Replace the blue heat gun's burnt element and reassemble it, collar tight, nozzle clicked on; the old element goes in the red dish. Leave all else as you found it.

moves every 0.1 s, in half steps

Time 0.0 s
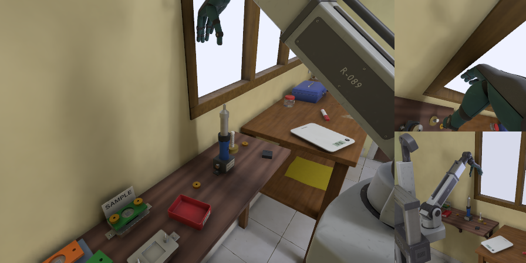C529 R507515431500600500450500587093t515490622i521603619m504605623r487605619l472601598e538481395

R500500504
B496498500
B486493500
B473487500
B461481500
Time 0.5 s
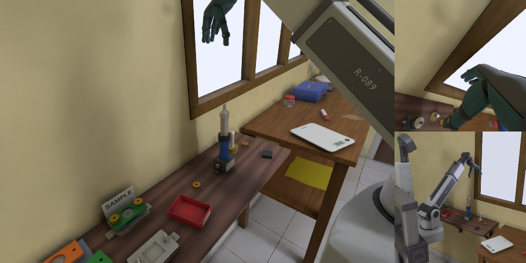C529 R513515426500600500450500587093t515490622i521603619m504605623r487605619l472601598e543481391

R508496495 B453476500
B448474500
B448474499
B452476499
B460480500
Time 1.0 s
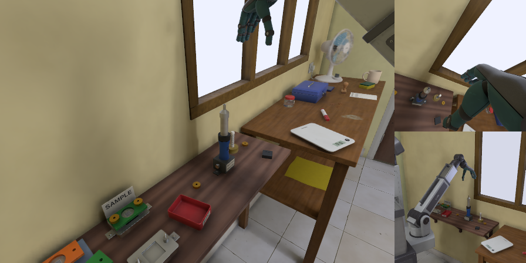C529 R539515409500600500450500587093t515490622i521603619m504605623r487605619l472601598e568481375

B470485500
B483491500
hold
hold
hold
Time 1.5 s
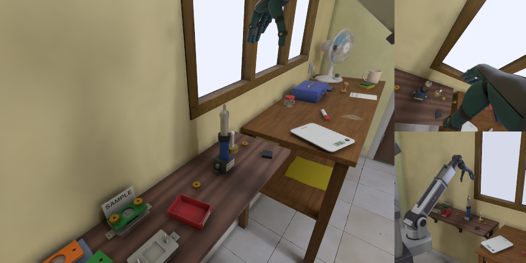C529 R544515407500600500450500587093t515490622i521603619m504605623r487605619l472601598e575481370

hold
hold
hold
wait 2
Rr500499500
Ri501500500m501500500r500482503l500494503
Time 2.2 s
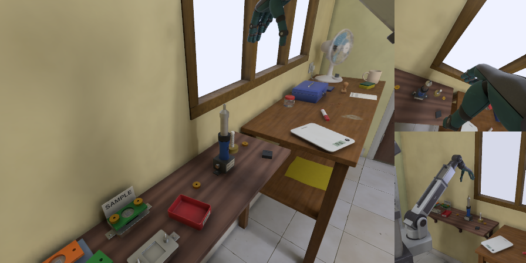C529 R545515406500600500450500587093t515490622i521603619m504605623r487604620l472601599e575481370

Ri502500500m502500500r501452496l501474507
Ri502500500r502438475l507445495
Rr503449462l509442475
Rr503473464l507460467
Rr501491483l503486478
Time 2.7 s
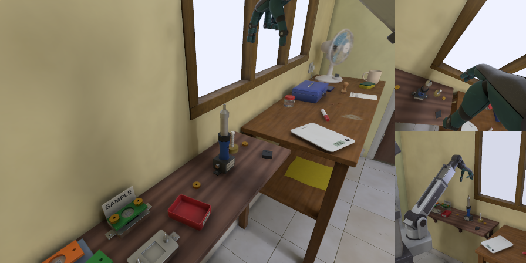C529 R545515406500600500450500587093t515490622i523603619m506605623r491533584l480534578e575481370

Rr501498495l503496490
R500504502500502502500t500502500i500499501m500498500r500499495l502499495
R494518498502516506500t500505500i500496502m500495500
R485536493505534512500t500508500i500493502m500492500
R473560484509556519500t500510500i500491503m500490500
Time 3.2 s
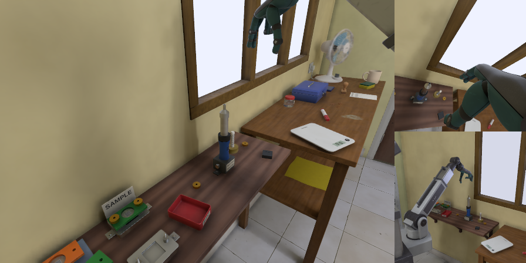C529 R543519405496600502461497592090t515495622i523599620m506600623r491532579l482533570e574485366

R464578476512572525500t500511500i500490502m500489500
R460586471512580527500t500511500i500492502m500489500
R458586467512582529500t500510500i500491501m501490500
R456586467514582531500t500503500i500493501m501495500
R456586469514584531500i500495500m500497500
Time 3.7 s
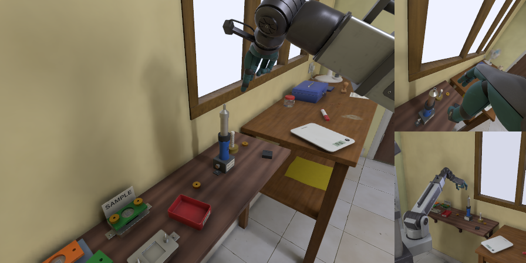C529 R530543397479594527541484590060t515509622i523585623m507585623r491531578l482533570e556510348

R456586471512584529500t500499500
R458586477512584529500t500502500
R461584487512582529500m500498500
R466580496510580529500t500513499i500494500m500492499r500499497l501499498
R474566508508566524500t500501500i501500500m500499500r500500499l500500501
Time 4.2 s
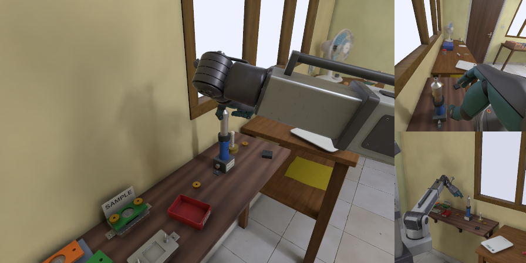C529 R521563393484585551591493540054t515513622i523582623m506581623r491531578l482532570e528530345

R485548513505546518500t500499500m500502500
R495528514503524510500i500503500r500500501
R499512510
R500504506
R500502504498500500500l501500500
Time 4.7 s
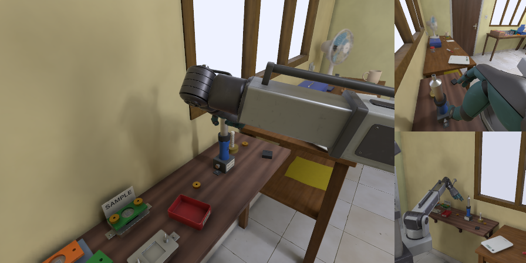C529 R519571395489582557598500519056t515512622i524583623m506583623r491531579l481532571e521536349

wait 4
R502498504
hold
R502500504
hold
hold
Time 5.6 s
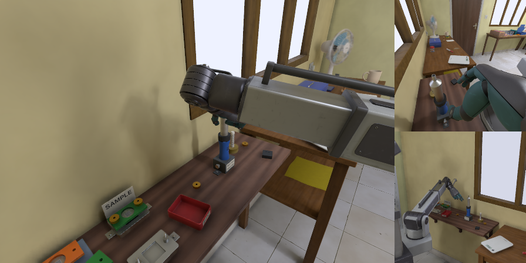C529 R519571395489582556598500519056t515512622i524583623m506583623r491531579l482532570e521536350

hold
R500526526500510500500
R499552550500520500500
R498572562500526500500
R496578562500526500500
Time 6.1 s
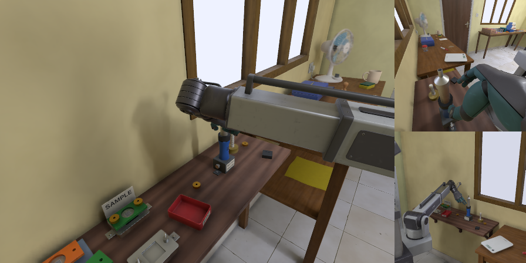C529 R519583405498582557600500504056t515512622i524583623m506583623r491531579l482532570e516544359

R496574556500524500500
R497562548500518500500
R498540530498510500500
R499518514
R502504504500500502500
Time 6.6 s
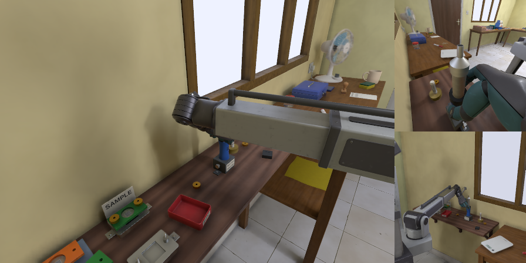C529 R518594414504582557600500493056t515512622i524583623m506583623r491531579l482532570e510555372

R502500502
R502498502500500500500
hold
R500500502t500502500i500499500m500498500
R500498500t500505500i500495500m500495500
R500496500500496500500
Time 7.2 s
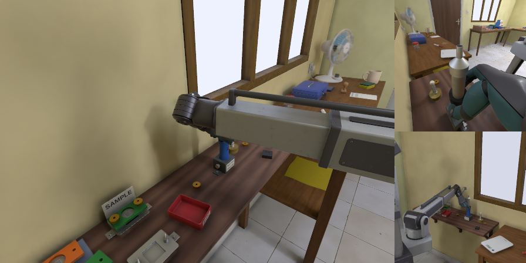C529 R518594413504582557600500493050t515515622i524580623m506580623r491531579l482532570e511555372

R504496500500472500500i500496500m500495500
R506498502500444500500i500495500m500495500
R510500503500418500500i500495500m500495500
R512500505500400500500t500502500i500495500m500495500
R513500507500392500500t500503500i500494500m500495500
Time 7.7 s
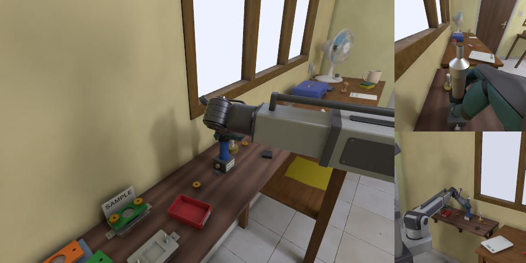C529 R519594414469582547583500556041t516517622i524573623m506573623r491531579l482532570e531555361

R511498509500390500500t500499500i500494500m501500500
R509500509500388502500i500494500m500501500
R507500510500388502500t499509498i500496499m500496499r500500499
R503498510500396502500t501526493i499487497m499487496r500499496l501499497
R501496512500406502500t503538486i497479495m499480493l501499496
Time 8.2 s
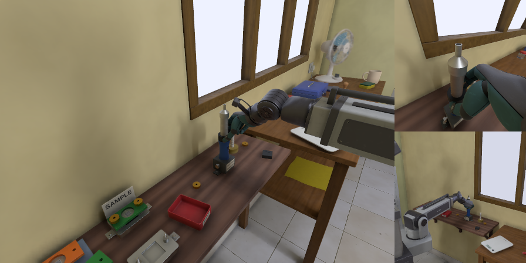C529 R519595414444583499500501600036t518520622i524572623m505570622r491531577l482532569e567556368

R499496512500410502500t503540483i497474493m500480492r500499496l502499496
R495494510500406504500t500540483m500483494r500499496l502500496
R493494509498400504500t499541482r500499496l502500496
R490494507498394502500t499540482r500499496l501499496
R490494507498388502500r500499496l500499496
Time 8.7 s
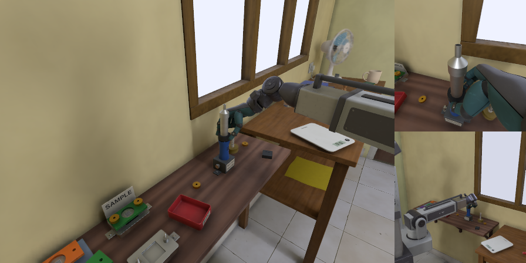C529 R518594415465583456422501563035t514521622i524571623m504570622r491529572l484531562e575555397

R490494505498388502500m501481493r500499496l500499496
R492496503498394502500m501481492r500499496
R494496502498414502500r500499496l501501498
R498494500498438502500t505538483r500500496
R502494500500468500500
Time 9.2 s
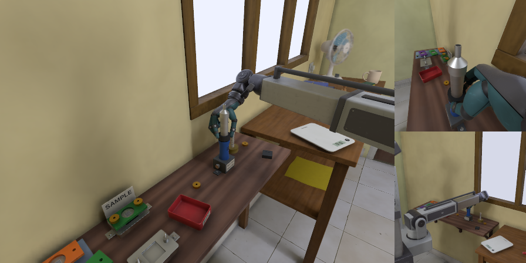C529 R517594415505582443400500491035t514521622i524572623m505570622r492528567l484531557e558555428

hold
Rt505538483r500500497
R506496502498500500500
hold
hold
R506494500500502500500t503526491i498483496m501487495l501500500
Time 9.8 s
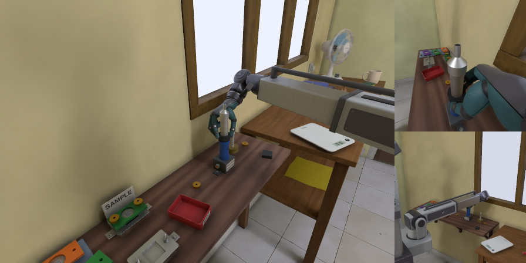C529 R517594415506582443401500489035t514521622i524572623m505570622r492528566l484531557e556555429

R506494500500504500500t501506499i499496500m500497499r500500499l500500501
Rt500499500i500501500m499500500r500500501l500500501
R504496500500506500500m499500500r500500501l500500501
R504496502500512500500t500499500i500499500r500500499
R506498502500520500500i500499500m501500500r500500499
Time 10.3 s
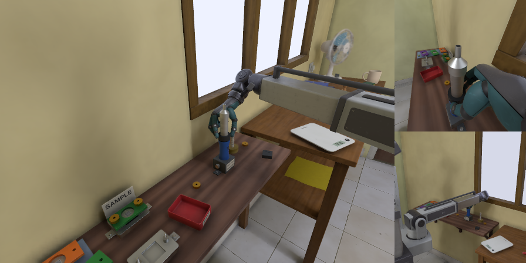C529 R518594415503582443400500494040t514519622i525575623m504573623r492528567l484531557e558555428

R508500499500544500500t501497499i500502499m501502499
R510500499500572500500t501494499i499505499m501507499r500500503l500500505
R512500497500598500500t501495500i499506499m502509499r500501506l499500505
R514500495500614500500t501498501i499503500m501506500l499501510
R513500491500616500500m501501501
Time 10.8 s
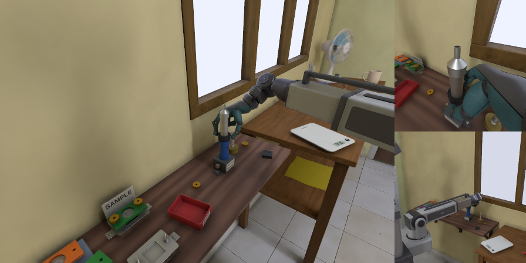C529 R519594415467582453419501559052t515514622i524581623m506582622r492529572l483531563e573555404

R509502489502612500500t500501500m500498500r500501503l500500503
R507500491502604500500i500499500m500498500r499501503l500501502
R503498492502596500500t500501500m500499500r499501503l500501502
R501498492502592500500
R499496492504592500500r500501502l500501502
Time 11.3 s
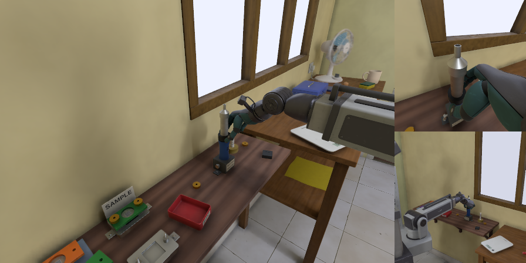C529 R519594414443582497499502600049t515515622i523580623m506580623r491530576l482532568e569555370

R497496492504596500500
R495496492504604500500l500500502
R494496494504612500500
R492496495502618500500
R488498495502620500500l500500501
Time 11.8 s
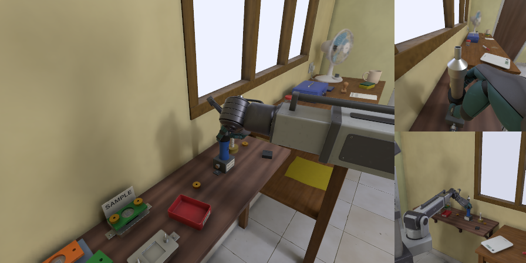C529 R519594414466582546581501558049t515515622i523580623m506580623r491531578l482532570e537555360

R488498497502610498500
R490498501500592498500
R494498500500562498500
hold
R500500502500506500500
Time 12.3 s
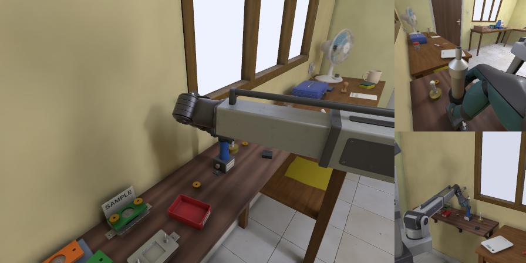C529 R518593413504582557600500494049t515515622i523580623m506580623r491531578l482532570e511555371

hold
Ri500499500
Rt500503500i500496500m500496500
Rt500504500i500495500m500495500
Ri500495500m500495500
Ri500496500m500495500
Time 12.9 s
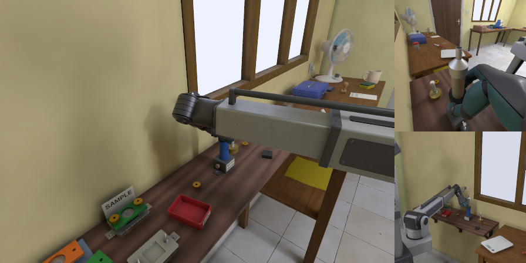C529 R518593413504582557600500493043t515518622i523576623m506576623r491531578l482532570e511555371

Rt500497500i500496500m500495500
Rt500499500i500501500m501500500
Rt500508499i500497500m500497499r500500498l501500500
Rt501518496i499493499m500493497r500499496l501499496
Rt502522494i499490498m499489496l502499496
Rr500499496l502499496
R504500502500484500500t500514497i499492499m500491498r500499496l502500496
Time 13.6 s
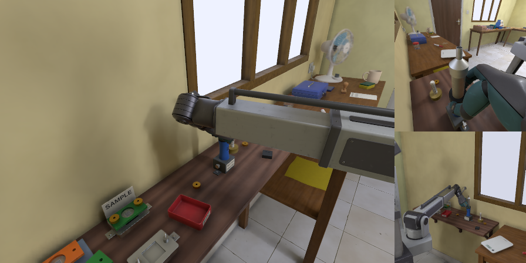C529 R518593413504582557600500493037t516520622i524573622m506573622r492530575l483531566e511555372

R506500502500458500500r500499496l501499496
R510500503500428500500t500515496i499491499r500499496l501499496
R512500505500406500500r500499496l500499496
R513500507500394500500t501518496m500491498r500499496
R511500509500390500500t501521495i499491499m500490498r500499496
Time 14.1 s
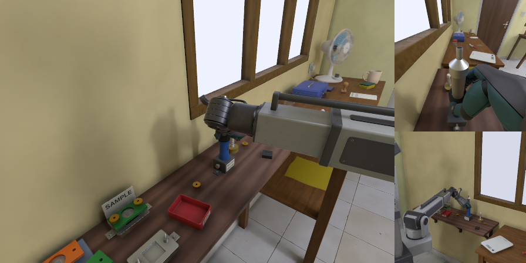C529 R519594414467582547582500557038t516519622i523572623m506571622r492529569l483530559e536555360

R509500511500388500500t500523494i499490498m500490497r500500496l500501498
R507502512500388502500r500500496
R505502512500394502500t499522494
R503500512500404502500
R501500514500410502500r500500497
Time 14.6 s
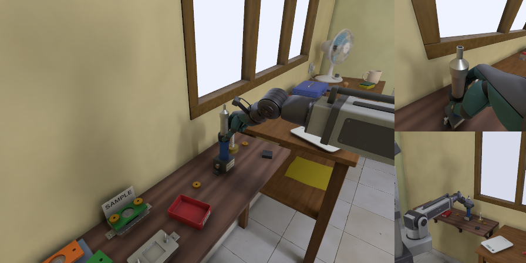C529 R519593414444583499498501600037t517521622i524573623m507573623r492528565l483531557e569555370

R499500514500408502500
R497500514498404502500
R495500512498398502500
R493500513498392502500
R491498511498388502500
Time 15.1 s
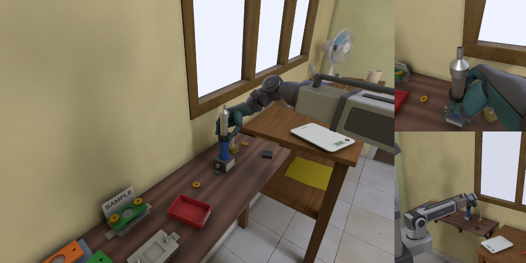C529 R518593415466582455421501561037t516520622i524572623m507572622r492528564l483531557e573555402

R491498511498390502500
R493498509498404500500
R494498506498426500500
R496498506498454500500t498521494m499489497
hold
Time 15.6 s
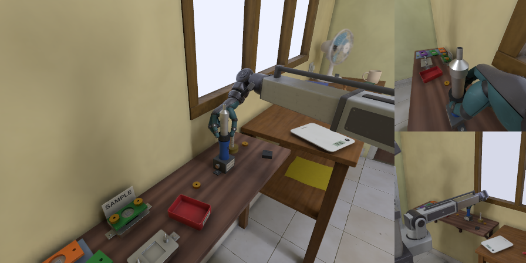C529 R518593415505582443400500491037t517520622i524573623m507572623r492528564l483531557e557554428

hold
Rt498518496i499491499m500491498
R500500506498502500500t499507499i500496500m500496499r500500499
Rt500499500i500500499m500500499r499500500
R502500506500504500500i500501500m500501500r499500500
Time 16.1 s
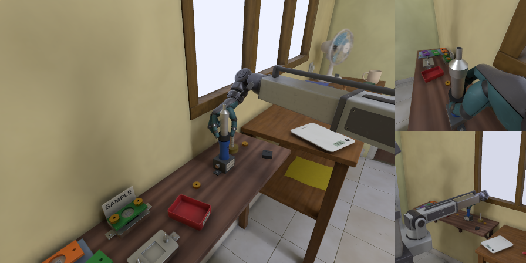C529 R517593415505582443400500491040t517518622i524574623m507573623r492528565l483531557e556555428

R502500506500510500500r500500499
R504498504498520500500t499500500i500501500m500501500r500500499
R508498501498544500500t499498500i500502500m500502500
R510500499500572500500t500496500i500504500m500504500
R512500497500596500500i500502500
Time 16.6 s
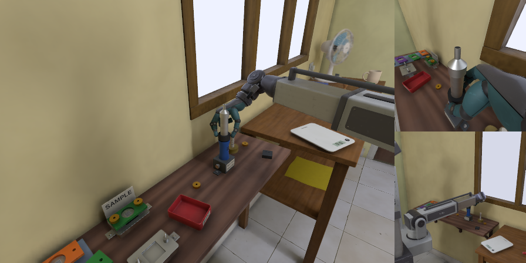C529 R518593415482582446405500532046t517516622i524577623m507577623r492528565l483531557e566555419

R514500495500610500500t499498500i499502500m500503500r500500503l500500506
R514500493500614500500t499500500r500502509l500500505
R509500491502612500500l500501509
R505500490502604500500t499501500i500501500m500501500r500501504l500501505
R503498490502594500500r499501505l500501507
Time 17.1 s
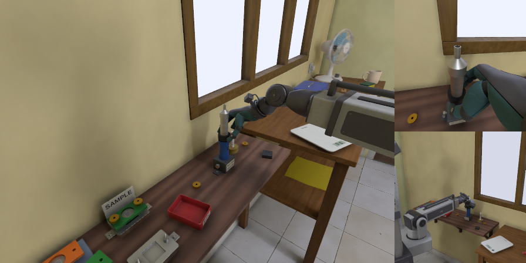C529 R519594414445582484474502597049t516515622i524579623m507579623r492530573l482531565e574555381

R501498492502590500500r499501503l500501506
R497498492502592500500r500501503l500500504
R495498492502596500500r500501501l500501502
R496498494502604500500
R494498494502614500500l500501501
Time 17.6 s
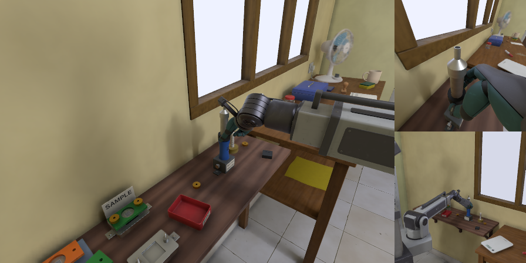C529 R519593414453582532558501581049t515516622i524579623m507580623r491532578l482532570e554555360

R490498495502620500500
R488498497502622498500
R488498497500610498500
R490498499500592498500
R494498500500562498500
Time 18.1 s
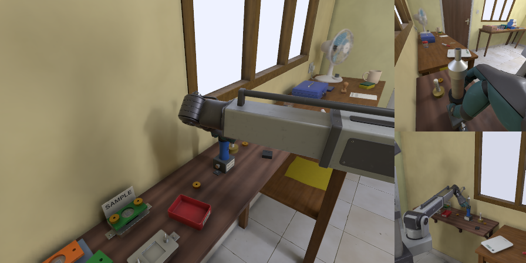C529 R518593413500581558600501500049t515516622i524579623m507580623r491532578l482532570e515554368

R496500502498528498500
hold
hold
hold
Rt500503500i500496500m500496500
Rt500504500i500495500m500495500
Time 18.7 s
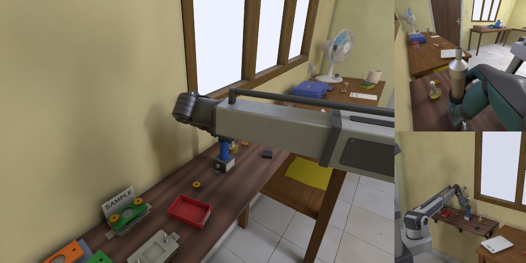C529 R518593413504582557600500493046t515517622i524577623m507578623r491532578l482532570e511554372

Rt500504500i500495500m500495500
Ri500496500m500495500
Rt500497500i500496500m500495500
Ri500496500m499500500
Rt500506499i500499500m500497499
Rt501516497i499495499m500493498r500499496l501499498
Rt502523494i499491499m500489497l502499496
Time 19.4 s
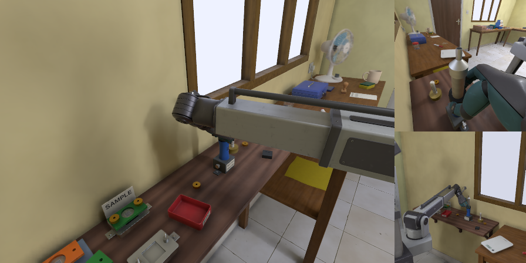C529 R518593413504582557600500493038t515520622i524572623m507573623r491531577l482532569e511554372

Ri499490498r500499496
R504500502500484500500t501521494i499489498m499487496r500499496l502500496
R506500504500456500500r500499496l501499496
R510500503500428500500i499489498r500499496l501499496
R512500505500406500500r500499496l501499496
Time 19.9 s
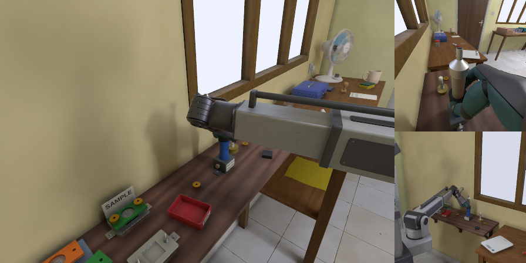C529 R518593413482582554595500531036t516520622i524572623m506572623r492530571l483530562e521555365

R513500507500394500500t501522494r500499496l501500497
R511500509500390500500m500489497r500499496l500500497
R509502509500390502500r500499496
R507502512500390502500
R505500512500396502500t499522494r500500496l500501499
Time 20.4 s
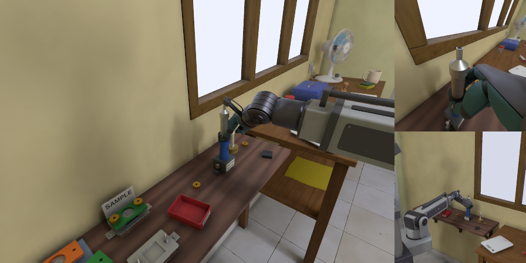C529 R519593414445583513524500597036t517521622i524572623m507572623r492528567l483530558e559555363

R503500512500404502500
R501502512500408502500
R499502512500408500500
R497500512498406500500
R495500510498398502500
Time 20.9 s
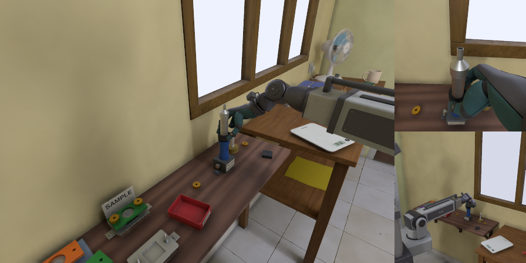C529 R518593415454583467443501582036t516521622i524572623m507573623r492529565l483531557e575554386

R493500511498392502500
R491500509498388502500
R490500507498388500500
R490500507496404500500
R492500505496426500500
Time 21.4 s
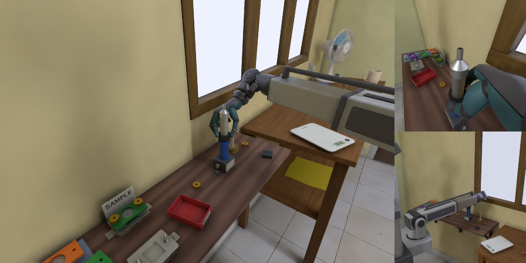C529 R518593415495583444400500509037t516521622i524572623m507573623r492529565l483531557e562554422

R496498504498456500500
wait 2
Rt499518495i499491499m499490497r500500498
R500500504t499508499i500496500m500496499r500500499
R500500504498502498500t500499500i500501500m501500500r500500501
R502500504498504498500m500501500r500500501
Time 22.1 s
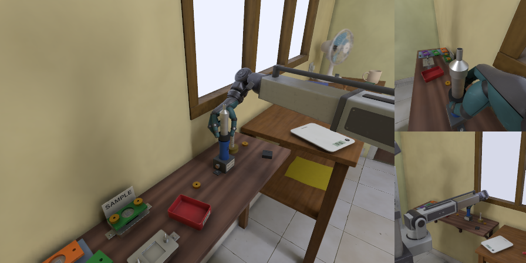C529 R517593415505582443400500491039t516519622i524573623m507573623r492529565l483531557e556554428

R502500504498510500500
R504500502500520500500t500499500i500501500m500501500r500500499
R506500502500544500500t500498500i500502500m500502500
R510500501500570500500t500495500i500506500m500506500r500500502l500500502
R514500497500596500500t499497500i500505500m500505500r499501505l500500505
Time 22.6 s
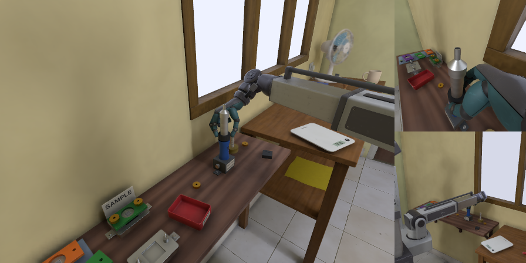C529 R518593415488582444403501523045t516517622i524576623m507577623r492529566l483531557e566554419

R514500495500612500500m500503500r499501505l500500509
R511498491502614502500l500500505
R509500491502612500500r500501503l500500506
R507500491502604500500r500501503l500500505
R503498490502594502500t500501500r500501503
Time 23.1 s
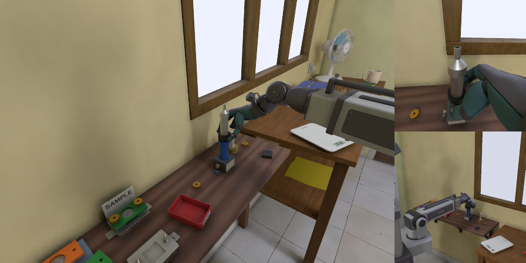C529 R519593415449582475458502591050t515515622i524579623m507580623r492530573l482531565e574555381

R499498490502590502500r500501503l500501502
R497498492502592500500r500501503l500501502
R498498494502596500500l500501502
R496498494502604500500l500501502
R494498494502614498500l500501502
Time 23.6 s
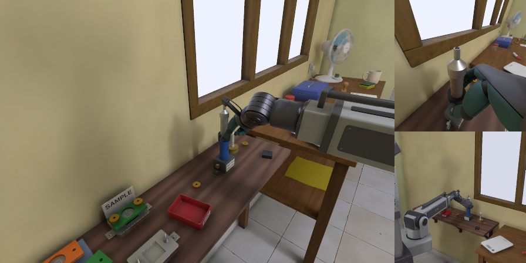C529 R519593414447582522541501591049t515516622i524579623m507580623r492532578l482532569e554555360

R490498495502620498500
R488498495502620498500
R488498497500610498500
R490498501500592498500
R492500501500560498500
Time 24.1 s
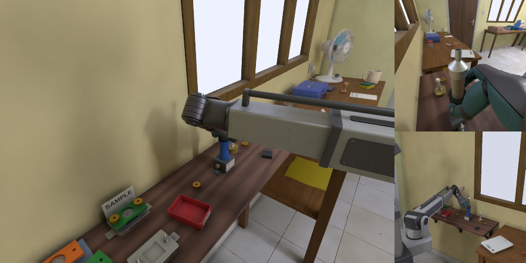C529 R518593413497582558600500505049t515516622i524579623m507580623r492532578l482532570e515554368

R496500502498528498500
R500500502498508500500
hold
Ri500499500m500499500
Rt500503500i500496500m500495500
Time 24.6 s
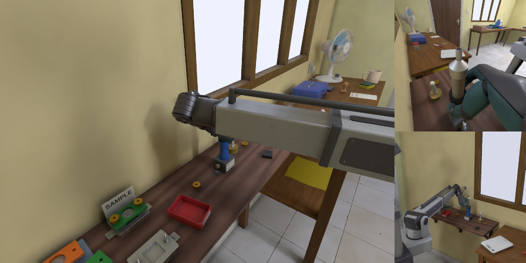C529 R518593413504582557600500493049t515516622i524579623m507579623r492532578l482532570e510554372

Rt500504500i500495500m500494500
Ri500495500m500494500
Ri500495500m500494500
Rt499502500i500495500m500499500
Rt499497499i500495500
Rt500504499i499499500m500495499
Rt501513497i499495499m499491497r500499497l501500498
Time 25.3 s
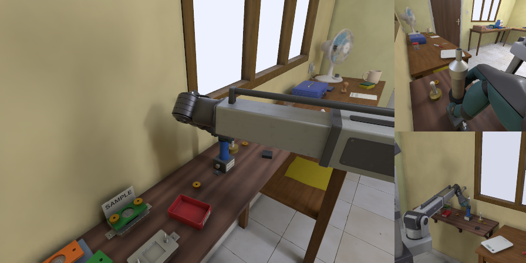C529 R518593413504582557600500493039t515519622i524572623m507574624r492532578l482532570e510554372

Rt502520495i498491498m499488496r500499496l502499496
Rt501521495i499490498m499487496r500499496
R502500502500482500500i499490498r500499496l502499496
R506500502500456500500r500499496l502499496
R510500503500428500500i499489498m500487496r500499496l501499496
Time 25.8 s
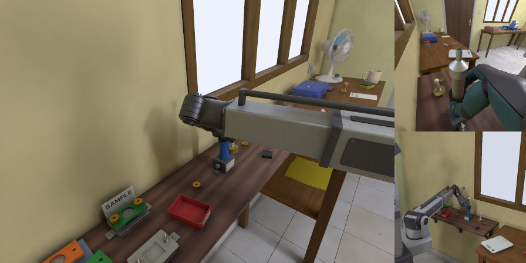C529 R518593413492582557599500515036t516520622i524571623m506573623r492530573l484530564e516554368

R510500505500406500500t501521494r500499496l501499496
R511500507500394500500r500499496l501500497
R511500509500390500500r500499496l501500497
R509502509500390500500t500521494r500499496
R507502512500388500500
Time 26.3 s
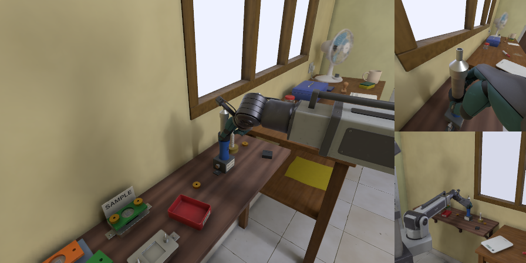C529 R519593414449583524543500590036t517521622i524571623m506573623r492528568l484530559e552554360

R505502512500394502500t499521494r500500496l500501499
R503502512500402502500
R501502512500406502500
R499502512500406502500
R497502510498404502500t498520494r499500497l500501500
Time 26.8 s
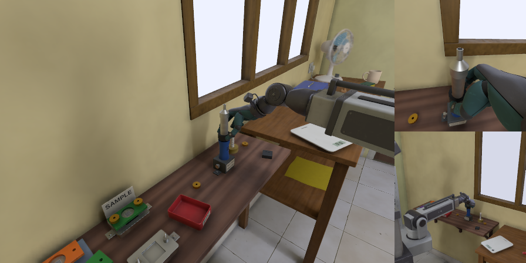C529 R519593415449583475457500590036t516521622i524571623m506573623r492529565l483531557e574554381

R495500510498398500500
R493500511498392500500
R491500509498388502500
R490500507498388502500
R490500505498406500500
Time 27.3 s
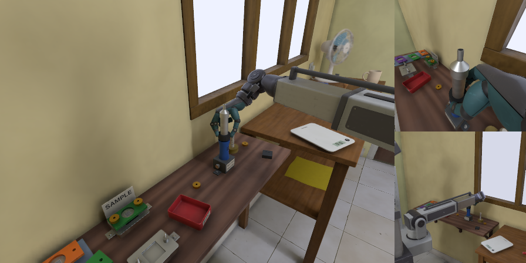C529 R518593415492583444401500515036t515520622i524571623m506573623r492529564l483532556e566554418

R494500504498428500500
R496500504498458500500
R500500504498484500500
hold
hold
Rt499517496i499492499m500491498r500500499
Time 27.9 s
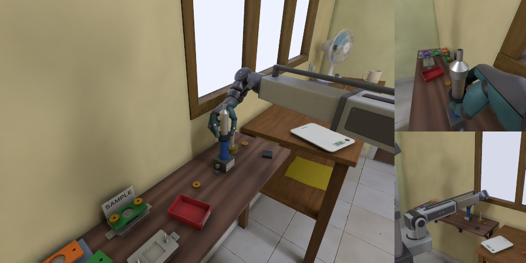C529 R517593415506582444401500490036t515520622i524571623m506572623r492529564l483532556e556554428

R502500504498502500500t499507499i499497500m500496499
Rt500499500i500501500m500501500r499500500l500500499
R500500504500504500500r499500500l500500499
R502500504500510500500t500499500r500500499l500500501
R504500504500520500500i500501500m500501500r501500500l500500501
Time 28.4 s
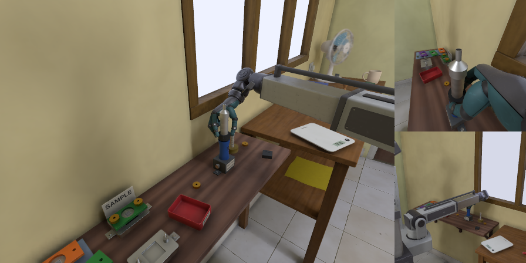C529 R518593415502582443400500496040t516518622i524573623m506574623r491529564l482531556e557554427

R506500502500544500500t499498500i500503500m500503500r500500501
R510500499500570500500t499496500i500507500m500505500r500500503l500500502
R514500497500596500500t500496500l501499506
R514500495500612500500t500498500i499504500r500502508l500500510
R512500493500616500500t500501500l500500506
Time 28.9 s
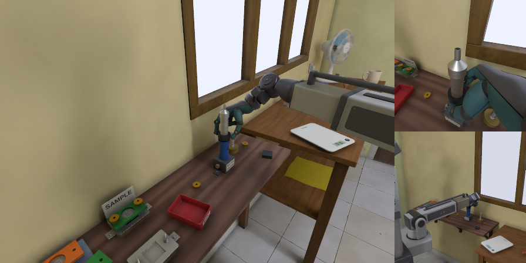C529 R519593415467582453419501559050t515514622i524579623m506579623r492529569l482531562e573554404

R509500491502614500500t500501500r500501504l500501508
R507500489502606502500r500501503l500501506
R503498490502596502500r500501503
R499498490502590500500r499501503
R497498492502592500500l500501502
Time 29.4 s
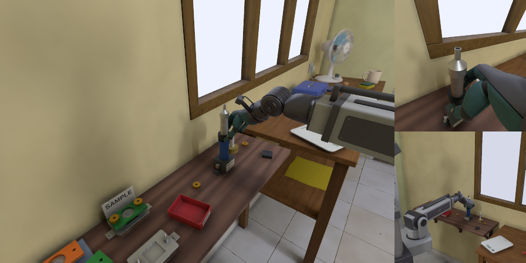C529 R519593414443582503508502600049t515515622i523580623m506579623r491531577l482532570e569555370

R497498492502596500500
R496498494502604500500
R492498495502614498500
R490498495502620498500
R488498495502622498500
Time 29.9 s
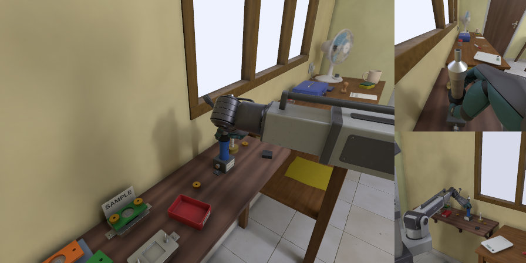C529 R519593413472582551588501547049t515515622i523580623m506579623r491532578l481532571e536554360

R488500497500608498500
R490500501500590498500
R494498502500558498500
hold
R500500500
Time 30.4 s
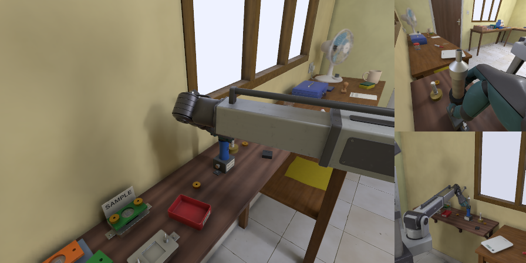C529 R518592413504581558600500494049t515515622i523580623m506579623r491532578l481532571e511554371

hold
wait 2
Rt500502500i500498500m500497500
Rt500504500i500495500m500494500
Rt500504500
Ri500495500m500494500
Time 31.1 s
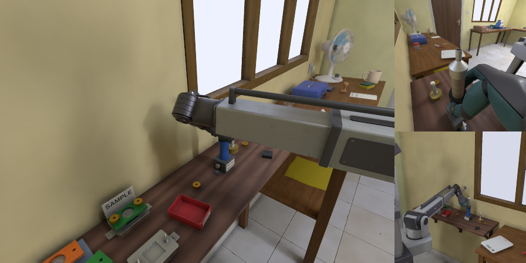C529 R518593413504582558600500494042t515518622i523575623m506574623r491532578l481532571e511554371

Rt500498500i500495500m500497500
Rt500497500i500495500m500499500
Ri500494500m500500499
Rt500507499i500497499m500495498l501500500
Rt501516497i499493498m500491497r500499496l502500497
Rt502522495i499490498m500487497l502499496
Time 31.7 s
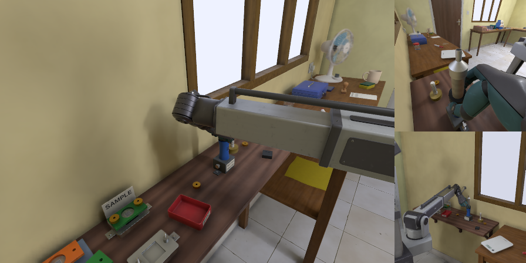C529 R518593413504582558600500494038t515519622i524571623m506573623r491531577l482532570e511554371

R502500502500494500500m500488497r500499496
R504500502500468500500t501513497i499492499m500491498r500499496l502499496
R508500503500440500500i499493499r500499496l502500496
R510500505500414500500t501515497i499491499m500490497r500499496l502500496
R511500507500398500500t501518496m500490497r500499496l501500496
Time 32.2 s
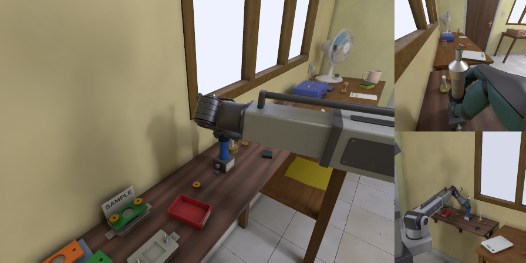C529 R519593413476582552591500542037t515519622i524571623m506572623r491530571l483531562e525554363

R511500509500392500500t502520495i499490498m500489497r500499496l501500496
R509502511498390500500r500499496
R507502512498390500500r500499496l500500497
R503502512500392502500t500520495r500500496
R501502510500398502500
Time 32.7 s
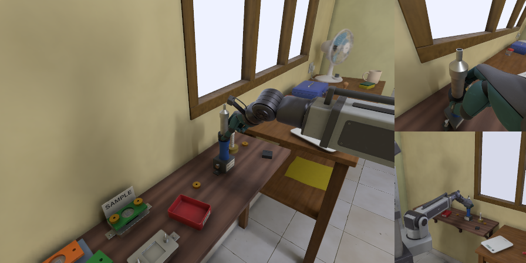C529 R519593414445583512522500597036t517520622i524571623m507572623r492528567l483531557e563554364

R501502512500404502500i498489498m499488496r500500497
R499502512498408502500
R497502510498406502500
R493500511498400502500
R491500509498394502500
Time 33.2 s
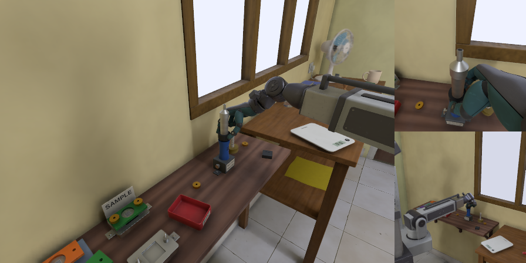C529 R519592415455583466440500580036t516521622i524571623m506572623r492528565l483531557e575554391

R490500507496388500500
R490500505496388500500
R490500505496398500500t499519495r500501498
R492500503496418500500
R496500502498446498500
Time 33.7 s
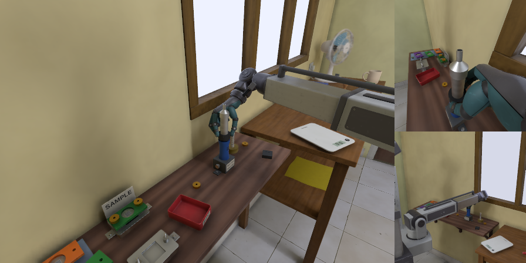C529 R518592415502582443400499496036t516520622i523571623m505571623r492529564l483531557e560554425

R498500502498474498500
hold
R502500502
hold
Rt499510498i500495500m500494499r500500499
R502500502500502500500t501500500i500499500m500499500r500500501
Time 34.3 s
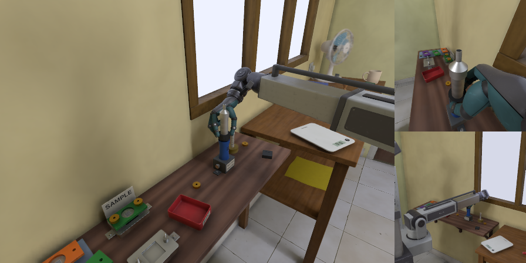C529 R517592415506582443401500490036t516520622i524571623m506572623r492529564l483531557e556554429

Rt500499500i500501500m500501500r499500500
R502500502500502500500r500500499
R502500502500506500500t500499500i500501500m500501500r500500499
R504500502500512500500
R506500502500532500500t500495500i499505500m500505500r500500501l500500501
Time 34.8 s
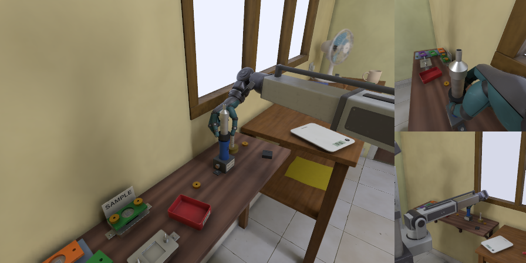C529 R518592415502582443400500498041t516518622i524574623m506574623r492529565l483531557e558554427

R508500501500558500500t500496500i499507500m500507500r500500503l500500502
R512500499500584500500t499498500m500505500r500499506l500501508
R512500497500606502500i500502500m501502500r499502509l500500506
R514500495500616502500i501500500r499502507l500501509
R511500491500616500500t500501500r499502505l500501505
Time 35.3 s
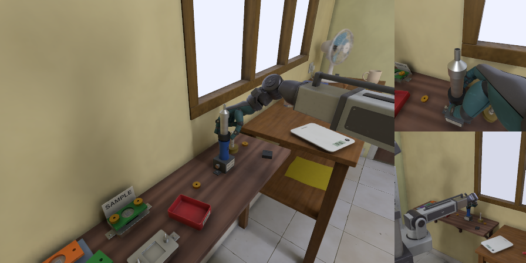C529 R519593415457582461434501575050t515515622i524580623m506580623r491530575l482531566e575554399

R507500489502610500500r500501503l500501503
R503498490502600500500r500501502l500501502
R501498492502592500500l500501502
R499500492502592500500l500501503
R497500492502594500500
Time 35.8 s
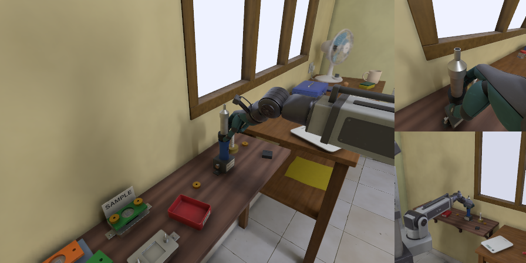C529 R519593414444582508517502599049t515516622i524579623m507580623r491532578l482532569e567554368

R496498494502598500500
R494498494502610500500
R492498495502618498500
R488498495502620498500
R488498497502616498500
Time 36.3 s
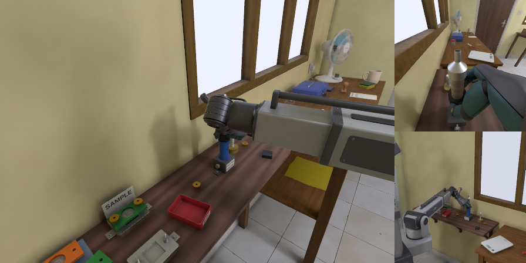C529 R519592413478582553593501537049t515516622i524579623m507580623r491532578l482532570e532554361

R488498499500598498500
R490500501498574498500
R496500500498540498500
hold
hold
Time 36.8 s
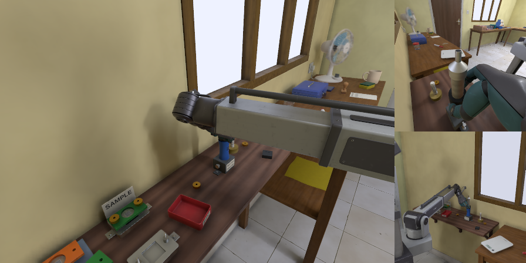C529 R518592413504582557600500494049t515516622i524579623m507580623r491532578l482532570e511554371

hold
Rt500502500m500497500
Rt500504500i500497500m500495500
Rm500494500
Ri500497500m500494500
Rt500497500i500495500m500494500
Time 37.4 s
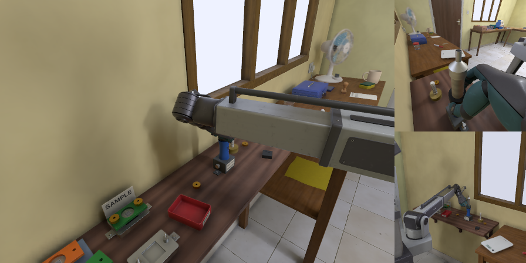C529 R518592413504582557600500494042t515518622i524576623m507574623r491532578l482532570e511554371

Ri500493500m500499500
Ri500493500
Ri500493500
Rt500507499i499495499m500495499
Rt501516497i499492498m499491497r500499496l501499498
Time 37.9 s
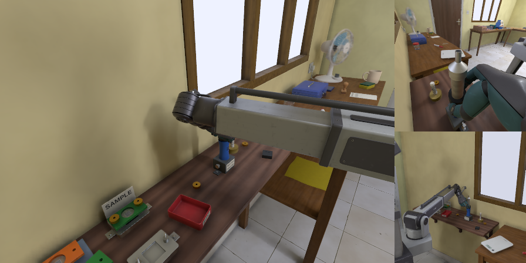C529 R518592413504582557600500494039t515517622i524571623m507572623r491532578l482532570e511554371

Rt502523494i498488497m499488496l501499496
Rm499488496r500499496l502499496
R500500502500494500500t501521495i498487498m500488497r500499496l502499496
R504500502500468500500r500499496l501500496
R506500504500440500500m500487496r500499496l501499496
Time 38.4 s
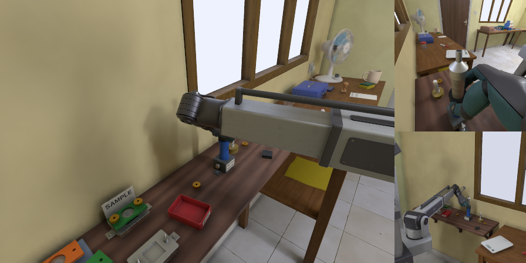C529 R518592413495582557600500509036t516519622i524570623m506571623r492530572l483531563e514554369

R510500505500414500500r500499496l501499496
R511500507500396500500r500499496l500500496
R511500507500390500500
R509502509500388502500t500521494m500488496r500499496
R505502510500388502500r500500496l500500499
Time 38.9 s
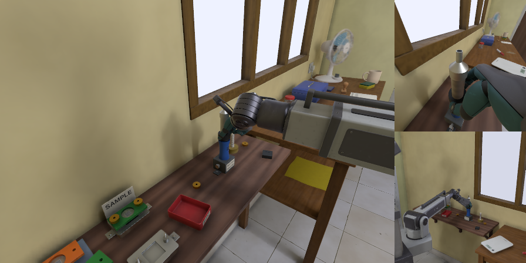C529 R519592414451582528550500587036t516519622i524570623m506571623r492529567l483531558e549554360

R505500510500392500500
R503498510500398500500t499521494r500500496
R501498510500406502500
R501496510500406502500
R499496510498404502500
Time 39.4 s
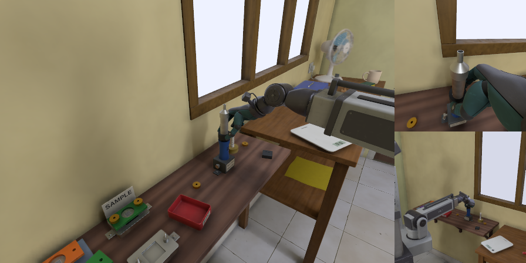C529 R518592414448583479463501593036t515520622i524570623m506572623r492528565l483531557e573554378

R495496510498400502500
R495496510498394502500
R493496509498390502500
R490496507498388502500
R492496507498398502500
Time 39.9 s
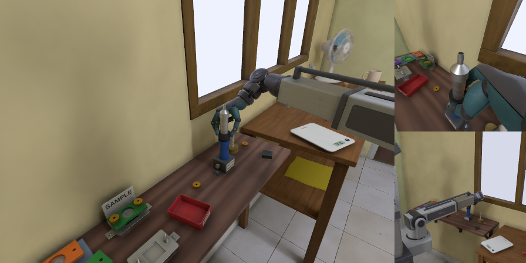C529 R517591415488583445402500522036t514519622i524569623m506571623r492528565l483531557e567553415

R494498504496418500500
R496498504496446500500
R498498504498474500500
hold
hold
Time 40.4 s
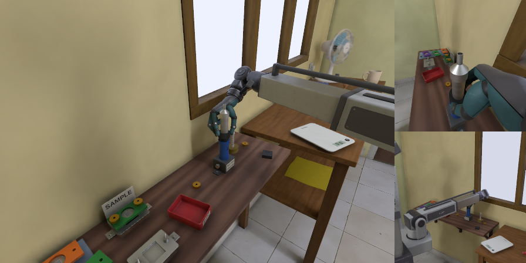C529 R517591415506582443401500489036t514519622i524569623m506571623r492528565l483531557e556553428

Rt502516496i499491498m500490497
Rt500505499i500497499m500497499r500500499
Rt499500500i500501500m500501500r500500501l501500500
R502498502t499500500r499500500l500500499
Rt500499500i499501500m500501500r500500499l499500500
Rm500501500r500500499l500500501
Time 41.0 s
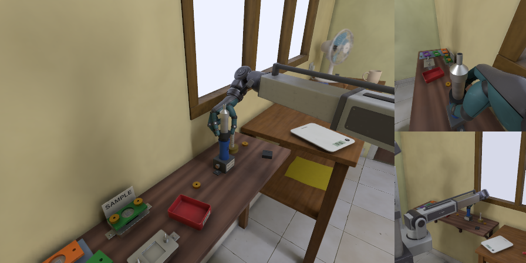C529 R517591415506582443401500489040t514517622i524571623m507573623r492528565l483530556e556553429

Rt500497500i500503500m500503500l500500501
Rt501495500i500507500m500505500r500500503l500500502
Rt501497500i500508500r500499505l500501506
Rt501500500i500505500r500502509l500501510
R502496502t500502500l500501506
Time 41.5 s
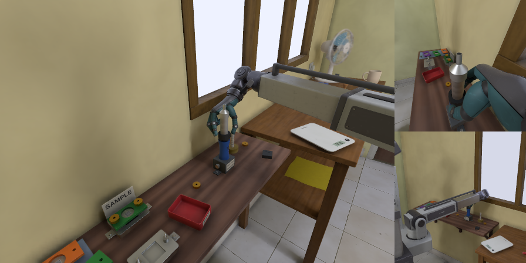C529 R517591415506582443401500489050t515513622i524579623m507578623r492528570l482531562e556553429

R504478502500504500500t500503500
R506460502500514500500r499502504l500501506
R508460501500546500500i500499500
R510468499500576500500l500501502
R512476497500584500500r500500501l500501502
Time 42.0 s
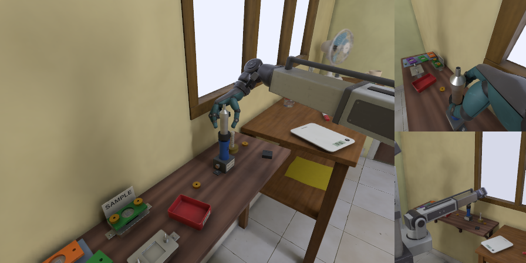C529 R518583415489582444402500520047t515516622i524579623m507578623r491532578l482532569e565546419

R510482499500574502500
R506490502500544502500
R502498500500516502500
hold
hold
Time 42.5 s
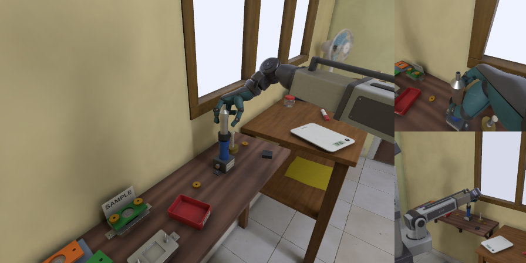C529 R519581415469582451415499553047t515516622i524578623m507578623r491532579l482533570e573544406

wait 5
Rt500503500i500496500m500496500
Rt500504500i500495500m500494500
Ri500494500m500494500
Rt500503500i500492500m500494500
Rt500503500i500492500m500494500
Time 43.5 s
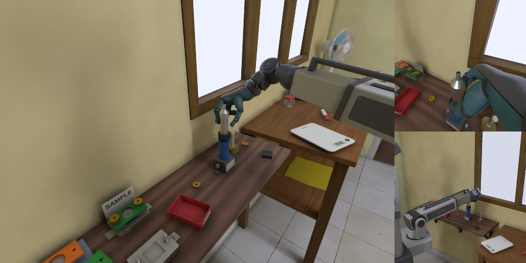C529 R519581415469582451415499553036t515520622i524571623m507572623r491532579l482533570e573545406

Rt500504500i500492500m500494500
Rt500504500i500492499m500494500
Rt500504500i500493499m500494500
Rt500505500i500498500m500494500
R502500500t500505500m500499500
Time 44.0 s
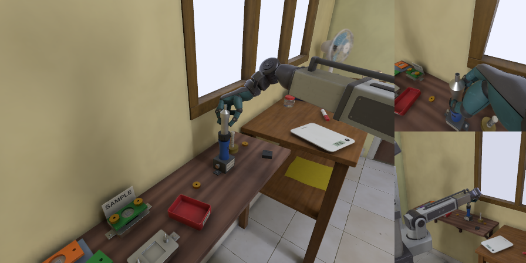C529 R518581415469582451415499553024t515525622i524564623m507564623r491532579l482533570e573545406

R502500500t500505499i499496500m500497499r500500499
Rt501511497i498492499m499493497r500499496l501499498
Rt502517494i498488497m499489495l501499496
Rt502518494r500499496l502499496
R502498500r500499496l502500496
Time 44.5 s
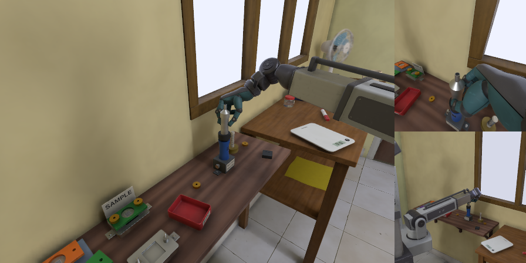C529 R518581415469582451415500553021t515527622i524563623m506562623r491531575l483531566e573545406

R502492500t501517494r500499496l502500496
R502488500r500499496l501499496
R502490502r500499496l500499496
Rr500499496l500499496
Rr500499496
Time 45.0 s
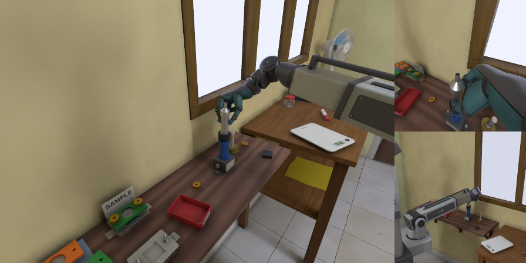C529 R518579415469582451415499553021t515527622i524563623m506562623r492529570l483530560e573543406

R502498500r500499496l500500498
Rr500500496l500501498
hold
R502494502500500498500r500500497
R500486502500500496500
R500466500500500496500m500491497r500500497
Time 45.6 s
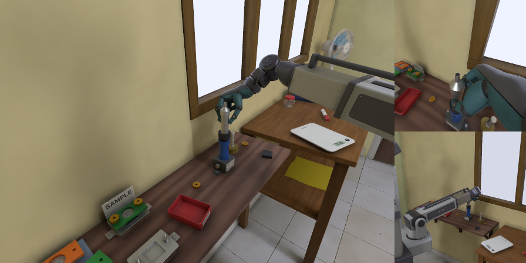C529 R518578415470582451415500553021t515527622i524563623m506562623r492529565l483531556e572542406

R500440500
R500418502
R500400502
R506412494
R515446479
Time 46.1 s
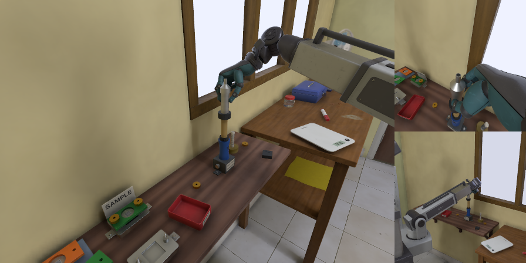C529 R518557414472583452415502553021t514526622i524562623m507562623r492528564l483531556e572524406

R527500460
R538556441
R542596435498500500500
R538616441
R531626454
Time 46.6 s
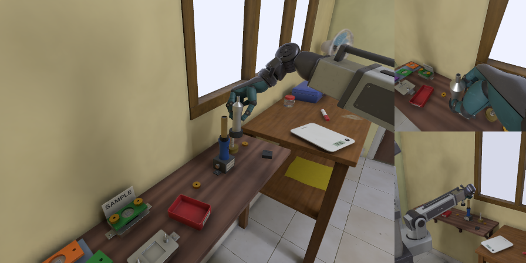C529 R527573400471582451415502553021t514526622i524562623m507562623r492528564l483531556e581538392

R524634466
R515634479
R509630489
R506612498
R502582502
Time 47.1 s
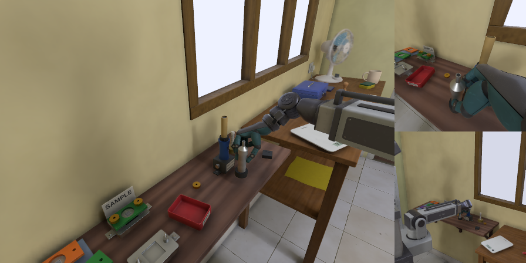C529 R531607393471582451415502553021t514526622i524562623m507562623r492528564l483531556e585566385

R502550502
R502530502
R500518502
R500510502
R500506502
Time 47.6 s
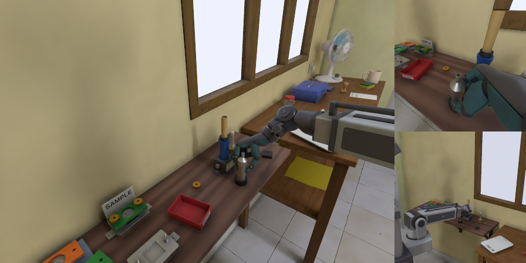C529 R531616394471582451415502553021t514526622i524562623m507562623r492528564l483531556e585573385

hold
hold
hold
Rt502509498i499496499m499496498r500500499
Rt501500500i500499500m500499500r500500499l500500499
Rt500499500i500501500m500501500r499500500l500500499
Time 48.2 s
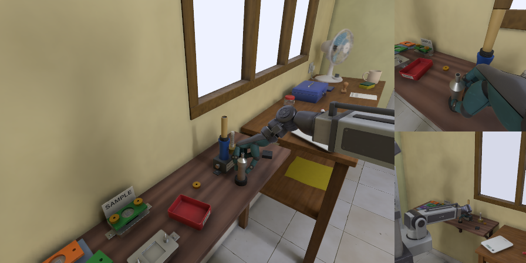C529 R531616394471582451415502553022t515525622i524563623m506562623r492528564l483531556e584573385

Rr499500500l500500501
Rt499500500i500501500m500501500r501500500l500500501
Rt500499500i500501500m500501500r501500500
Rt500496500i500505500m500506500l500500501
Rt500495500i500508500m500510500r499501505l500499505
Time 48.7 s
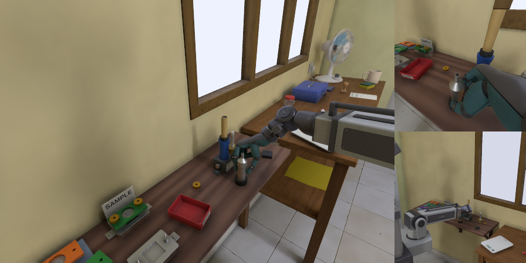C529 R531616394471582451415502553028t515523622i524565623m507565623r492528565l483531556e584573385

Rt500497500r499501506l500500509
Ri500504500l500501510
Rt500502500i500502500r500502508l500501505
Rm500500499
R505490508r500501503l500501502
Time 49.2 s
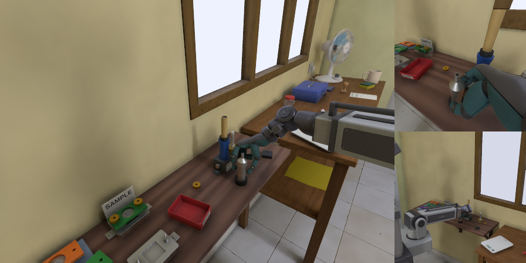C529 R531616394471582451415502553038t515521622i524573623m507574623r492530574l482531565e584573385

R511472519r500501502l500501505
R516454529
R521440537
R520424535504510494500
R512410523509530485500l500500501
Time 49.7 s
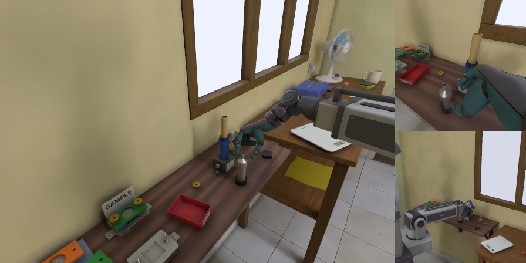C529 R535603401471583453417503555037t515522622i524573623m507573622r492532578l482532570e587562390

R503394512514546477500
R495384510516554471500
R485382515518560467500
R471384522520564465500
R452402529522564466500
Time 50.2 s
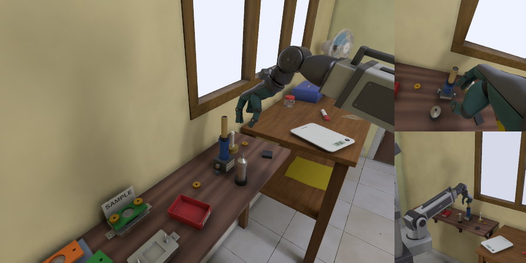C529 R533574406480596479456510589037t515522622i524573623m507573622r492532578l482532570e575531375

R429436539520560469500
R422476537518554471500
R438514528516548475500
R463540517513534481500
R486552507507516489500
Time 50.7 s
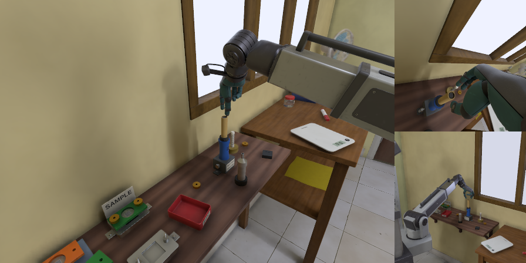C529 R518570414499600499502501600037t515522622i524573623m507573622r492532578l482532570e542526373

R498552504502504498500
R500546502
R500534502
R500520502
R500510502
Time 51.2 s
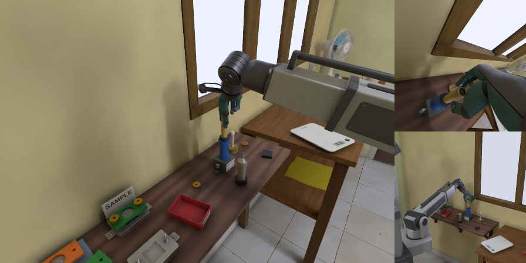C529 R518580414500600500503500600037t515522622i524573623m507573622r492532578l482532570e541535372

hold
R502500502
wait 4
R502498502
hold
hold
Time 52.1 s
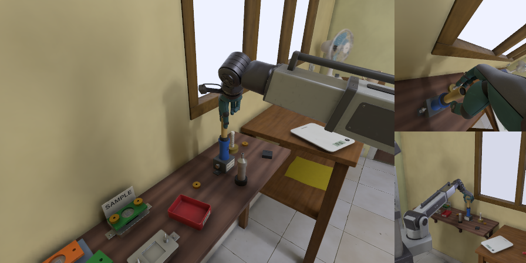C529 R518580414500600500503500600037t515522622i524573623m507573622r492532578l482532570e541535372

hold
Rt500504500i500497500m500498500
Rt500505500i500495500m500496500
Rt500505500
Rt500504500i500495500m500496500
Rt500504500i500495500m500496500
Rt500504500i500495500m500496500
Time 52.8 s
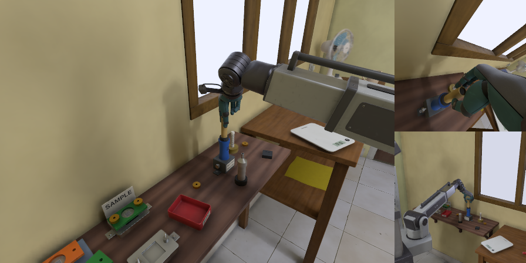C529 R518580414500600500503500600024t515528622i524566623m507568622r492532578l482532570e541535372

Rt500504500i500495499m500496500
Rt500504500i500495499m500496500
Rt500499500i499500500m500496500
Ri499502500m500496500
Rm500496500
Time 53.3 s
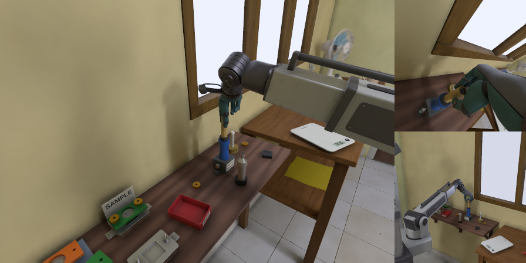C529 R518580414500600500503500600019t515529622i524564623m507562623r492532578l482532570e541535372

Rt501503499i500499500m500501500
Rt501508498i500497500m500500499r500499498l501500499
Rr500499496l501499497
R502482504t500505499m500498499l501499496
R502448504t500504499r500499496
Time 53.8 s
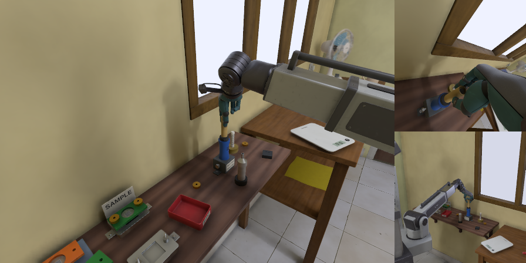C529 R518579414500600500503500600017t515531622i524564623m507562622r492531575l482531567e541534372

R500418502t500505499m499497500r500499496l501500497
R500400502r500499496l501500497
R508412505500498500500t500506498i499496499m500497499r500499496
R521448511500492500500t501508498m500496499r500499496l501500498
R537498519500488500500i499495499r500499496l501500498
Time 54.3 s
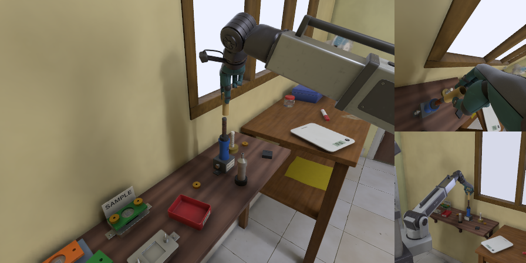C529 R520558415500600500501500600016t515531622i523563623m506561623r492529570l483531563e543516373

R556550528500486500500l501500498
R560590528500486500500m500496498r499500497l501500498
R556610526500486500500r499500497
R544620521500486500500
R533624516500484500500
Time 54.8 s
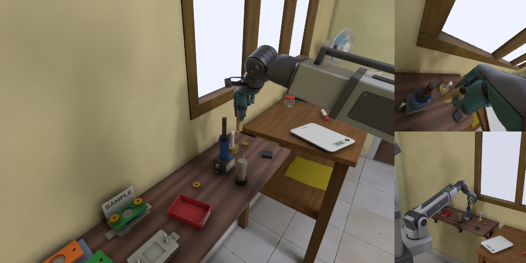C529 R534581421500600500487500599016t515531622i523563623m506561622r492529567l483531560e559536377

R521624511500486500500
R513622507500486500500
R506606504500490500500
R502576502
R500550502
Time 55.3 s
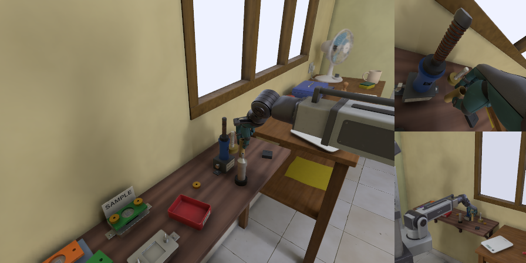C529 R537610422500600500477500597016t515531622i523563623m506561622r492529567l483531559e564560378

R500532502
R502520502
R502510502
R500506502
R500502502t500508498r500501498l501500500
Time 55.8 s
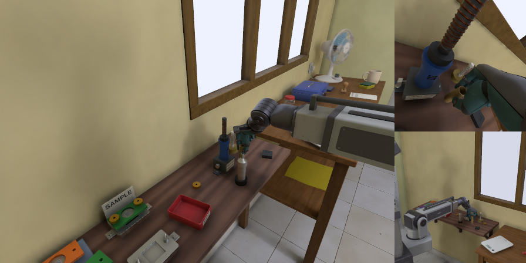C529 R537616422500600500478500597016t515531622i523563623m506561622r492529567l483531559e564564378

hold
hold
Rt500506498i500497499m500498499
Rt500502500i500499500m500499500r500500499l500500501
Rt500499500i500501500m500501500r500499500l500500501
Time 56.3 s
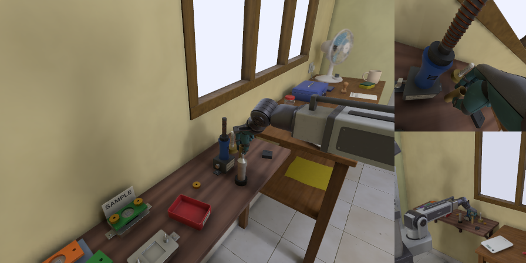C529 R537616422500600500478500597016t514531622i524563623m506561623r492530566l483530559e564564378

Rl500500501
Rt500499500i500501500l501500500
Rt500499500i500501500m500501500
Rt500497500i500503500m500503500
Rt501495500i500506500m500507500r500500503l500500502
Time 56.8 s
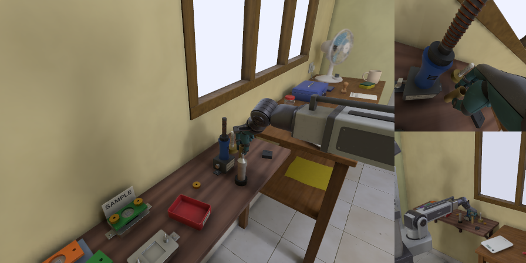C529 R537616422500600500478500597021t514529623i524565623m506563623r492529566l483530559e564564378

Ri500505500r499501505l500499505
Rr499501505l500501508
Rm500502500l500501505
Rt500500499r500501503l500501504
R500498502r500501503
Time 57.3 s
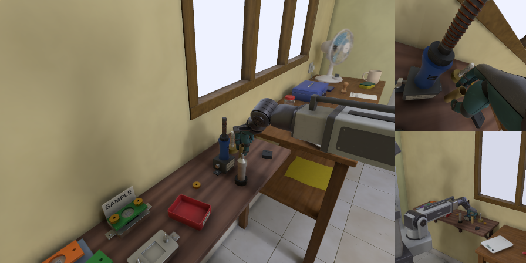C529 R537616422500600500478500597030t515525622i524570623m506570623r492530574l482531566e564564378

R502484502r500501503
R502468502r500501503l501501502
R500456502l500501502
R500450502498498504500l500501502
R502448504490494525500l500501502
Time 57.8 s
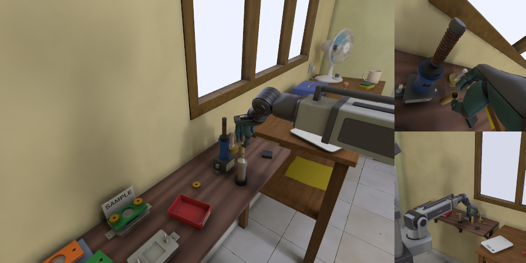C529 R537606422497600498477501597030t515525622i524570623m506570623r492531578l482532569e565557378

R504446506479490548500l500501502
R500440506471486566500
R494434504465484579500
R490432505464482585500
R486436505464482585500
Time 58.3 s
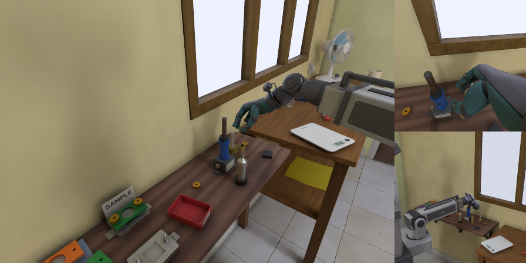C529 R533588421440574468460507591030t515525622i524570623m506570623r492531578l482532570e587552390

R482444503464484585500
R478458500464484583500
R474478496465484577500
R469500490470486564500
R463520481483494539500
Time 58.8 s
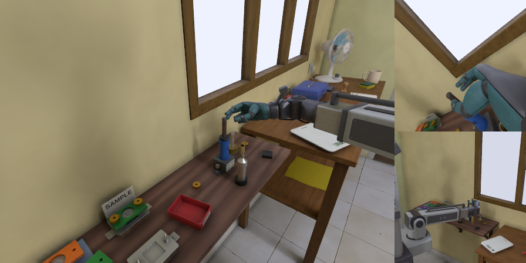C529 R525579419417512446446501584030t515525622i524570623m506570623r492531578l482532570e594571401

R456530473493498517500
R466524478
R485512491
R496504500
hold
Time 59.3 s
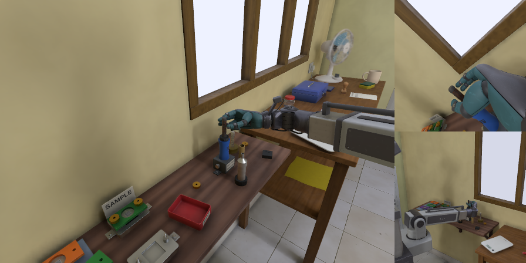C529 R519583415417509446445500584030t515525622i524570623m506570623r492531578l482532570e588578398

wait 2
Rt500503500i500494499m500497500
Rt500504500i500493499m500495500
Ri500494500
Rt500504500m500495500
Ri500497500m500495500
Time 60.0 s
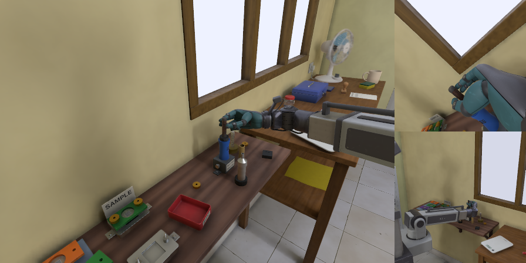C529 R519583415417509445445500584020t515529622i524563623m506565623r492531578l482532570e588578398

Rt500503500i500495499m500495500
Rt500504500i500495499m500495500
Ri499500500m500501500
R502500500t499500500i500501500m500499499
Rt501512496i499494499m499493497r500499498l501500499
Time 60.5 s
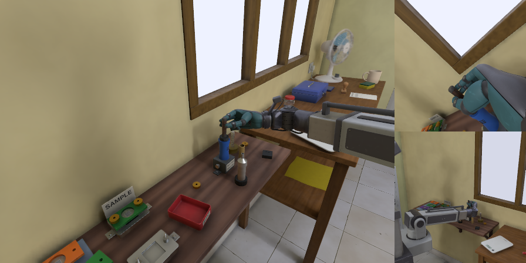C529 R519583415417509445445500584015t515532622i524562623m506562623r492531578l482532570e588578398

Rt503523490i498487496m499485494r500499496l501499496
Rt504531484i497483494m499482491l502499496
R502498502r500499496l502499496
R502494502i497484495m499482492r500499496l502500496
R502490502r500499496l501499496
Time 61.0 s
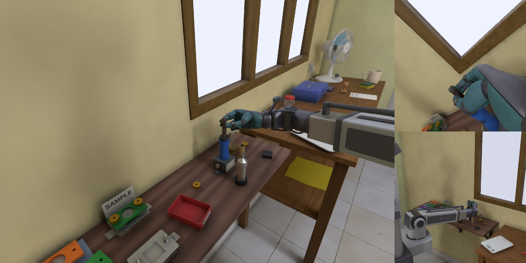C529 R519583415417509445445500584010t515535621i523560622m508560623r492530573l483531564e588578398

R502484502r500499496l501499496
R502482502t506530484m495483491r500499496l500499496
R502484500i499485495r500499496
R500490502m495482491r500499496
R500492502r500499496l500501498
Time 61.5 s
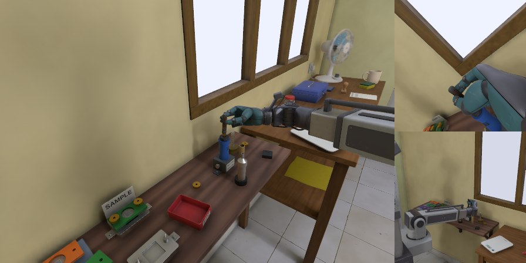C529 R519579415417509445445500584010t515534621i524559622m510560623r492528568l483530559e588575397

hold
hold
R500500502m494481490r500501498
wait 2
R500486502t506526487i498489496m495483491r499500498
R500472498500502496500t505523490i498491497m495485492
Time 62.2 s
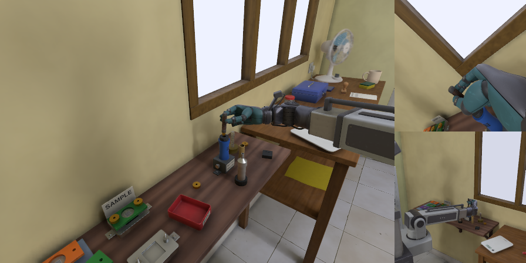C529 R519578415417509445445500584010t515534621i524559622m510559623r492529565l483531557e588574397

R489464483504508478500t505520492i498492498m495486493
R475468462511514457500t504518493i498493499m495487494
R459490433516518443500t503517493m497489495
R446518414520522436500t502516494m498492496
R437538404519522434500t501516494i500493498m499493497
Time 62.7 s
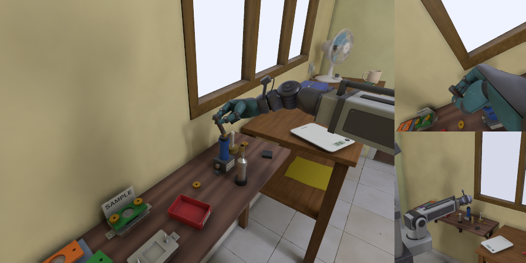C529 R511576402422546459458510590011t517533622i523560622m506558622r492528564l483531557e579554378

R435550402520522436500t501515494i500494498
R435558406520520438500m500494497
R435562406518520439500
R436564410518522439500t501515495i499495499m499493497
R436568412518522439500
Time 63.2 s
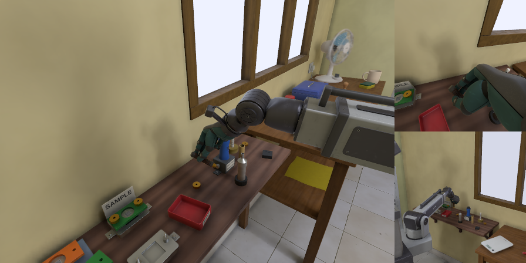C529 R494593376456588482483511598012t516533621i524560622m506559622r492528564l483531557e547549347

R440576418518520439500
R445582428518520441500
R460574449515516451500
R476560472509512463500
R491538491503506480500
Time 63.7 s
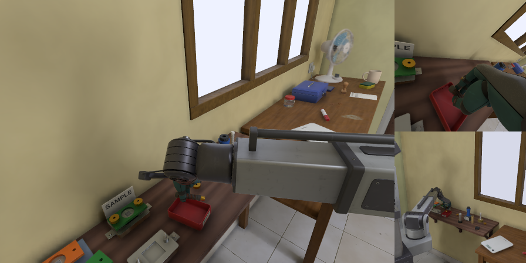C529 R483612360499600500503500600012t516533622i523560622m506559623r492528564l483531557e511561327

R498520500499502492500
Rt500514495m500493497
R500502504
hold
hold
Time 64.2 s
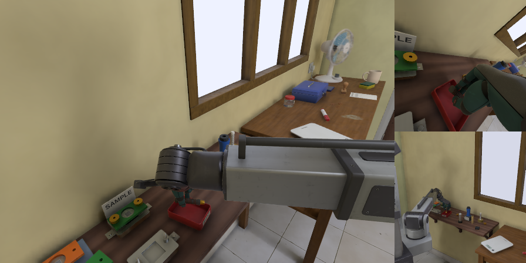C529 R482615359503600500504500600012t515533622i523560622m506559623r492528564l483531557e509564327

R500516502
R500534502
R500542502
R500540504
R502528504
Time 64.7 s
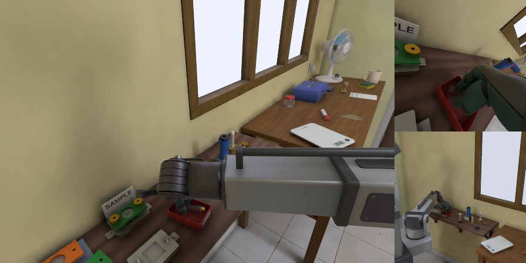C529 R482623359503600500504500600012t515533622i523560622m506559623r492528564l483531557e509570327

R502514502
hold
hold
hold
Rt500507498i500498500m500497499r500500499
Rt500499500i500499500m500499500r500500499
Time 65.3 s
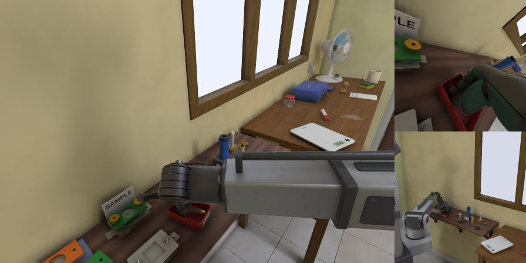C529 R483625359503600500504500600012t515533622i524560622m506559623r492528564l483531557e509572327

Ri500501500m500501500r499500500
Rr499500500
Rt500500499i500502500m500501499r500500499
Ri500502500m500501499r500500499
R500500502t500496500i500504500m500504500
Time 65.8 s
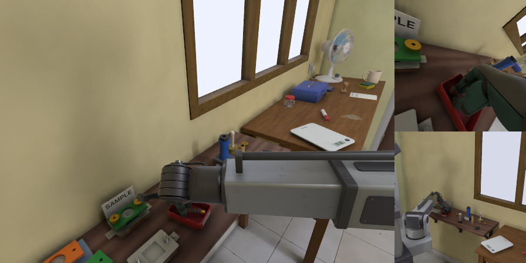C529 R483625359503600500504500600016t515531622i524562623m506561623r492528565l483531557e509572327

Rt500497500
Rt500498500i500503500m500504500r500500503l500500506
Rm500502500
R500482502t500500501r500500503l500500506
R500450502r500501503l500500502
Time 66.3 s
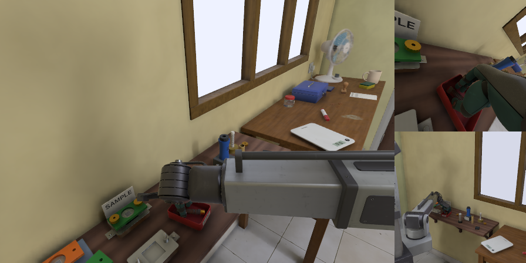C529 R482624359503600500504500600023t515528622i524566623m506566623r492528569l482531562e509571327

R502416506r500501503l500501502
R507392514r500501503l500502504
R516384531500502500500r500501503l500502504
R528386552500504500500r500501503l500501503
R541400575500504502500r499501503l500501502
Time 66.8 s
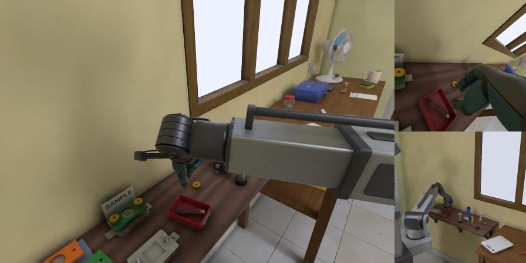C529 R486596365503600500505500600023t515528622i524566623m506566623r492530574l482532566e511548332

R553422593r499501503l500500502
R560444606500502500500r500501503
R562462614500504500500r500501502
R566476618l501500503
R566486620502502500500
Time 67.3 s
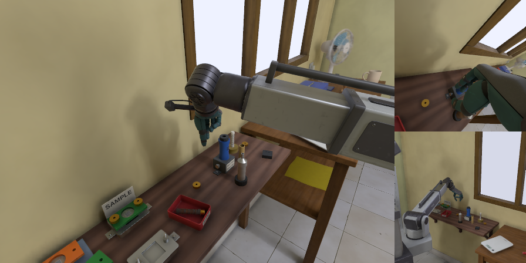C529 R499582390501600499507501600023t515528622i524566623m506566623r491531577l482532568e525536355

R566496620502502500500l500500501
R566504620502504502500l500500501
R566510618
R568516618
R566526616502504500500
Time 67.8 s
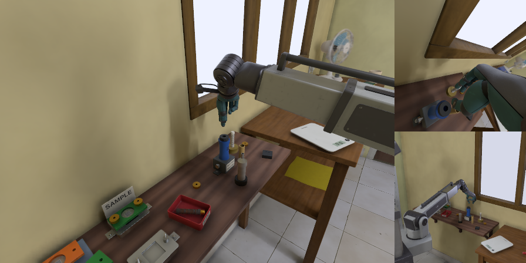C529 R519583424501600499509501600023t515528622i524566623m506566623r491532578l482532570e540537381

R562540612
R550552591
R532560558502502500500
R514550529
R505530512
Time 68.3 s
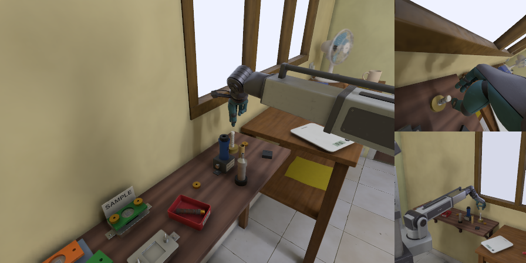C529 R530596444500600500512500599023t515528622i524566623m506566623r491532578l482532570e548547397

R502514502
hold
hold
hold
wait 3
R500500500
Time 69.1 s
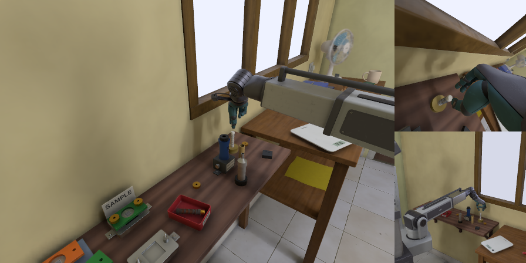C529 R531597444501600500512499599023t515528622i524566623m506566623r491532578l482532570e548549397

hold
R500500502
hold
R500504502m500501500
R500522500t500497499i500503499m500504500
R498544498
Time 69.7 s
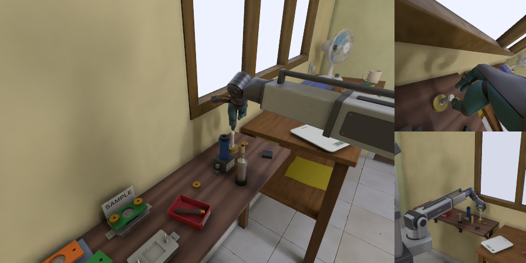C529 R530600443501600500512499599026t515527622i524568623m506568623r491532578l482532570e548551397

R498554498t500498500m500502500
R500554500i500501499
R502536502
R502518502
hold
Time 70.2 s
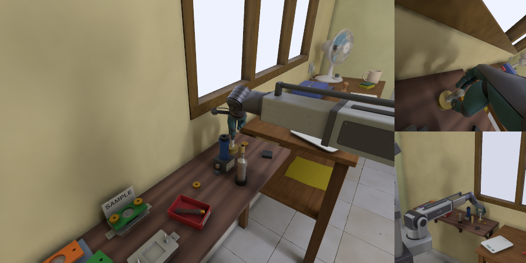C529 R530610443501600501512499599028t515526622i524569623m506569623r491532578l482532570e548560397

R500502502
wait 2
Rt500502500i500501500m500499500
Rt500506500i500498500m500495500
hold
Rt500505500m500495500
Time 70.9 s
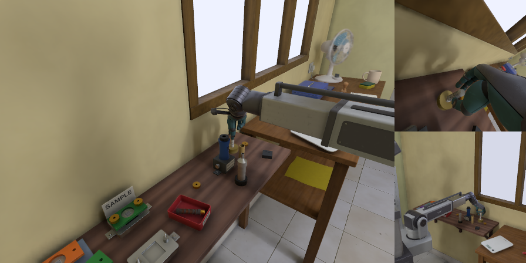C529 R530610443501600500512499599021t515530622i524568623m506566623r491532578l482532570e548560397

Rt500505500i500498500m500495500
Rt500504500i500498500m500495500
Rt500504500i500498500m500495500
Rt500499500i500498501m500501500
Ri500498501m500501500
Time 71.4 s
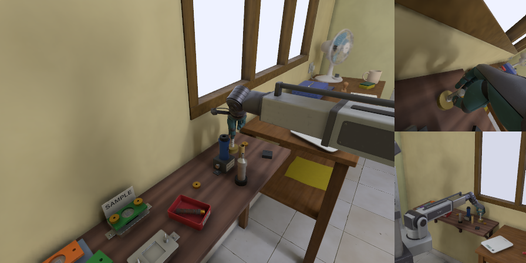C529 R530610443501600500512499599014t515534623i524565623m506561623r491532578l482532570e548560397

Ri500496500
Ri500494499
Ri500494499
Ri500495499
Ri500495499
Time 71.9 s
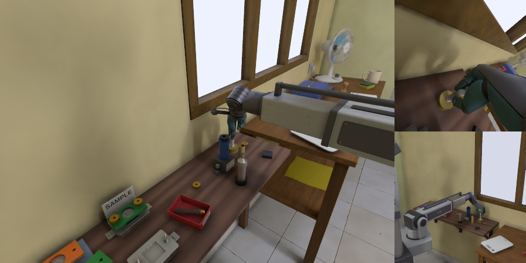C529 R530610443501600500512499599013t515532622i524558622m506562623r491532578l482532570e548560397

Rt500502499i500499500m500499499
Rt501508498i499499500m500496499r500499498l501500499
Rt501510497i499498500m500496499r500499496l501499496
Rl502499496
R502496502t501509497i499496499m500496498r500499496l502499496
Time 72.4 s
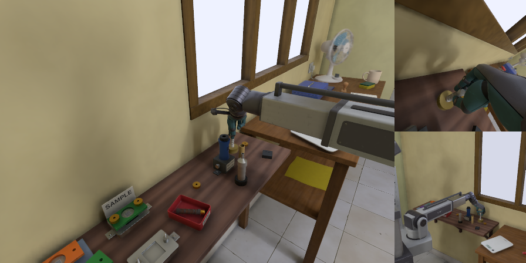C529 R530610443501600500512499599010t515534622i523558622m506561623r491531575l483531567e548560397

R502480502t501510497i499495499m500495498r500499496l502500496
R500458500t501511496i499494498m499494497r500499496l501499496
R495418490500498502500m499495498r500499496l501499496
R490386475500496500500r500499496l500499496
R482376449500494500500t501511496m500495498r500499496
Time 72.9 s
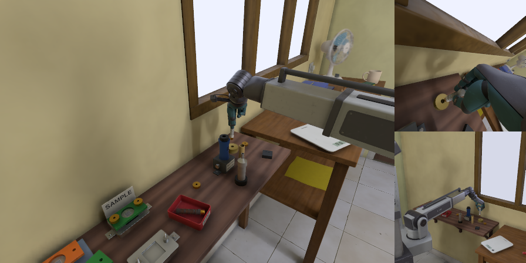C529 R529594440500600501510499599009t515535622i523558622m506560622r492529570l484530560e547546394

R471386424500494500500t501513495i499493498m500494497r500499496l500501498
R461406404500494500500t501514494m500493497r500499496
R459430399500494498500t501515494i499492498r500500496l500501499
R468470418498494498500i498492498m500492497l500501499
R478504447498494500500r500500497
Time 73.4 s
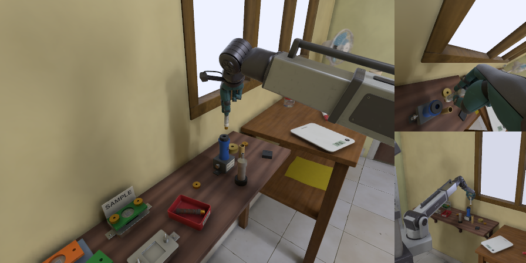C529 R520572417501600501505499600008t515535621i524557622m506560622r492528566l483531557e541528375

R490516477
R498512494t501512495i499494498m499494497r500500497
R500506502t501510497i499495499m500495498
Rm500495498
Ri499496499
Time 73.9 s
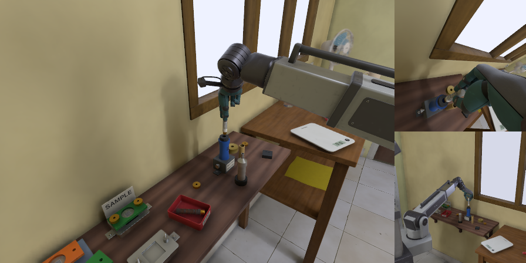C529 R518575414501600501503499600009t515534622i523557622m506560622r492528564l483531556e541531372

Rt501511496
R502502500502500502500
R506506496511500509500
R509512489521500519500
R513514487523500520500
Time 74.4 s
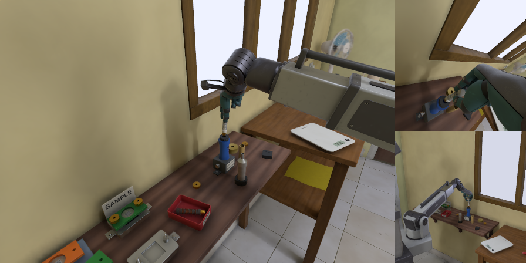C529 R518576413496600506504494600009t515534622i523557622m506560622r492528564l483531556e545534367

R515512489517500517500
R512508493509500511500
R508504497502500504500
R496502506491500491500
R487502515483500481500
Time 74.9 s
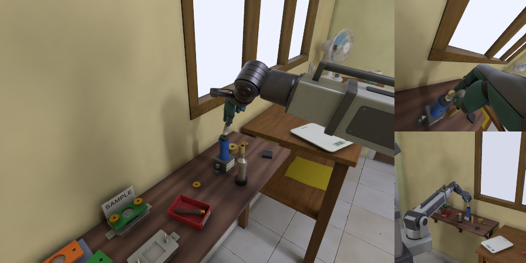C529 R520578411488598515504485599009t515534622i523557622m506560622r492528564l483531556e549538363

R481504519478500477500
R483506519481500481500t501513495i499495498m499494497
R491508515487500487500t502515494i499494498m499493497
R497508510
Ri499493498
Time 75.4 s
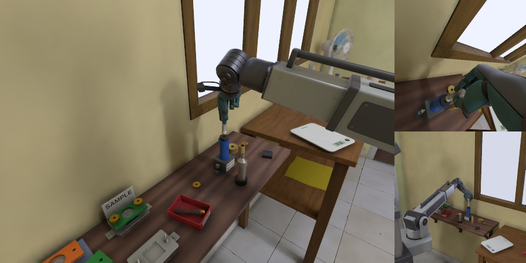C529 R517578414502600502503498600008t515535621i524557622m506559622r492528564l483531556e540533371

hold
hold
R502500502
R502492502
R502490502
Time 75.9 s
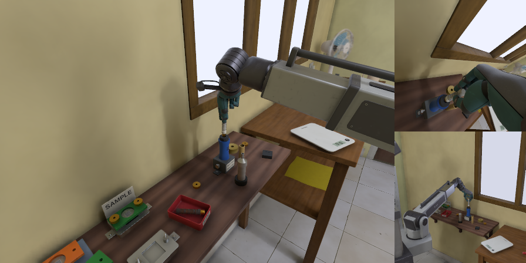C529 R517577414502600502503498600008t515535621i524557622m505560622r492528564l483531556e540532371

R502490502t501509497i499495499m500495498
hold
hold
Rt500510497
hold
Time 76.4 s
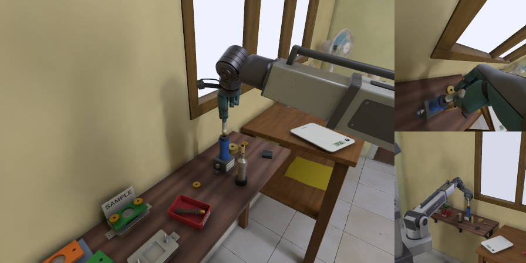C529 R517576414502600502503498600009t515534621i524556622m506560622r492528564l483531556e540531371

hold
hold
R502500504
hold
hold
hold
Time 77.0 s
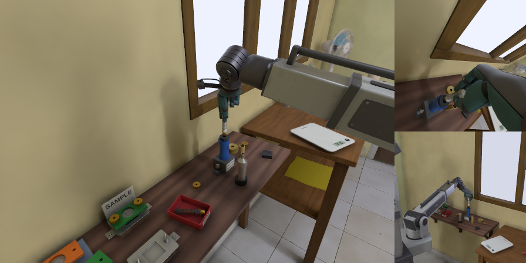C529 R518576414502600502503498600009t515534622i524556622m506560622r492528564l483531556e540531371

R508502497507500510500
R515508491515500517500
R517512487517500519500
R515512489515500517500
R512508493511500511500
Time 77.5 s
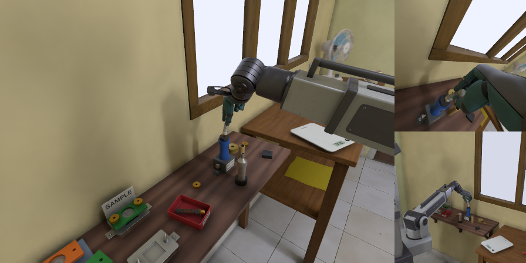C529 R520578412488598514504486599009t514534622i524556622m506560622r492528564l483531556e548537364

R508504497502500502500
R496502506491500491500
R487500515483500481500
R483500519479500479500
R485502519481500481500
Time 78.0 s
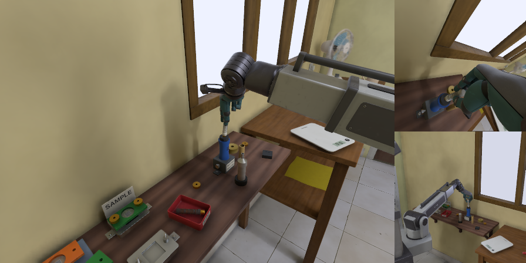C529 R518579413500600503503497600009t514534622i524556622m506560622r492528564l483531556e543535369

R493502513489500487500
R498500506496500494500
hold
hold
R500500502t502510497i498495499
hold
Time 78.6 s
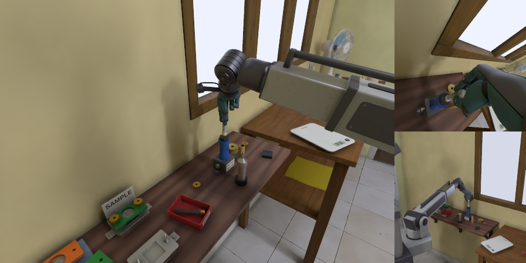C529 R518579414504600500503500600009t514534622i524556622m506560622r492528564l483531556e539533372

Rt502513496i498494498m500493497r500501499
R500506502t503520492i498490497m500490496
R502512502t503521491i498489496m500489495
R502514504t503521491i498488496m500488495
R502514504t503521491
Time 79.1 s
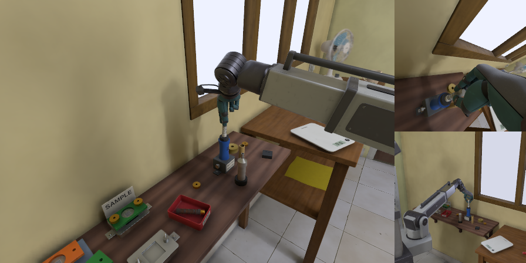C529 R518580414504600500503500600007t515535621i523556622m506559622r492529564l483531556e539535372

R500520502t503524489i497487495m499487494
R500524502t504527487i497486495m499486493
R500526504t505531484m499485493
R502526504i498485494
R504526504
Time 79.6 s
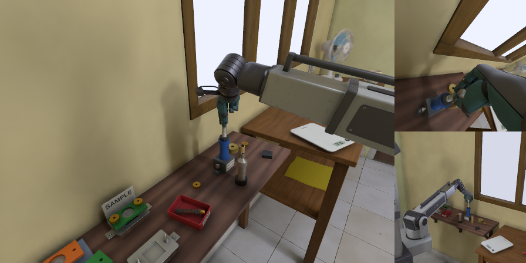C529 R517581414504600500503500600006t515536621i524555621m505558621r492529564l483531556e539536372

hold
R502526506
hold
hold
R502514506t503526488i495490496m500488494
R502504506t503523490i495492497m500489495
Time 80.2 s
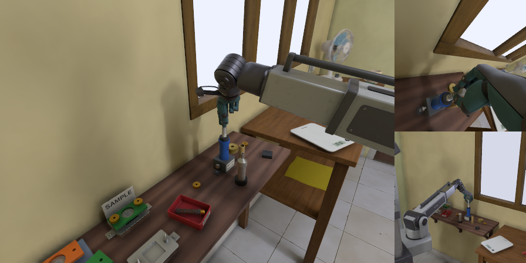C529 R517581414504600500503500600005t515537620i525555621m505558622r492529564l483531556e539536372

R502498506t502521491i496492497m501490496
R504494506t503520492m501491496
Rt503519492i498492497m501491496
R504494506t503519493
Rt502518493i498493498
Rm500491496
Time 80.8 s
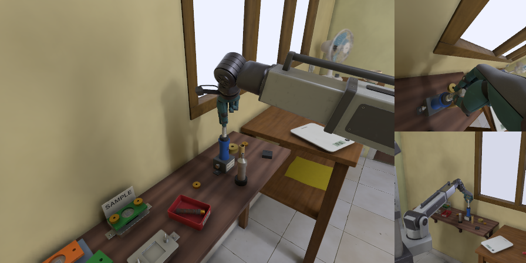C529 R517581414504600499503501600007t515536621i524556621m506559622r492529564l483531556e539535372

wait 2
Rt501509497i499497499m500495498
Rt500501500i500501500m500501500r500500499
Rt500499500r500500499
Ri500501500m500501500r499500500
Rt500500499m500501500r499500500
Ri500501500m500502500r500500501l500500501
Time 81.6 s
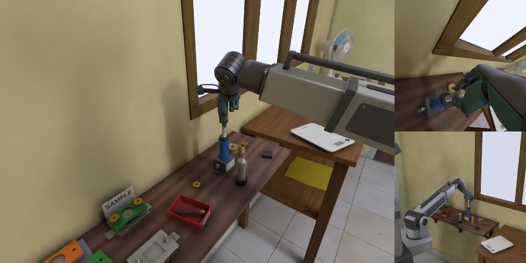C529 R518580414504600500503500600012t516532622i524558622m506561623r492529564l483531557e539534372

Rt499497499i500505501m500505500r500500501
Rt499493499i500513501m500508500r500501505l500499505
Rt499490500i499513501m500509500r499501506l500499507
Rt500494500i499508500l500500506
Rt500498501m500502500r500501503l501500506
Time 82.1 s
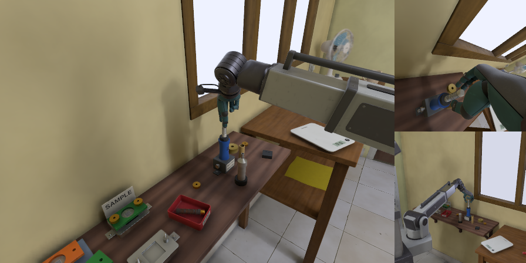C529 R518580414504600500503500600033t515523621i524571623m506571623r492530571l482530563e539534372

Rr500501503l500502507
R500480502r500501503
R500444502r500501503
R511432507500496500500r500500502
R529456516500490502500r500500502l500501502
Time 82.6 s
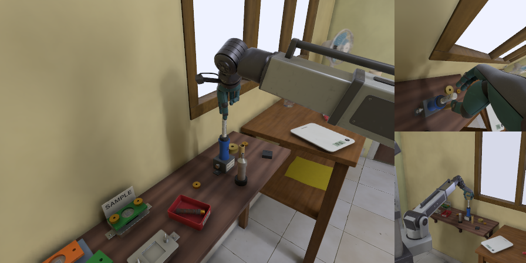C529 R518571415504600500502500600032t515524622i523571623m506571623r492531576l482532569e540527373

R554502524498484502500
R576552533498480502500
R576592533500478504500l501500501
R558618526500480504500
R535616516500482502500
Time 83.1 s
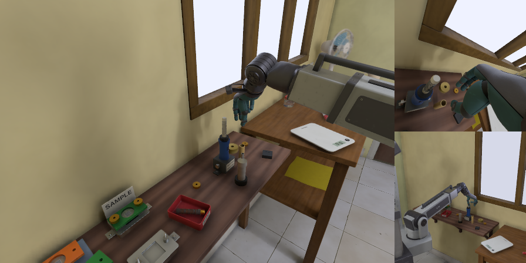C529 R534586421501600500485501599032t515524622i523571623m506571623r492531578l482532571e560540378

R517596509500486502500
R506564504500490502500
R502534502
R502512502
R500502502
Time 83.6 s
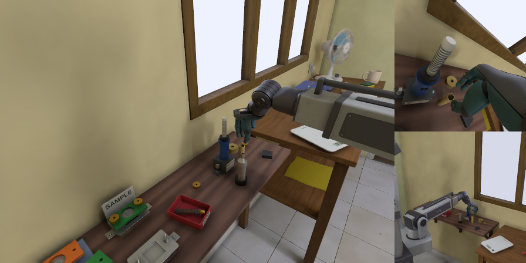C529 R537602422500600500477500597032t515524622i523571623m506571623r492531578l482532571e564553378

hold
hold
hold
R500526502
R498550502
R498560502
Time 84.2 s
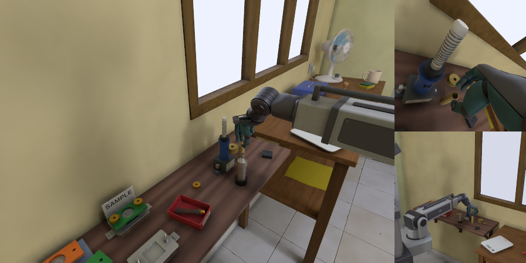C529 R536609422500600500477500597032t515524622i523571623m506571623r492531578l482532571e564557378

R500556502
R502538502
R502518502
R500506502
R500502502
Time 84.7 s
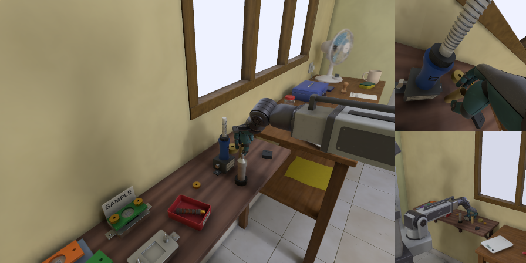C529 R536616422500600500477500597032t515524622i523571623m506571623r492531578l482532571e564564378

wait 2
Rt500504500i500498500m500497500
Rt500506500i500497500m500496500
Rm500496500
Rt500505500i500497500m500496500
Rt500505500i500497500m500496500
Ri500497500m500496500
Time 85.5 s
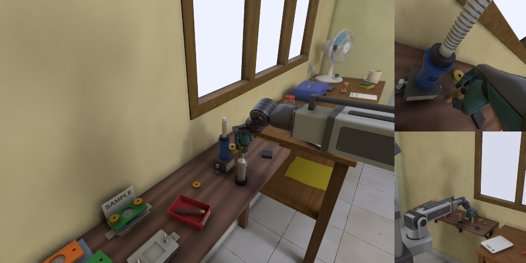C529 R536616422500600500477500597020t515531622i523567623m506565623r492531578l482532571e564564378

Rt500502500i500497500m500495500
Rt500499500i500497500m501500500
Ri500496500
hold
Rt500503499i500501500m500498499
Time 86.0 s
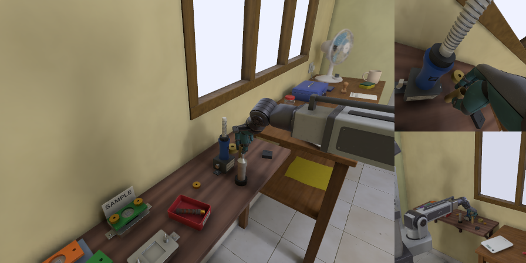C529 R536616422500600500477500597019t515530623i524563623m507565623r492531578l482532571e564564378

Rt501508498i500499500m499496499r500499498l501500499
Rt501507498r500499496l501499497
Rl501499496
R500496502i500497499m500497499r500499496l501499496
R502486502r500499496l501500497
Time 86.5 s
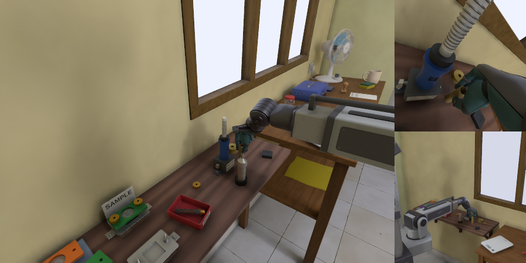C529 R536615422500600500477500597016t515532622i524564623m506564623r492530574l482531567e564564378

R500460502500502500500m500496499r500499496l501500497
R500426502500506500500r500499496
R496398500500510500500i499497500l501500498
R492382497500512500500t500507498r500500497
R486376495500512500500l501500499
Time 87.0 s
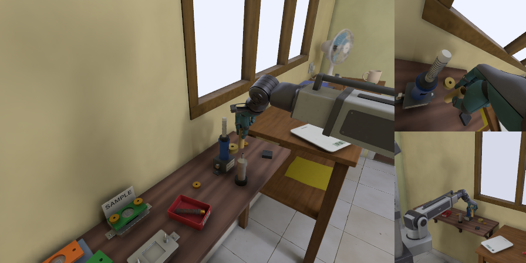C529 R535594422500600500484500599016t515532622i524563623m506563623r492529570l483531562e562547378

R479374491500512500500t500508498i499496499m500496498r500500497l501500498
R469378488500514500500r499500497
R459382483498514500500r499500497l501500498
R450394479498512500500r499500497
R444412478500512500500
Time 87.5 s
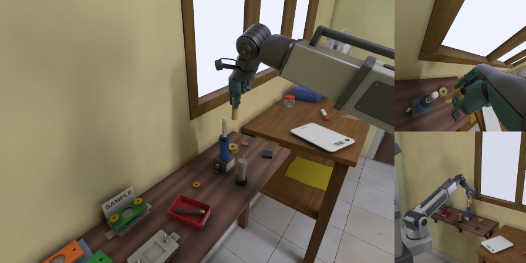C529 R527565418500600500495500600016t515532622i523563623m506563623r492529567l483531560e550520375

R453448481500512500500
R469494490500510500500
R484518497498506500500
R494518500
R500510502
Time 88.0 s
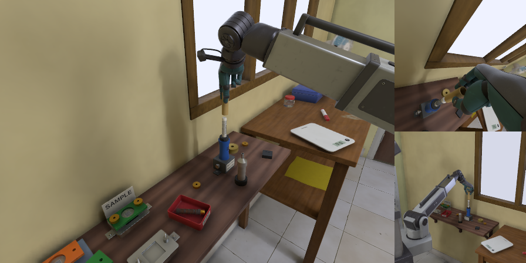C529 R518559414500600499503501600016t515532622i523563623m506563623r492529566l483531559e541516373

R502504502500500500500
hold
R500500502
hold
R500504502
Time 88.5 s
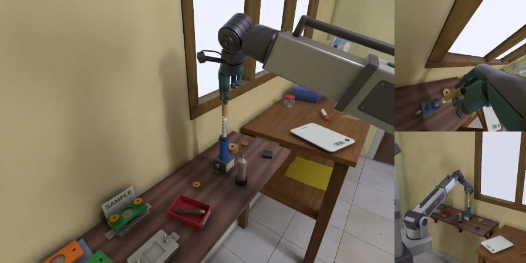C529 R518559414500600500503500600016t515532622i523563623m506563623r492529566l483531559e541517373

R500510502500500502500
R500514500
R500516502
R500516502
R502514502
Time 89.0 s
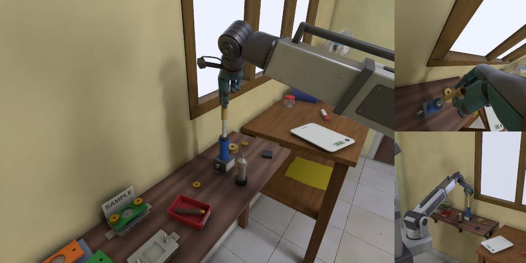C529 R518563414499600500503500600016t515532622i523563623m506563623r492529566l483531559e541520372

R502508502
hold
hold
R502520504
R502540504
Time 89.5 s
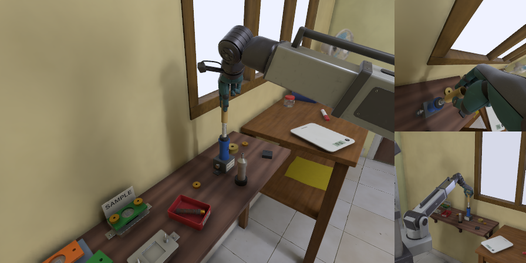C529 R518566414499600500503500600016t515532622i523563623m506563623r492529566l483531559e541522372

R500556502
R500562502
R502550502
R502534502
R502520502t499508497r500500498
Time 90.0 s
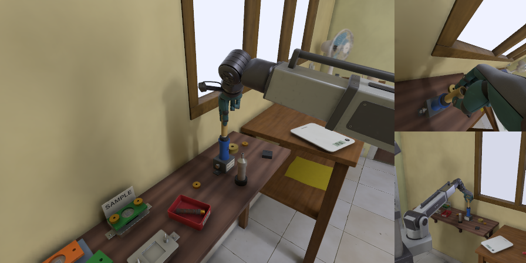C529 R518580414499600500503500600016t515532622i523563623m506563623r492529566l483531559e541534372

R500512504
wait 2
R502500502
hold
Rt501506498i500498499m500497499
Rt500502500i500499500m500499500r500500499l501500500
Rt500499500i500501500m500501500r500500501l500500501
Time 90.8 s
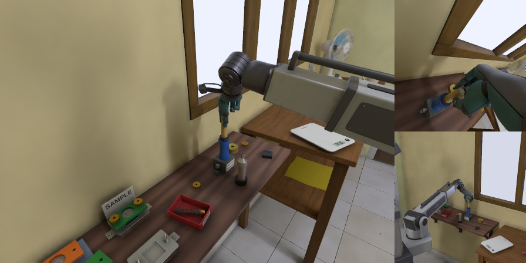C529 R518580414499600500503500600016t514532622i524563622m506563623r492529566l483531559e541535372

Rr499500500l500500501
Rt500499500i500501500m500501500r500500499l500500501
Rt500499500i500501500m500501500r500500499l501500500
Rt500497500i500503500m500503500l501500500
Rt500494500i500507500m500506500r500500503l500500502
Ri500506500r500500505l500500505
Rt501497500m500504500r499500506l500501508
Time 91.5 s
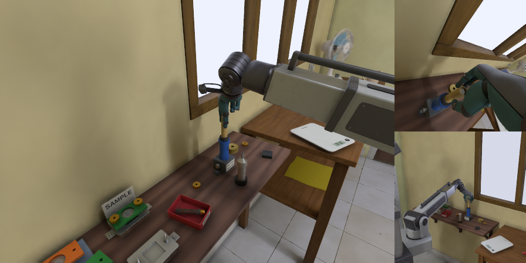C529 R518580414499600500503500600029t514525622i524570623m506569623r492529569l482530561e541535372

Rr499500505
Rr499501503l500502504
R502494502r500501503l500501502
R502462502l500501502
R504430502498498502500r500501502l500501502
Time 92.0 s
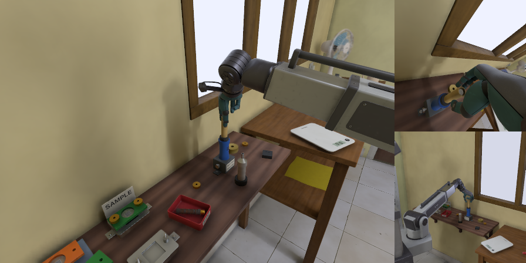C529 R518577414499600500503500600032t515524622i524571623m506571623r492530576l482532568e542532372

R520430499493482511500r500501502
R542452493487462521500l500500502
R573486483484448529500l500500502
R591518476482440533500
R578560474481432537500
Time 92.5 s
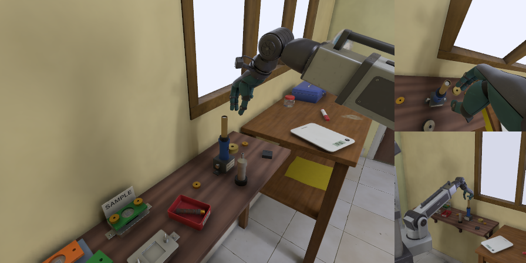C529 R528567410485598488473508596032t515524622i524571623m506571623r492531578l482532570e569526375

R555594480479428540500
R531610488479432538500
R516610493480440535500
R506592496486452529500
R500566498491468519500
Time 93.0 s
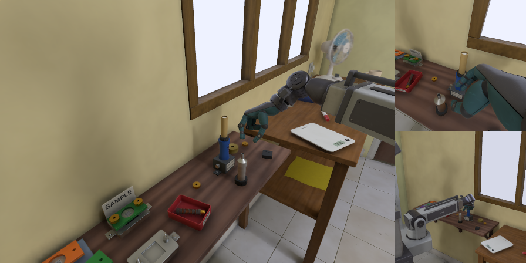C529 R538593404469584456419502559032t515524622i524571623m506571623r492531578l481532570e590554391

R498540498495484508500
R498520498496494502500
hold
hold
hold
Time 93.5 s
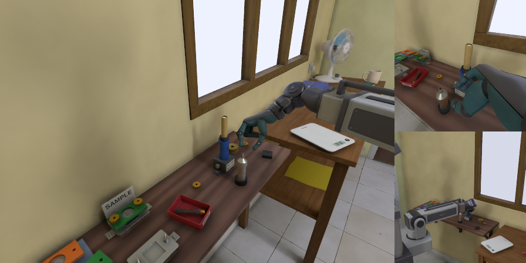C529 R538599403470582451415500553032t515524622i524571623m506571623r492531578l481532570e590559394

R493522488t500497500i500504500m500503500
R486542477
R482552469
R480554469
R482552469
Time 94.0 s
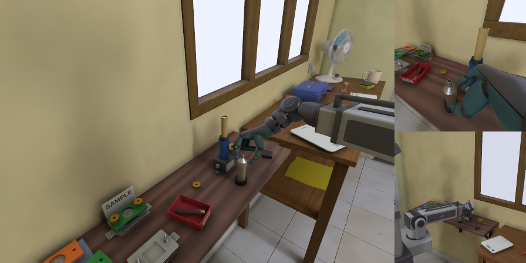C529 R534609397470582451415500553038t515521622i524575623m506574623r492531578l481532570e587568388

R484548473
R491532483
R495514492
hold
R500500502
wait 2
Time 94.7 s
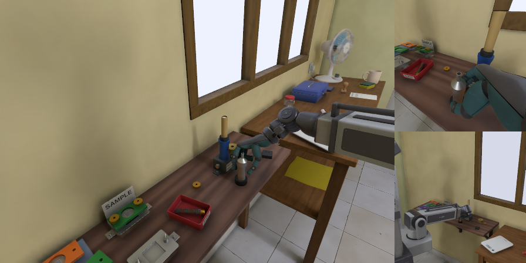C529 R531616393470582451415500553038t515521622i524575623m506574623r492531578l481532570e586573384

Rt500505500i500498500m500497500
Rt500506500i500496500m500495500
Rt500506500
Rt500505500i500497500m500495500
Rt500504500i500497500m500495500
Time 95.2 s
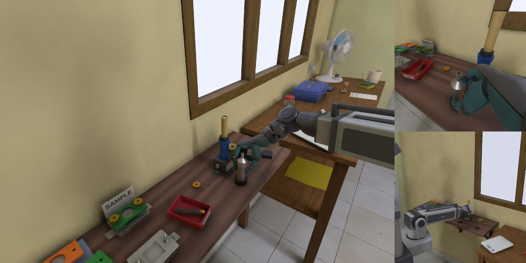C529 R531616393470582451415500553027t515528622i524571623m506569623r492531578l481532570e586573384

Rt500504500i500497500m500495500
Rt500500499i500496500m500501500
hold
Ri500496500
Rt501505499i500499500m500497499
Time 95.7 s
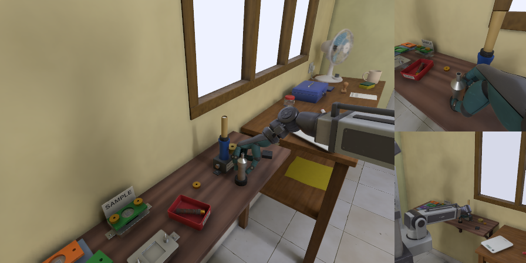C529 R531616393470582451415500553025t515527622i524566623m506568623r492531578l481532570e586573384

Rt501512497i499497499m500493498r500500497l501499498
Rt502519494i499494498m500490497r500499496l502499496
R500490502t502518494i499492498r500499496
R500472502m500491497r500499496l502500496
R500440502r500499496l501499496
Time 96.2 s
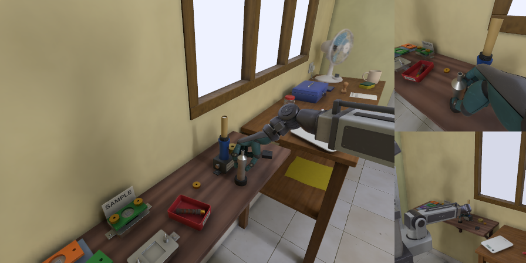C529 R531612393470582451415500553021t515530622i524566622m507566623r492530574l483531565e586571384

R500406504m499491497r500499496l501499496
R497382508r500499496l501499496
R493372515r500499496l501500496
R488372523r500499496
R484374531r500499496l500500498
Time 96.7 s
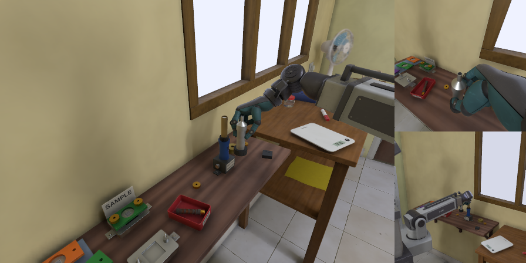C529 R529580396470582452415500553021t515530622i524566622m506566623r492528568l484530559e584547387

R477378542
R470382554r500500497l500501498
R464396565
R463416569
R468452558r500501498
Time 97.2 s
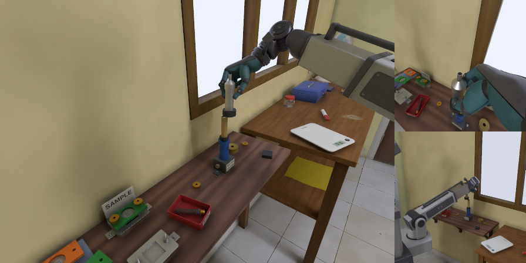C529 R521553411470582451415501553021t515530622i524566622m506566623r492528565l483531556e575522402

R479494540
R489520521
R497518508
R500508504
R500504502
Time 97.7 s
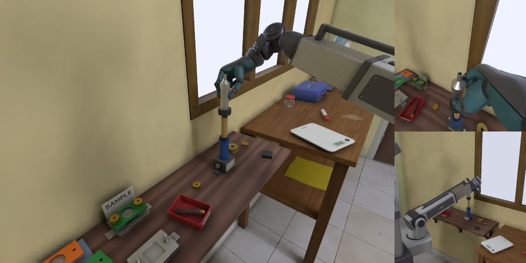C529 R519556415470582451415500553021t515530622i524566622m506566623r492529564l483531556e572523407

hold
hold
hold
R506508496511500507500
R511518489519500513500
R513522487519500515500
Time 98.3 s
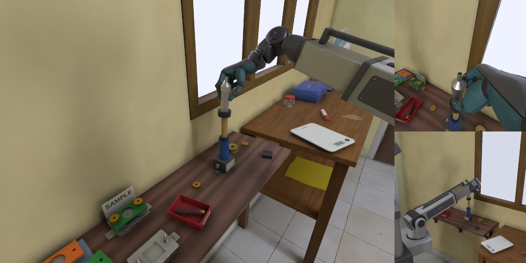C529 R519557414467583456415495553021t515530622i524566622m506566623r492529564l483531556e575526403

R511520491515500515500
R508516497509500511500
R504510500
R500506504
R498504504
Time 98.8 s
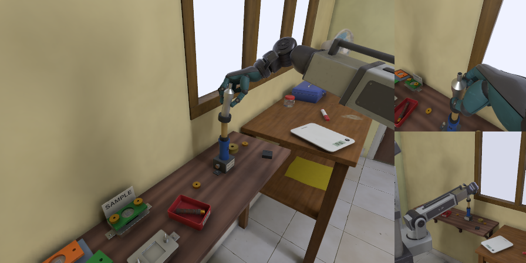C529 R520562413460584463416482552021t515530622i524566622m506566623r492529564l483531556e579532399

R498502504
R498502504t501516495r499500498
R498504504496500496500
R498504506493500490500
R497504508491500489500
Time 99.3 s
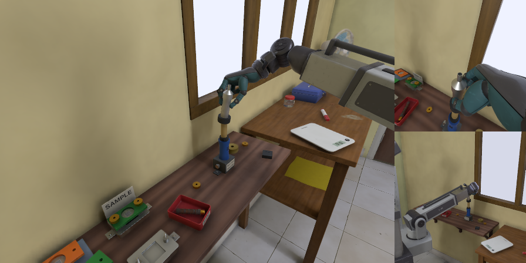C529 R520563413462584461416486552021t515530622i524566622m506566623r492529564l483531556e577532401

R495502508489500489500
hold
hold
hold
R500500502
hold
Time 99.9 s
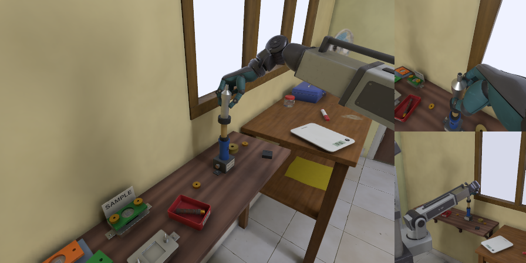C529 R519563414467584457415493553021t515530622i524566622m506566623r492529564l483531556e575531403

R498500502
hold
R500500500
hold
hold
R498508506494500494500
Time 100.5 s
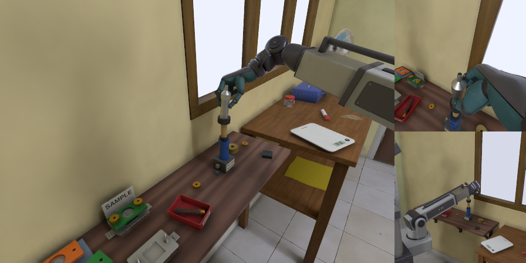C529 R519563414467584457415493553021t515530622i524566622m506566623r492529564l483531556e574531403

R495520508491500491500
R496538506493500492500
R500550504
R502554502
R502546502
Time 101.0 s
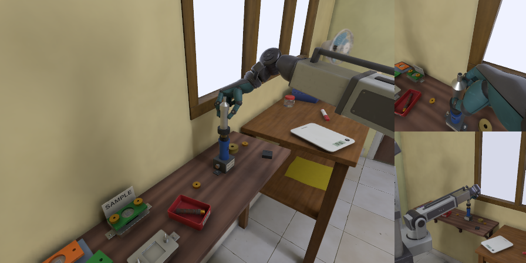C529 R518575415471583453415500553021t515530622i524566622m506566623r492529564l483531556e572538405

R500532502
R500520502
R500514502
R502512502
R500510502
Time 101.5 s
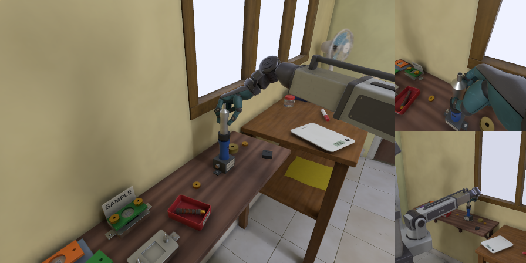C529 R518580415471584453415500553021t515530622i524566622m506566623r492529564l483531556e572543405

R500506502
R500504502
hold
hold
R500502502500498500500t500512496i499494499m500493497r500500499
R500502502500494500500t500504499i500498500m500498499
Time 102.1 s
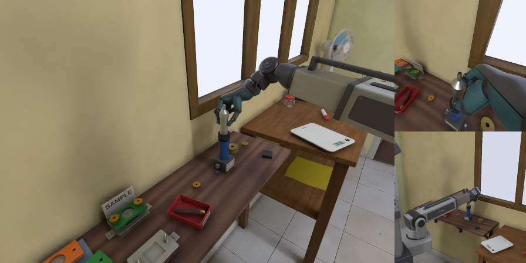C529 R518581415471584453414499552021t515530622i524566623m506566622r492529564l483531556e572544405

R500502504498484500500t500499500i500501500m500501500r499500500
R498502504498472500500r499500500
R496502504498458500500t500499500i500501500m500501500r500500499
R496506504498444500500i500501500m500501500r500500499
R496516504496440500500t500497500i500503500m500503500r500500501l500500501
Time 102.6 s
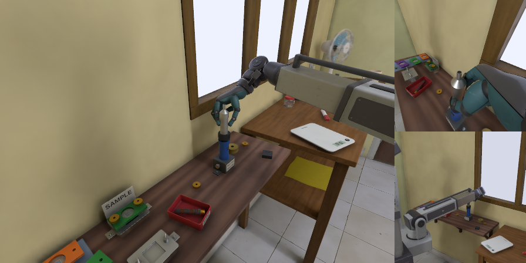C529 R518582415490583445402500518025t515528622i524568623m506568623r492529564l483531556e566544417

R496528504496444500500t500492500i500507500m500507500r500500503l500499504
R496542504498456500500t500489500i500511500m500510500r500501506l500499507
R496550504498472500500t500490500i500511500m500510500l500499508
R498536502498486500500i500507500r499503506l500501508
R500520502i500502500r499502505
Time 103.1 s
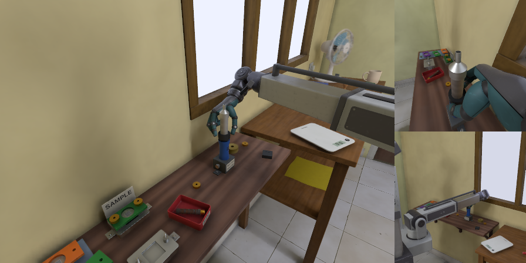C529 R518591415506582443401499490049t515516622i524581623m506580623r492530572l482530564e556553429

Rr500501503
Rr500500502l500501502
Rr500500502l500501502
Rr500500502l500501502
Rl500501502
hold
Rl500500502
R504498500
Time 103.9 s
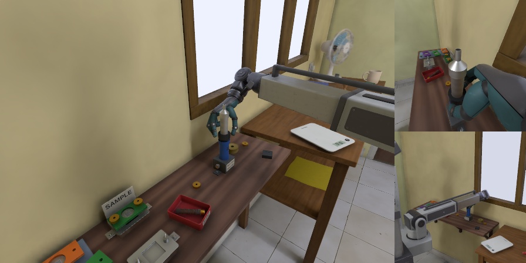C529 R518592415506582443401500490051t515515622i524581623m506580623r491531578l482532570e556554429

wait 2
R500500502
hold
Rt500503500i500496500m501497500
Rt500504500i500494500m501496500
Rt500504500i500494500m500496500
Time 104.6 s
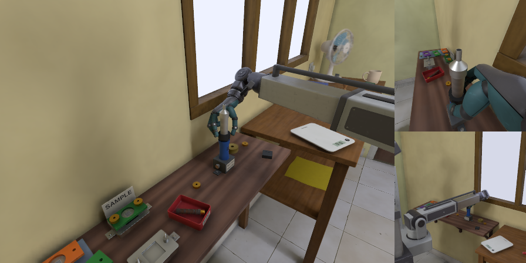C529 R518592415506582443401500490046t515517622i524577623m507578623r491531578l482532570e556554429

Ri500495500m500496500
Ri500496500m500496500
Rt500502500i500501500m500496500
Rt500504500m500501500
Rt499500500i500499500m499500500
Rt500508498i499495500m500495499r500500498l501500499
Rt501515496i499490499m500490498r500499496l501499496
Rl502499496
Ri499492499r500499496l502499496
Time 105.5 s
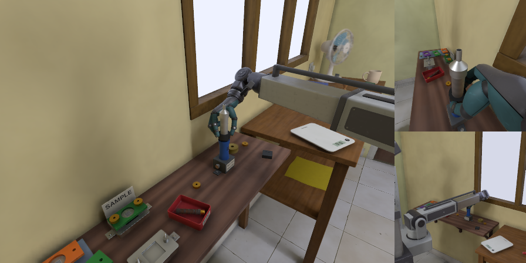C529 R518592415506582443401500490037t515521622i524573623m506574623r492530575l482531567e556554429

R502500502500512500500i499493499r500499496l502500496
R506500502500536500500r500499496l501499496
R508500501500562500500r500499496l501499496
R510500501500584500500t501515497r500499496l500499496
R512500499500586500500t501517496i499492499m499491497r500499496
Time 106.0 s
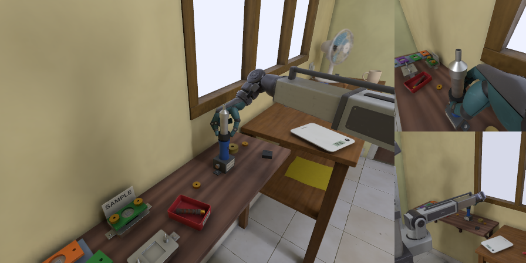C529 R518592415487582444402500522037t515521622i524573623m507573623r492529571l484530561e568554416

R510500499500570500500t501519495i498491499m499490497r500499496
R506500500502546500500t502519494i498490498m499489496r500500496l501501498
R504500502502522500500i498489498r500500496
Rl500501499
hold
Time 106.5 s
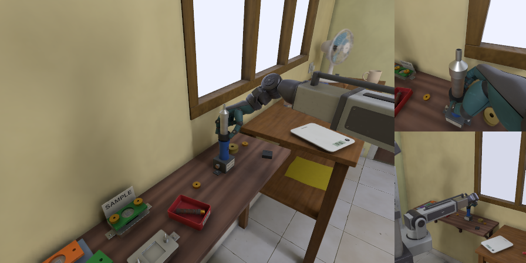C529 R519592415464582456422500563037t516522622i524573623m506573622r492528566l484531557e574554401

R502500504t500519494m500489497r500500497
R502500502500514500500
R506500500500540500500
R508502497500566498500
R508502495500584498500
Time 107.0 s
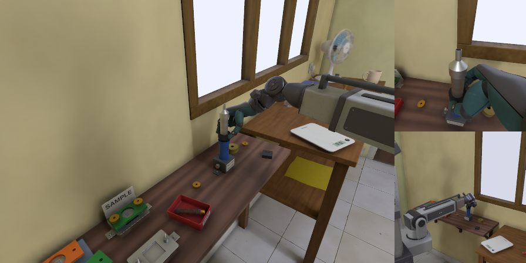C529 R519592414453582467442500582037t516521621i524573623m506573622r492528564l483531556e576554390

R508502493500592500500
R505502492500592500500
R503502492500590500500
R501502492500596498500
R499500492500606498500t499519495
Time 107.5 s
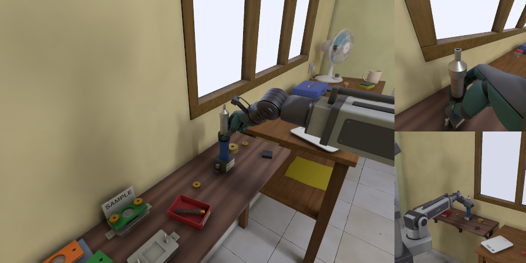C529 R519593414444582512523501597037t516522621i524573623m506573622r492528564l483531556e563554364

R498500494500612498500
R496498494502614500500
R494498494500614500500
R492500497500612500500t499521494i499492499m500491498
R492498499500598498500
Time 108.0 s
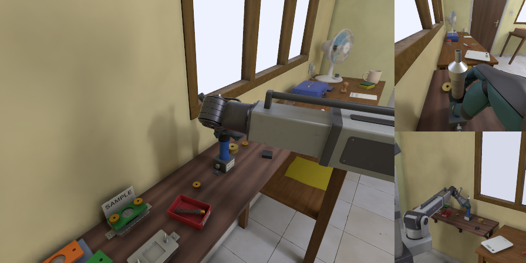C529 R518592413482581555595501531037t515520622i524571623m506572622r492528564l483531556e525554363

R494498500498576498500
R498500500498546500500
R500500500498520500500
hold
hold
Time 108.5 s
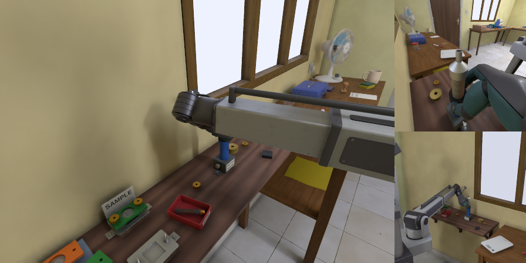C529 R518592413504582557600501492037t514521622i524572623m506573623r492528564l483531556e511554372

R502500500500498498500t502514497i499495499m500493498
R502500500500496498500t500503500i500499500m500498500r500500499
Rt500499500i500501500m500501500r500500499l500500499
R502500502498494500500r499500500l499500500
R502500502498490500500t499500500i500501500m500501500r499500500l500500501
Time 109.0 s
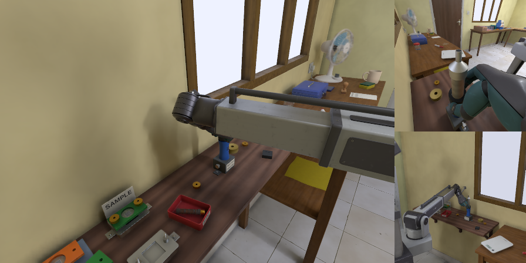C529 R518592413503582557600500495040t514518622i524573623m506574623r492528564l482531556e511554371

R504500502500480500500t499500500i500501500m500501500r500500501l500500501
R506500502500454500500t499497500i500504500m500504500r501500500l501500500
R510500503500428500500t500496500i500506500m500505500r500500503l500500502
R512498505500404500500r500499505l501499506
R513500507500388502500t501499500r499502509l500501510
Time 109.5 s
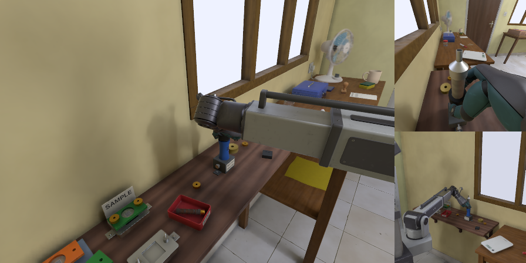C529 R519593414475582551590500544049t514515622i524579623m506579623r492528567l482530559e530554361

R511500509500380502500r499502506l500501506
R509498509500382500500t501501500r500501504l500501503
R507498510500390500500r500501503l500501502
R505498512500400502500r500501503l500501503
R503498514500406504500r500502503l500501506
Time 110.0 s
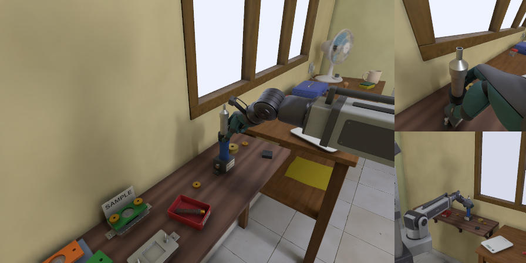C529 R519593414445583504509501600049t515515622i524580623m506579623r492530576l482532566e566554367

R501496514500408504500
R499496514500408504500l500500502
R497496514500398502500l500500501
R493498515500386502500
R491496513498380504500
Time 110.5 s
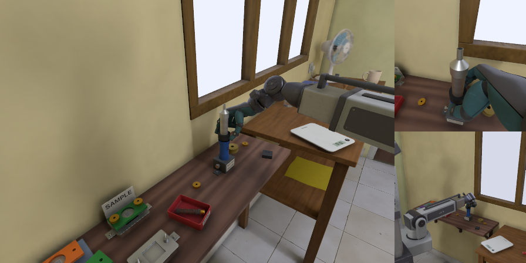C529 R519593414462583458427501568049t515515622i524580623m506579623r492532578l482532570e574554398

R489496511498380504500
R491496509498394502500
R492496507498414500500
R496498502498446500500
hold
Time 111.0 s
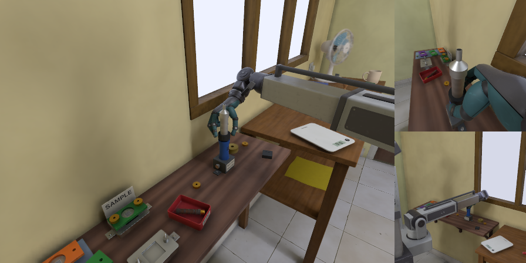C529 R518592415505582443400500492049t515515622i524580623m506580623r492532578l482532570e557554428

R502498502498494500500
hold
hold
Ri500499500m500498500
Rt500504500i500496500m500495500
Ri500495500m500494500
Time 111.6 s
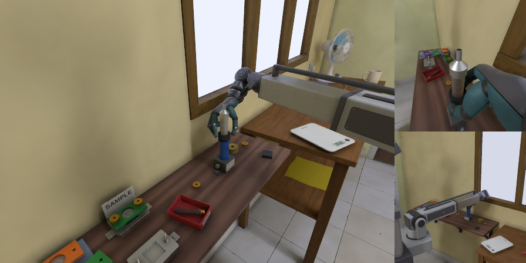C529 R518592415506582443401500489048t515515622i524579623m506578623r492532578l482532570e556554429

Rt500504500i500495500m500494500
Ri500494500m500499500
Ri500494500
Rt500504500i499499500
Rt500503499i499497499m500496499
Rt501511498i499493499m500492498r500499497l501500498
Rt502518495i499488498m500488497r500499496l501499496
R502500502500502500500t502518495i499488498r500499496l502499496
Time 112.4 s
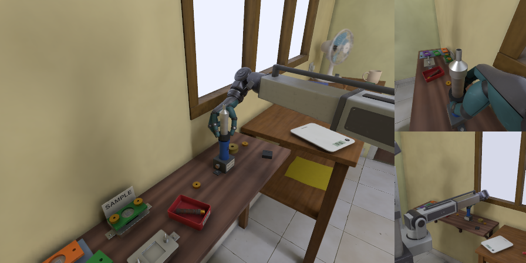C529 R518592415506582443401500489037t515521622i524573623m506574623r492531576l482532568e556554429

R504500502500522500500t501516496i499489498m500490497r500499496l502499496
R508500501500550500500t501513497i499491499m500492498r500499496l501500496
R510500499500578500500t501514497i498491499m499491498r500499496l501499496
R512500497500598500500t502517495i498489498m499490497r500499496l501499496
R512502495502608502500t502519495i498489498m499489497r500499496l501500496
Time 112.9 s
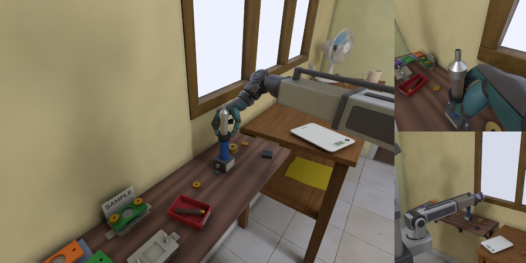C529 R518592415478582447408501540036t515521622i524572623m506573623r492530571l484530561e570554412

R512502493502610500500t502520494i498488498r500499496
R510502493500606500500r500499496
R507502491502602500500r500500496l500500498
R505502492502596500500
R503502492502592500500
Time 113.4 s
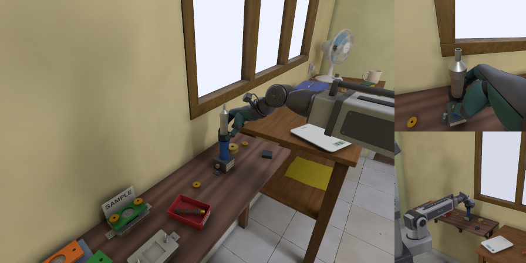C529 R519593414444582488480501598036t516521622i524572623m506573623r492529566l484530557e573554376

R501502492500590500500r499500497l500501500
R499502492500598500500
R497502492502608500500
R494500494502612500500
R492500495500612500500
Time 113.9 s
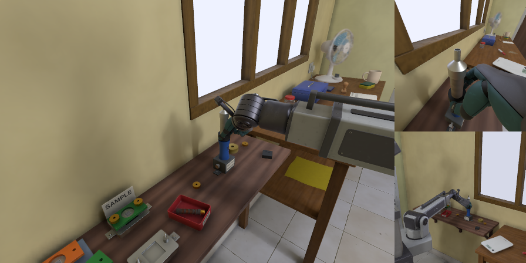C529 R519593413453582532557501582036t516521622i524571623m506572623r492529564l483531556e547554359

R492500497500612498500
R490500499500608498500
R490500501500592498500
R492500501500568498500
R496500502498540498500
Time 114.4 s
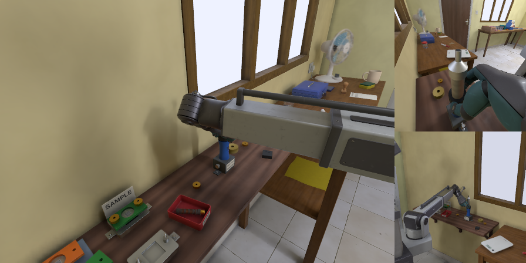C529 R518593413500582558600500500036t514520622i523571623m505572623r492529564l483531556e513554369

hold
hold
R500500502500500500500t502516496i500492499m500493498r500500499
R500500502500498500500t500506499i500497499m500498499
R500500502500496500500t500499500i499500500m500501500r499500500l500500499
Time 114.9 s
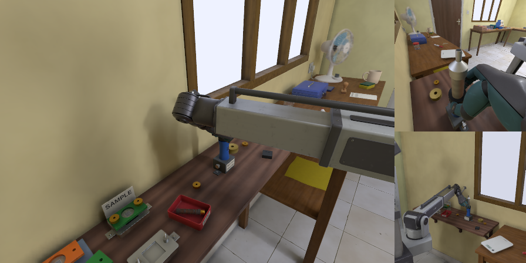C529 R518593413504582557600500494037t514520622i524571623m505572623r492529564l483531556e511554371

R502500502500496500500i499500500r499500500l500500499
R502500502500490500500t500499500i500501500r500500499l500500501
R502500504500480500500m500501500r501500500l500500501
R506500504500456500500t500497500i500503500m500503500
R510500503500430500500t500495500i500507500m500507500r500500503l500500502
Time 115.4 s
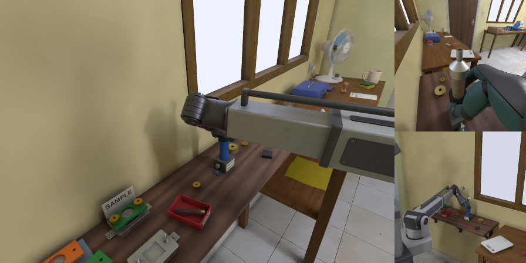C529 R518593413489582556598500519043t514517622i523574623m505576623r492529565l482531556e517554367

R512500505500404500500t500496500m501507500r499501506l500500508
R513500507500388500500t501499500m501503500l500500510
R511500509500382500500t501501500i500501500l500501510
R509500509500382502500r500501503l500501506
R507498510500390502500r500501503l500501505
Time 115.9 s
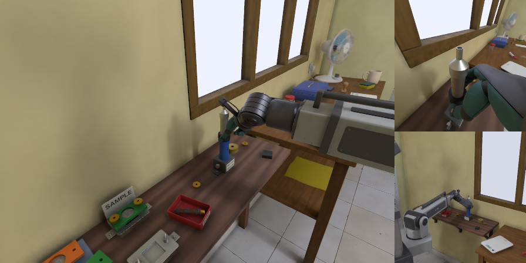C529 R519593414447583519535501594050t515515622i523580623m506580623r491530573l482531567e555555361

R505498512500400502500r500501503
R503498514500408502500r500501503
R501498514500412502500l501501502
R499498514500412502500r500500502
R497498514498402502500
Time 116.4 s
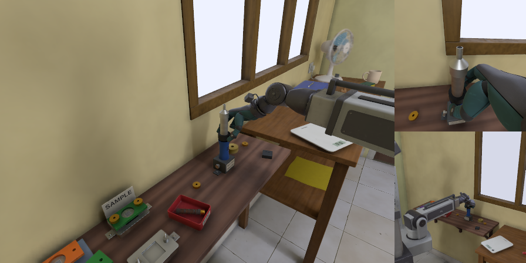C529 R519593414451583474454501589050t515515622i523580623m506580623r491531578l482532570e574555381

R493496513498388502500
R491496513498380504500
R489496511498378502500
R491496509496392502500
R492496505496410500500
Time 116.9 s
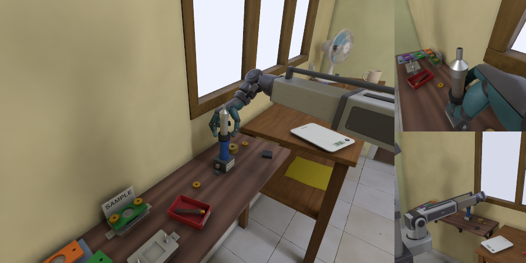C529 R518593415496582444400500508049t515515622i523580623m506580623r491531579l482532570e564554420

R496498502498442500500
R498498502498474500500
hold
hold
Rm500499500
Rt500503500i500497500m500495500
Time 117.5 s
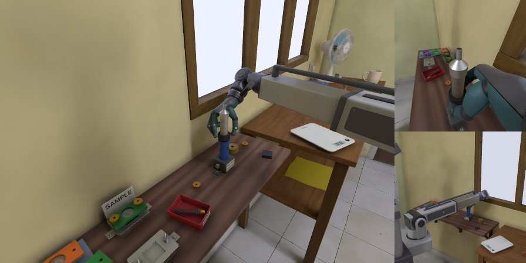C529 R518593415506582443401500489049t515515622i523580623m506579623r491531579l482532570e556554429

Rt500504500i500496500m500495500
Ri500496500m500494500
Ri500495500m500494500
Rt500502500i500494500m500499500
Ri500494500m500500499
Rt500504500i500499500
Ri500495499m500495499r500500499
Rt501512497i499490498m500490498r500499496l501499497
Rt501519495i499486498m500487497
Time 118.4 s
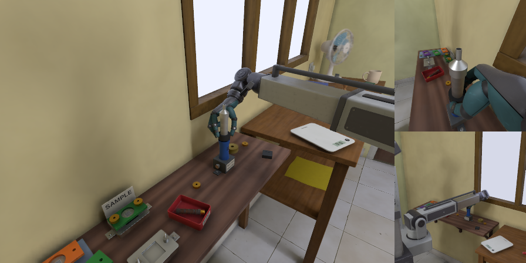C529 R518593415506582443401500489038t515520622i524573623m506574623r491531578l482532570e556554429

R504500502500520500500t502520494r500499496l502499496
R508500501500546500500r500499496l502500496
R512500499500574500500r500499496l502500496
R512500497500596500500i498487497r500499496l501499496
R514502495500608500500m499488496r500499496l501499496
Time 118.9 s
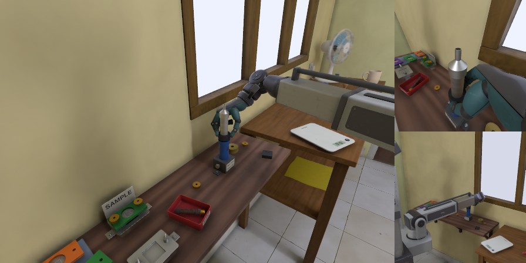C529 R518593415479582447408501538036t515521621i525571623m507573623r492530572l484531563e569554413

R512502493500612500500
R510502493502608500500r500499496l500500497
R509502491502602500500
R505502492502596500500r500499496
R503502490502592500500r500500496l500501498
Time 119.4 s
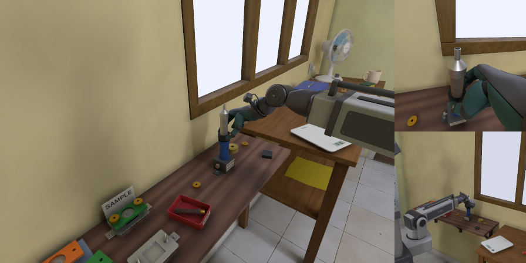C529 R519593414446582482470501595036t516521621i525572623m506573623r492528568l483530559e573555376

R501502490502590500500
R499502492500596500500
R497500492500606500500m500489497r500501497
R493500492502612500500
R492500495502612498500
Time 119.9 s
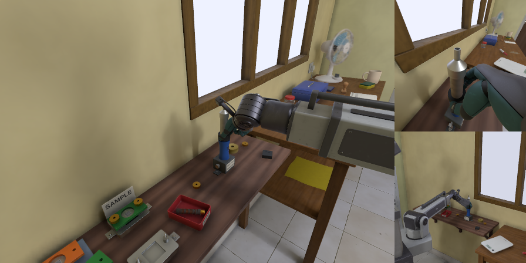C529 R519593413455582536564501577036t516520621i525571623m507572623r492529564l483531556e547555359

R490500497500612498500
R490500499500610500500
R490498499500592498500t503522494i498489498m499491497
R492500501500572498500
R496500502500542498500
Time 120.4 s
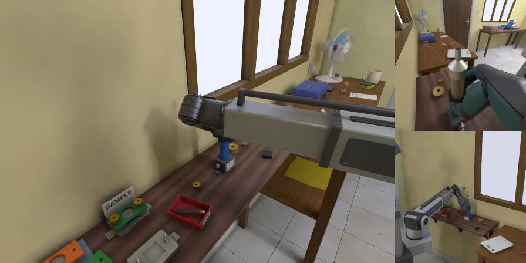C529 R518593413500582558600500500036t515520621i524571623m506572623r492529564l483531556e513554369

hold
R500500504498504500500
hold
hold
Rt503517496i499490498m500492498
R500500502500498500500t501507499i499496500m500497500r500500499
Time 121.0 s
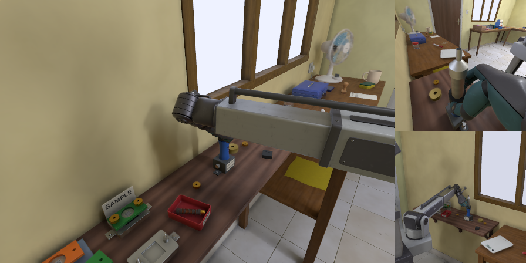C529 R518593413504582557600500493036t515520621i524571623m506572623r492529564l483531556e511554372

R500500502500496500500t500499500i500501500m500501500r500500499
R502500504500496500500r499500500
R502500504500490500500t500499500i500501500r499500500
R502500502500480500500m500501500r500500499
R506500502500456500500t500498500i500503500m500503500r500500499
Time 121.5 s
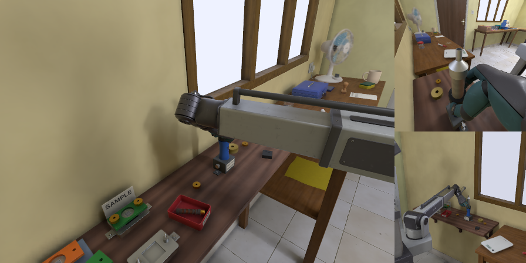C529 R518593413499582557600500502041t515518622i524573623m506574623r492529564l483531556e513554369

R508500503500430500500t500496500i500506500m500506500r500500503l500500503
R512500505500404500500i500506500r500499506l500500504
R513500507500388500500t500498500i500504500r499501509l500500506
R513500509500380500500t500501500l500501509
R509500509500382502500t500501500m501500500r499503507
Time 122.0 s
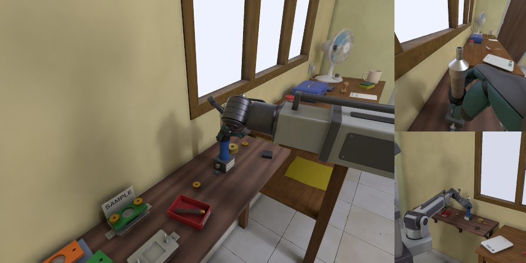C529 R519593414460583540571500571050t515515622i524580623m506580623r492529571l483531561e547555360

R507498510500392502500r500501503
R505496512500400502500r500501503l500501502
R503498514500408502500l500501502
R501498514500410504500
R499498514500410504500l500500503
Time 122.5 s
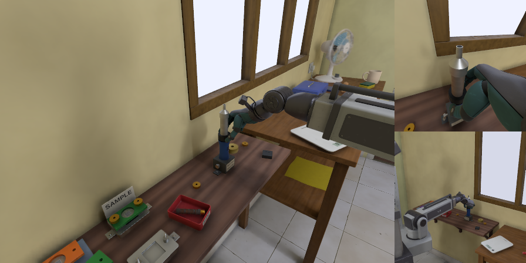C529 R519594414446583486477501597049t515516622i524580623m507580623r491531578l482533568e573555376

R497496514500402502500
R493496513498390502500
R491496511498380502500
R489496511498378502500
R491496509498392502500
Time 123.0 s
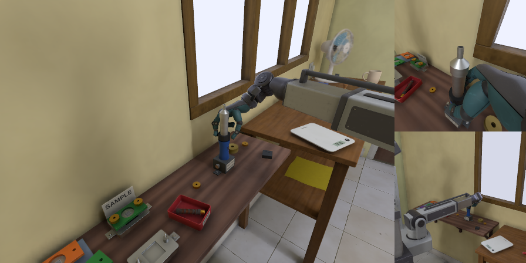C529 R518593415482583447406501533049t515516622i524580623m507580623r491531578l482532570e568554414

R492496505496410502500
R496498502496442500500
hold
R502498502498494500500
hold
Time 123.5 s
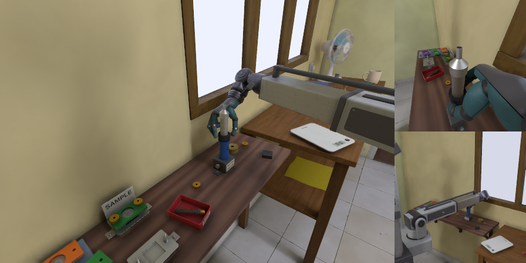C529 R518593415506582443401500490049t515516622i524580623m507580623r491531578l482532570e557554428

Ri500501500m500499500
Rt500503500i500498500m500496500
Rt500504500i500497500m500495500
Rm500495500
Ri500496500m500495500
Ri500494500m499500500
Rt500501501i500494500m500501500
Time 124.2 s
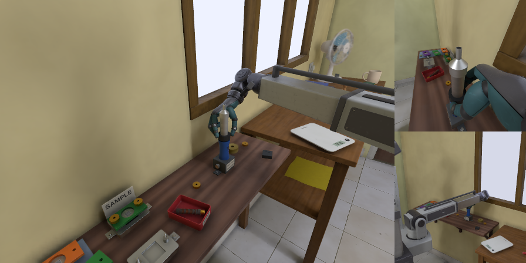C529 R518593415506582443401500490041t515519622i524575623m506576623r491531578l482532570e556554429

Rt500503501i500498500
Rt500504500
Rt500502499i499495499m500499499
Rt501509498i499490499m500494499r500499498l500500499
Rt501517495i499486498m499490497r500499496l501499496
Rt502522493i499484497m499489497
R504500502500520500500r500499496l502499496
R506500502500546500500t502521494r500499496l501500496
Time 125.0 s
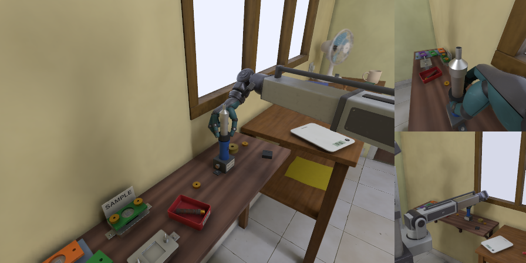C529 R518593415500582442400500500037t515522622i525573623m506574622r491530574l483531565e558555427

R510500499500574500500i498486498r500499496l501500496
R512500499500596500500r500499496l501499496
R512500497500608500500r500499496l501500496
R512502495502610500500r500499496
R510502493502606500500r500499496l500500498
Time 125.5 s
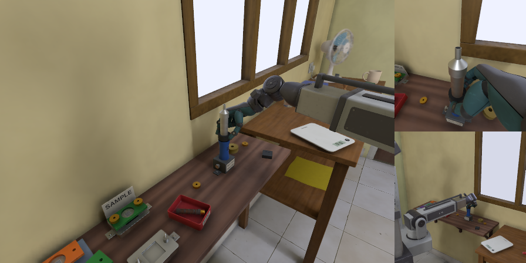C529 R519593415456582464438501578037t515522622i525573623m506574622r492529569l484531559e575555397

R508502493502598500500r500500496l500500498
R505502492502594500500
R503502492502590500500m500491498r500500497
R501500492500590500500
R499502492500596500500r500500497
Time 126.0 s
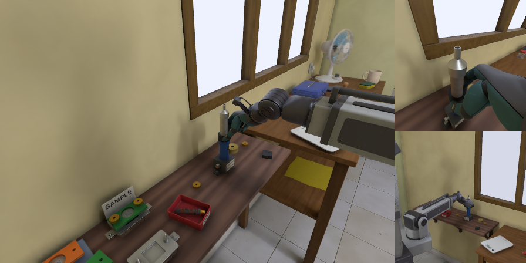C529 R519593414443582504509501600037t515522622i525573623m507574623r492528566l483531557e567555367

R497500492502606498500
R495498492502610498500
R494498494502612500500
R492500497500612500500
R492500497500610498500
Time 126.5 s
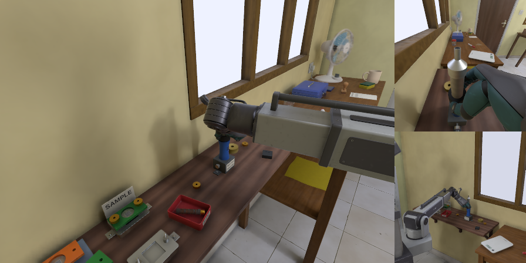C529 R518593413477582553592501538037t514521622i525572623m507573623r492528565l483531556e532555360

R492498499498594498500
R492498501498574498500
R496498502498544498500
R500498502500518498500
R502498502500504500500t505523493
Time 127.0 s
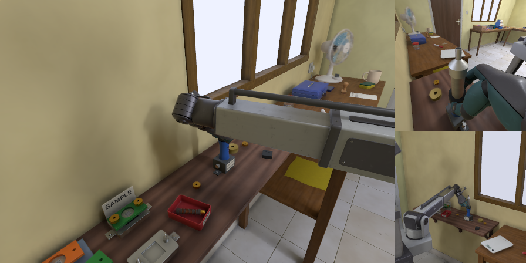C529 R518593413504582558600500493037t513521622i524571623m507573623r492528565l483531556e511555371

Rt505522494
Rt504519495i498489498m500493498
Rt502508498i499496499m500497499r500500499
R502500502500498500500t499500500i500501500m500501500r500499500l499500500
Rt500499500r499500500l500500499
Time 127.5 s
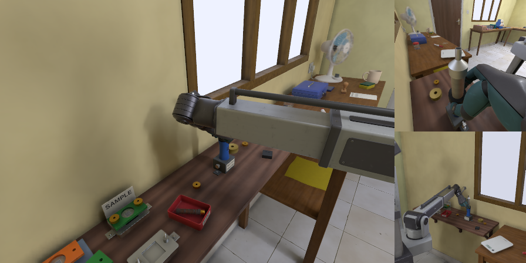C529 R518593413503582558600500494040t513519622i524573623m507574623r492528565l483531556e511555371

R502500502500496500500i500501500m500501500r500500499l501500500
R502500502500490500500t500500499i500501500m500501500r500501500l501500500
R502500502500484500500t500499500i500502500m500503500
R504500502500462500500t500495500i500506500m500506500r500500503l500500502
R508500503500434500500t501495500i500507500m500505500r500500503l499500505
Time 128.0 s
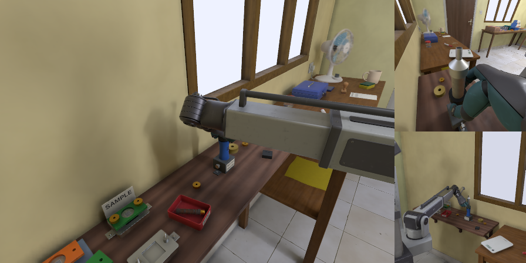C529 R518593413494582557600500509045t513516622i524576623m507578623r492528566l483531556e516555367

R512498505500408500500t501498500m500502500r500502509l499500510
R513500507500390500500t501501500i500502500l499500506
R511500509500382500500l500501508
R509500509500380500500i499499500r499501504l500501506
R507498510500388500500l500501506
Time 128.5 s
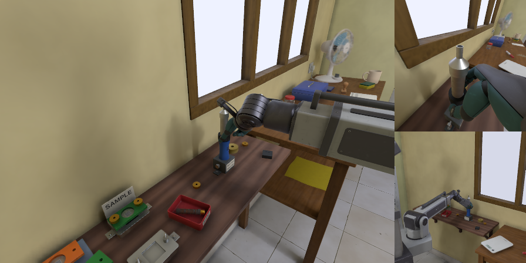C529 R519594414448583521539501592050t514515622i524580623m507580623r491531577l482531568e554555361

R507496510500402502500l500501502
R503496512500410504500l500501502
R501496514500412504500
R501498514500410502500
R499498514500404502500
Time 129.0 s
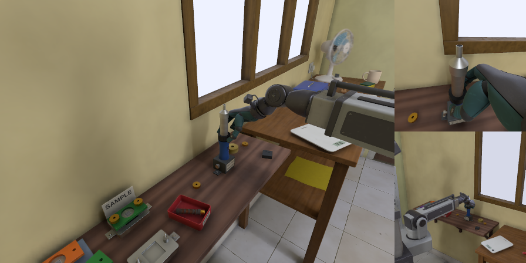C529 R519594414450583475458501591049t515515622i523580623m507580623r491531578l482532570e574555380

R493496515500392504500
R491496513498382504500
R491496511498380502500
R491496509498388502500
R490496507498404502500
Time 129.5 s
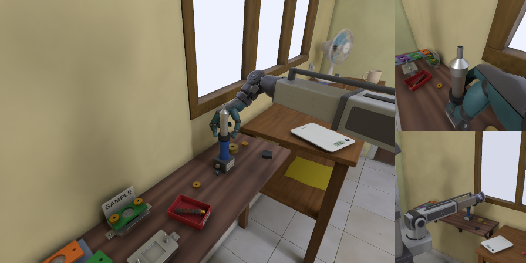C529 R518593415493582444401500512049t515515622i523579623m507580623r491531578l482532570e565555419

R494496504498432500500
R498498502498466500500
hold
hold
Rt500501500i500503500m500499500
Rt500504500i501500500m500495500
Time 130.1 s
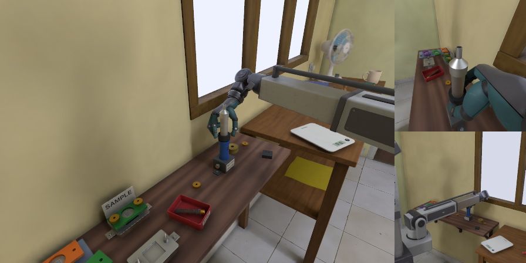C529 R518593415506582443401500490049t515515622i523580623m507579623r491531578l482532570e556555429

hold
Ri500500499m500495500
Rt500502500i500499500m500495500
Ri500498500m499500500
Ri500495500
Rt500499500
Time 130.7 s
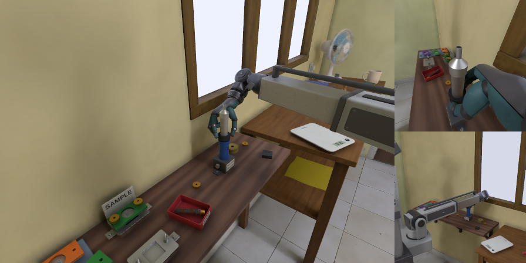C529 R518593415506582443401500490043t515519622i524578623m506575623r491531578l482532570e556555429

Ri500495500
Ri500495500
Rt501503500i500499500m500498500
Rt501512498i499495499m500494498r500500497l501500498
Rt502519495i499491498m500490497r501499496l501499496
Rt502521494i499489498m500489497l502499496
R502498502500502500500i499488498m500489497r500499496l502499496
R504498502500524500500r500499496l502500496
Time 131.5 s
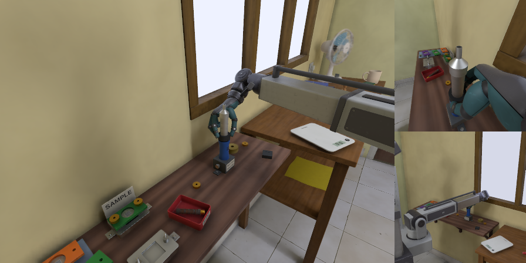C529 R518593415505582443400500492037t515521622i524574623m506573623r492530574l483531565e557555428

R506500502500552500500r500499496l501499496
R510500499500580500500r500499496l501499496
R512500499500598500500r500499496l500499496
R512500497500608500500t502521494r500499496
R512500493500610500500r500499496
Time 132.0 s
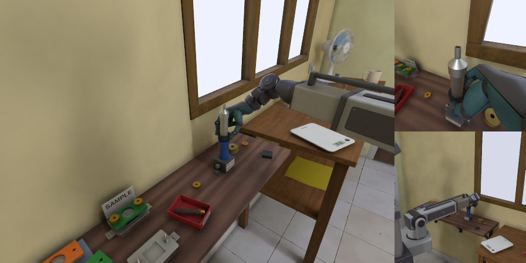C529 R519593415462582457426501567037t515521622i524574623m506573623r492528568l484530559e573555403

R510500493502604500500r500500496l500501499
R507502491502598500500
R505500492502592500500
R501500492502588500500i498489499r500500497l500501500
R499500492500590498500
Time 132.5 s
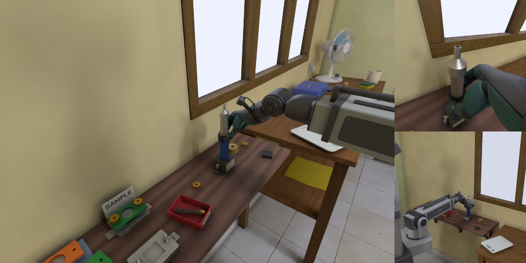C529 R519594414443582501504501600037t515522621i524574623m506574623r492528565l483531557e570555370

R499500492500598498500
R497500492502606498500
R496500494502612500500
R494498496500612500500
R492498497500612498500
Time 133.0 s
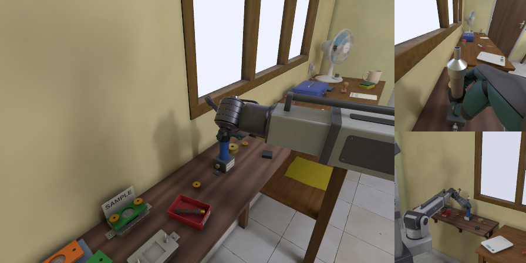C529 R519593413464582545579501561037t514520622i524573623m506573623r492528564l483531557e539555359

R490500497500608498500
R492500499498592498500
R494498500498568498500
R498498502498538498500
R500500500t507521494i499492498
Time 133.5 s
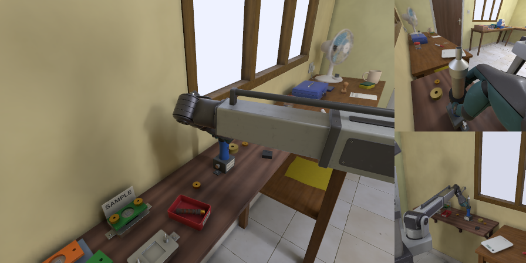C529 R518593413503582558600500494037t511521621i524572623m506574623r492528564l483531557e511555371

R502500500
hold
Rt506516496i499493499m499491497
Rt502505499i500498500m500497499
Rt500499500i500501500m500501500r500500501
Rr499500500
R502500502500496500500i500501500m500501500r500500499
R502500502500490500500t501500500i500501500m500501500r500500499
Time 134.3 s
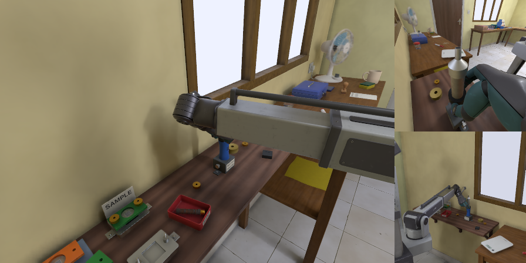C529 R518593413502582558600500496041t511519621i524574623m507575623r492528565l483531557e511555371

R502500502500484500500t500498500i500503500m500503500
R506500504500464500500t500496500i500504500m500504500
R508500503498440500500
R510500505500418500500t501498500i500502500m500502500r500500503l500499504
R510500505500406500500t502500501i500502501r500501506l500500504
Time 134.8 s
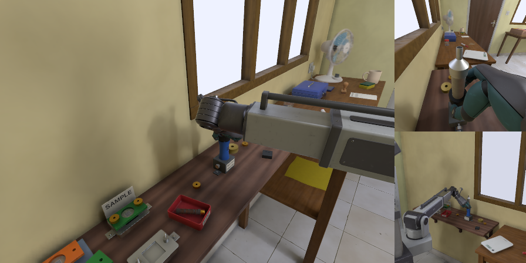C529 R518594414474582551589500545049t512515621i524578623m507579623r492528567l483531559e527555362

R511500507500400500500t503500501l499500507
R509500507500400500500i500501500r499503506l500500507
R509498507502414502500r499502507l500501509
R507498508502432502500r499501503l500501505
R502498506502460502500r500501503
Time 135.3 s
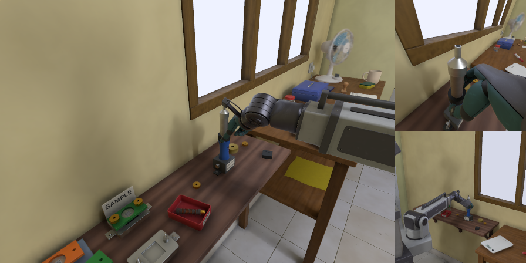C529 R519594414447582520535500594050t514515622i524579623m507580623r491531576l482532568e558555361

Rl500501502
hold
Rr500500501
Rl500500501
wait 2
R500502504
hold
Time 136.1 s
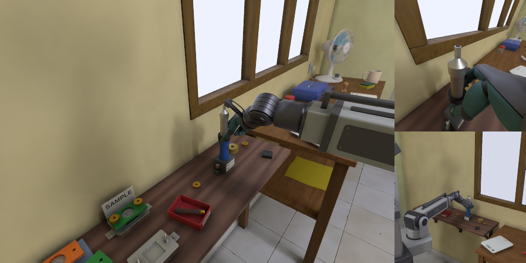C529 R519594414446582519533500595050t514515622i524579623m507580623r492532578l482532570e560556362

hold
R502500502
hold
Rt501503500i500497500m500496500
Rt501505500i500495500m500494500
Ri500495500
Rt500503500i500494500m500494500
Rt500497500i500494500m500494500
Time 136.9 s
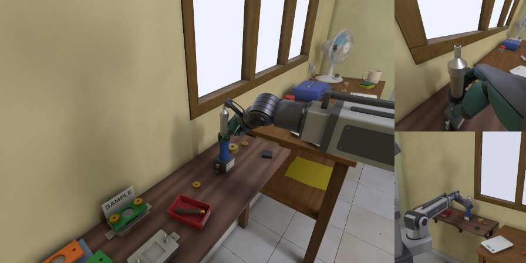C529 R519594414446582519533500595041t515518622i524574623m507574623r492532578l482532570e560556362

Ri500494500m500499500
Rt501509498i499496499m499496498r500499499
Rt502526493i498489497m499488495r500499496l501500497
Rt504539485i497481495m499480492l502499496
Rt504535487m499482493r500499496
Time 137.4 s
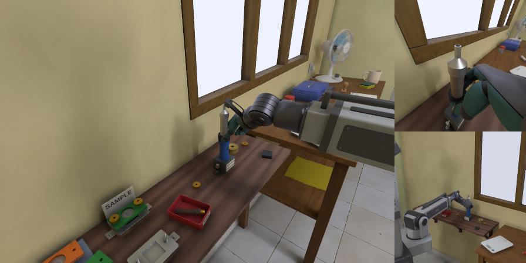C529 R519594414446582519532500595036t514520621i524571623m506571622r492531576l482532568e560556362

R502500500498512500500t505537485i498479495m499480492r500499496l502500496
R500500498498534500500t505538484i497478494m499479492r500499496l502500496
R498500496500558500500i497478494r500499496l501499496
R498500496500578500500m500478491r500499496l500499496
R498500496500582500500
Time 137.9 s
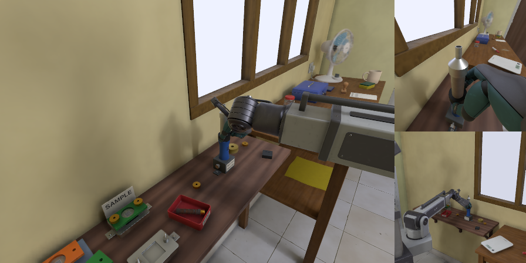C529 R518594414459582540570501571035t509522621i525571623m507573623r492529570l483530561e547555359

R498500496500570500500t511537485m499476490r500499496l501500497
R500500498502548498500t513537485r500499496
R504500498502524498500
Rt517536486i495478494m497474489r500500496l500501499
R508500497500506498500
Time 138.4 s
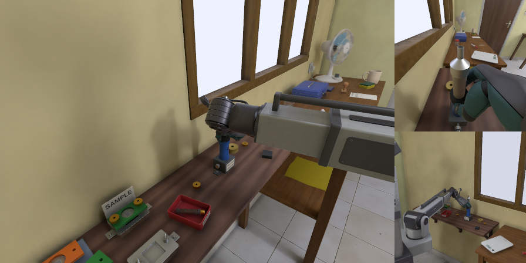C529 R518594414470582549586500551034t506523620i526570623m507574624r492528566l483531557e533555360

Rt519536485m498473488
hold
Rt511519495i497489497m498486495r500500499
R506500498t499500500i499500500m499500500r500500501
Rt499500500m499501500
Rt499500500i499500500m499501500
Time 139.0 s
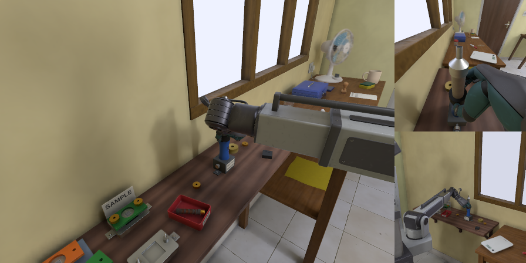C529 R518594413471582550587500550039t507520620i527572623m508575624r492528566l483531557e533555360

Rt499500500i500499500m499501500r500500499
Ri500500499r500500499
Rt500497500i500504500m500505500r499500500
Rt504493501i499509500m499506500r499501505l499501504
Rt507494501i498508500m499505499r499501506l499500508
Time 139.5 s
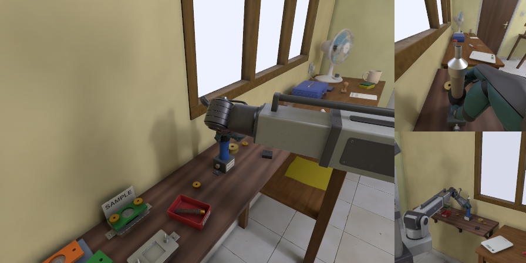C529 R519594413472582550587500549050t509515621i526579623m507580624r492529569l483532559e532555360

Rt507497501i498504500m500502499r500501504l500499508
R506490496t504501501m500500499r500501503l500500507
R511470483i499500500r500501503l500502504
R518452473t501501500r500501503l500502504
R524440466r500501503
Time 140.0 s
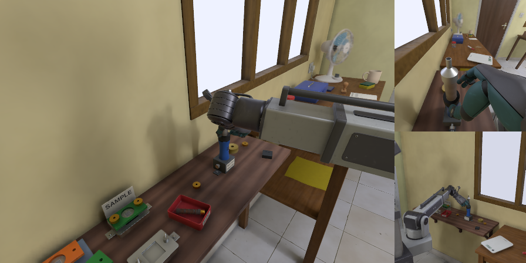C529 R521586409472582550587500549052t514514622i524581623m506581623r492531576l482532568e534551357

R529428462t501500500r500501503
R533418458l500500502
R537412455
R539408455
R537418461l500500501
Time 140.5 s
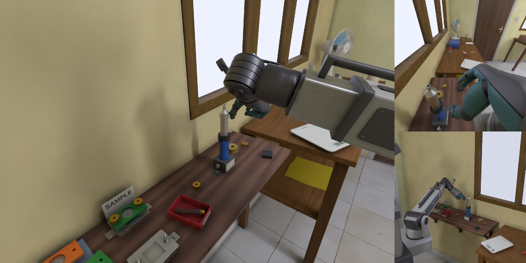C529 R529566397472582550587500549052t515514622i524581623m506581623r492532578l482532570e543533346

R528436470
R517460483
R508484495
hold
hold
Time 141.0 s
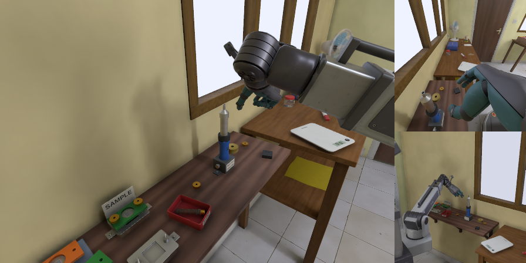C529 R534556393472582550587500549052t515514622i524581623m506581623r492532578l482532570e547525342

hold
hold
hold
hold
hold
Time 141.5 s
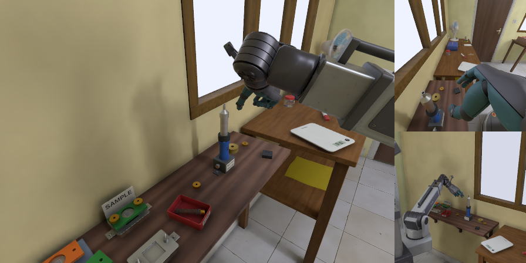C529 R534556393472582550587500549052t515514622i524581623m506581623r492532578l482532570e547525342

done
